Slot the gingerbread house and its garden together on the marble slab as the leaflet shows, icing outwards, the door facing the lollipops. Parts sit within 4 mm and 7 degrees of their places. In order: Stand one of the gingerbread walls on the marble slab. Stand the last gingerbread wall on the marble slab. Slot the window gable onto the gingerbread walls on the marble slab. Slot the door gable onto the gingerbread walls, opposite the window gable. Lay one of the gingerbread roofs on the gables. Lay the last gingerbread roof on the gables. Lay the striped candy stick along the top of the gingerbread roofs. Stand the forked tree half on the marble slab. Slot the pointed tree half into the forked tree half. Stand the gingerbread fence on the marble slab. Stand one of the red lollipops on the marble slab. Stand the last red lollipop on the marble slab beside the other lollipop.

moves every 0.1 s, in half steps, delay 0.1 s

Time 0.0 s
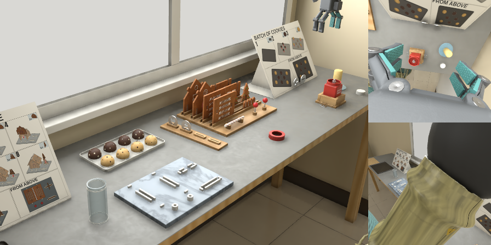C525 R654627757500600500577500564112e690522652

hold
B500500503
B500500510
B500500519
R496500498 B500500529
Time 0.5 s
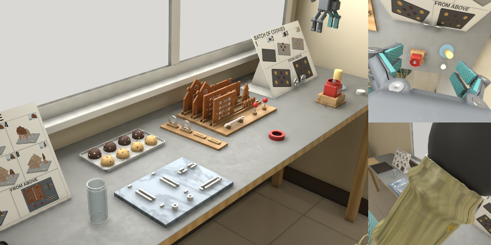C525 R650627756500600500575500566112e689522652

B500500539
R496500498 B500500548
R496498498 B500500556
R496498498 B500500563
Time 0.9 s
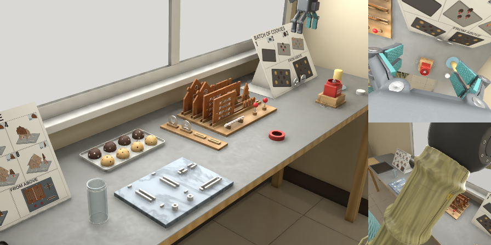C525 R619627747500600500565500576112e671522650

B500500569
R498500498 B500500573
B500500577
B500500580
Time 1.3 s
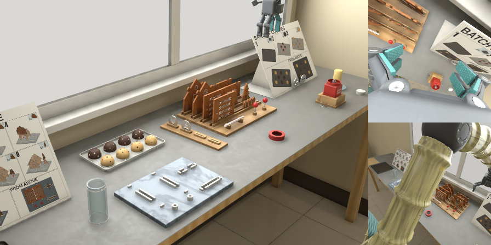C525 R575627727500600500547500588112e648522643

R500498496 B500500582
B500500582
R500498498 B500500581
B500500578
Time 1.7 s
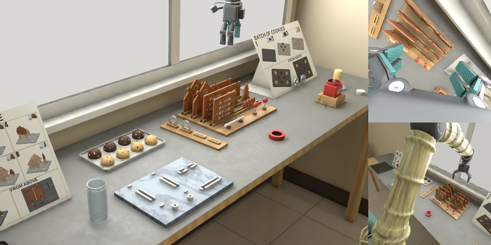C525 R533627693500600500524500597112e624522629

B500500574
B500500570
B500500565
B500500558
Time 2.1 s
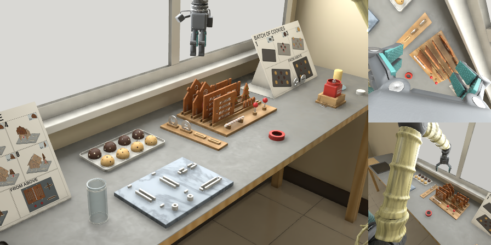C525 R505627656501600500503500600112e606522613

R502500502 B500500550
B500500541
B500500532
R502498502 B500500522
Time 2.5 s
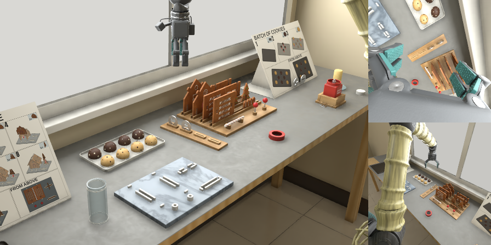C525 R491627631500600500490500600112e598522602

B500500512
R504498504 B504500504
R502500504 B515500500
B528500499
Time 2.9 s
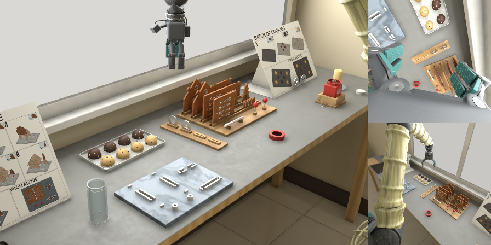C525 R488626627500600500488500599112e594521600

B534500499
B530500500
B517500500
hold
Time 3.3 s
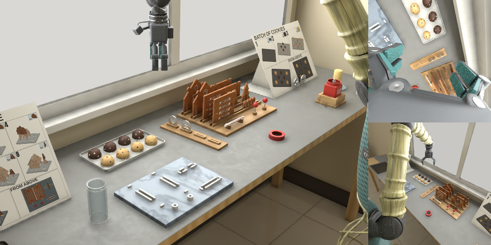C525 R474628626501600500488500599112e582522598

hold
hold
hold
hold
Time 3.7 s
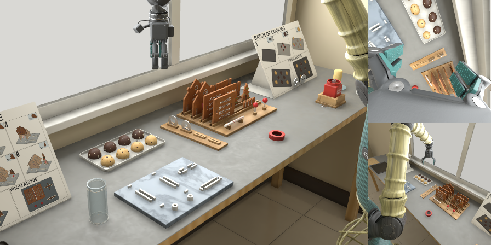C525 R475627626500600500488500599112e582522598

hold
hold
hold
hold
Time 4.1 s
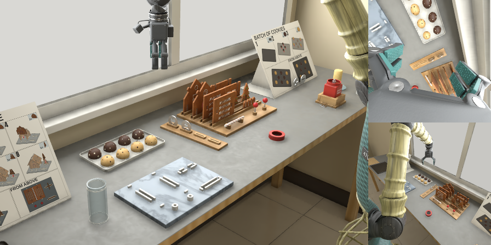C525 R475627626500600500488500599112e583522598

hold
R502490498e500492500
R500476498e500478500
R500460500e500464500
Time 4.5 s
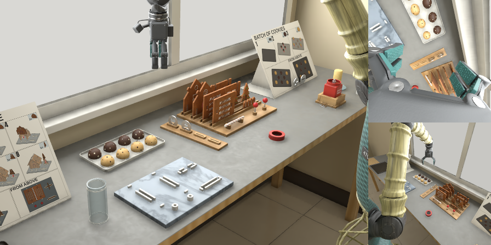C525 R475624626500600500488500599112e583520598

R502450500e502456500
R502448500e504454500
R500452498e502456500
R500458498e500458500
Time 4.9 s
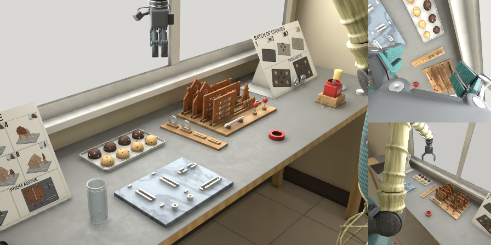C525 R476614626500600500488500599112e583510598

R500466500e496460500
R500480500e494470500
hold
hold
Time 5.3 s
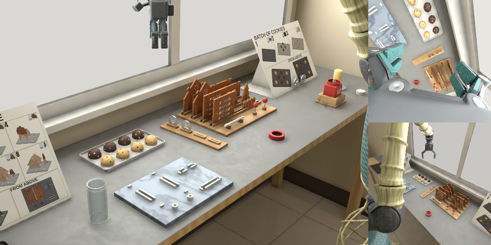C525 R476609626500600500488500599112e582504598

hold
hold
R508498508500500500460
R517502517500500500460
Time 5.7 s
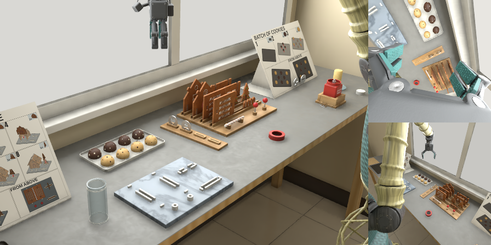C525 R476609627500600500488500599108e583504599

R532514537500498500460
R544526554500496500460
R559540571500490500460
R570552581500484500473
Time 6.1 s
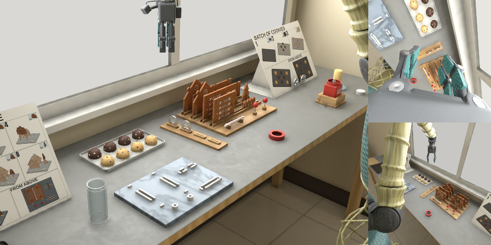C525 R483613635500600500486500599042e586502603

R576560587500478500500
R576562591500474500500
R576562591502472500500
R576562589502470500500
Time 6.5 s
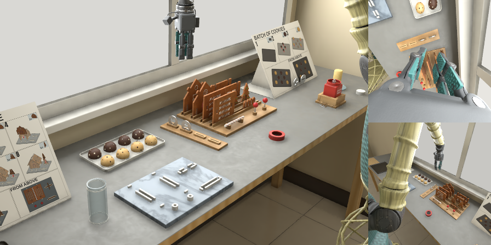C525 R501628657500600500466500594028e594502624

R576562587502470500500
R576560591500470500500
R578556593500470500500
R580554593502470498500
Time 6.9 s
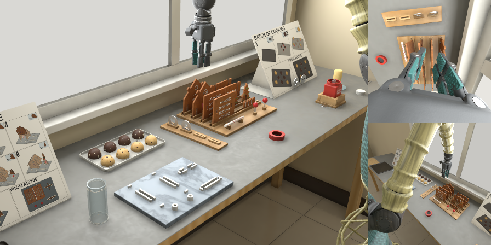C525 R518641676500600499446500584028e603505644

R578552593502472498500
R578550591502472500500e522518547
R578552593502476500500e501514522
R574552589502482500500e487516515
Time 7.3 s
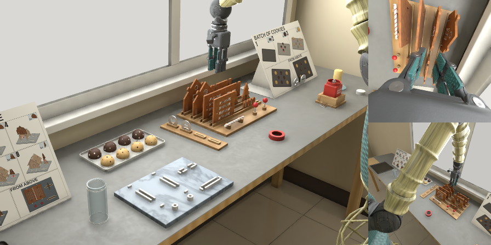C525 R533652694500600499431500572028e609509655

R568554581502488500500e481520517
R559552571502494500500e481522521
R542550550
R525546529
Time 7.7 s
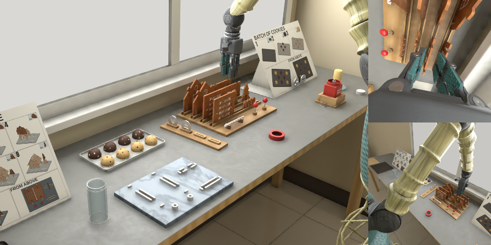C525 R547665712499600499426500567028e606514662

R511536512
R502522502
R500508498
hold
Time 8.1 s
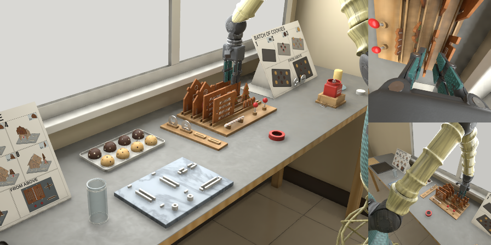C525 R548671713500600500426500567028e605518665

hold
R500500498
hold
R498500496
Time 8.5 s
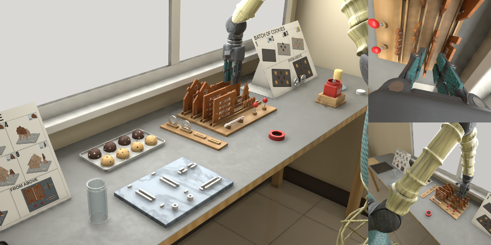C525 R549671713500600500426500567028e604518665

hold
hold
hold
R502506500
R502518502
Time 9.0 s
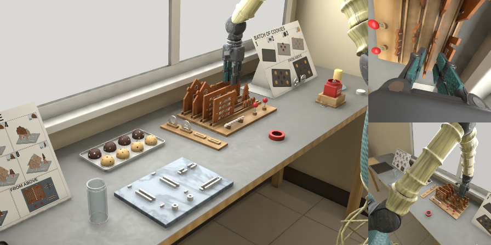C525 R548671713500600500426500567028e604518665

R502532502
R500538500
R500532500
R500518500
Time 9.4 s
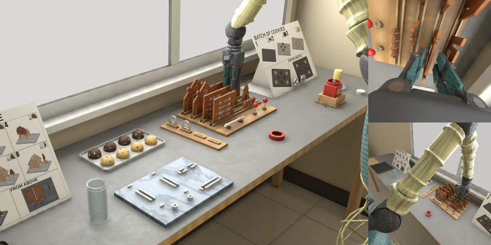C525 R548678713500600500426500567028e601522668

R502508498
hold
hold
R500498498
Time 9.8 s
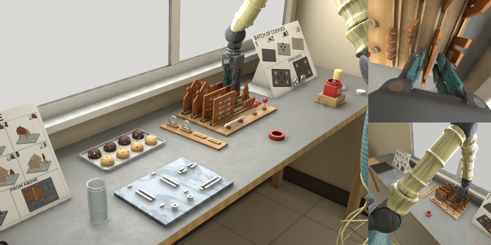C525 R548680713500600500426500567028e601523669

hold
hold
R502496498
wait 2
R500498500
hold
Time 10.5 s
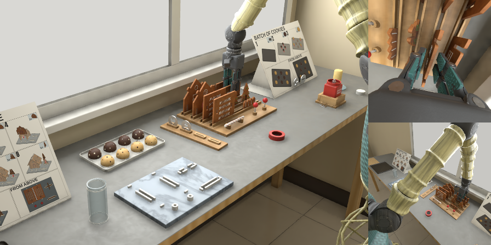C525 R549679713500600500426500567028e601523669

hold
R500498498500500500478
hold
hold
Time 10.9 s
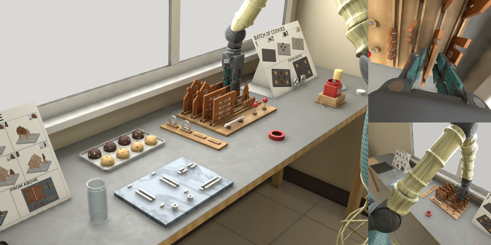C525 R548679713500600500426500567012e601523669

hold
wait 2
R502488498
R502472498
R500446498
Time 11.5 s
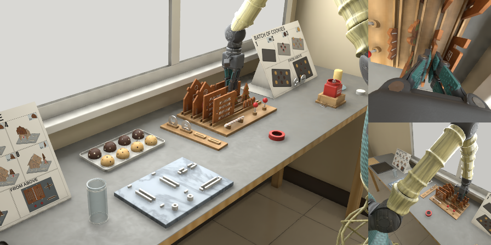C525 R549678713500600500426500567006e602521668

R498424494
R493400480e525446443
R488388462e500436404
R477390437e487436382
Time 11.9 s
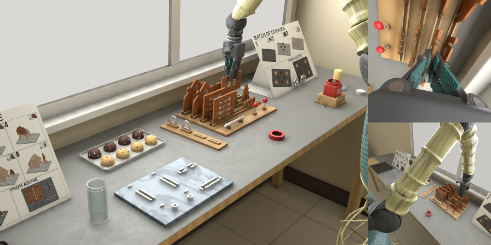C525 R548661711499600500426499567006e606510655

R466406413e491446390
R461430394e496458404
R457452386498502500500e492468410
R455476380498508500500
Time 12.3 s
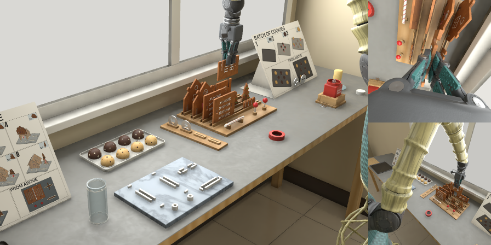C525 R541642692499600501426499567006e605500633

R450490376498514500500
R452498372498524500500
R454506374498532500500
R452512374498540500500e449506390
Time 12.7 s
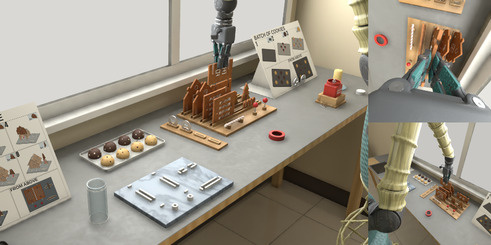C525 R531641665500600500436500577006e598497612

R450516376498546500500
R448518374500550500500
R448516376500552500500
R448516378498552500500
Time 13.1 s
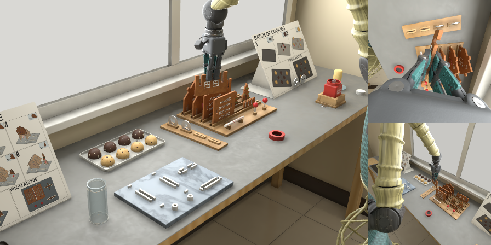C525 R520644639500600501465499594006e587501586

R446518378498552500500
R445520378498552502500
R444520376498552502500
R444520376498552500500e482534419
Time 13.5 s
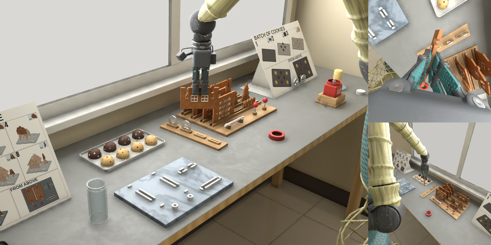C525 R509648613500600500503500600006e581509561

R445522378498552500500e488522458
R445522380498552500500e489512486
R447522380498550502500e486512497
R445522378498546502500e480514501
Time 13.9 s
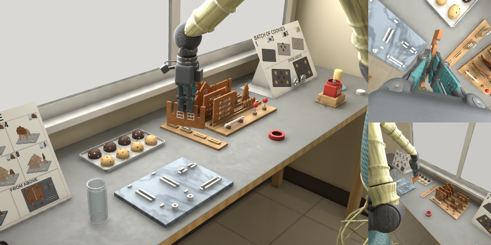C525 R497653587501600500540499592006e578514554

R445522378498542500500e474518505
R445524380498534500500e468522509
R445526380498524502500e464528506
R445526380498514502500e460536498
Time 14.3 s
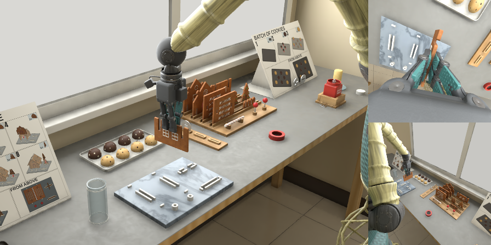C525 R486658561501600500564499577006e572519553

R447528382498508502500e458542496
R451532394e454542502
R456534412e458544494
R467536437e462540496
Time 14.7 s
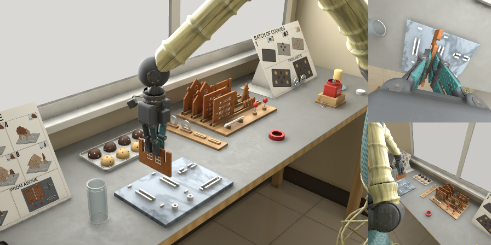C525 R477664540501600500567499574006e565526551

R480540457e466534508
R489534480e475524513
R496522496e486514507
R500510500e494506502
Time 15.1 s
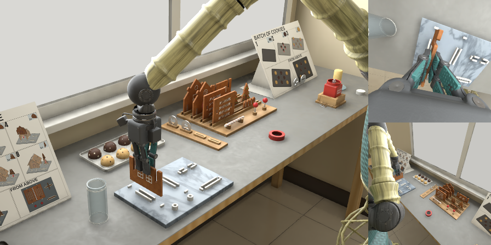C525 R472672530501600500567500574006e558534551

Re498502502
hold
hold
hold
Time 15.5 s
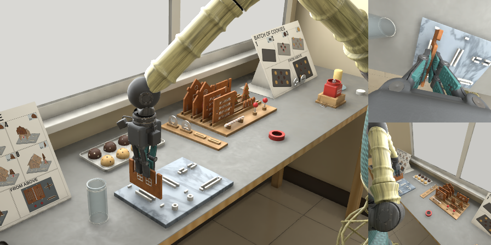C525 R472673530500600500567500574006e558534551

hold
R500500500
R500500502
hold
hold
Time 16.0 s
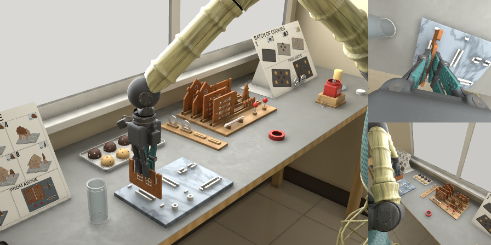C525 R472673530500600499567500574006e558534551

hold
R500502500
R500508500
R500510500
R500510500
R502510502
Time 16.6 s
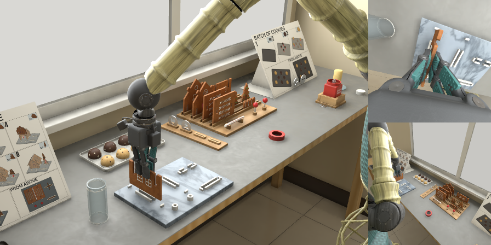C525 R471675530500600499567500574006e557535551

R502512502
R500512500
R500512500
R500510500
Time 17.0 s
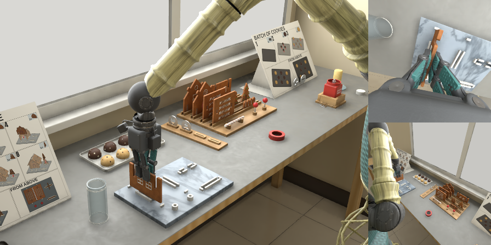C525 R471677531500600499567500574006e556537551

R500510500
R500510500
R502508500
R500500500
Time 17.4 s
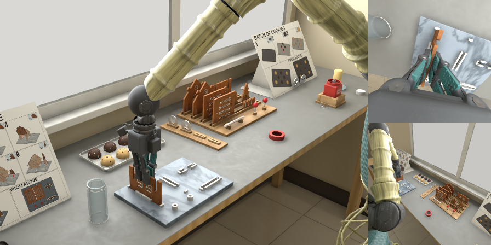C525 R471679531500600499567500574006e555538551

hold
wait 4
R500500500500500500517
hold
hold
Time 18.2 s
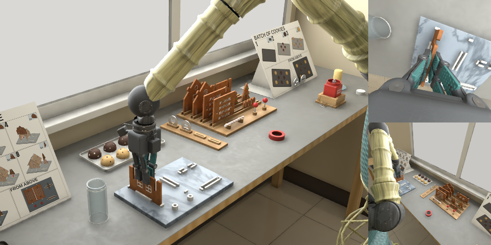C525 R471679531500600499567500574012e555538551

hold
hold
hold
R502488500500500500504
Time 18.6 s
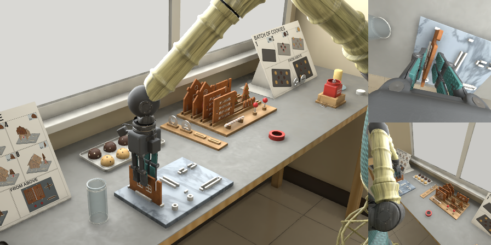C525 R471679531500600499567500574023e555538551

R502474500
R502450504
R507434514
R516428547500502498500
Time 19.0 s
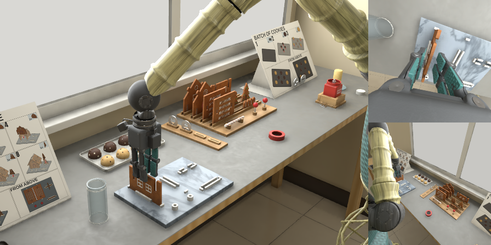C525 R472672531500600499567500574027e560532552

R530434581500506498500
R539446606500512500500
R543458614500520500500
R543470618502530498500
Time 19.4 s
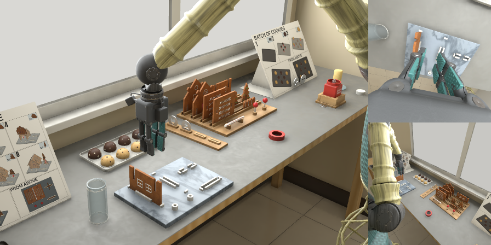C525 R478659549500600499572501569027e568519564

R543478620502538498500
R544482622502546498500
R546484622500550500500
R546486622502552500500
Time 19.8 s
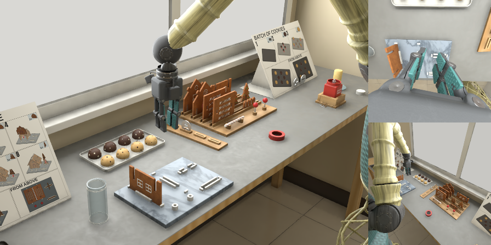C525 R488654575500600499589500545027e574511573

R546488622502554498500
R546492622502554498500
R546494622502552500500
R546494622502552500500
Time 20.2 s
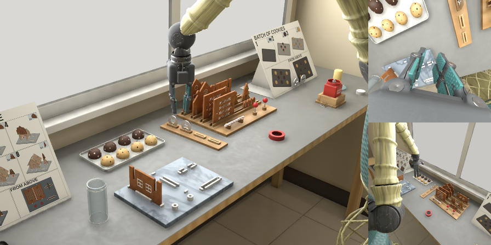C525 R497652601500600499600500507027e579507579

R544494622502552500500e506492538
R544494624502552500500
R542494624502552500500
R544496624502550498500
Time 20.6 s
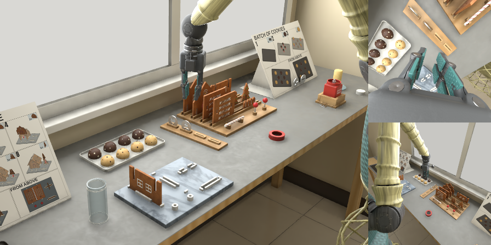C525 R507650628500600499595500469027e580506588

R544496622502548498500
R542496624502542500500
R542496624502532500500
R542498624502522500500
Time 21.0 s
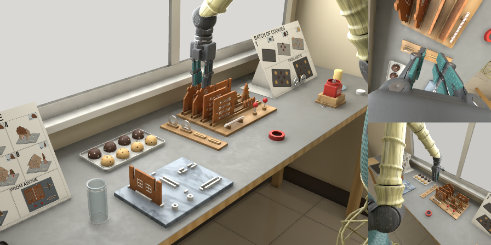C525 R516650654500600499580500440027e579507599

R542500622502514500500
R540502622
R542506622
R542510624e508518590
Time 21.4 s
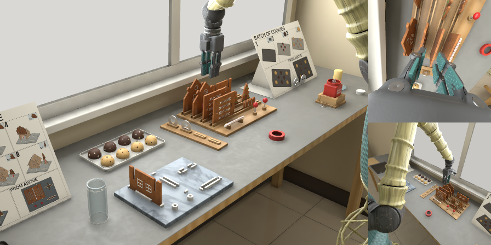C525 R525650681500600499574500433027e580509617

R542516622e510522592
R539522620e506528592
R539530614e504532588
R534542597e500538582
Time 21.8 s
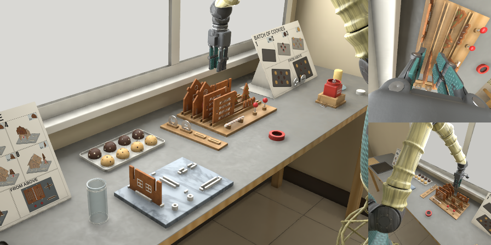C525 R533653704500600499574500433027e582512632

R525554577e495542572
R514556545e488538553
R507552522502500500500e486532535
R502538504e489522521
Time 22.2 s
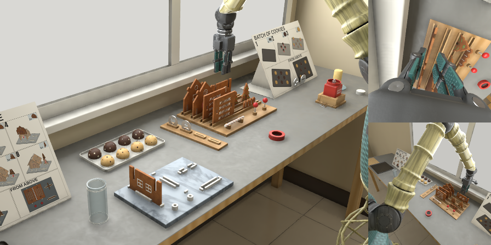C525 R539665722500600499574500433027e581522649

R500522498e492514510
R500508496e496506502
Re498502500
hold
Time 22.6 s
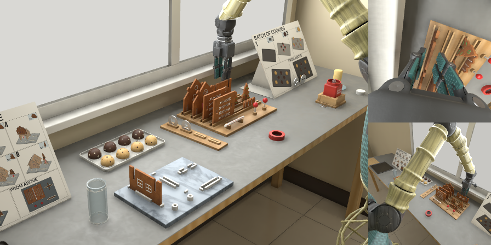C525 R539670722500600500574500433027e580524651

hold
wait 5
R502508496
R502520496
R502534498500500498500
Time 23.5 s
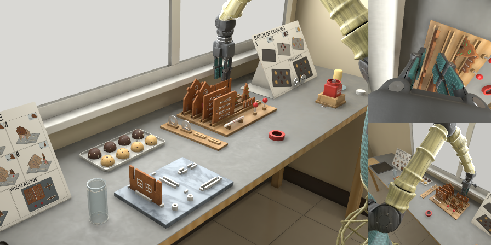C525 R539671722500600500574500433027e579524651

R500542500
R500536498
R500522498
R502508498
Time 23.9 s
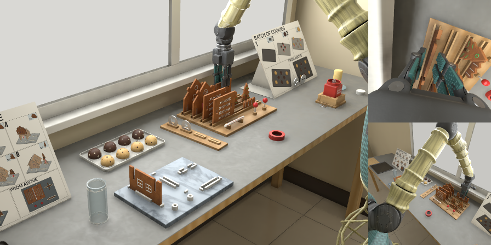C525 R539679722501600500574499433027e576529654

hold
hold
hold
R500498498500500500479
hold
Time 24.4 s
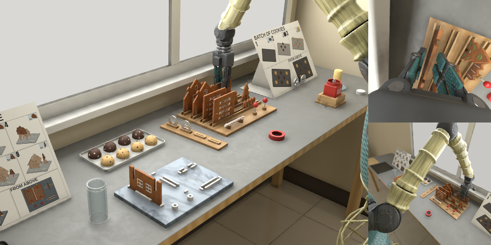C525 R539680722501600500574499433027e576530654

hold
hold
hold
hold
hold
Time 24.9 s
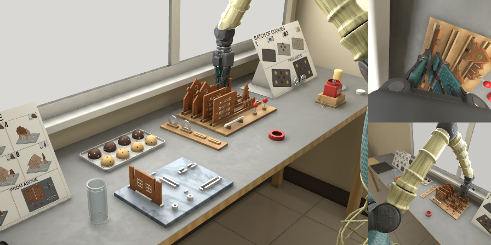C525 R539680721501600500574499433006e576530654

hold
R502486500
R502472500
R500448496
R500424492
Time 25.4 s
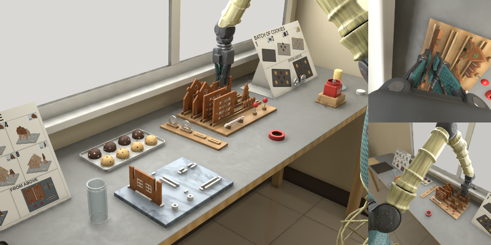C525 R539674722501600500574499433006e578526652

R497400482500494500500e534444456
R494388466500488500500
R487390443500482500500
R480402419500476500500
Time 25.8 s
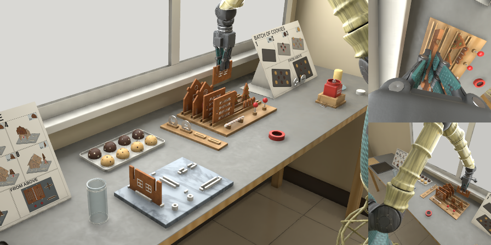C525 R538655717500600500578500438006e584517644

R475426395500468500500
R475450381500462500500
R474474375498458498500
R470490371498456498500e524472449
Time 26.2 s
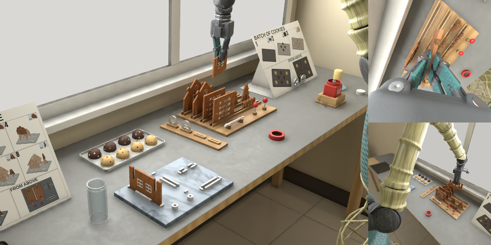C525 R533641691500600500593500462006e592503623

R468502371498456500500
R470506371498456500500
R470508369498456500500
R468510369498456500500
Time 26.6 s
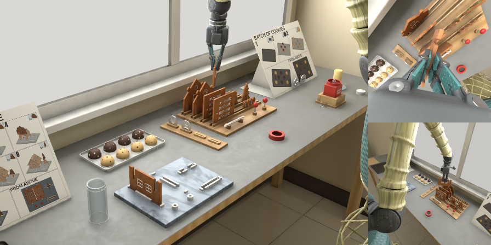C525 R526642663501600501600500494006e595499612

R466512369498456500500
R464514371498456502500
R460518374498454502500e491502472
R458522374500454500500e481506475
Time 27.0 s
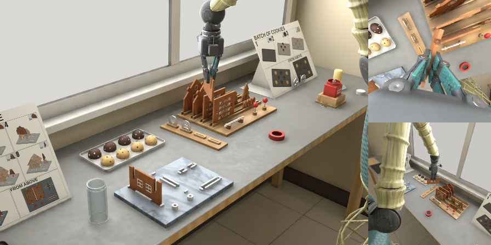C525 R519645636500600501596500527006e594498603

R456524376500456500500e475510473
R456526374498456500500e471514471
R458526376498458500500
R458526376498462500500
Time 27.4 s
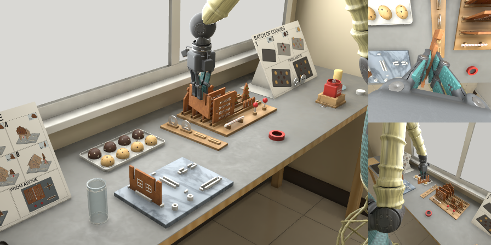C525 R510650609501600501582499557006e587501595

R456528376498468502500
R454530376498474502500
R456532376498482500500
R456532378498488500500
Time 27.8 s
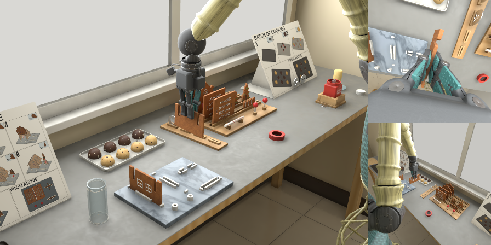C525 R501656583500600501570499572006e579507583

R456536378
R459538382498498502500
R463540394
R468542409
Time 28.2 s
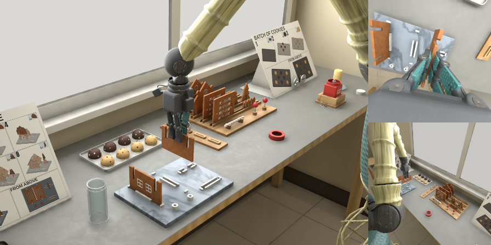C525 R492664558500600501567499574006e571516567

R477544437
R486544463
R493536482
R498524494
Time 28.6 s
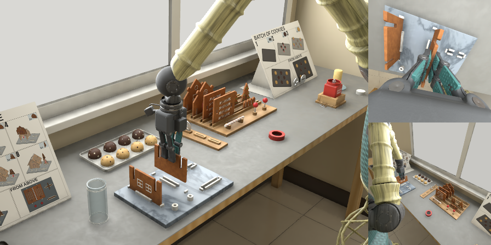C525 R489673549500600501568499574006e565523560

R500512500
hold
hold
hold
hold
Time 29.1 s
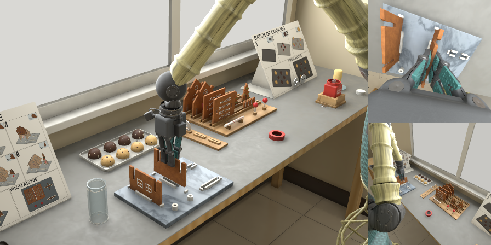C525 R489675549500600501568500574006e564524560

hold
R500500502
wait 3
R500502500
R500506500502500498500
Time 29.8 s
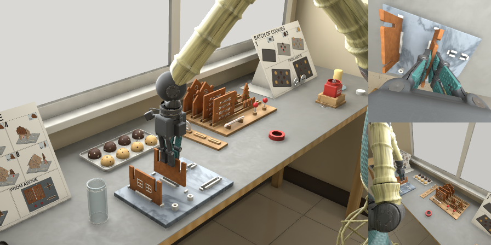C525 R489675549500600501568500574006e564524560

R500510500
R500510498502500498500
R500510498
R500510500
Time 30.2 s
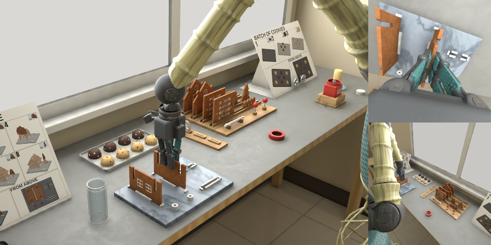C525 R489677549501600502568498574006e562526559

R500512500
R500512500
R500510500
hold
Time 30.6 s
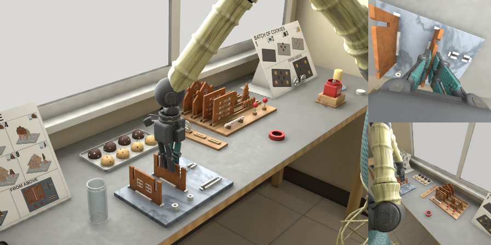C525 R488680549501600502568498574006e561527559

hold
R500504500500500500517
hold
hold
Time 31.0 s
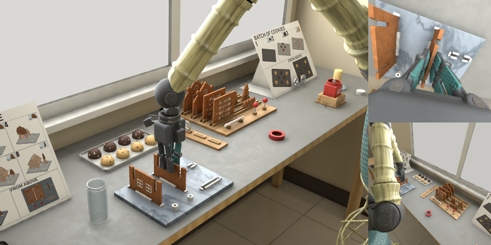C525 R488680549501600502568498574024e561528559

hold
hold
hold
R500498500500500500504
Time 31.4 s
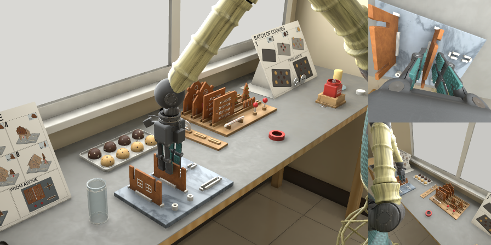C525 R488680549501600502568498574023e561528559

R500488500
R500472500
R502448504e525470515
R505430516500502500500
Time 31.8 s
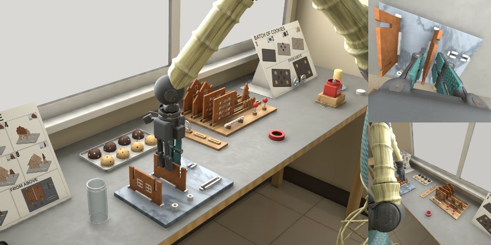C525 R488674549501600502568498574025e564524560

R508426554500508500500
R514432589500514500500
R517446615500524500500
R520460625500534500500
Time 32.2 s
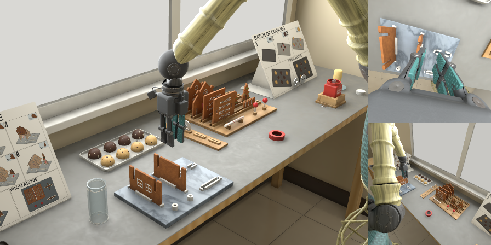C525 R491660566501600501575499566027e572514570

R520470627500544500500
R520476629500550500500
R520482631502552500500
R522486633502552500500
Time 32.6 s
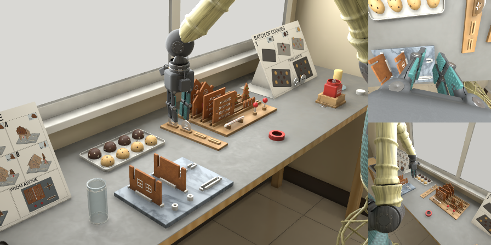C525 R495655594501600501593499536027e576509580

R520486631502554500500
R522488633500554500500
R522492631500554500500e498500546
R520492633502554500500e494502544
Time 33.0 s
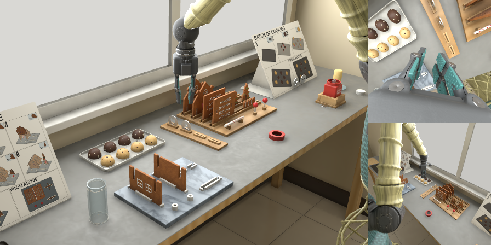C525 R500652623500600500600499497027e577508590

R520492633502552500500e490506538
R520490629502552500500e488510539
R520486629502552500500e488512539
R520482631502550502500
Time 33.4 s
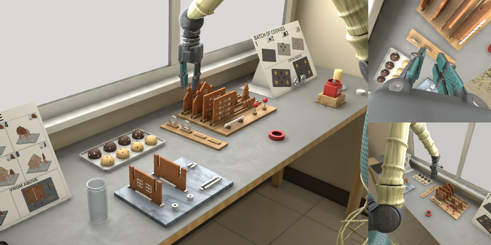C525 R504650651501600500591499458027e575510600

R520484631502544500500
R520488629502536500500
R517498617502524500500
R515510601502514500500
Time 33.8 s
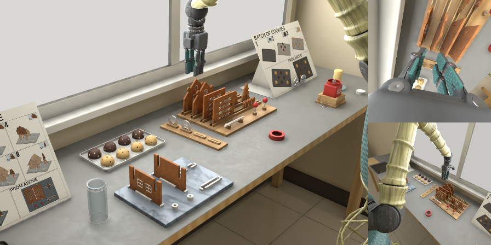C525 R508647678500600500576500436027e573513612

R511526570502508500500
R506538540
R501534514
R500524502
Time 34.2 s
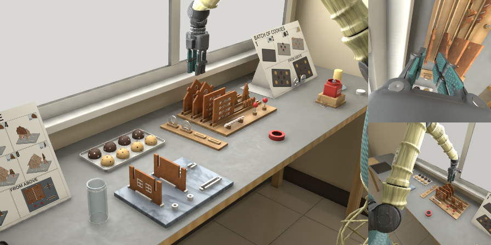C525 R510654689500600500574500433027e569518620

hold
hold
hold
R500500498
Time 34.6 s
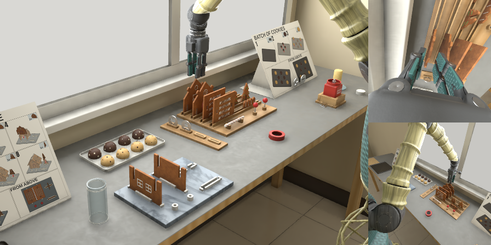C525 R510656689500600500574500433027e569519620

hold
R500500496
hold
hold
hold
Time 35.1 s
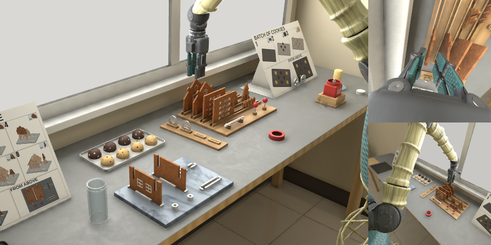C525 R510656689500600500574500433027e569519620

R500512500
R500528500
R500546500
R500554502
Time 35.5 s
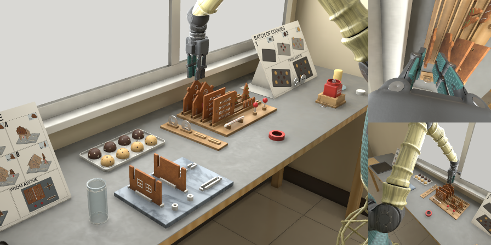C525 R510660689500600500574500433027e566521622

R502544500
R502528500500500500500
R500510498
R500502498
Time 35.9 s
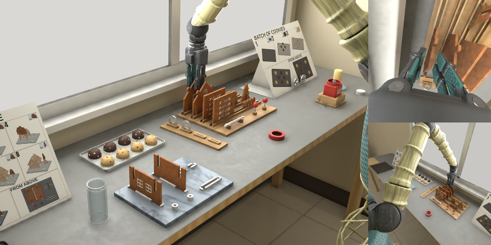C525 R510669689501600500574500433027e564525625

hold
hold
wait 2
R502496500
hold
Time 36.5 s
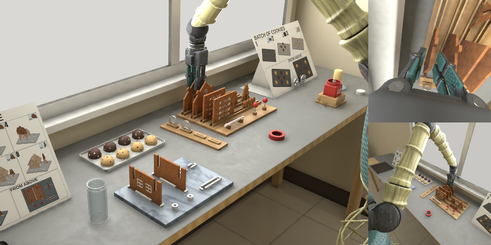C525 R510669689500600500574500433027e564525625

hold
hold
R500500498500500500479
hold
hold
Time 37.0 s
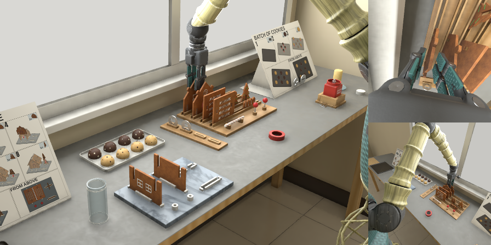C525 R510668689500600500574500433019e564525625

hold
hold
hold
R502486498500500500497
R502470498500500500506
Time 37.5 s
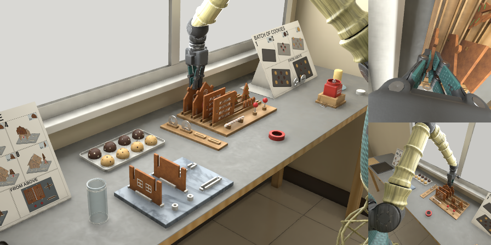C525 R510668689500600500574500433006e564524624

R500446496500498500500
R493424488500494500500
R476412463500484500500
R461412436500472500500e530462453
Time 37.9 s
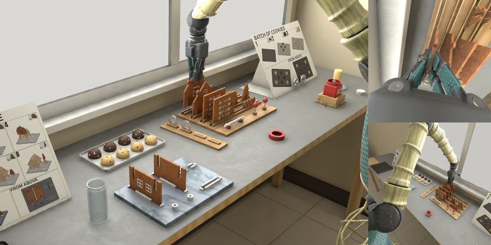C525 R509656688500600500576500435006e569517618

R446434412500456498500e524470457
R439462401500444498500
R442488407498438500500
R448498416498434502500
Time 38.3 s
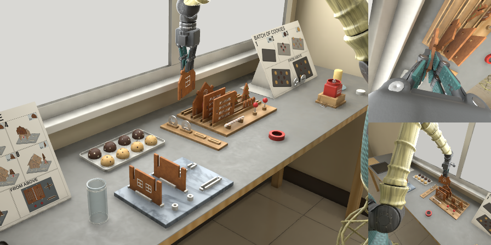C525 R499644671501600501592499460006e572513611

R458500420498434502500
R466498417498434500500
R472496415500436500500
R476494415500436500500
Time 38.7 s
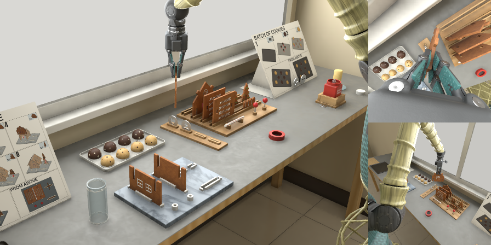C525 R489644654501600500600499508006e574512610

R480492413498436500500
R482490413498434500500
R484490415498434500500
R484490413498436500500
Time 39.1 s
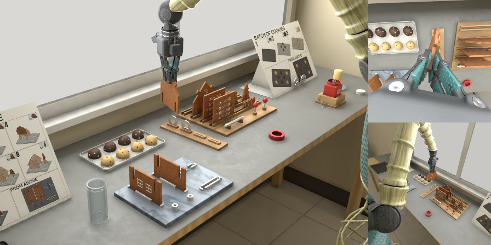C525 R484642633501600500580499560006e576510609

R486490413498436500500
R488490414500436500500
R488490414500436500500e503500512
R488490412498436500500e499504514
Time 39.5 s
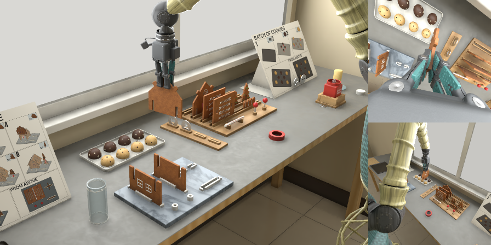C525 R481641614501600501543499590006e576510610

R488490412498434500500e496504510
R488490412498434500500
R488490412498436500500
R488492412498436500500
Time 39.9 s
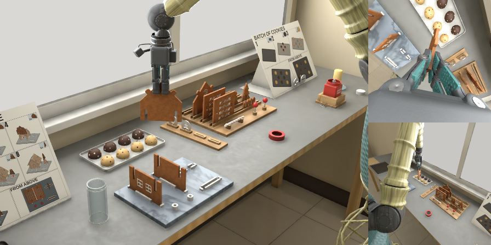C525 R478638595500600500495500600006e575511611

R488492408500434500500
R488492400500436500500
R487494386498438502500
R487500378498444500500
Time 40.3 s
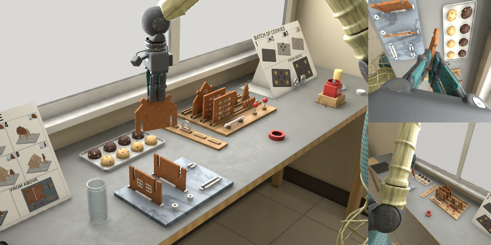C525 R476637575500600500450500586006e570515608

R485506383500458500500
R485516397500472500500
R491528424498486502500e471524467
R496538456498496502500
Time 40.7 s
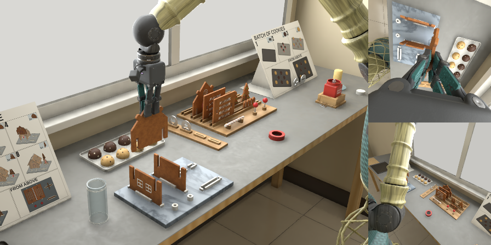C525 R473639551501600501427500568006e563520598

R497534482498500500500
R498524496
R500512500
hold
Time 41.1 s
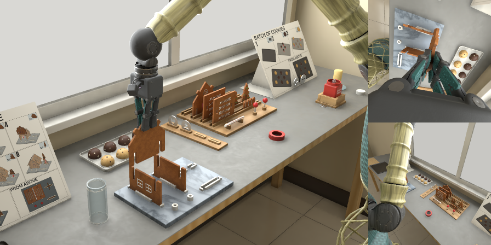C525 R472646547500600500426500568006e560523596

hold
hold
R500502500
R498506500
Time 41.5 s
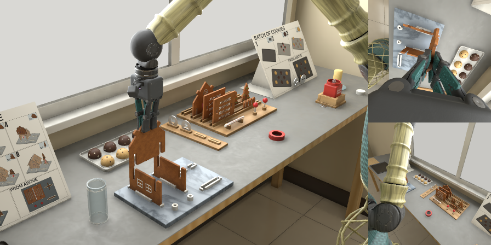C525 R472646547500600500427500568006e560523596

R498508500
R498508500
R500508500
R502508500
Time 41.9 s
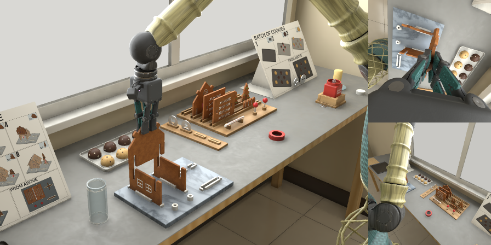C525 R472648548500600500427500568006e559524596

R502508500
R500506498
R500504498
hold
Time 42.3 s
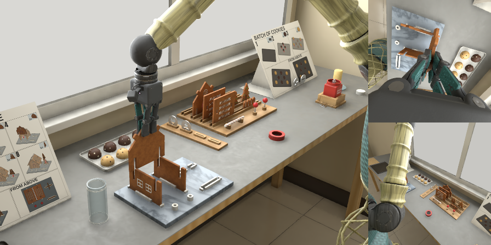C525 R472650547500600500427500568006e558524596

hold
hold
R500508500498498500500
R500520500
R500532500500500500500
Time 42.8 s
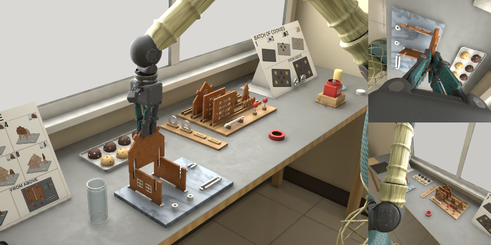C525 R472651547500600499426501567006e558525596

R500538500
R502540498
R502540500
R500540500
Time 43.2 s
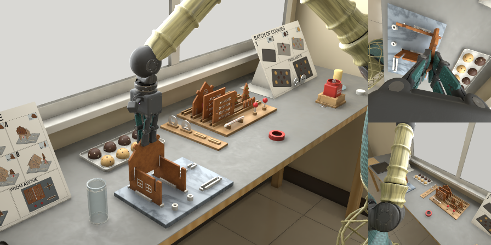C525 R472659547500600499426501567006e554529594

R500538500
R500530500
R502522500
R502510500
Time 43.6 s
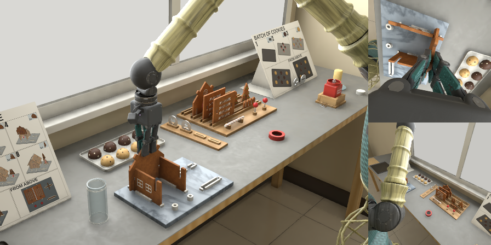C525 R472667548500600499426501567006e552532593

hold
hold
R500500498500500500517
hold
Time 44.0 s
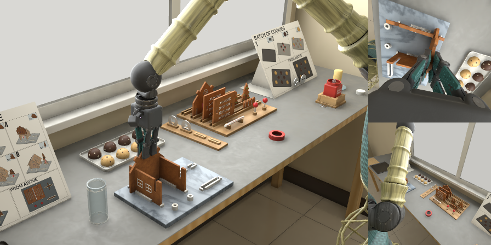C525 R472668548500600499426501568007e551532593

hold
hold
hold
hold
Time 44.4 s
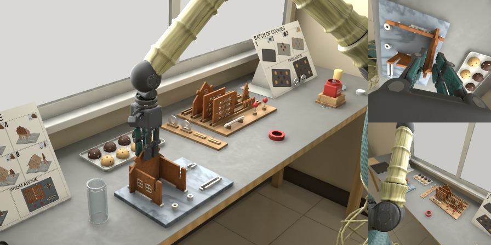C525 R472668547500600499426501567023e551532593

hold
hold
R500488500500500500504
R500474500
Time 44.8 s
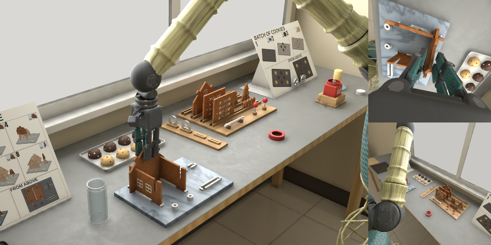C525 R472667547500600499426501567024e552532593

R502452500
R504436506
R509424526
R520424551e544456552
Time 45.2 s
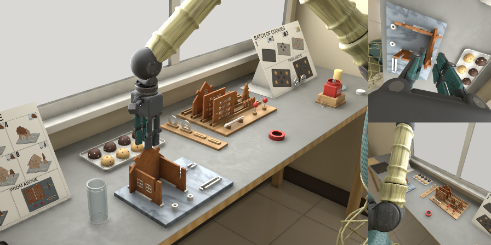C525 R472655550500600499426500567027e558525596

R530440583e549458574
R539460606
R541478616
R543488618
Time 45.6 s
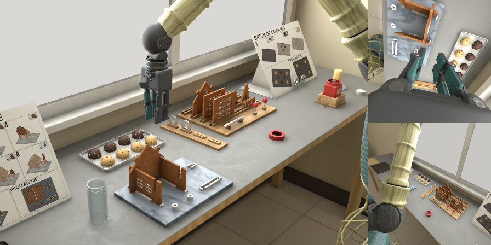C525 R480645571500600499426500568027e568517613

R543496618
R543500618
R543502620e548492582
R543504618e550496580
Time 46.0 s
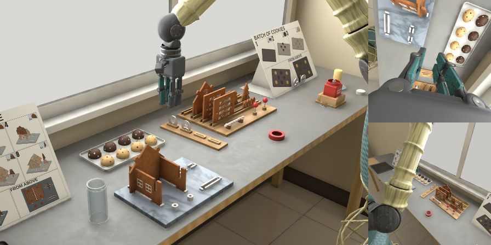C525 R489645596500600499426501567027e579514631

R545506618e549498576
R543506618e551500572
R543506618e551502570
R543506620e553506568
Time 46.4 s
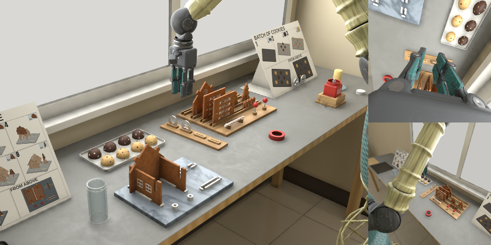C525 R499646622500600499426501567027e591514648

R543502620504500500500e557508566
R543500620e559510565
R543498618
R541496618
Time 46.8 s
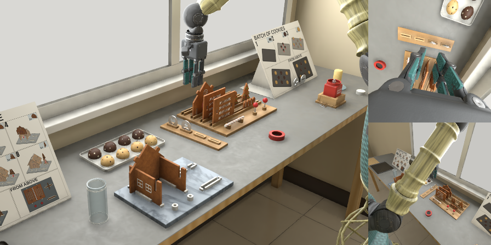C525 R508646648499600499426500567027e604517663

R541498618
R539502616
R535510603e533510531
R530518587e506494496
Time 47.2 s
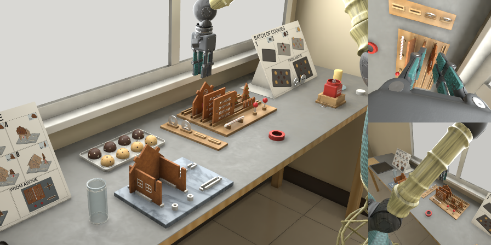C525 R516647669500600499426500567027e613519672

R519528559e481486475
R509536532e473498483
R505532512e480506495
R502522504e486506499
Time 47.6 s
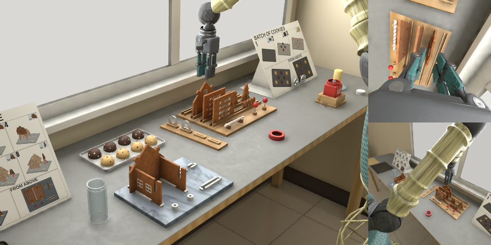C525 R519654680500600500426500567027e612520671

Re492502498
hold
hold
hold
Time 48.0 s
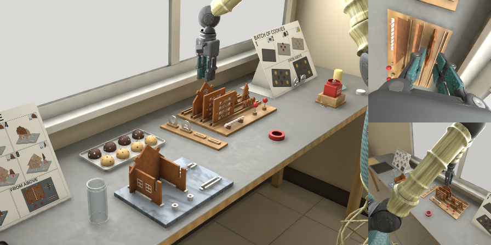C525 R520656681500600500426500567027e611520671

R500512502500498500500
R498528502
R496544500
R498552500
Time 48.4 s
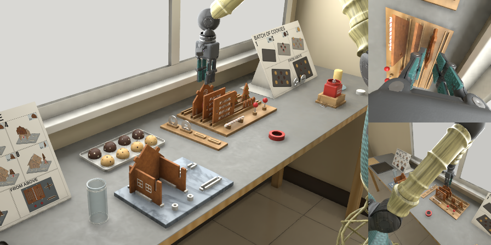C525 R519661681500600500426500567027e607522672

R500544498
R502528498
R502510498
hold
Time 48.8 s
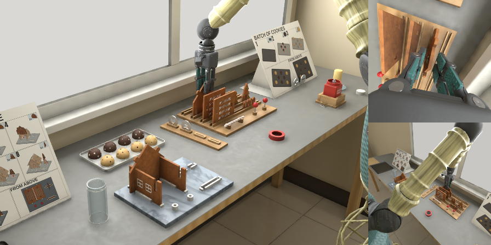C525 R519668681500600500426500567027e604525673

hold
R500500500500500500479
hold
hold
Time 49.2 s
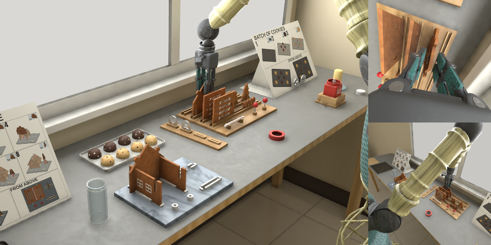C525 R519668681500600500426500567014e604525673

hold
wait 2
R502498498500500500497
R502498498500500500506
hold
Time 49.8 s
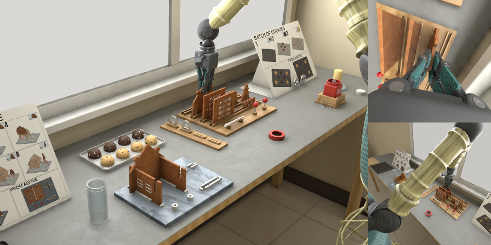C525 R519668681500600500426500567006e604525673

hold
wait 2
R500488498
R500472498
R500448498
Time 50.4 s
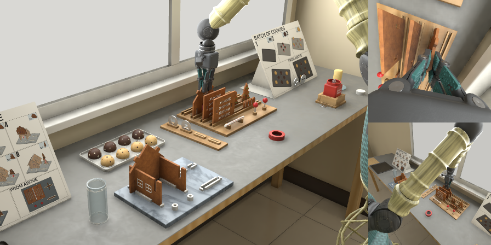C525 R519667681500600500426500567006e605524673

R500424494
R497402482
R493388468e532442445
R488388445e523440431
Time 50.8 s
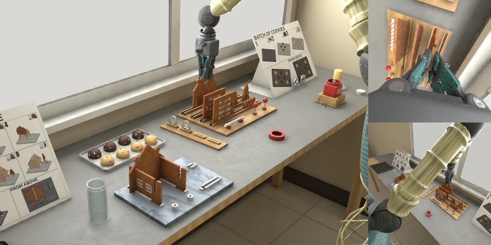C525 R519650679500600500426500567006e613515666

R482400421e517450435
R478424401
R473448387
R472472377
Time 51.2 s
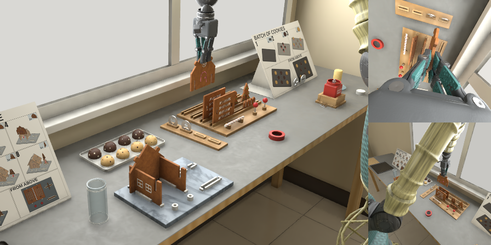C525 R515630661500600501426499567006e614505651

R470486371
R470496369
R472504371
R472508371
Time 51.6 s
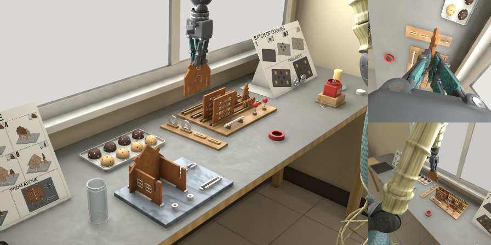C525 R508628634500600501426500567006e606501636

R472508371
R472508369
R472508369
R472508369498502500500e458508448
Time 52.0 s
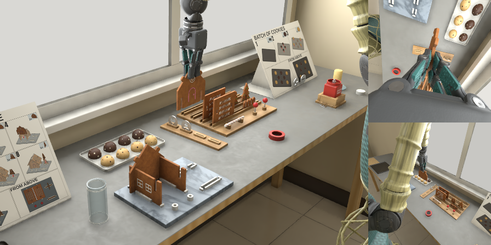C525 R503630606500600501425500567006e596500619

R474508371e458510450
R474510373e459510436
R474510369e461510426
R474512367
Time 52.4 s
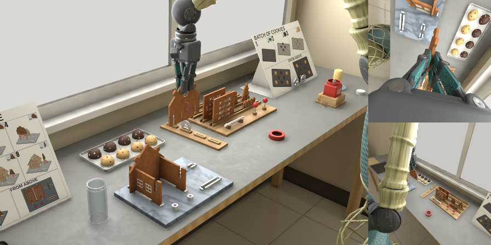C525 R498631583501600501426500567006e590501609

R476514369
R476516373
R476518377
R477524387
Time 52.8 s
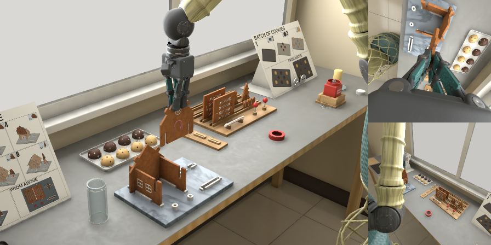C525 R493634555501600501426500567006e582505591

R482530403
R487536433
R492542460
R495534484
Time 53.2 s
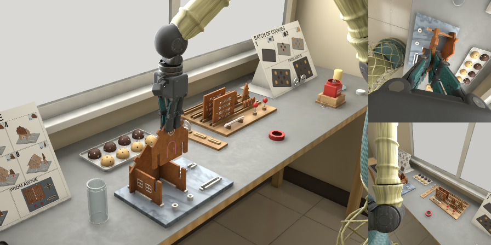C525 R489640534501600501426500567006e575510577

R498524496
R500510502
hold
hold
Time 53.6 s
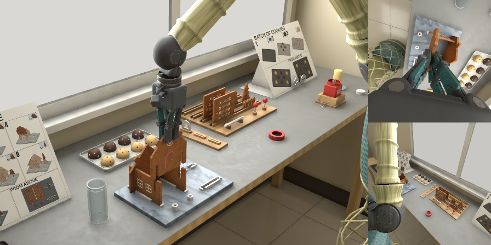C525 R488646532501600500426500567006e572513575

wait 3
R500502500
R498506500
R498510500
R500510500
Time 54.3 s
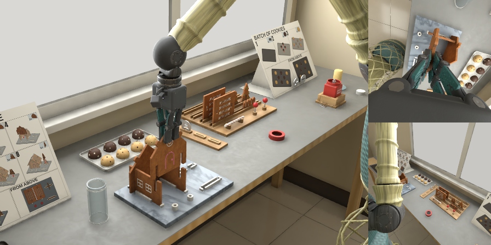C525 R488647532500600500426500567006e571514575

R500508500
R500506500
R500506498
R502508498
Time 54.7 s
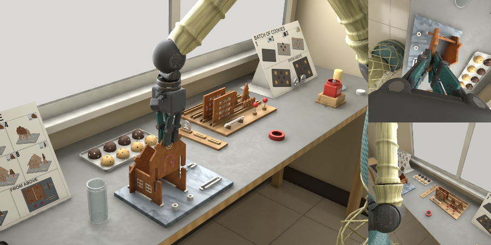C525 R488649532500600500426500567006e570515575

R502506500
hold
hold
hold
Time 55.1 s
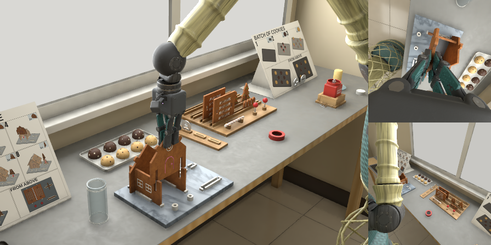C525 R488650532500600500426500567006e570515574

R500510498
R500522498
R500532500
R500538500
R502540500
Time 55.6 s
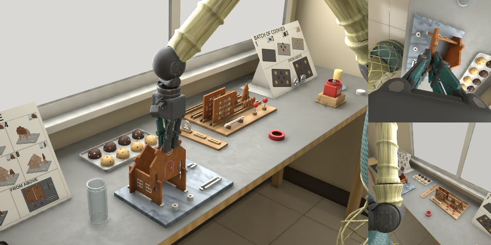C525 R488654532500600500426500567006e568517574

R500540500
R500540500
R500538500
R502530500
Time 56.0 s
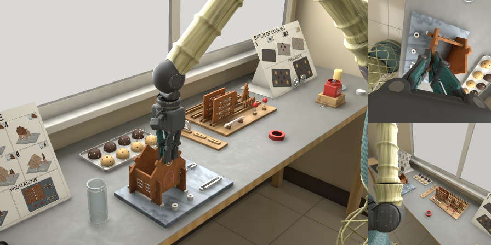C525 R488664532501600500426500567006e563522571

R502522500
hold
R500502500
hold
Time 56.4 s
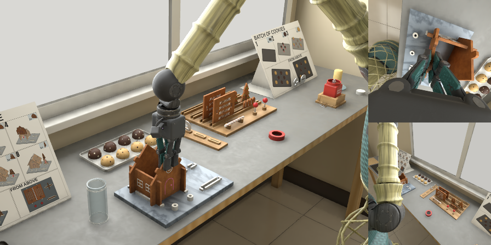C525 R488668532500600500426500567006e562523571

hold
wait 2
R500500500502500500517
hold
R500500498500500500500
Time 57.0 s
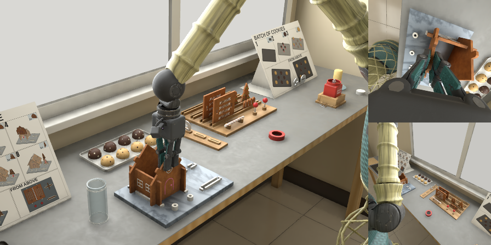C525 R488668532501600501426500567024e562523570

hold
hold
hold
hold
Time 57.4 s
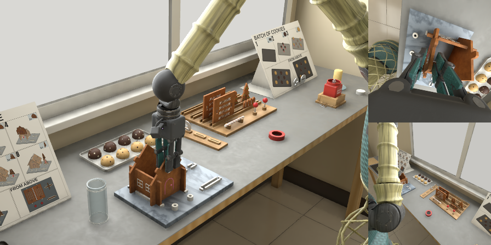C525 R488668532501600500426500567023e562523570

hold
R502488500500500500504
R502472500
R500446500
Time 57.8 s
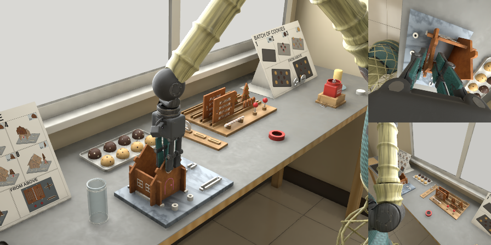C525 R488665532500600500426500567027e563522571

R502428506
R510422534
R519428567502500498500
R527448601504500496500
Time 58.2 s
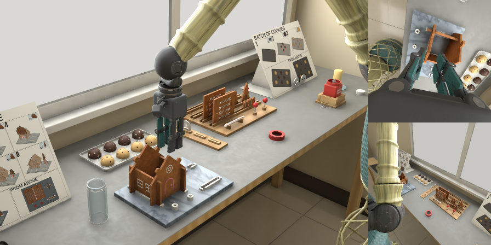C525 R490650539501600501426500567027e571513578

R531472621508500492500
R532490629513500487500
R534500631519500483500
R536506631521500481500
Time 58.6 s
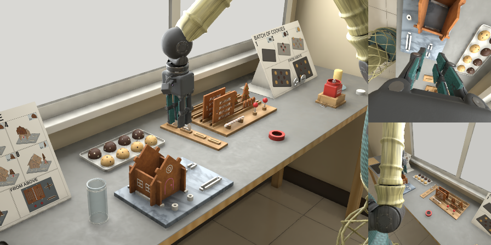C525 R497646566508599509426500567027e577508590

R536510633521500481500
R534514633521500481500
R534516633521498483500
R534518631521498483500
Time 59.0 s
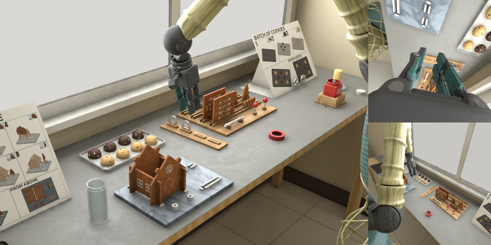C525 R504649595521595523426500567027e576508595

R536518629517500485500
R534516631512500489500
R532510633508500496500
R532504633e513498563
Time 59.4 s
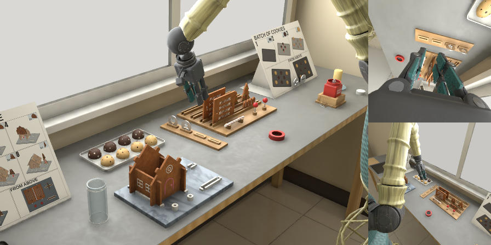C525 R512652623528591530426501567027e576509603

R532502631
R532506633
R532510629
R531514617
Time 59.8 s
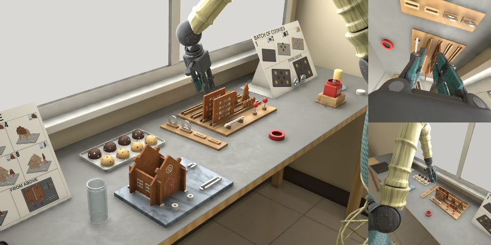C525 R519653650528591531426500567027e580509619

R529518601
R523526575
R518532551
R511530528e487516517
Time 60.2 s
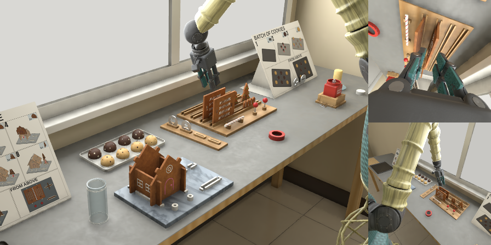C525 R524659667528591531426500567027e580512628

R507522512
R504510504
hold
R500498498
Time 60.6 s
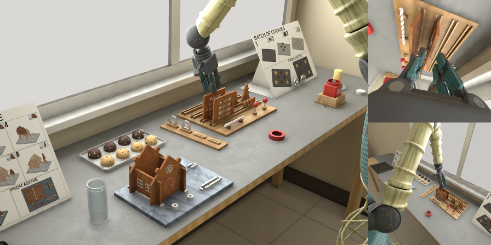C525 R525662669528591531426500567027e579514629

hold
hold
hold
R502506500500500498500
R506514504
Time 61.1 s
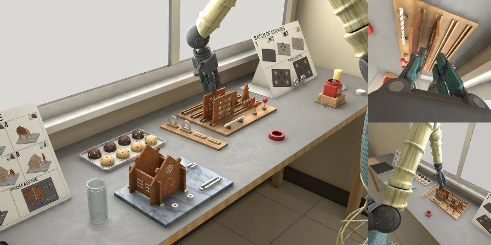C525 R525662669528591531426500567027e578514629

R508528510
R513538513
R513540513
R513534511
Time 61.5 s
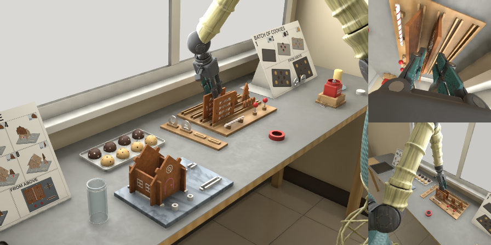C525 R527669672529591531426501567027e574518631

R510524508
R506514504
R502506502
hold
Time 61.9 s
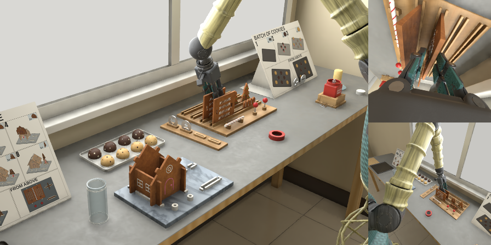C525 R528673673529591531426500567027e572520632

hold
hold
R502498498500500500479
hold
hold
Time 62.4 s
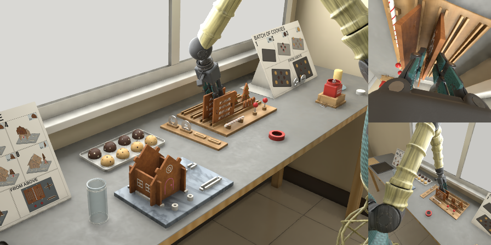C525 R529673673529591531426500567013e572519632

hold
hold
R500500500500500500497
hold
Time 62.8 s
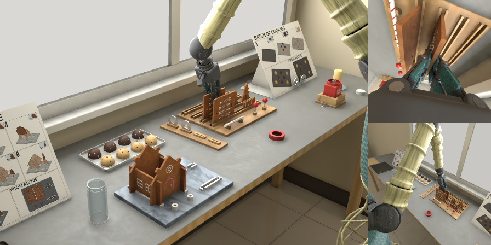C525 R529673673529591531426501567006e572520632

hold
hold
R500488498
R500472498
R500446496
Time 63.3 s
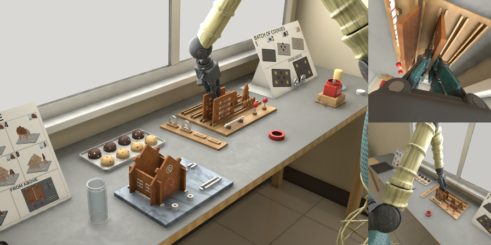C525 R528672673529591531426501567006e573519632

R498424492
R489400476498502502500e564452491
R478390459498506504500e567450485
R465394435498512508500
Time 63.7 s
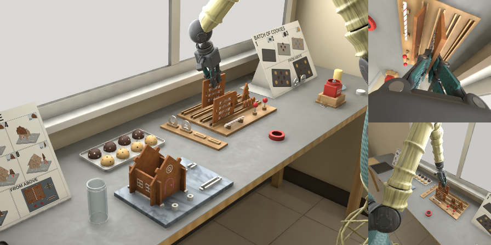C525 R526651668527591530427500568006e587508629

R452410416495520514500
R441430401491530518500
R439446391485538521500
R435462385481542523500
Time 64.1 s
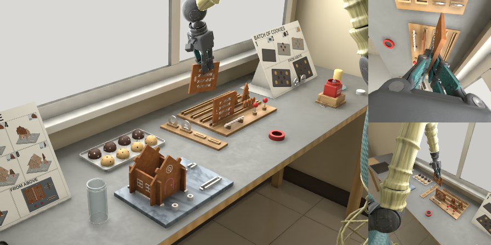C525 R515635648521596519443496582006e593502622

R433474383477546523500
R433482381471548519500
R431488379467550516500
R433496379462550512500
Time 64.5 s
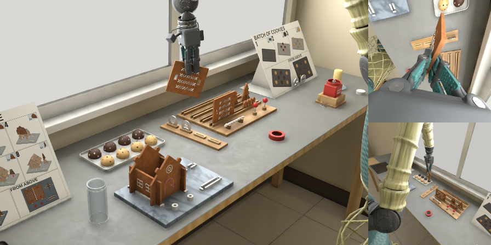C525 R500631623509599495474507596006e592502620

R434502377460550510500
R438508375456548506500
R446512372454548502500
R452518370452546496500
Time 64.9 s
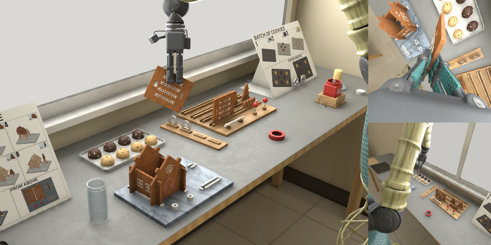C525 R488632596499594465508535593006e586508625

R458520370450544492500
R460524372449540488500
R462528374451536486500
R464530371457528488500
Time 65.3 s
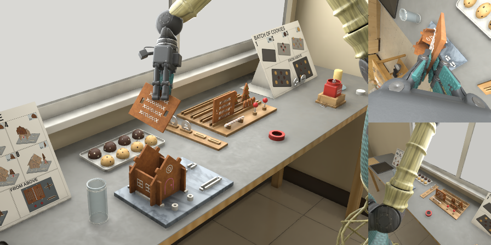C525 R479637569492577437536562570006e575519635

R466534371465522490500
R468540373476514493500
R475548379486508495500
R485558399
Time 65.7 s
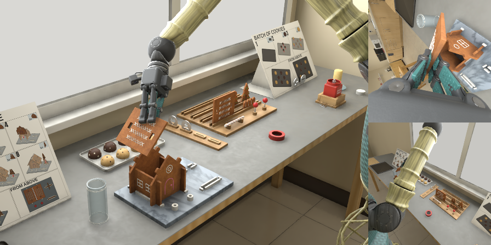C525 R472645542489565425547570554006e560532633

R497564424496502500500
R512562463
R522556501
R521540515
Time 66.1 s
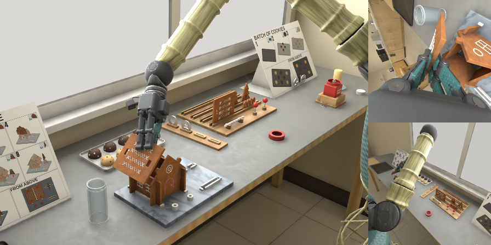C525 R474658533488564424548571552006e553541632

R515522513
R508508506
hold
hold
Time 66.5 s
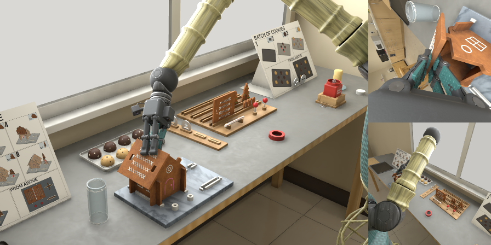C525 R476660535488564424548571552006e553543635

hold
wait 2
R502502502
R504504504
R506504506
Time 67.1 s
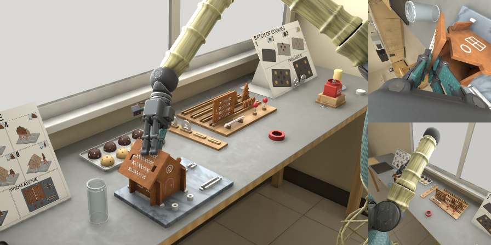C525 R476661535488564424548571552006e553544635

R506504506
R506506504
R506508504502500500500
R506508504
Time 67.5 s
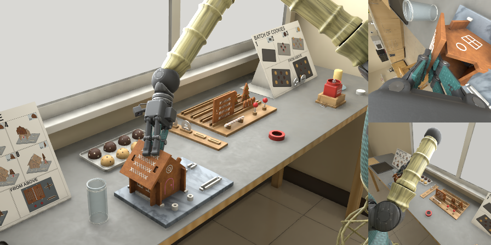C525 R477662536488564424548571552006e553544636

R506506506
R506506506
R504506506
R502504502
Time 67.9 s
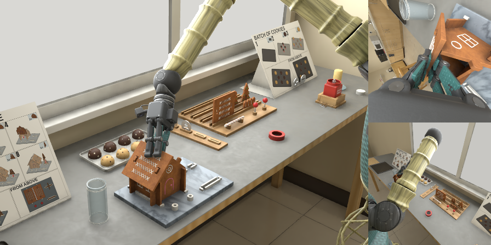C525 R478664537488564424548570553006e553544637

R500500498
hold
hold
hold
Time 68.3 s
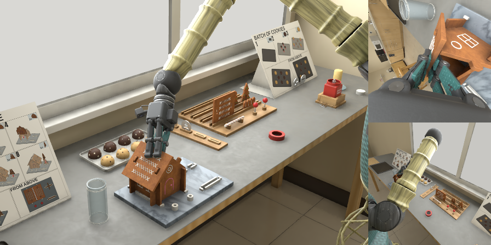C525 R478664537488564424548570553006e553545637

hold
hold
R500500500500500500513
hold
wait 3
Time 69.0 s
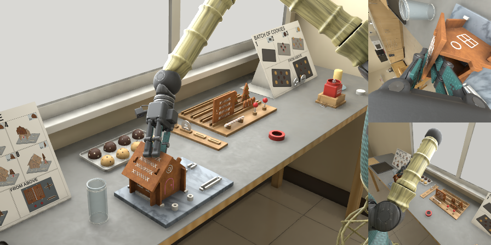C525 R478664537488564424548570552019e553545637

hold
R502492508500500500509
R503482520
R506468536
R510460548
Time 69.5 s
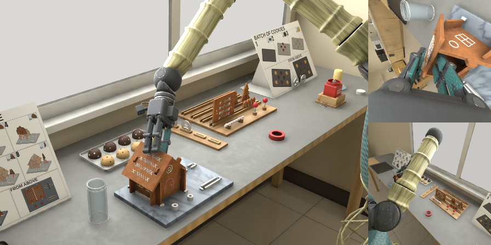C525 R479660542488564424548570552028e556542640

R526462555
R545468564502502498500
R564470577506506492500
R578470587511510485500
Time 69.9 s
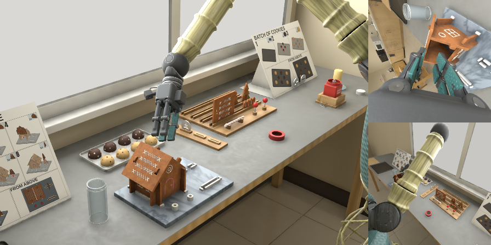C525 R487653556488566426551569552028e568533648

R588470592519516479500
R590472592525524473500
R586476596529532469500
R581482602531538467500e577396376
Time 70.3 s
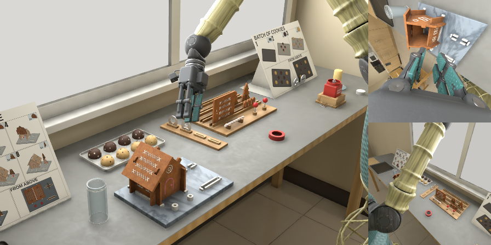C525 R506647576489578439570550551028e587512640

R573490611531544467500e562414369
R565498615529548471500
R559502619527550473500
R556504624523550477500
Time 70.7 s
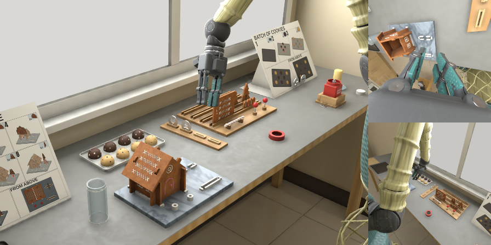C525 R521647601489590459593524529028e599498618

R554506624519552481500
R554508624515552483500
R554510624511552485500
R554510624508554490500
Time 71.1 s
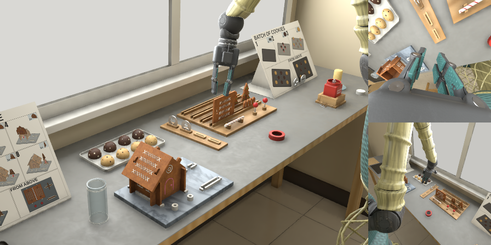C525 R532648627488595472599511493028e602495611

R554512622504554492500
R554514624500554494500
R552518624496552494500
R552522622494548494500
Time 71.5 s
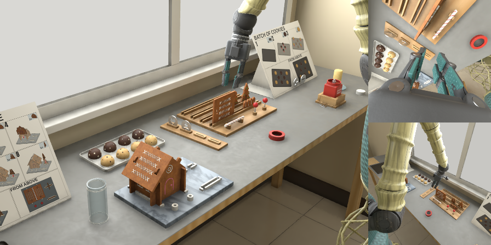C525 R543651653482596477589506456028e603497619

R551528620492540496500e487524567
R547534616492532498500e473534565
R539544602494522498500e473540571
R530554581496514498500e482540579
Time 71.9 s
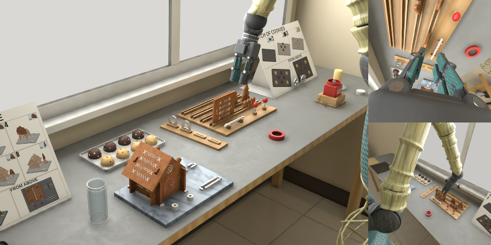C525 R553658677478594475576501436028e600503635

R514558547e485538569
R501554518500502500500e484532551
R494540498e487524531
R494524492e493512516
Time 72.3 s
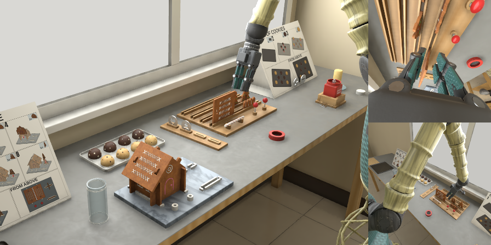C525 R554669684477594474574499433028e597510647

Re496504506
R502502498
hold
hold
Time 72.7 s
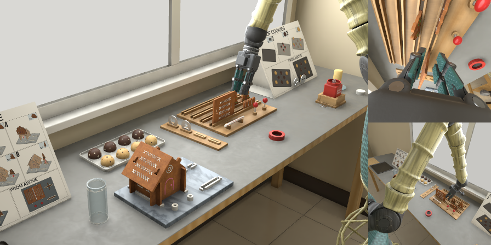C525 R554671683477594474574500433028e597511648

R498506496
R496514492
R491528488
R489540486
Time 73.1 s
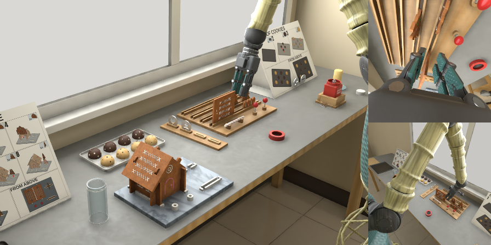C525 R554673682477594474574500433028e596512649

R489542486
R491538488
R496526490
R496514494
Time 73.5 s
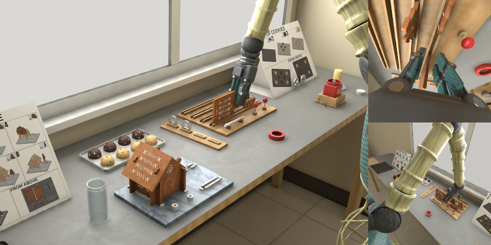C525 R551682679477594474574500433028e593518656

R498506496
hold
hold
hold
R500498500500500500472
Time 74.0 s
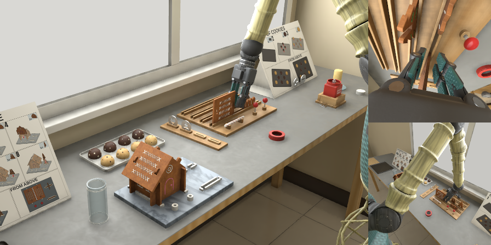C525 R551683679477594474574500433028e593518657

hold
hold
hold
hold
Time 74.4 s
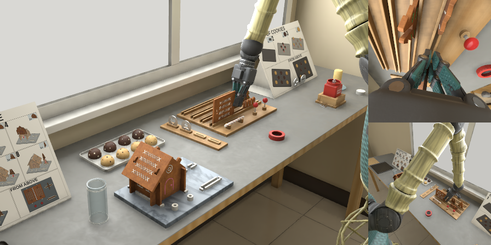C525 R551683679477594474574500433006e593518657

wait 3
R502488498
R500472496
R493450488502500500500
R487436477502498500500
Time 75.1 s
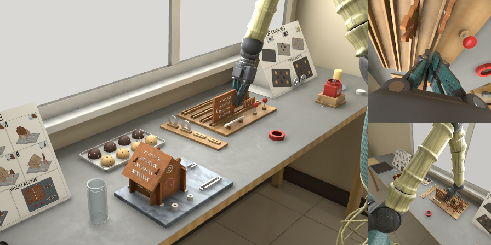C525 R551680679477594474574500433006e594514651

R468432449504492498500
R446436422508486498500
R434444405512478495500
R431452397516470493500
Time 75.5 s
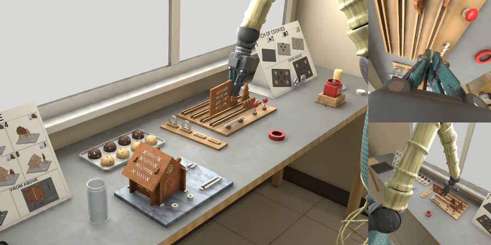C525 R542666667480596478579502439006e589506627

R433460399518462489500
R433464399519456485500e448508326
R429468397519452481500e450524320
R429470395519450477500e456536326
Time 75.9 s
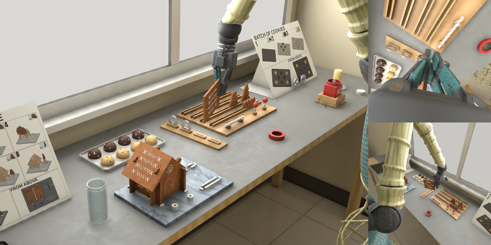C525 R528658645495599488594500465006e578507590

R429474395515450473500e461548342
R431478393513452469500e464556361
R431488393508452464500e463558398
R433498393506452460500e462544462
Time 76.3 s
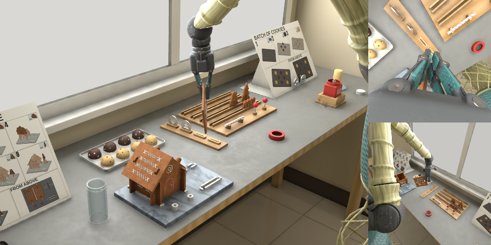C525 R515653625515599501599485496006e572516564

R433508395504454458500e454544498
R433512399500458456500e442562491
R435518397496460452500e430574503
R435520395494464452500e425584515
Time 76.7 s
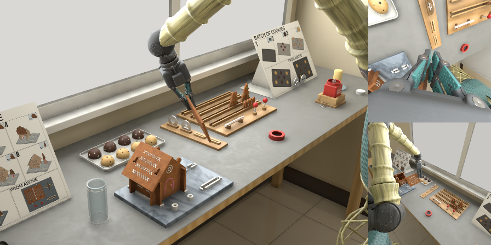C525 R499654599547587516581451531006e558531557

R433522399492470456500e426596505
R433526401490476462500
R438528407493484472500
R446532418495492482500
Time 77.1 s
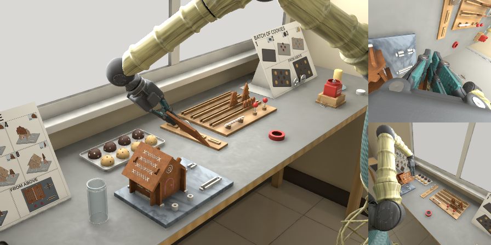C525 R484659577567570525554431549006e544553555

R457534438496496490500
R466534457
R479528475
R487518487
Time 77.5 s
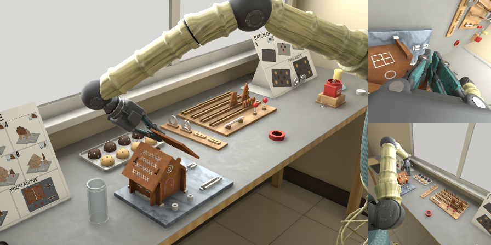C525 R475666565570566526548429552006e538567553

R494508496
hold
hold
hold
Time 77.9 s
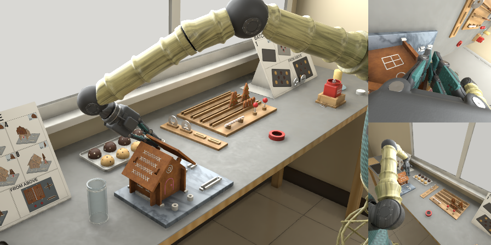C525 R474668564570566526548429552006e537568554

hold
R500502498
R496504494498498498500
R496506494
R496506494
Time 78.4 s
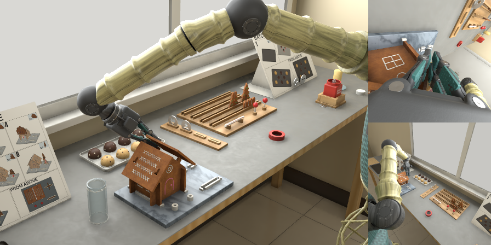C525 R474668563570566526548429552006e537569554

R496506494
R496506494
R496508494
R496508494
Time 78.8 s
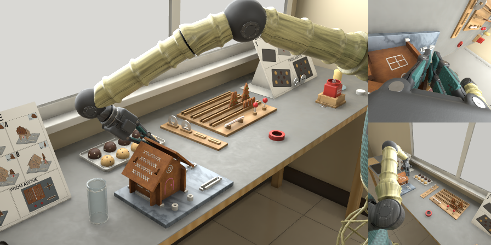C525 R472670562570566526547429553006e536572554

R496506494
R496506494
R498504496
hold
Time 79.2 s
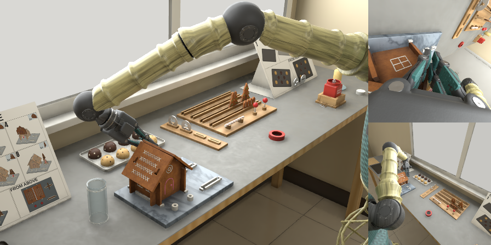C525 R472671561571566526547429553006e535574554

R500500500
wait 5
R500500500500500502513
hold
hold
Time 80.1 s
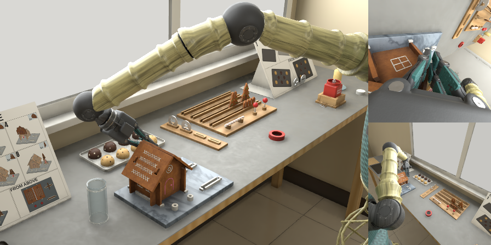C525 R471671561570567526548430553009e535573553

hold
hold
hold
R492498506500500500511
R483496515
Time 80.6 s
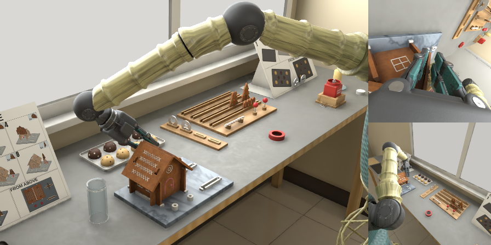C525 R471671561570567526548430553022e535574554

R469496531
R466496550498498500500
R487496575492494500500
R520496595486488503500
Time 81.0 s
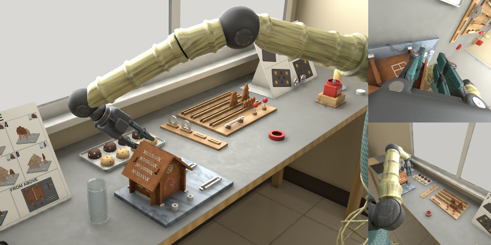C525 R465671569570567525547430554030e532576561

R553494604476478507500
R572494597466470512500
R580498589460462512500
R580500579459458514500
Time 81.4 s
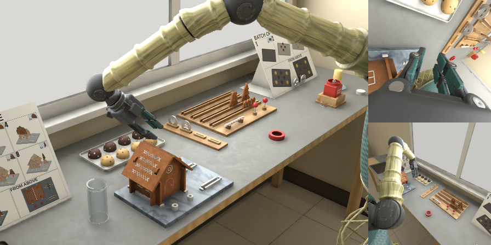C525 R477670591562575523539446574030e540553573

R581502574461454514500
R583500572463452516500
R583502570465452516500
R581502570467450516500
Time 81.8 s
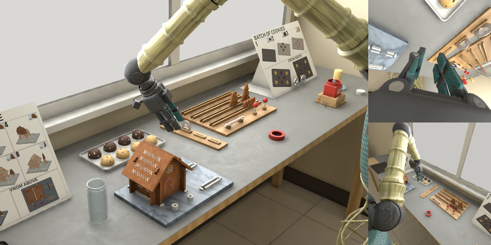C525 R494671607546587517514474596030e552531593

R579504573469448517500e574434629
R581502572471448519500
R583502572475448519500
R583502572477448519500
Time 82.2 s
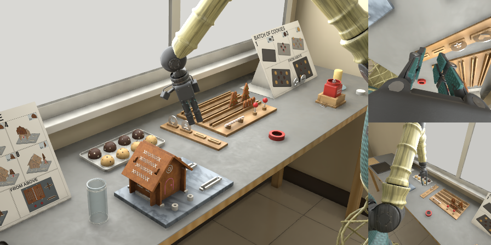C525 R512672623527596510478496597030e570518621

R581504570481446519500
R583508572483446521500
R587512576487450521500
R590514578491458518500
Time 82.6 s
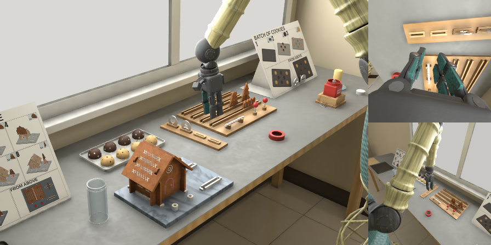C525 R530673638509600503441503581030e591514646

R581520570495470512500
R569526559498482506500e549508558
R546534542500492502500e511514532
R525540525e480516509
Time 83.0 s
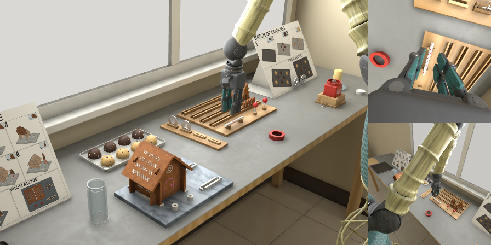C525 R546678652500600500426500567030e602515660

R510534510
R502522502
R500510500
hold
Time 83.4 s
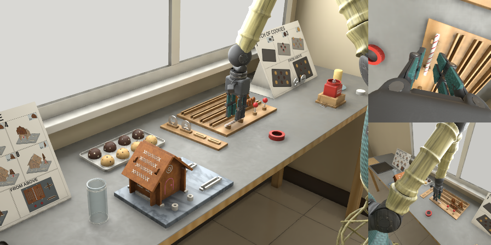C525 R548685654500600500426500567030e598518660

hold
hold
hold
R500508500
R500520502500500502500
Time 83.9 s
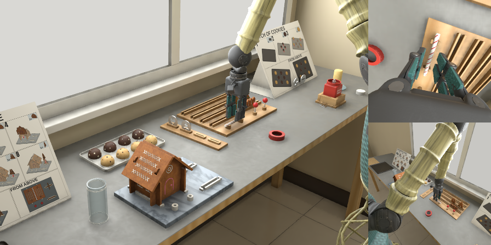C525 R548686655500600500426500567030e597518659

R498524502
R498520502
R500510500
hold
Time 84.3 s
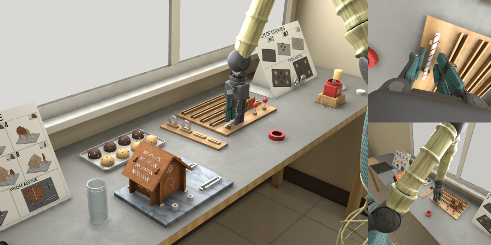C525 R548690655500600500426500567030e592520659

hold
hold
R500500500500500500478
hold
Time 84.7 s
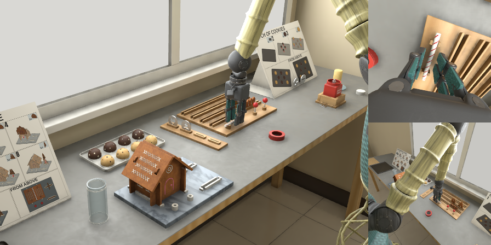C525 R548690655499600500426499567028e592520659

hold
hold
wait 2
R500488498
R500476496
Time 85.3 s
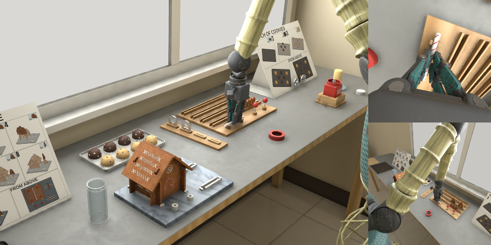C525 R548690655499600500426500567009e592521659

R493460484
R483448469
R465446439
R450452414500502500500
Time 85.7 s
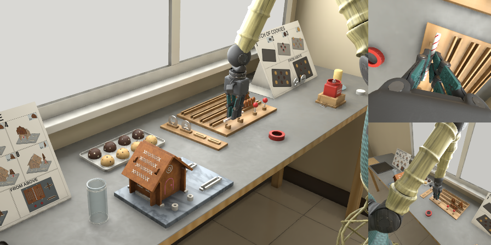C525 R546682652499600500426499567009e598516658

R441460399500510500500e471480437
R437464395500520500500e465482430
R437464393500532500500
R437464393498544500500
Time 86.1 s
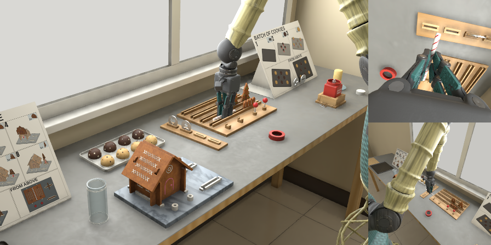C525 R533672629499600501433499575009e590510638

R437462393498554500500
R437462395498558502500
R437462393498560502500
R439462393498562500500
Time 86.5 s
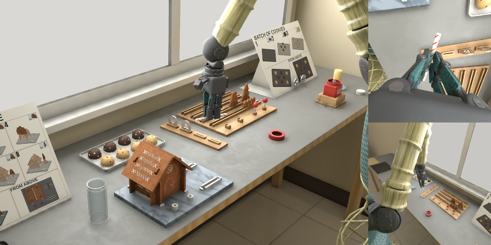C525 R519664607500600501467499594009e584506615

R437462393498562500500
R437462395498562502500
R437464395498562502500
R439466395498562500500e489508396
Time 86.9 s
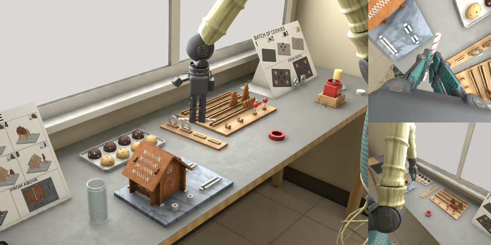C525 R506656584500600501513499599009e581505590

R437466393498560500500e489514396
R437470393498556502500e491520394
R439474395498548502500e490524400
R441478397500538500500e488530410
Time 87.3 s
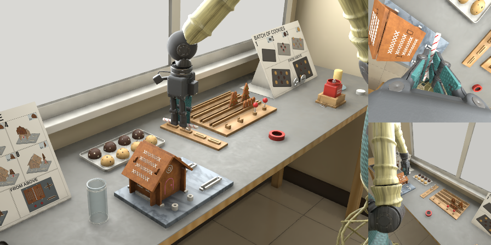C525 R493650561500600501553500585009e579509567

R446488408500526500500
R452500422498516502500
R468516447
R483528471
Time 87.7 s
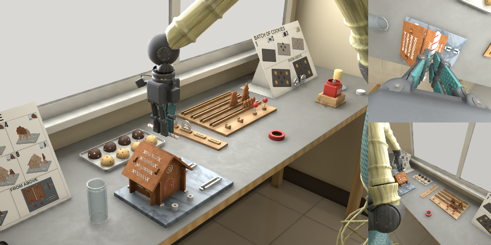C525 R483648544500600501567499574009e576515556

R491530488
R498522498500500500500
R502512502
hold
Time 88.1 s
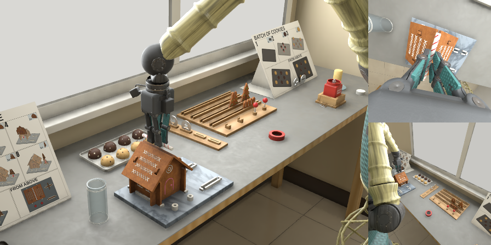C525 R480654539500600500568500574009e572519553

R500498500
hold
R500500500
R500504500
R500508500
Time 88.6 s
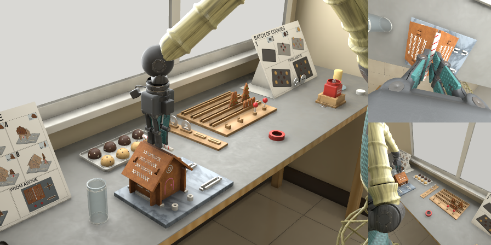C525 R480654539500600500568500574009e572520553

R500510500
R500510500
R500508500
R500508500
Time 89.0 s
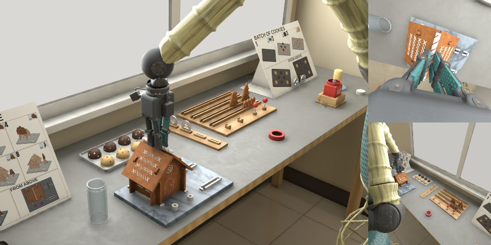C525 R480656540500600500568500574009e571521553

R500508500
R500508500
hold
hold
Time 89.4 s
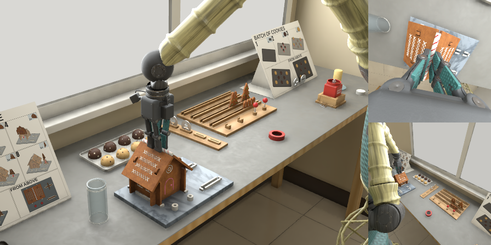C525 R480657540500600500568500574009e570521553

R500504498500500500516
hold
hold
R502498500
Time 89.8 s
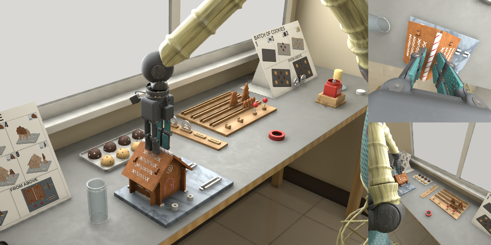C525 R480658539500600500568500574025e570521553

hold
hold
hold
hold
R500488500500500500503
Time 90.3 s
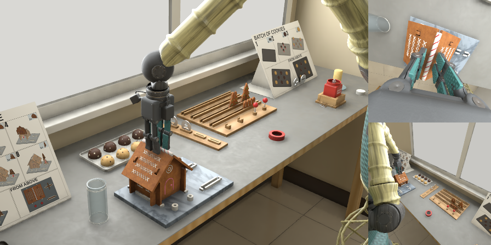C525 R480658539500600500568500574025e570521553

R502474502
R507454514
R516442533500502500500
R531452567500508500500
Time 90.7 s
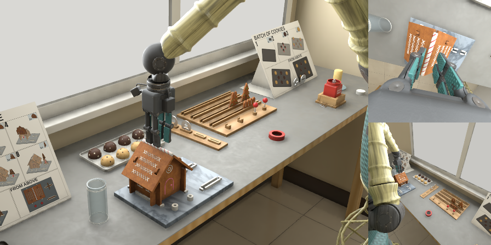C525 R482649543500600500568500573028e575516555

R542474598500514500500
R549498616500522500500
R551512620500532500500
R553518620500544500500
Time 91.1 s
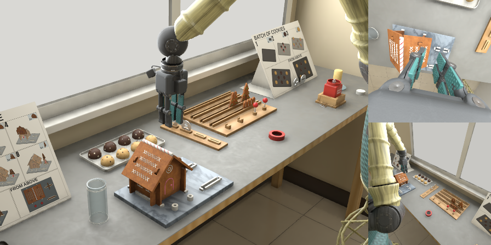C525 R490647563499600500577500564028e580510563

R553518620500552500500
R553518620502554498500
R553518620502554498500
R554518622502556500500
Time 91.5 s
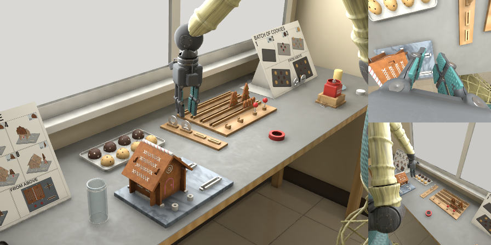C525 R503651592500600500596500527028e583506572

R554514622500556500500
R554512622500556500500
R553510620502556500500
R553508620502556500500
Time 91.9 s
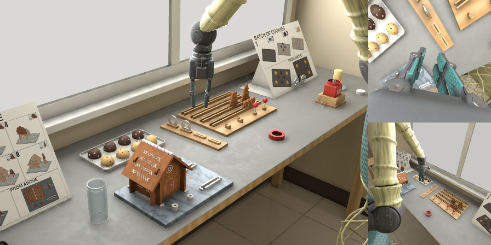C525 R513654615499600499600501490028e583504579

R555506620502556498500
R554508622502554498500
R554510622502550500500
R553510620502542500500
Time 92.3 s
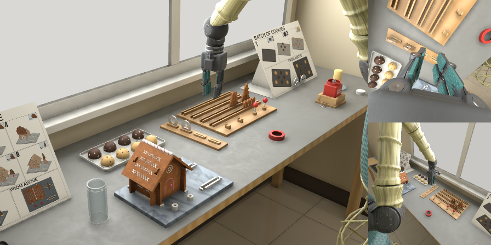C525 R526656644500600500585500448028e581505591

R555510620502532500500
R554512622502522500500
R554514622502512498500
R554518622502506498500e504512598
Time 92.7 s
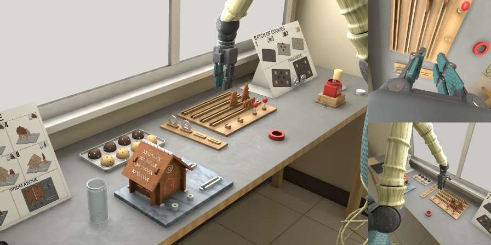C525 R538659670500600500575500433028e581507608

R551522618e511514602
R547524608e508520592
R540528590e503524578
R525536563e497524562
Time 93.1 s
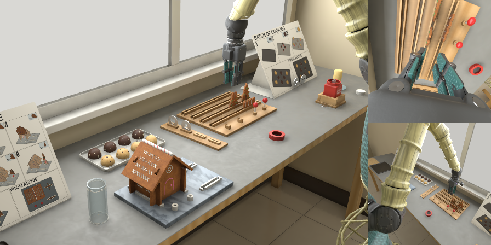C525 R548664692500600499574500432028e583510629

R516540537e490526548
R507534518e489520529
R500522504e491514514
R500510498e494506504
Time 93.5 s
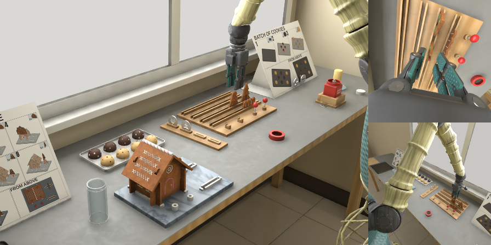C525 R550672698500600500574500433028e582515637

Re498502500
R500498498
hold
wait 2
R500508498
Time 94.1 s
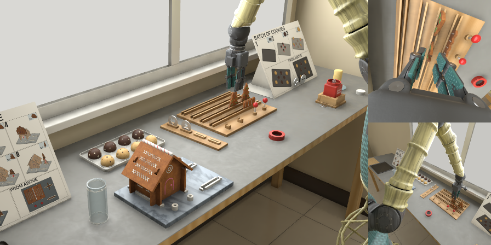C525 R550672698500600500574500433028e581515637

R500520496
R500534496
R500542498
R502536500
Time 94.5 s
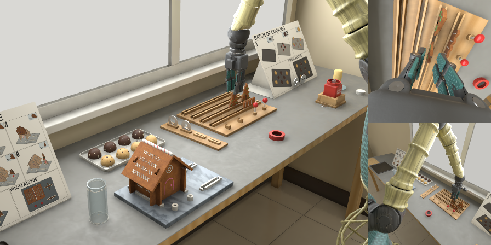C525 R550677697500600500574500433028e579519640

R500522500
R500508498
hold
hold
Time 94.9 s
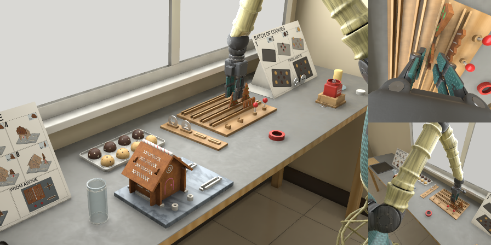C525 R550682697500600500574500433028e578520642

hold
R500500498500500500478
hold
hold
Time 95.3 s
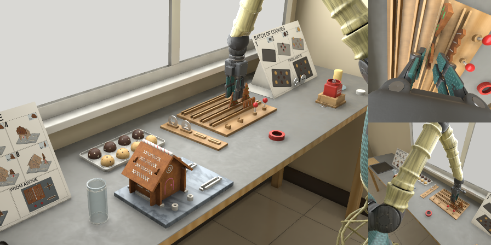C525 R550682697500600500574500433015e578520642

hold
hold
hold
R500488500500500500497
R500474498
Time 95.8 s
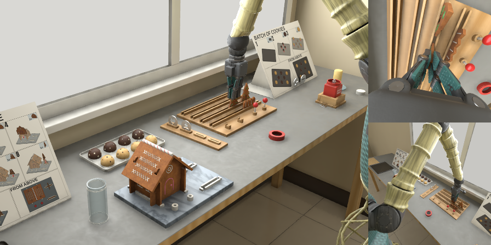C525 R550681697500600500574500433006e578520642

R498456490
R493444476
R482448445
R470462413
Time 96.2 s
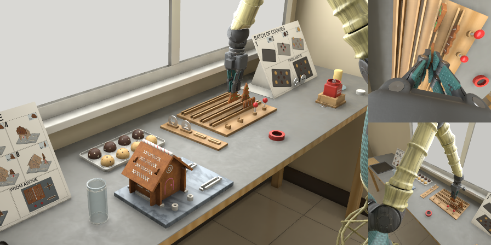C525 R548671691500600500574500433006e580514632

R461476392
R457484382
R457488380
R457490380
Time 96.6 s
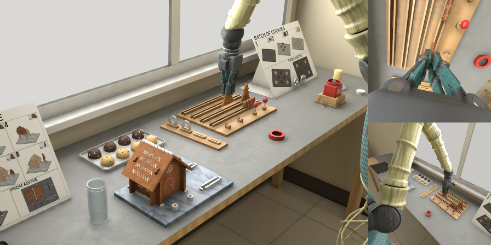C525 R540667667500600501574500433006e577510611

R456490378
R456490378
R454488378
R454490378e504498414
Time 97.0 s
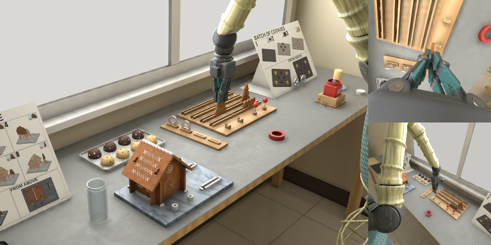C525 R530665641501600501574500433006e576509589

R455490380e506500416
R455492380e508506412
R454492378e508510408
R454494378e510514409
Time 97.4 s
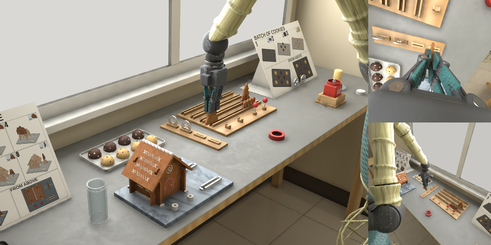C525 R521664615501600501574500433006e577511568

R453502380
R451512380e502516448
R451516382e497508482
R453518388e492506496
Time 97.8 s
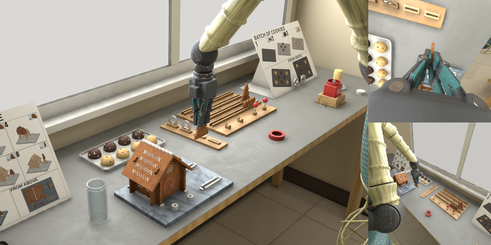C525 R511666590501600501574500433006e577514554

R457522398e486512499
R462526414e478514507
R471534439e472518509
R482540467e472522503
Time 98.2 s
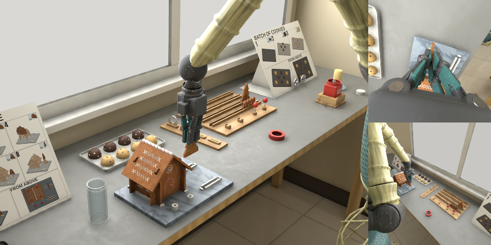C525 R503672571501600501574500433006e573518553

R493534486
R498522494
R498508500
hold
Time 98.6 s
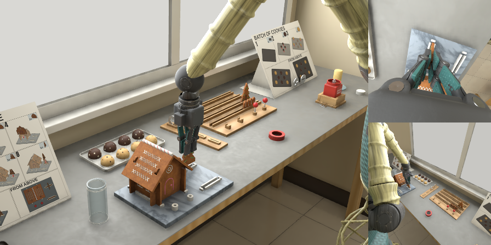C525 R502677569501600501574500433006e570521553

hold
hold
R502500498
R500504498
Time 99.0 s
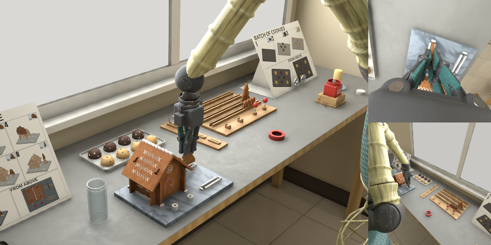C525 R502677570500600500574500433006e570521553

R500508498
R500510498
R500512498
R500510500
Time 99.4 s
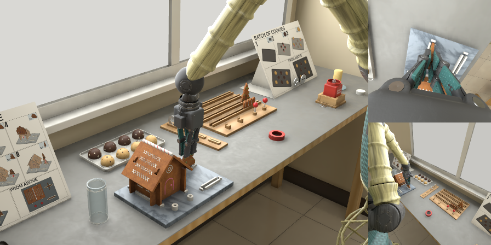C525 R502679569501600500574500433006e569522553

R500510500
R500510500
R500512500
R500508500
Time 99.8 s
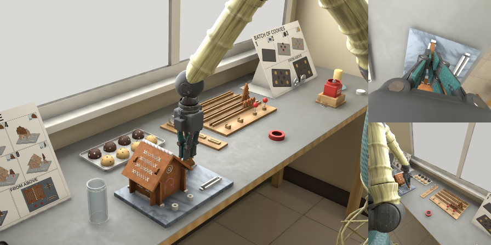C525 R502682569500600500574500433006e567524554

hold
hold
R500504500500500500518
hold
hold
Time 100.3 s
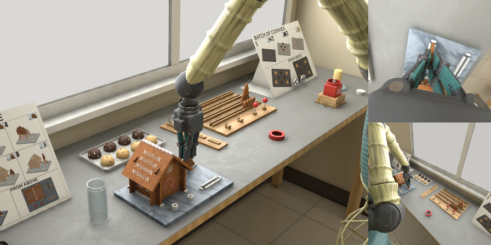C525 R502682569500600500574500433022e566524554

hold
hold
hold
R500498500500500500504
R502488500
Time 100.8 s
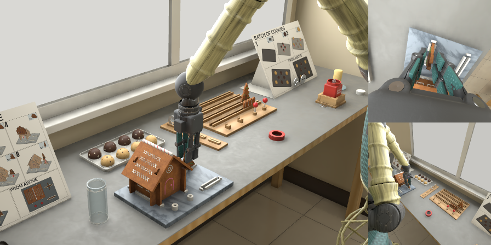C525 R502682569500600500574500433026e567524554

R502474500
R502452502
R504434510
R520430541
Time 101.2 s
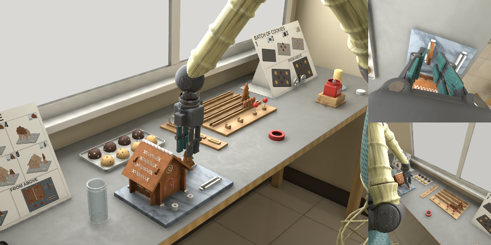C525 R502673570500600501574500433028e573519553

R537438574
R549456602
R553472612
R553486616
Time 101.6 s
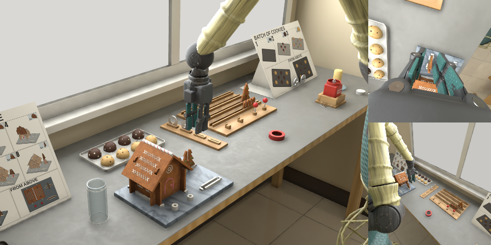C525 R512663590500600500574500433028e580509566

R555492618e514474583
R555496618e514478587
R555500620e512484586
R555504620e512488584
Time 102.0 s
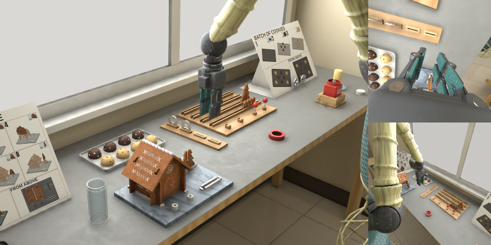C525 R523661615500600500574500433028e584504585

R555506618e512492586
R555506618
R555504620
R555500620
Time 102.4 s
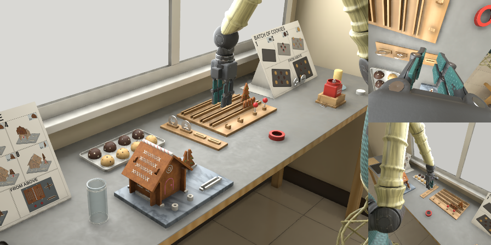C525 R535662640500600499574500433028e587502605

R553496620
R551490618
R551488620e535498574
R551486620502500500500
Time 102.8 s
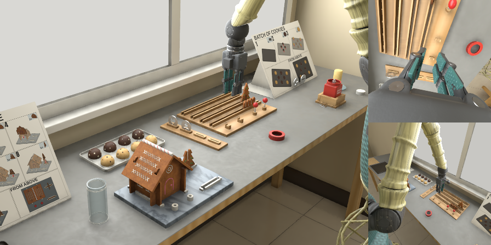C525 R547661666500600499574500433028e595502623

R553488620
R551490620
R551492620
R551494620
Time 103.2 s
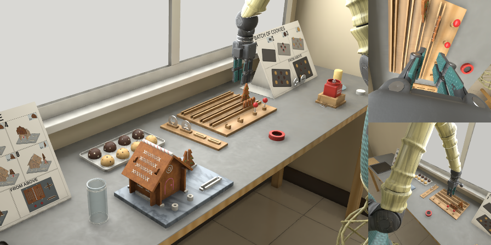C525 R558659691500600499574500433028e603503638

R551500618
R547508606e500524550
R540516592e475528533
R525528563e471530529
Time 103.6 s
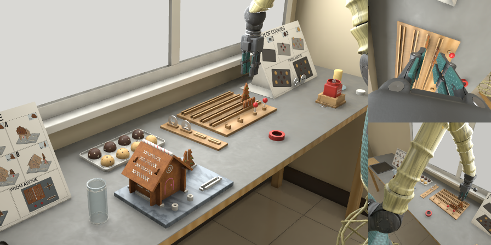C525 R568661713499600499574500433028e605508650

R514536535
R507532516
R502522504
R500510498
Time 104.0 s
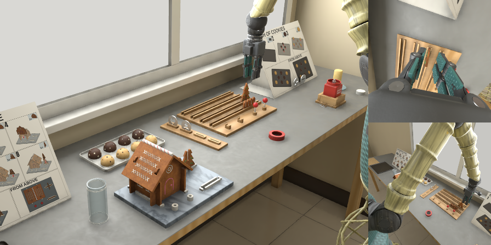C525 R570668719500600500574500433028e602512655

hold
hold
hold
R500506500
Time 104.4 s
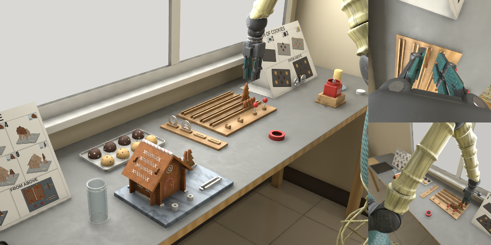C525 R570668718500600500574500433028e602513656

R500516500
R500530500
R500542500
R500544500
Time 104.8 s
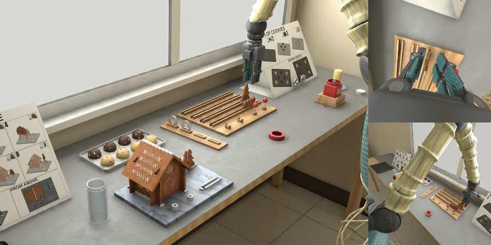C525 R570674719500600500574500433028e600516659

R498538500500498500500
R500526498
R502514498500500500500
R502506498
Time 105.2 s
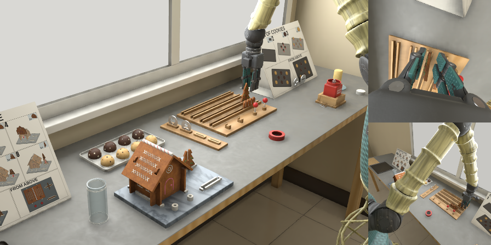C525 R570681719500600500574500433028e598520663

hold
hold
hold
R500498498500500500478
hold
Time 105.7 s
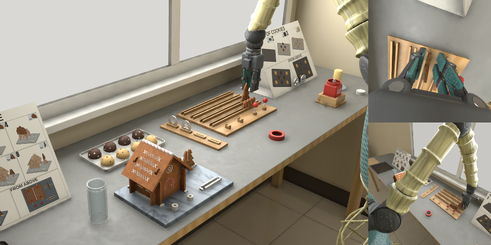C525 R570681719500600500574500433025e598520663

hold
hold
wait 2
R500486500
R500472498
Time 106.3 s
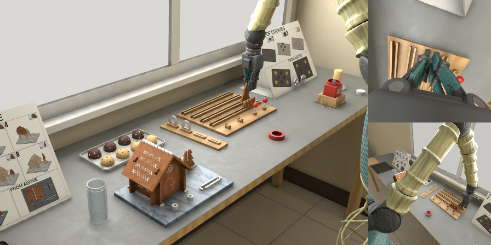C525 R570681719500600500574500433006e598520662

R495450486
R487434471
R469434437500496500500
R452446406500490500500e494456420
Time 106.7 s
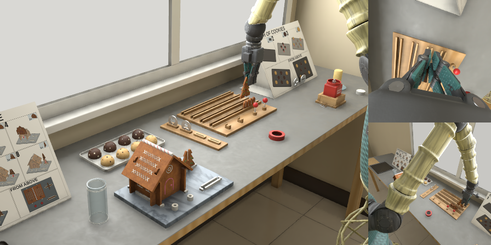C525 R568672716500600500574500433006e599514656

R441458389500480500500e492462420
R437470385500468500500e493468426
R437478383500454500500e497474438
R437482381498444500500e502478448
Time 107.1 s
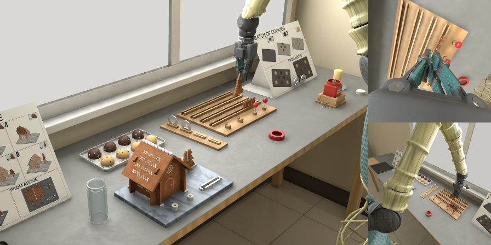C525 R557662694500600500583500445006e597506638

R437484379498440500500e502482456
R435486379498438500500e500486462
R435488379498436500500e498490464
R437490379498436500500e497494468
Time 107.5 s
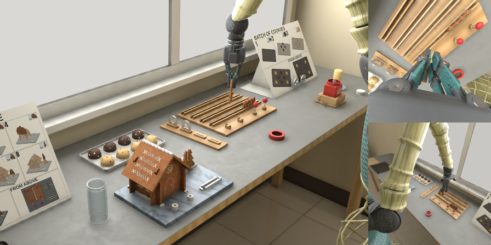C525 R542659665500600501600500490006e596501624

R437490379498438500500
R437488379498438502500
R437488379498438502500
R437488379498438500500
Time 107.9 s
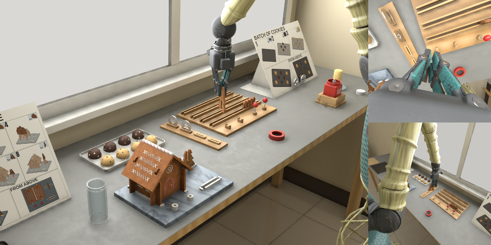C525 R528656639500600501593499536006e594500616

R439488379498444500500
R440488377498452500500e481506475
R438486377498464502500
R440486377498478502500
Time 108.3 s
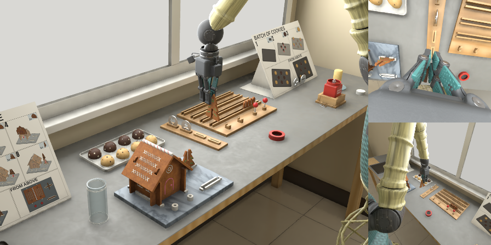C525 R515654613501600501573499568006e589502607

R440490377498488502500
R440492377
R445500386
R452510402
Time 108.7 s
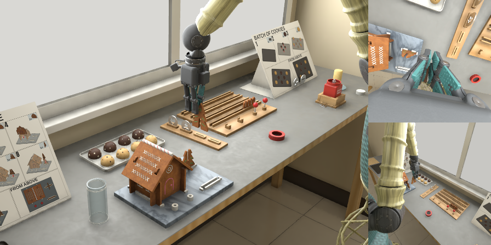C525 R503652588500600501567499574006e582505591

R465526432
R478536457
R489534480
R496524494498500500500
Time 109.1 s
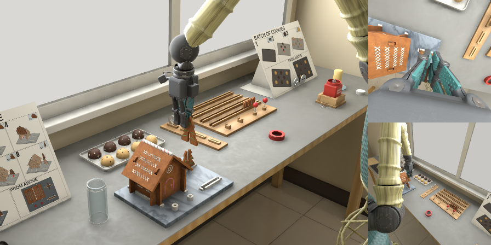C525 R497658574500600501568499574006e575510584

R500510500
hold
hold
hold
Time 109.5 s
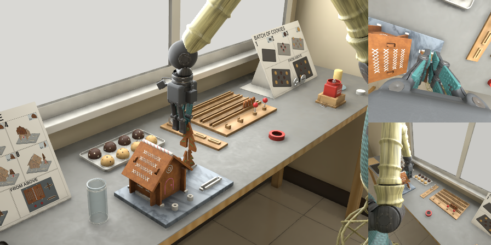C525 R497660574500600500568500574006e574511585

R500502500
R498506502
R498508504
R500508502
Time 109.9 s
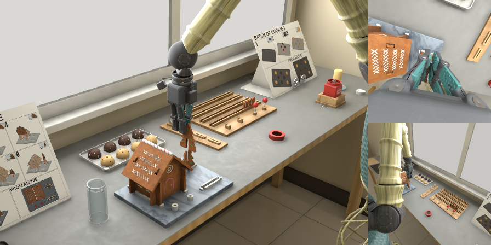C525 R496661575500600500568500574006e573511585

R502508500
R502508500
R500508500
R500508500
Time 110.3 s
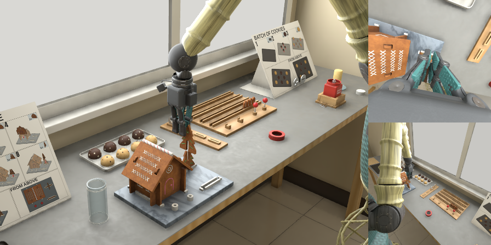C525 R496663575500600500568500574006e572512585

R500506498
hold
hold
hold
R500508500
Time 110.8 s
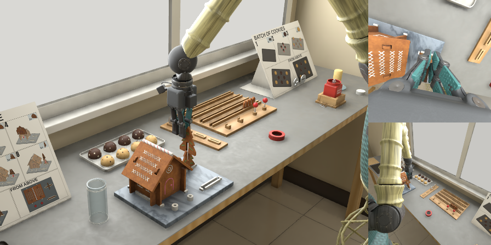C525 R496664575500600500568500574006e571513585

R500520500e486510511
R500530500e478516509
R500536500e476518501
R500538500e478520497
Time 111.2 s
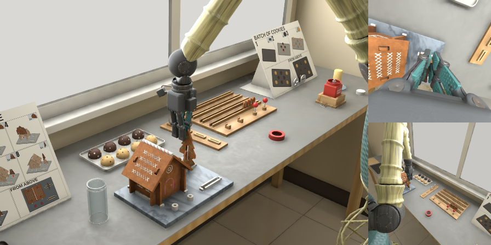C525 R496669575500600500568500574006e567516586

R500536498e478522497
R502536500e478522497
R500536500e478520497
R500530500e482518497
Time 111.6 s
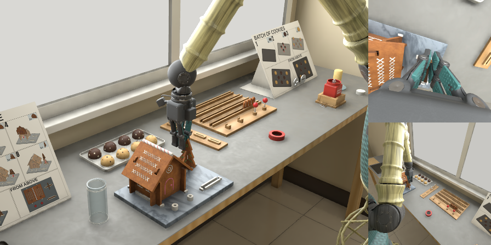C525 R496677575500600500568500574006e562520585

R500518500e488512499
R502508500e494506498
Re498502500
hold
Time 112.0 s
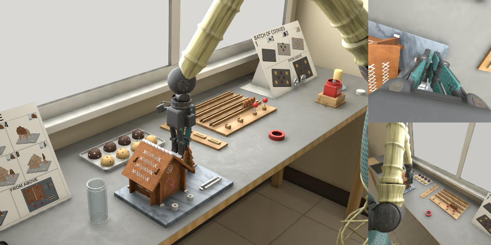C525 R496680575500600500568500574006e561522585

hold
R500502498500500500517
hold
hold
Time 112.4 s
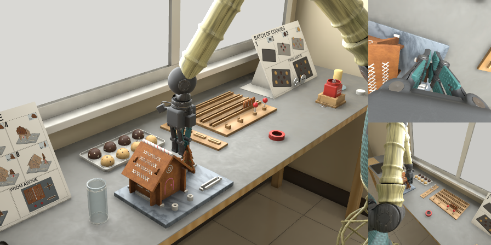C525 R496681575500600500568500574018e561522585

R500500500
hold
hold
R500488500500500500504
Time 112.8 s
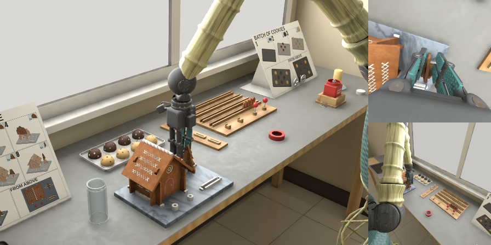C525 R496681575500600500568500574023e561522585

R500474500
R502452500
R502434502
R513424519500504500500
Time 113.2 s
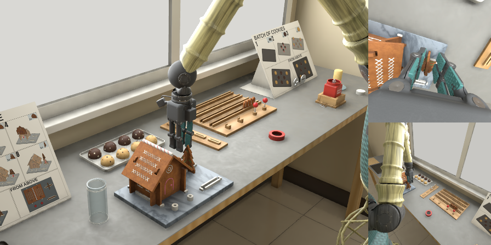C525 R496674575500600500568500574027e564519585

R526426543500508500500
R541444574500516500500
R556468598500526498500
R563490609500536498500
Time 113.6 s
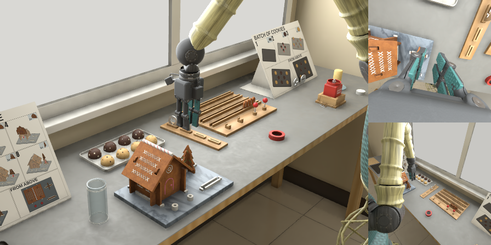C525 R503660587500600500574500567027e576509591

R563504611500544500500
R563512609500550500500
R563516609502554498500
R563518609502554498500
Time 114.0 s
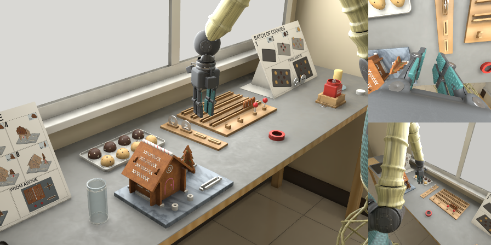C525 R519661613500600499594500534027e584504602

R563516609502554500500
R565512609502556500500e514498539
R565510611502556498500
R565508611502554498500
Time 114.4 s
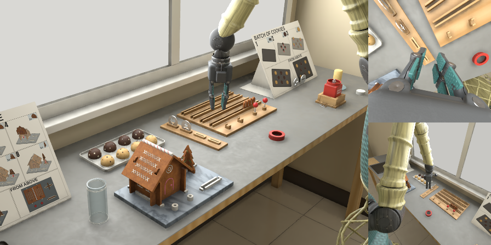C525 R532664637500600499600500494027e588503611

R565506609502554500500
R565504609502554500500
R565506611502554500500
R563508611502548498500
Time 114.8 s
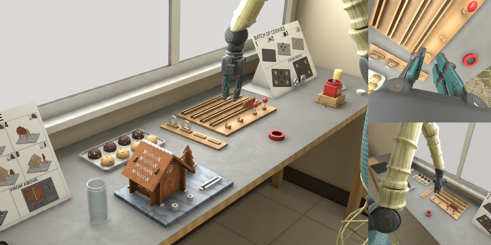C525 R546666660499600499590500455027e591503622

R563512611502542498500
R563514609504532500500
R561518605504522500500e515518569
R554522596502512498500
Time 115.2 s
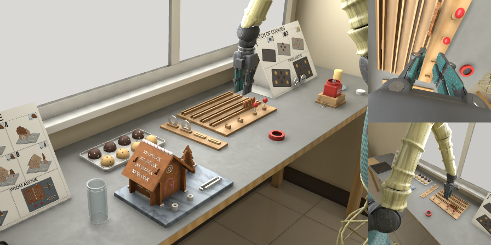C525 R560669683499600499576500435027e594506636

R546528582502506498500
R532536555
R517540531
R507532514
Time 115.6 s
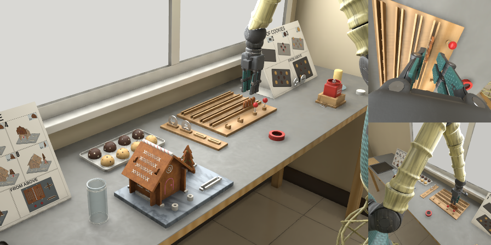C525 R567676696500600499574500433027e595512648

R500522504
R500510498
hold
hold
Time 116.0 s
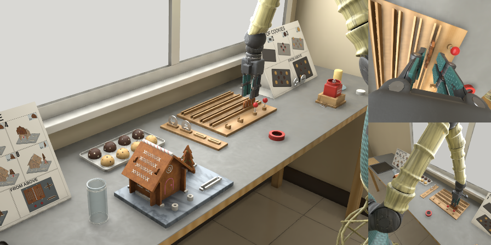C525 R567679696500600500574500433027e594514650

hold
R500508500
R498520500
R498532500
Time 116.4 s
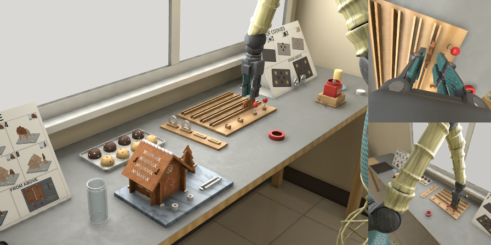C525 R567681696500600500574500433027e593515651

R500538500
R500534498
R500520498
R500508498
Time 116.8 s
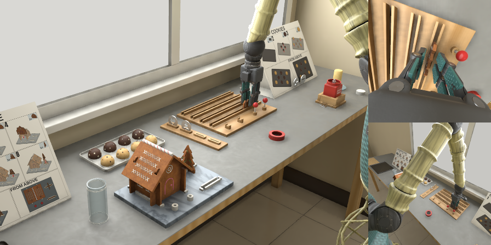C525 R567688696500600500574500433027e590520656

hold
hold
R500498500500500500479
hold
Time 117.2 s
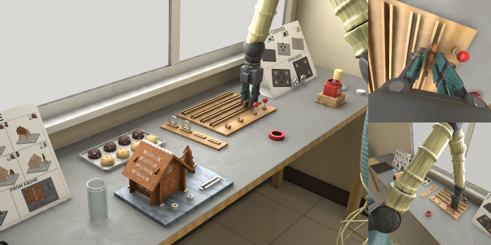C525 R567688696500600500574500433025e590520656

hold
hold
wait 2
R502488498
R500474498
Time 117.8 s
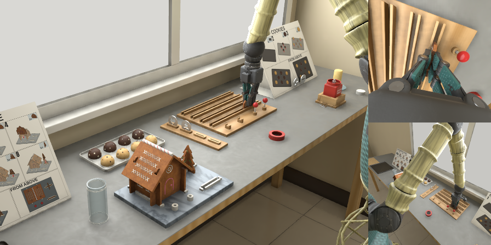C525 R567688696500600500574500433006e590519655

R496452490
R489436474
R469436443e507456428
R450444412e494460414
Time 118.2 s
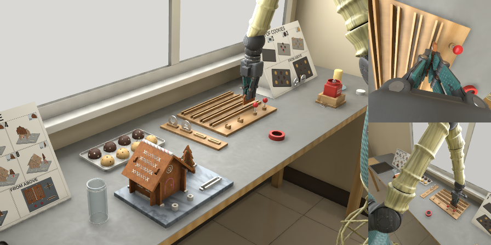C525 R565678693500600500574500433006e593511644

R439460397e480470405
R437472389e472478403
R439480385e472484405
R443486380e476488409
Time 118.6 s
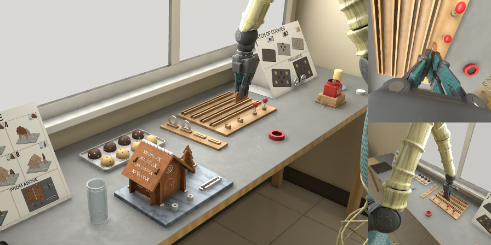C525 R552670671501600501574500433006e587506623

R448492376e480492411
R454496374e484494413
R460500372e486496413
R464502371e488500412
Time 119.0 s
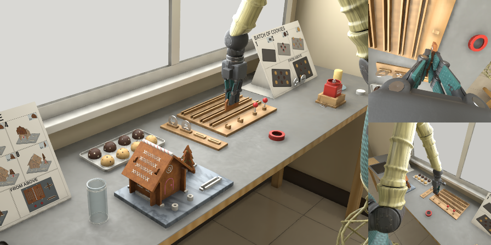C525 R542668644501600501574500433006e583505602

R466502371498502502500e492502410
R468502371
R468504369
R470506369
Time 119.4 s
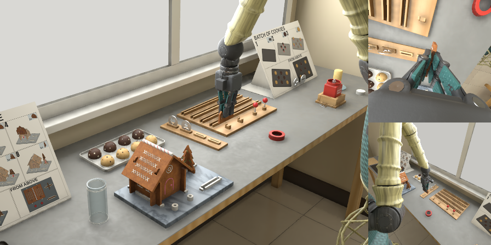C525 R535669617500600501574501432006e581506580

R472506369
R474506369
R472508369
R472510369e507516434
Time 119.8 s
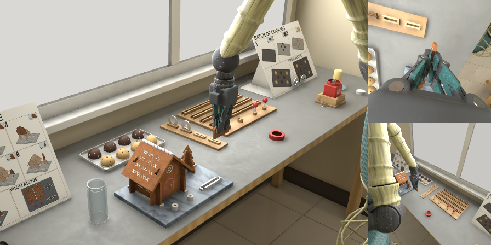C525 R529670589500600501574501432006e583509558

R472514369e502512458
R472518375e495512482
R477522387e484514497
R480526401e474516505
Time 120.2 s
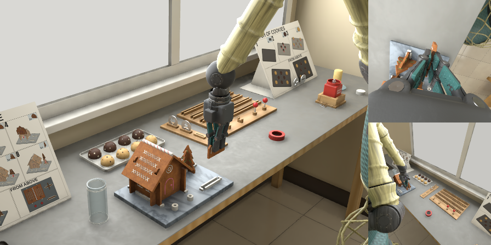C525 R523674562500600501574501432006e582513550

R483534429e466520510
R490540456e464526506
R495534480
R498522494
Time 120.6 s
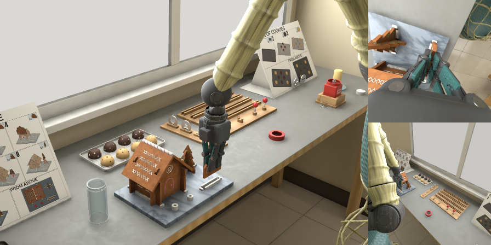C525 R521681549501600501574500432006e576517549

R500512500
hold
hold
hold
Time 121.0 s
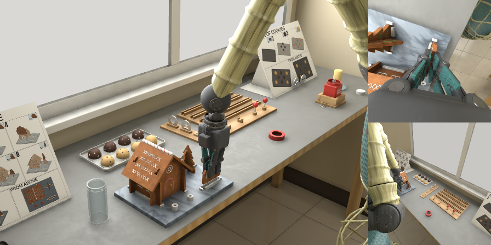C525 R520684549500600500574500432006e575518550

R500500498
R498506498
R498510498500500498500
R500512500
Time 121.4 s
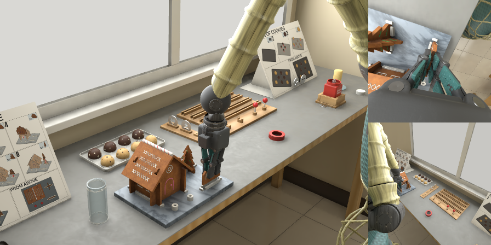C525 R520685549501600500574500432006e573519550

R500512500
R500510500
R500510500
R500510500
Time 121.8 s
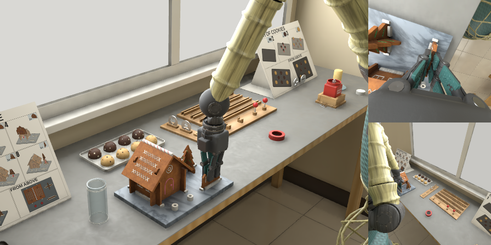C525 R520687549501600500574499432006e572521550

R500510500
hold
R500500500
hold
hold
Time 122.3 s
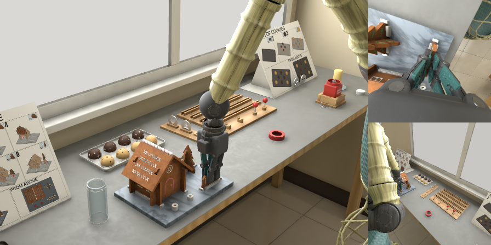C525 R520688549501600500574499432006e571522550

hold
hold
hold
R500500500500500500517
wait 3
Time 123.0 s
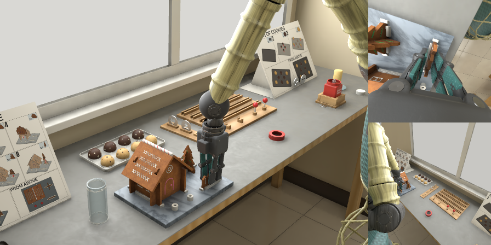C525 R520688549501600500574499432023e571522550

hold
hold
hold
hold
hold
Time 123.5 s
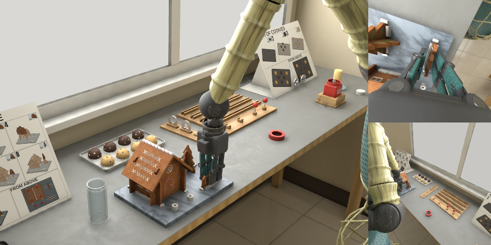C525 R520688549501600500574499432023e571522550

R502488498500500500520
R502474500
R502452506
R505438516500502500500
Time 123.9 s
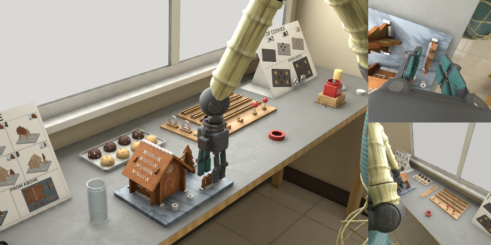C525 R520683549501600500574499432043e575518550

R518440549500504498500
R532450583500508496500
R539464608500514496500
R541478620502522492500e511472568
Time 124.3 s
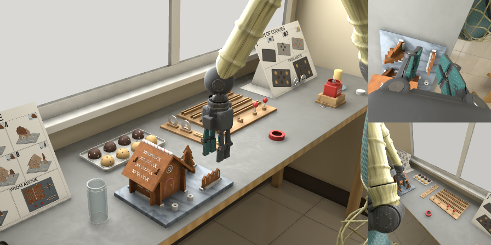C525 R526672565502600500569498428043e583509560

R546486624504526490500
R546492624503530488500
R546496624504532490500
R546500624506532490500
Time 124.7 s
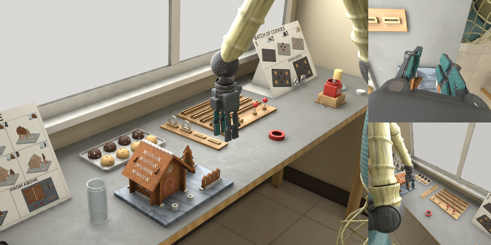C525 R536670591510600499552494415043e583506573

R546502626507530488500e486504541
R546502626507530488500e480508541
R546504626507530488500e476512537
R546504626509530488500e472516535
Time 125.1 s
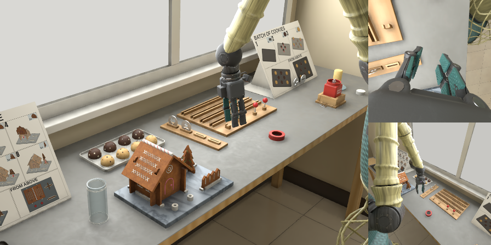C525 R544670614517599500534494406043e581506582

R546502626510530490500
R544498626510528490500
R544496626508524490500
R540492626508518492500e480516551
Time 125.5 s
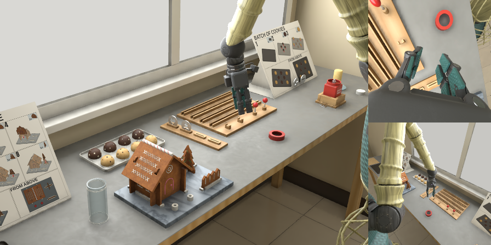C525 R554670641524597500513497401043e576509592

R540494626508512496500e489514565
R542498624506506498500
R539506612
R534514597
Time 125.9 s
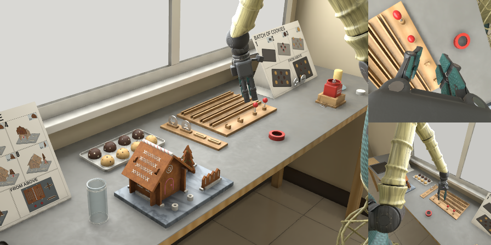C525 R563669670527596500505499400043e574512611

R529526567
R524534539
R515530517
R506522506e491514518
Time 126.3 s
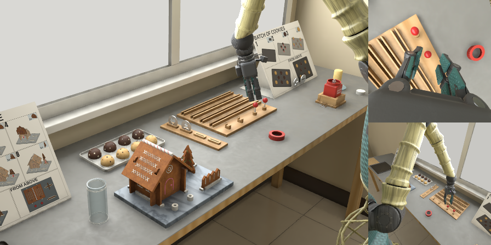C525 R568676680527596501505499400043e571517621

R502510500
hold
hold
hold
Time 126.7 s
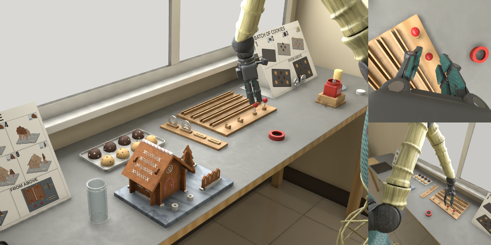C525 R569677680527596501505500400043e571517622

R502508500
R504518502
R508528502
R510532502
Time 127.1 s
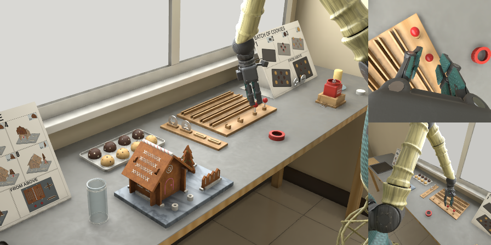C525 R570681681527596501505500400043e569520624

R508528500
R506518498
hold
hold
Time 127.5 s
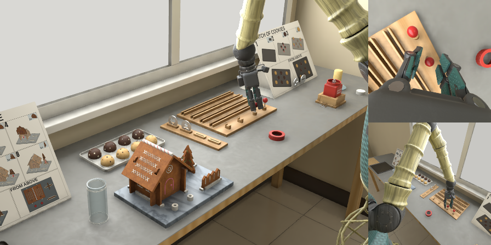C525 R571685681527596501505500400043e568522627

hold
R500500500500500500471
hold
hold
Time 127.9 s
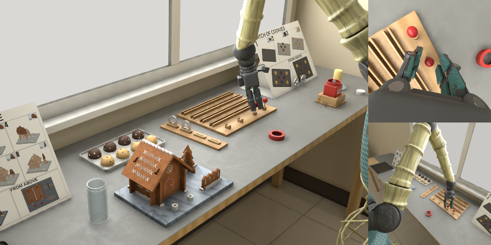C525 R571685681527596501505500400025e568522627

hold
hold
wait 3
Re511496512
Re519492523
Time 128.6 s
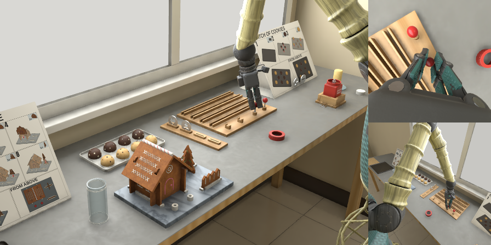C525 R571685681527596501505500400017e568522628

Re521490527
R502498498
R500488498
R500472496
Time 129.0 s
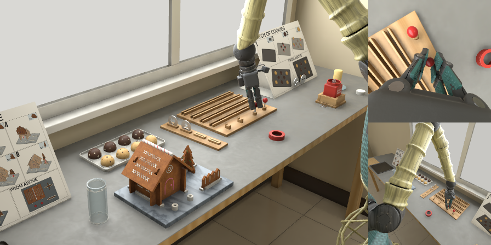C525 R571685681527596501505500400017e571521631

R497452486
R495440470
R485444433498496500500
R475454399496492502500
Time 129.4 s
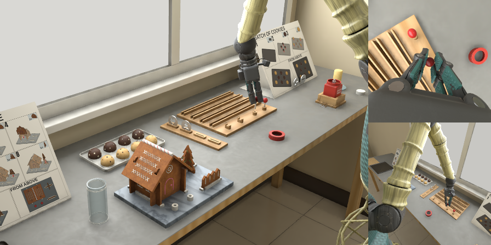C525 R570675676527596502506500400017e576512620

R471468379494484504500e531462423
R468478371492474504500e537464436
R468486369490464506500
R466490367488456511500
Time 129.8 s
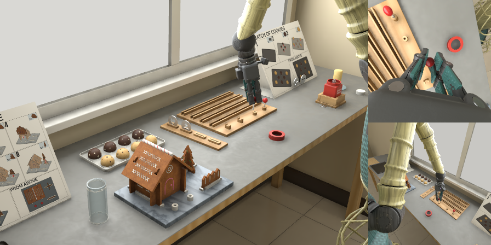C525 R563668650524597502521497402017e583505603

R466494365489448513500
R466496367489442513500e537476480
R466498367491438512500e531482483
R466500367491436512500
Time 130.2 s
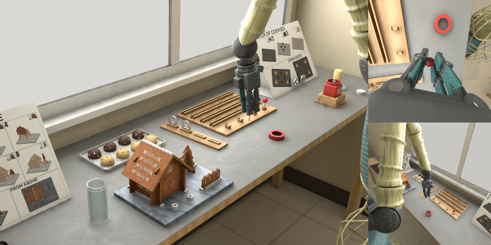C525 R556667622515599504558494418017e590500595

R466500365493436512500
R464500365497436512500
R462500368499436512500
R462500368500434510500e503502442
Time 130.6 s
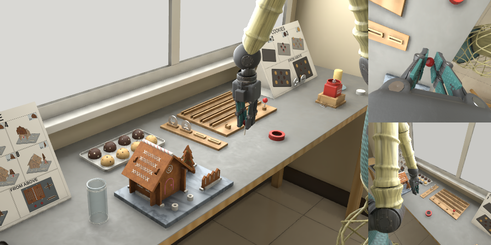C525 R549667594505600507589499454017e592499581

R460500368502434510500e501506442
R458500368502436508500
R454500368506436508500
R452500370508436508500
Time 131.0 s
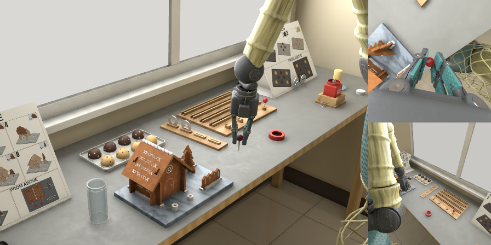C525 R541667567495599510600505500017e593501564

R446500372510436506500e499524422
R436500377512436503500e489528436
R419500390512440503500e468532465
R406500402512448501500e444536495
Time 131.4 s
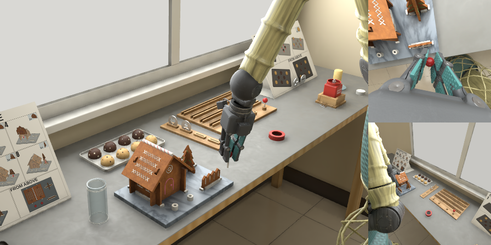C525 R528667540486598515589505546017e591507550

R396504411512458501500e432544499
R392510419510466502500
R401518426506476502500
R415526440504484502500
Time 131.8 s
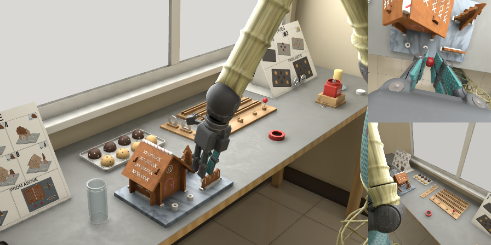C525 R507669522482597519572500570017e577518548

R438538465e453550476
R459546486500496502500e456544494
R478538499e464530508
R490526504e476518511
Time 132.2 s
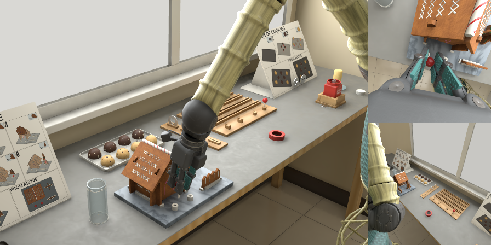C525 R495677515480596519568499574017e567527546

R496510502e488506507
Re496502502
R500500500
hold
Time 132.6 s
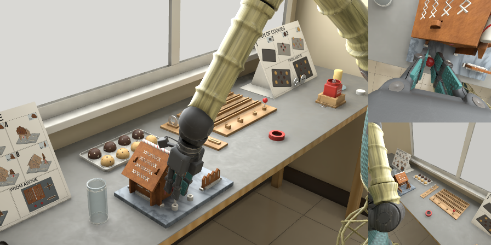C525 R494679516480596519567500574017e566528547

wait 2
R500502500
R500504502502500502500
R500508504
R502510502
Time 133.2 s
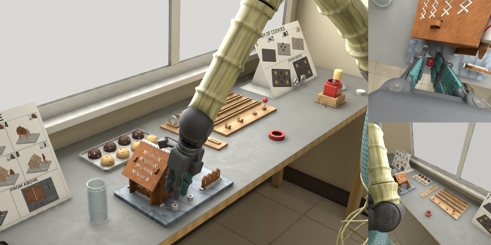C525 R494680516479596520568500574017e566529545

R502512500
R500510500
R500510500
R500510500
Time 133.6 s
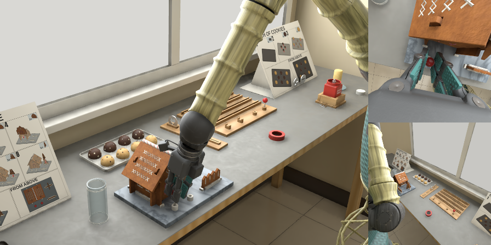C525 R494682516479596520568500574017e565530544

R500512500e492508502
R500512500e488508511
R500508500e490506508
hold
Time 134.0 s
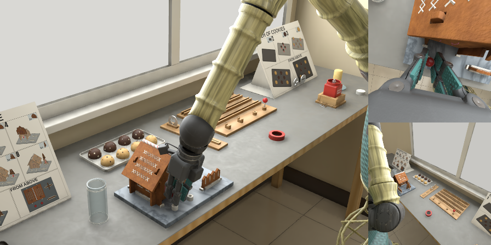C525 R494685516479596520568500574017e564531545

hold
hold
R502502500500500500522
hold
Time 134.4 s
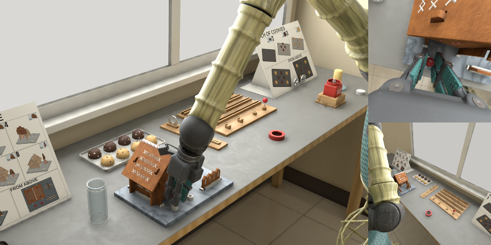C525 R494685516479596520568500574017e564531545

hold
hold
hold
hold
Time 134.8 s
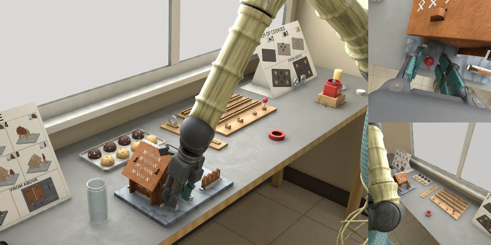C525 R494685516479596520568500574039e563532545

hold
hold
hold
hold
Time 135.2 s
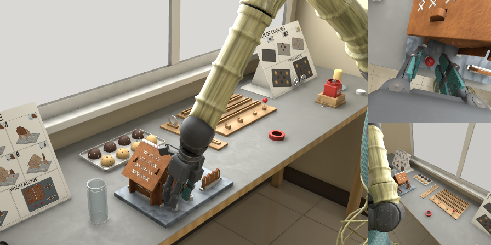C525 R494685516479596520568500574039e563532545

R502488498500500500504
R506474496
R518454497
R532442505498502500500
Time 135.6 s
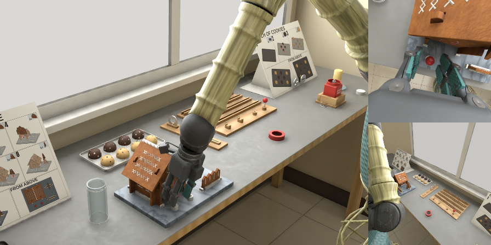C525 R495682516479596520568500574043e566528546

R557446531498506500500e545440532
R583462558496512500500
R596480578492520498500
R600492588490528498500
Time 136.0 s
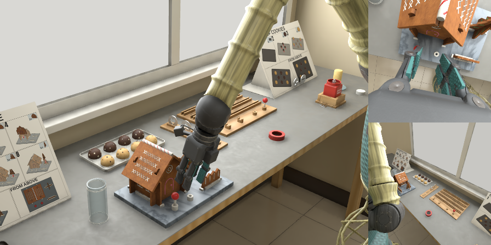C525 R506672522479596519571502571043e575518550

R596500594488536499500e544456534
R591504600488544497500e532464543
R581504606486552497500e521470557
R571502615486558495500
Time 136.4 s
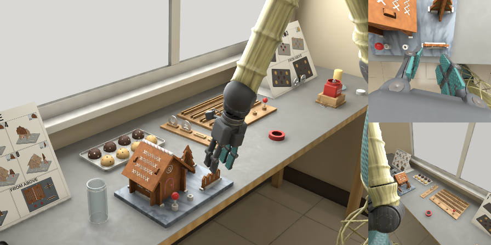C525 R529672544485598514588507546043e586506560

R561498619486560495500
R554498624488560493500
R548496626492560492500
R544494628494562490500e507486608
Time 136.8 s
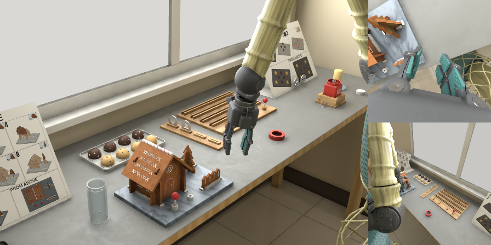C525 R540671567492599509599507509043e588502574

R540492628496562490500e511490610
R536492631496560490500
R536494631500560490500
R536494629501562488500
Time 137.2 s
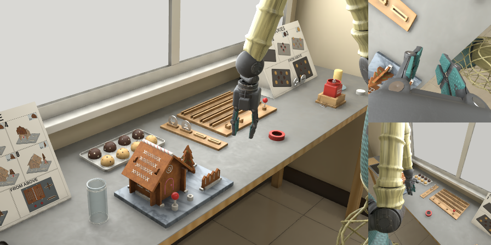C525 R550670598503600504591499459043e591499603

R536492629503562488500e517500565
R536494631505560488500e515502557
R536496633507560488500e508504542
R534494631509560488500e499508530
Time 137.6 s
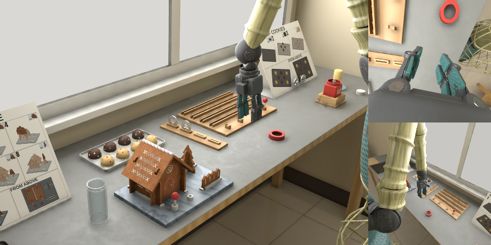C525 R558669625513599501564492423043e595500618

R534494631511556487500e491510522
R536496633513552487500e483514521
R536498633514546489500
R536500631512540491500e464522512
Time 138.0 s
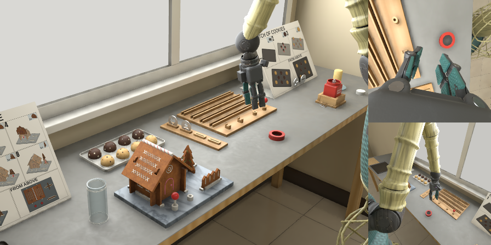C525 R566668653522597500527494404043e594502625

R538504630510530492500e465526520
R536506627510520494500e476528539
R535512617508512496500e488526553
R535516603
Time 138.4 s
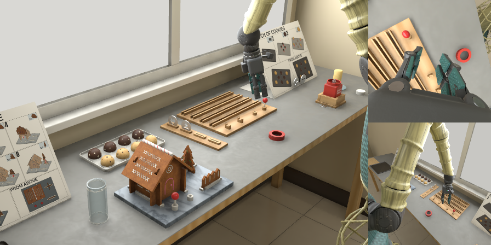C525 R573669676526596500508498400043e591506631

R529526573
R522534545
R513530521
R506522508502500500500
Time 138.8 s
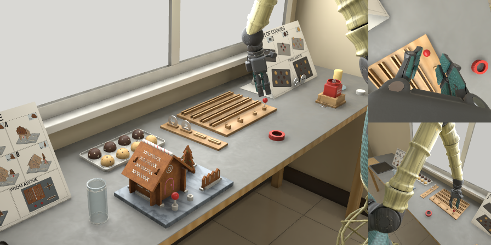C525 R580675693527596501505499400043e589513644

hold
hold
R500498500
hold
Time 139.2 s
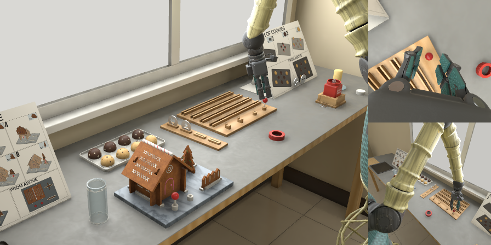C525 R580677693527596501505500400043e588514644

hold
hold
R502506500
R504516500
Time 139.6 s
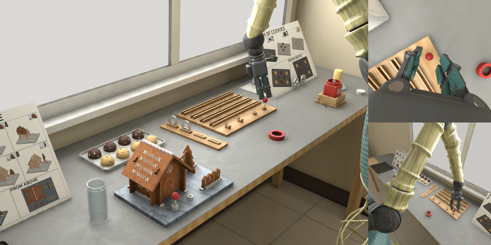C525 R580678694527596501505500400043e587515645

R508528502
R510532502
R508526500e497516522
R504516498e501510518
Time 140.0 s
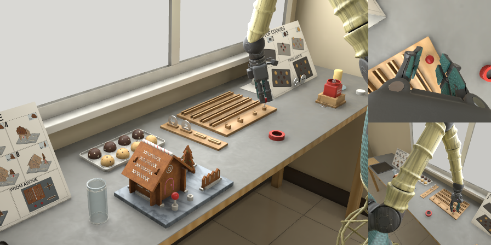C525 R582683694527596501505500400043e585518647

R504506498e500504508
Re500502500
hold
hold
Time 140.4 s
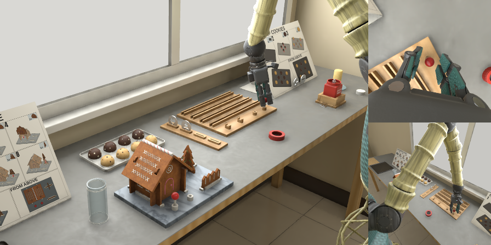C525 R582685694527596501505500400043e585519649

R500498500500500500471
hold
hold
hold
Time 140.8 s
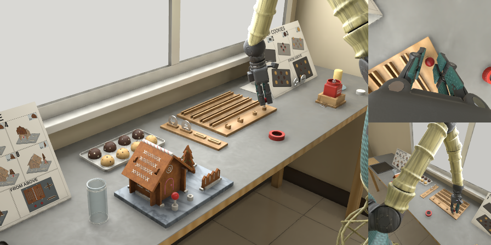C525 R582685694527596501505500400018e585519649

hold
hold
R500490498
R500476498
R498456490
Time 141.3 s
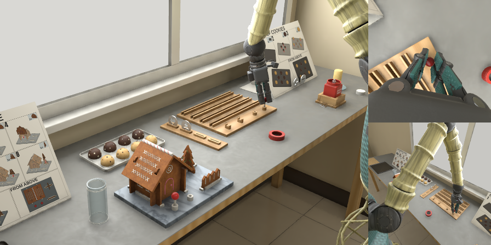C525 R582683694527596501505500400017e586517648

R493444476
R481446443498496502500
R470456411496488502500
R463468392494480504500e517462437
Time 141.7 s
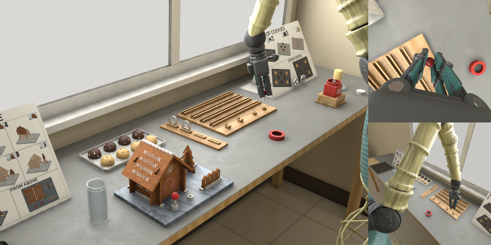C525 R578672683526597501509499400017e590509636

R459480382492474506500e522468451
R457488380490464508500e524472461
R456492378488456509500e525476467
R456494376488448511500e525480473
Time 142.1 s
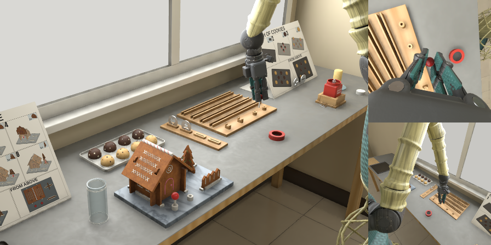C525 R571669661522598502530495405017e593504627

R456496376489444513500e523482477
R454494376491440512500e517484475
R454494378493440512500e511488471
R454494378495440512500e504490464
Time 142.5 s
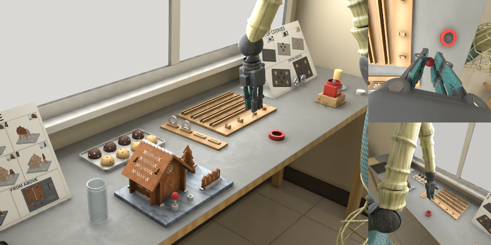C525 R560668631512599504571495430017e596499616

R454494378497438512500
R454492376498438510500
R454494376498440510500
R452492378500440510500e493498440
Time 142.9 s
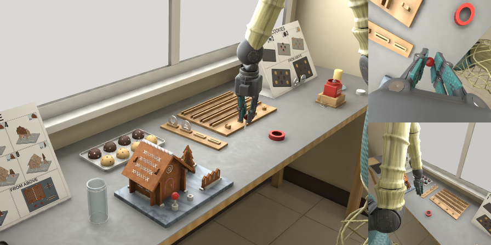C525 R550666605502600507595501468017e595497601

R452492378502438508500e493500434
R452490378506438508500e495502424
R450490378508438508500
R447486380508438506500
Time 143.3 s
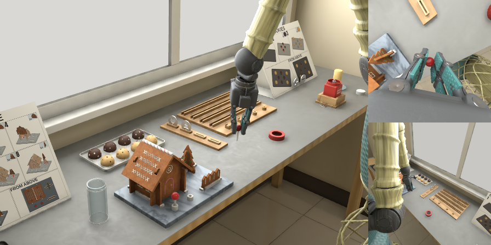C525 R540664580492599512599506513017e594498583

R445482382510440506500
R441480385512442503500e497510440
R437482385512446503500e488516450
R433486387512452501500e478522453
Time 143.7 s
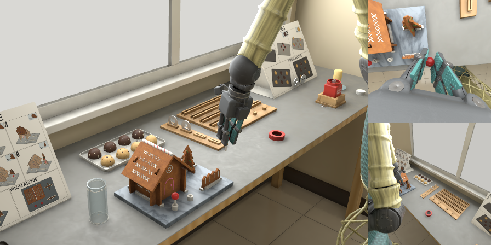C525 R528661555484597516585505553017e593500569

R431496391510460502500e468528449
R429510395508470502500e456538448
R431528401506478500500
R439548427504486500500
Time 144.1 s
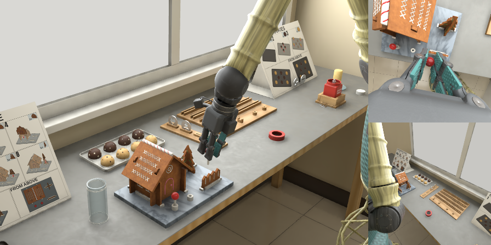C525 R514663533481596519570500572017e583508558

R450564456
R467564481498498502500
R480556499
R490540506e477526485
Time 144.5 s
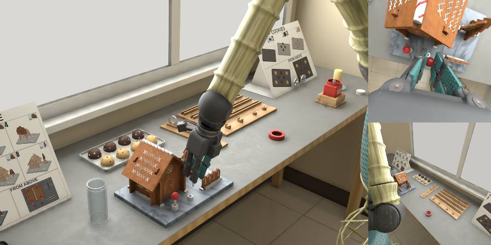C525 R506675527480596519568500574017e574519549

R494524506e486516493
R496510504e496508496
Re500502498
hold
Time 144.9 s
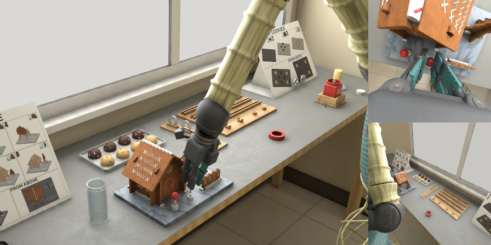C525 R505679528480596519568500574017e572521548

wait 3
R502502498
R502506498500500502500
R500510500
R500512500
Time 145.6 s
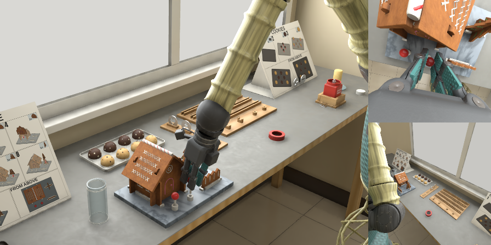C525 R505679528479596519568500574017e572521547

R500512500e494508494
R500512500e492506500
R502510500e490506506
R502510500e488506509
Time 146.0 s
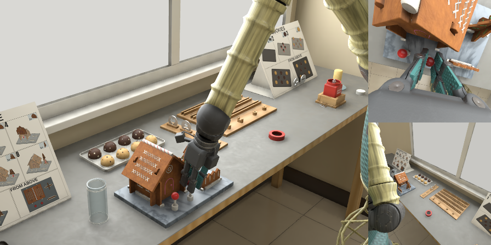C525 R505682528479596519568501574017e571523546

R500510500e488508507
R500512500e492508500
R500510500e496506496
Re498504496
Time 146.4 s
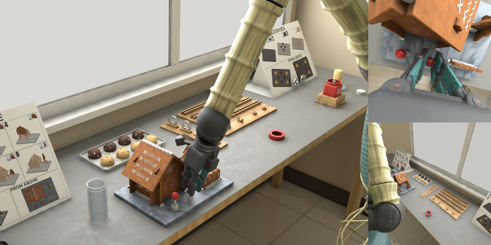C525 R505685528479596519568501574017e569525547

R500500500
hold
hold
hold
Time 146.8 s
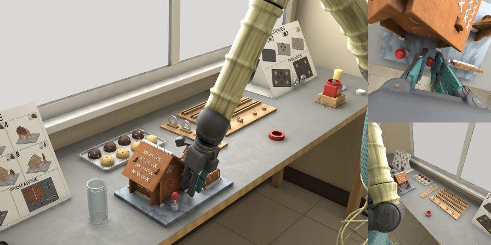C525 R505685528479596519568501574017e569525547

hold
hold
R502500500500500500522
hold
hold
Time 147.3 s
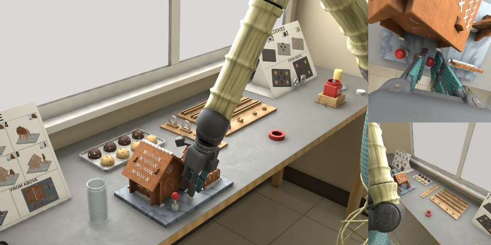C525 R505685528479596519568501574024e569525547

hold
hold
hold
hold
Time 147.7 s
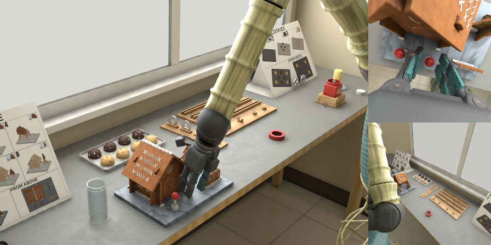C525 R505685528479596519568501574039e569525547

hold
hold
hold
hold
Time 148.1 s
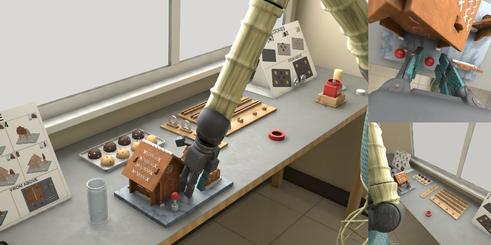C525 R505685528479596519568501574039e569525547

hold
hold
hold
hold
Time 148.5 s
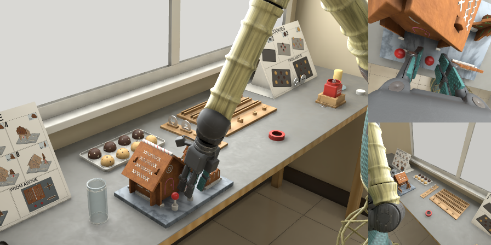C525 R505685528479596519568501574039e569525547

hold
R502488496500500502516
R506474494500500500500
R512452489498500496500
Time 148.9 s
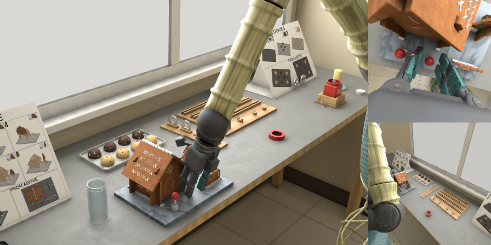C525 R505684528478596519568501574044e570524546

R517432485492500490500
R525416481481500479500e499456620
R531406473473500467500e496462638
R531406471475500471500e507468616
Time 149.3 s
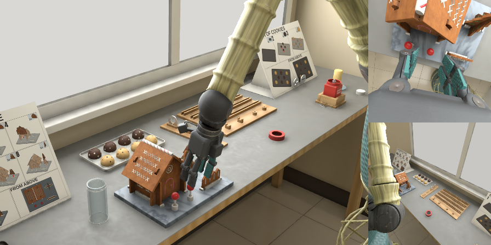C525 R510668524489599510568500574055e572514568

R525410475485500483500e521470577
R519424479e526474545
R513440485e525478527
R510466494e517486511
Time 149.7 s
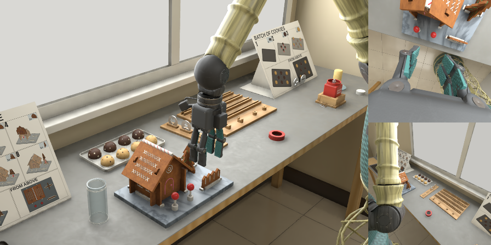C525 R515650519499600501567500574055e578508579

R504486496e508494504
hold
hold
hold
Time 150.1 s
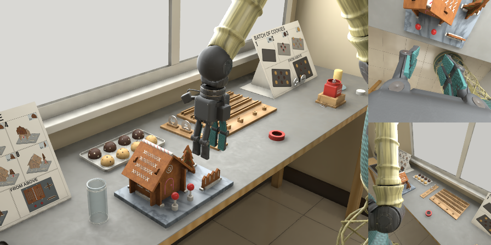C525 R516647518499600501568500574055e579508580

hold
hold
hold
hold
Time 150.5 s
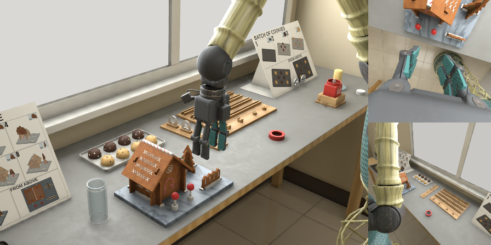C525 R516647518500600501568500574055e579508580

hold
hold
hold
hold
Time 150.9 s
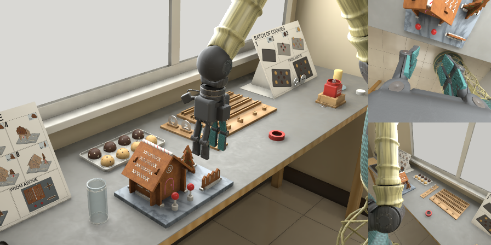C525 R516647518500600501568500574055e579508580

done
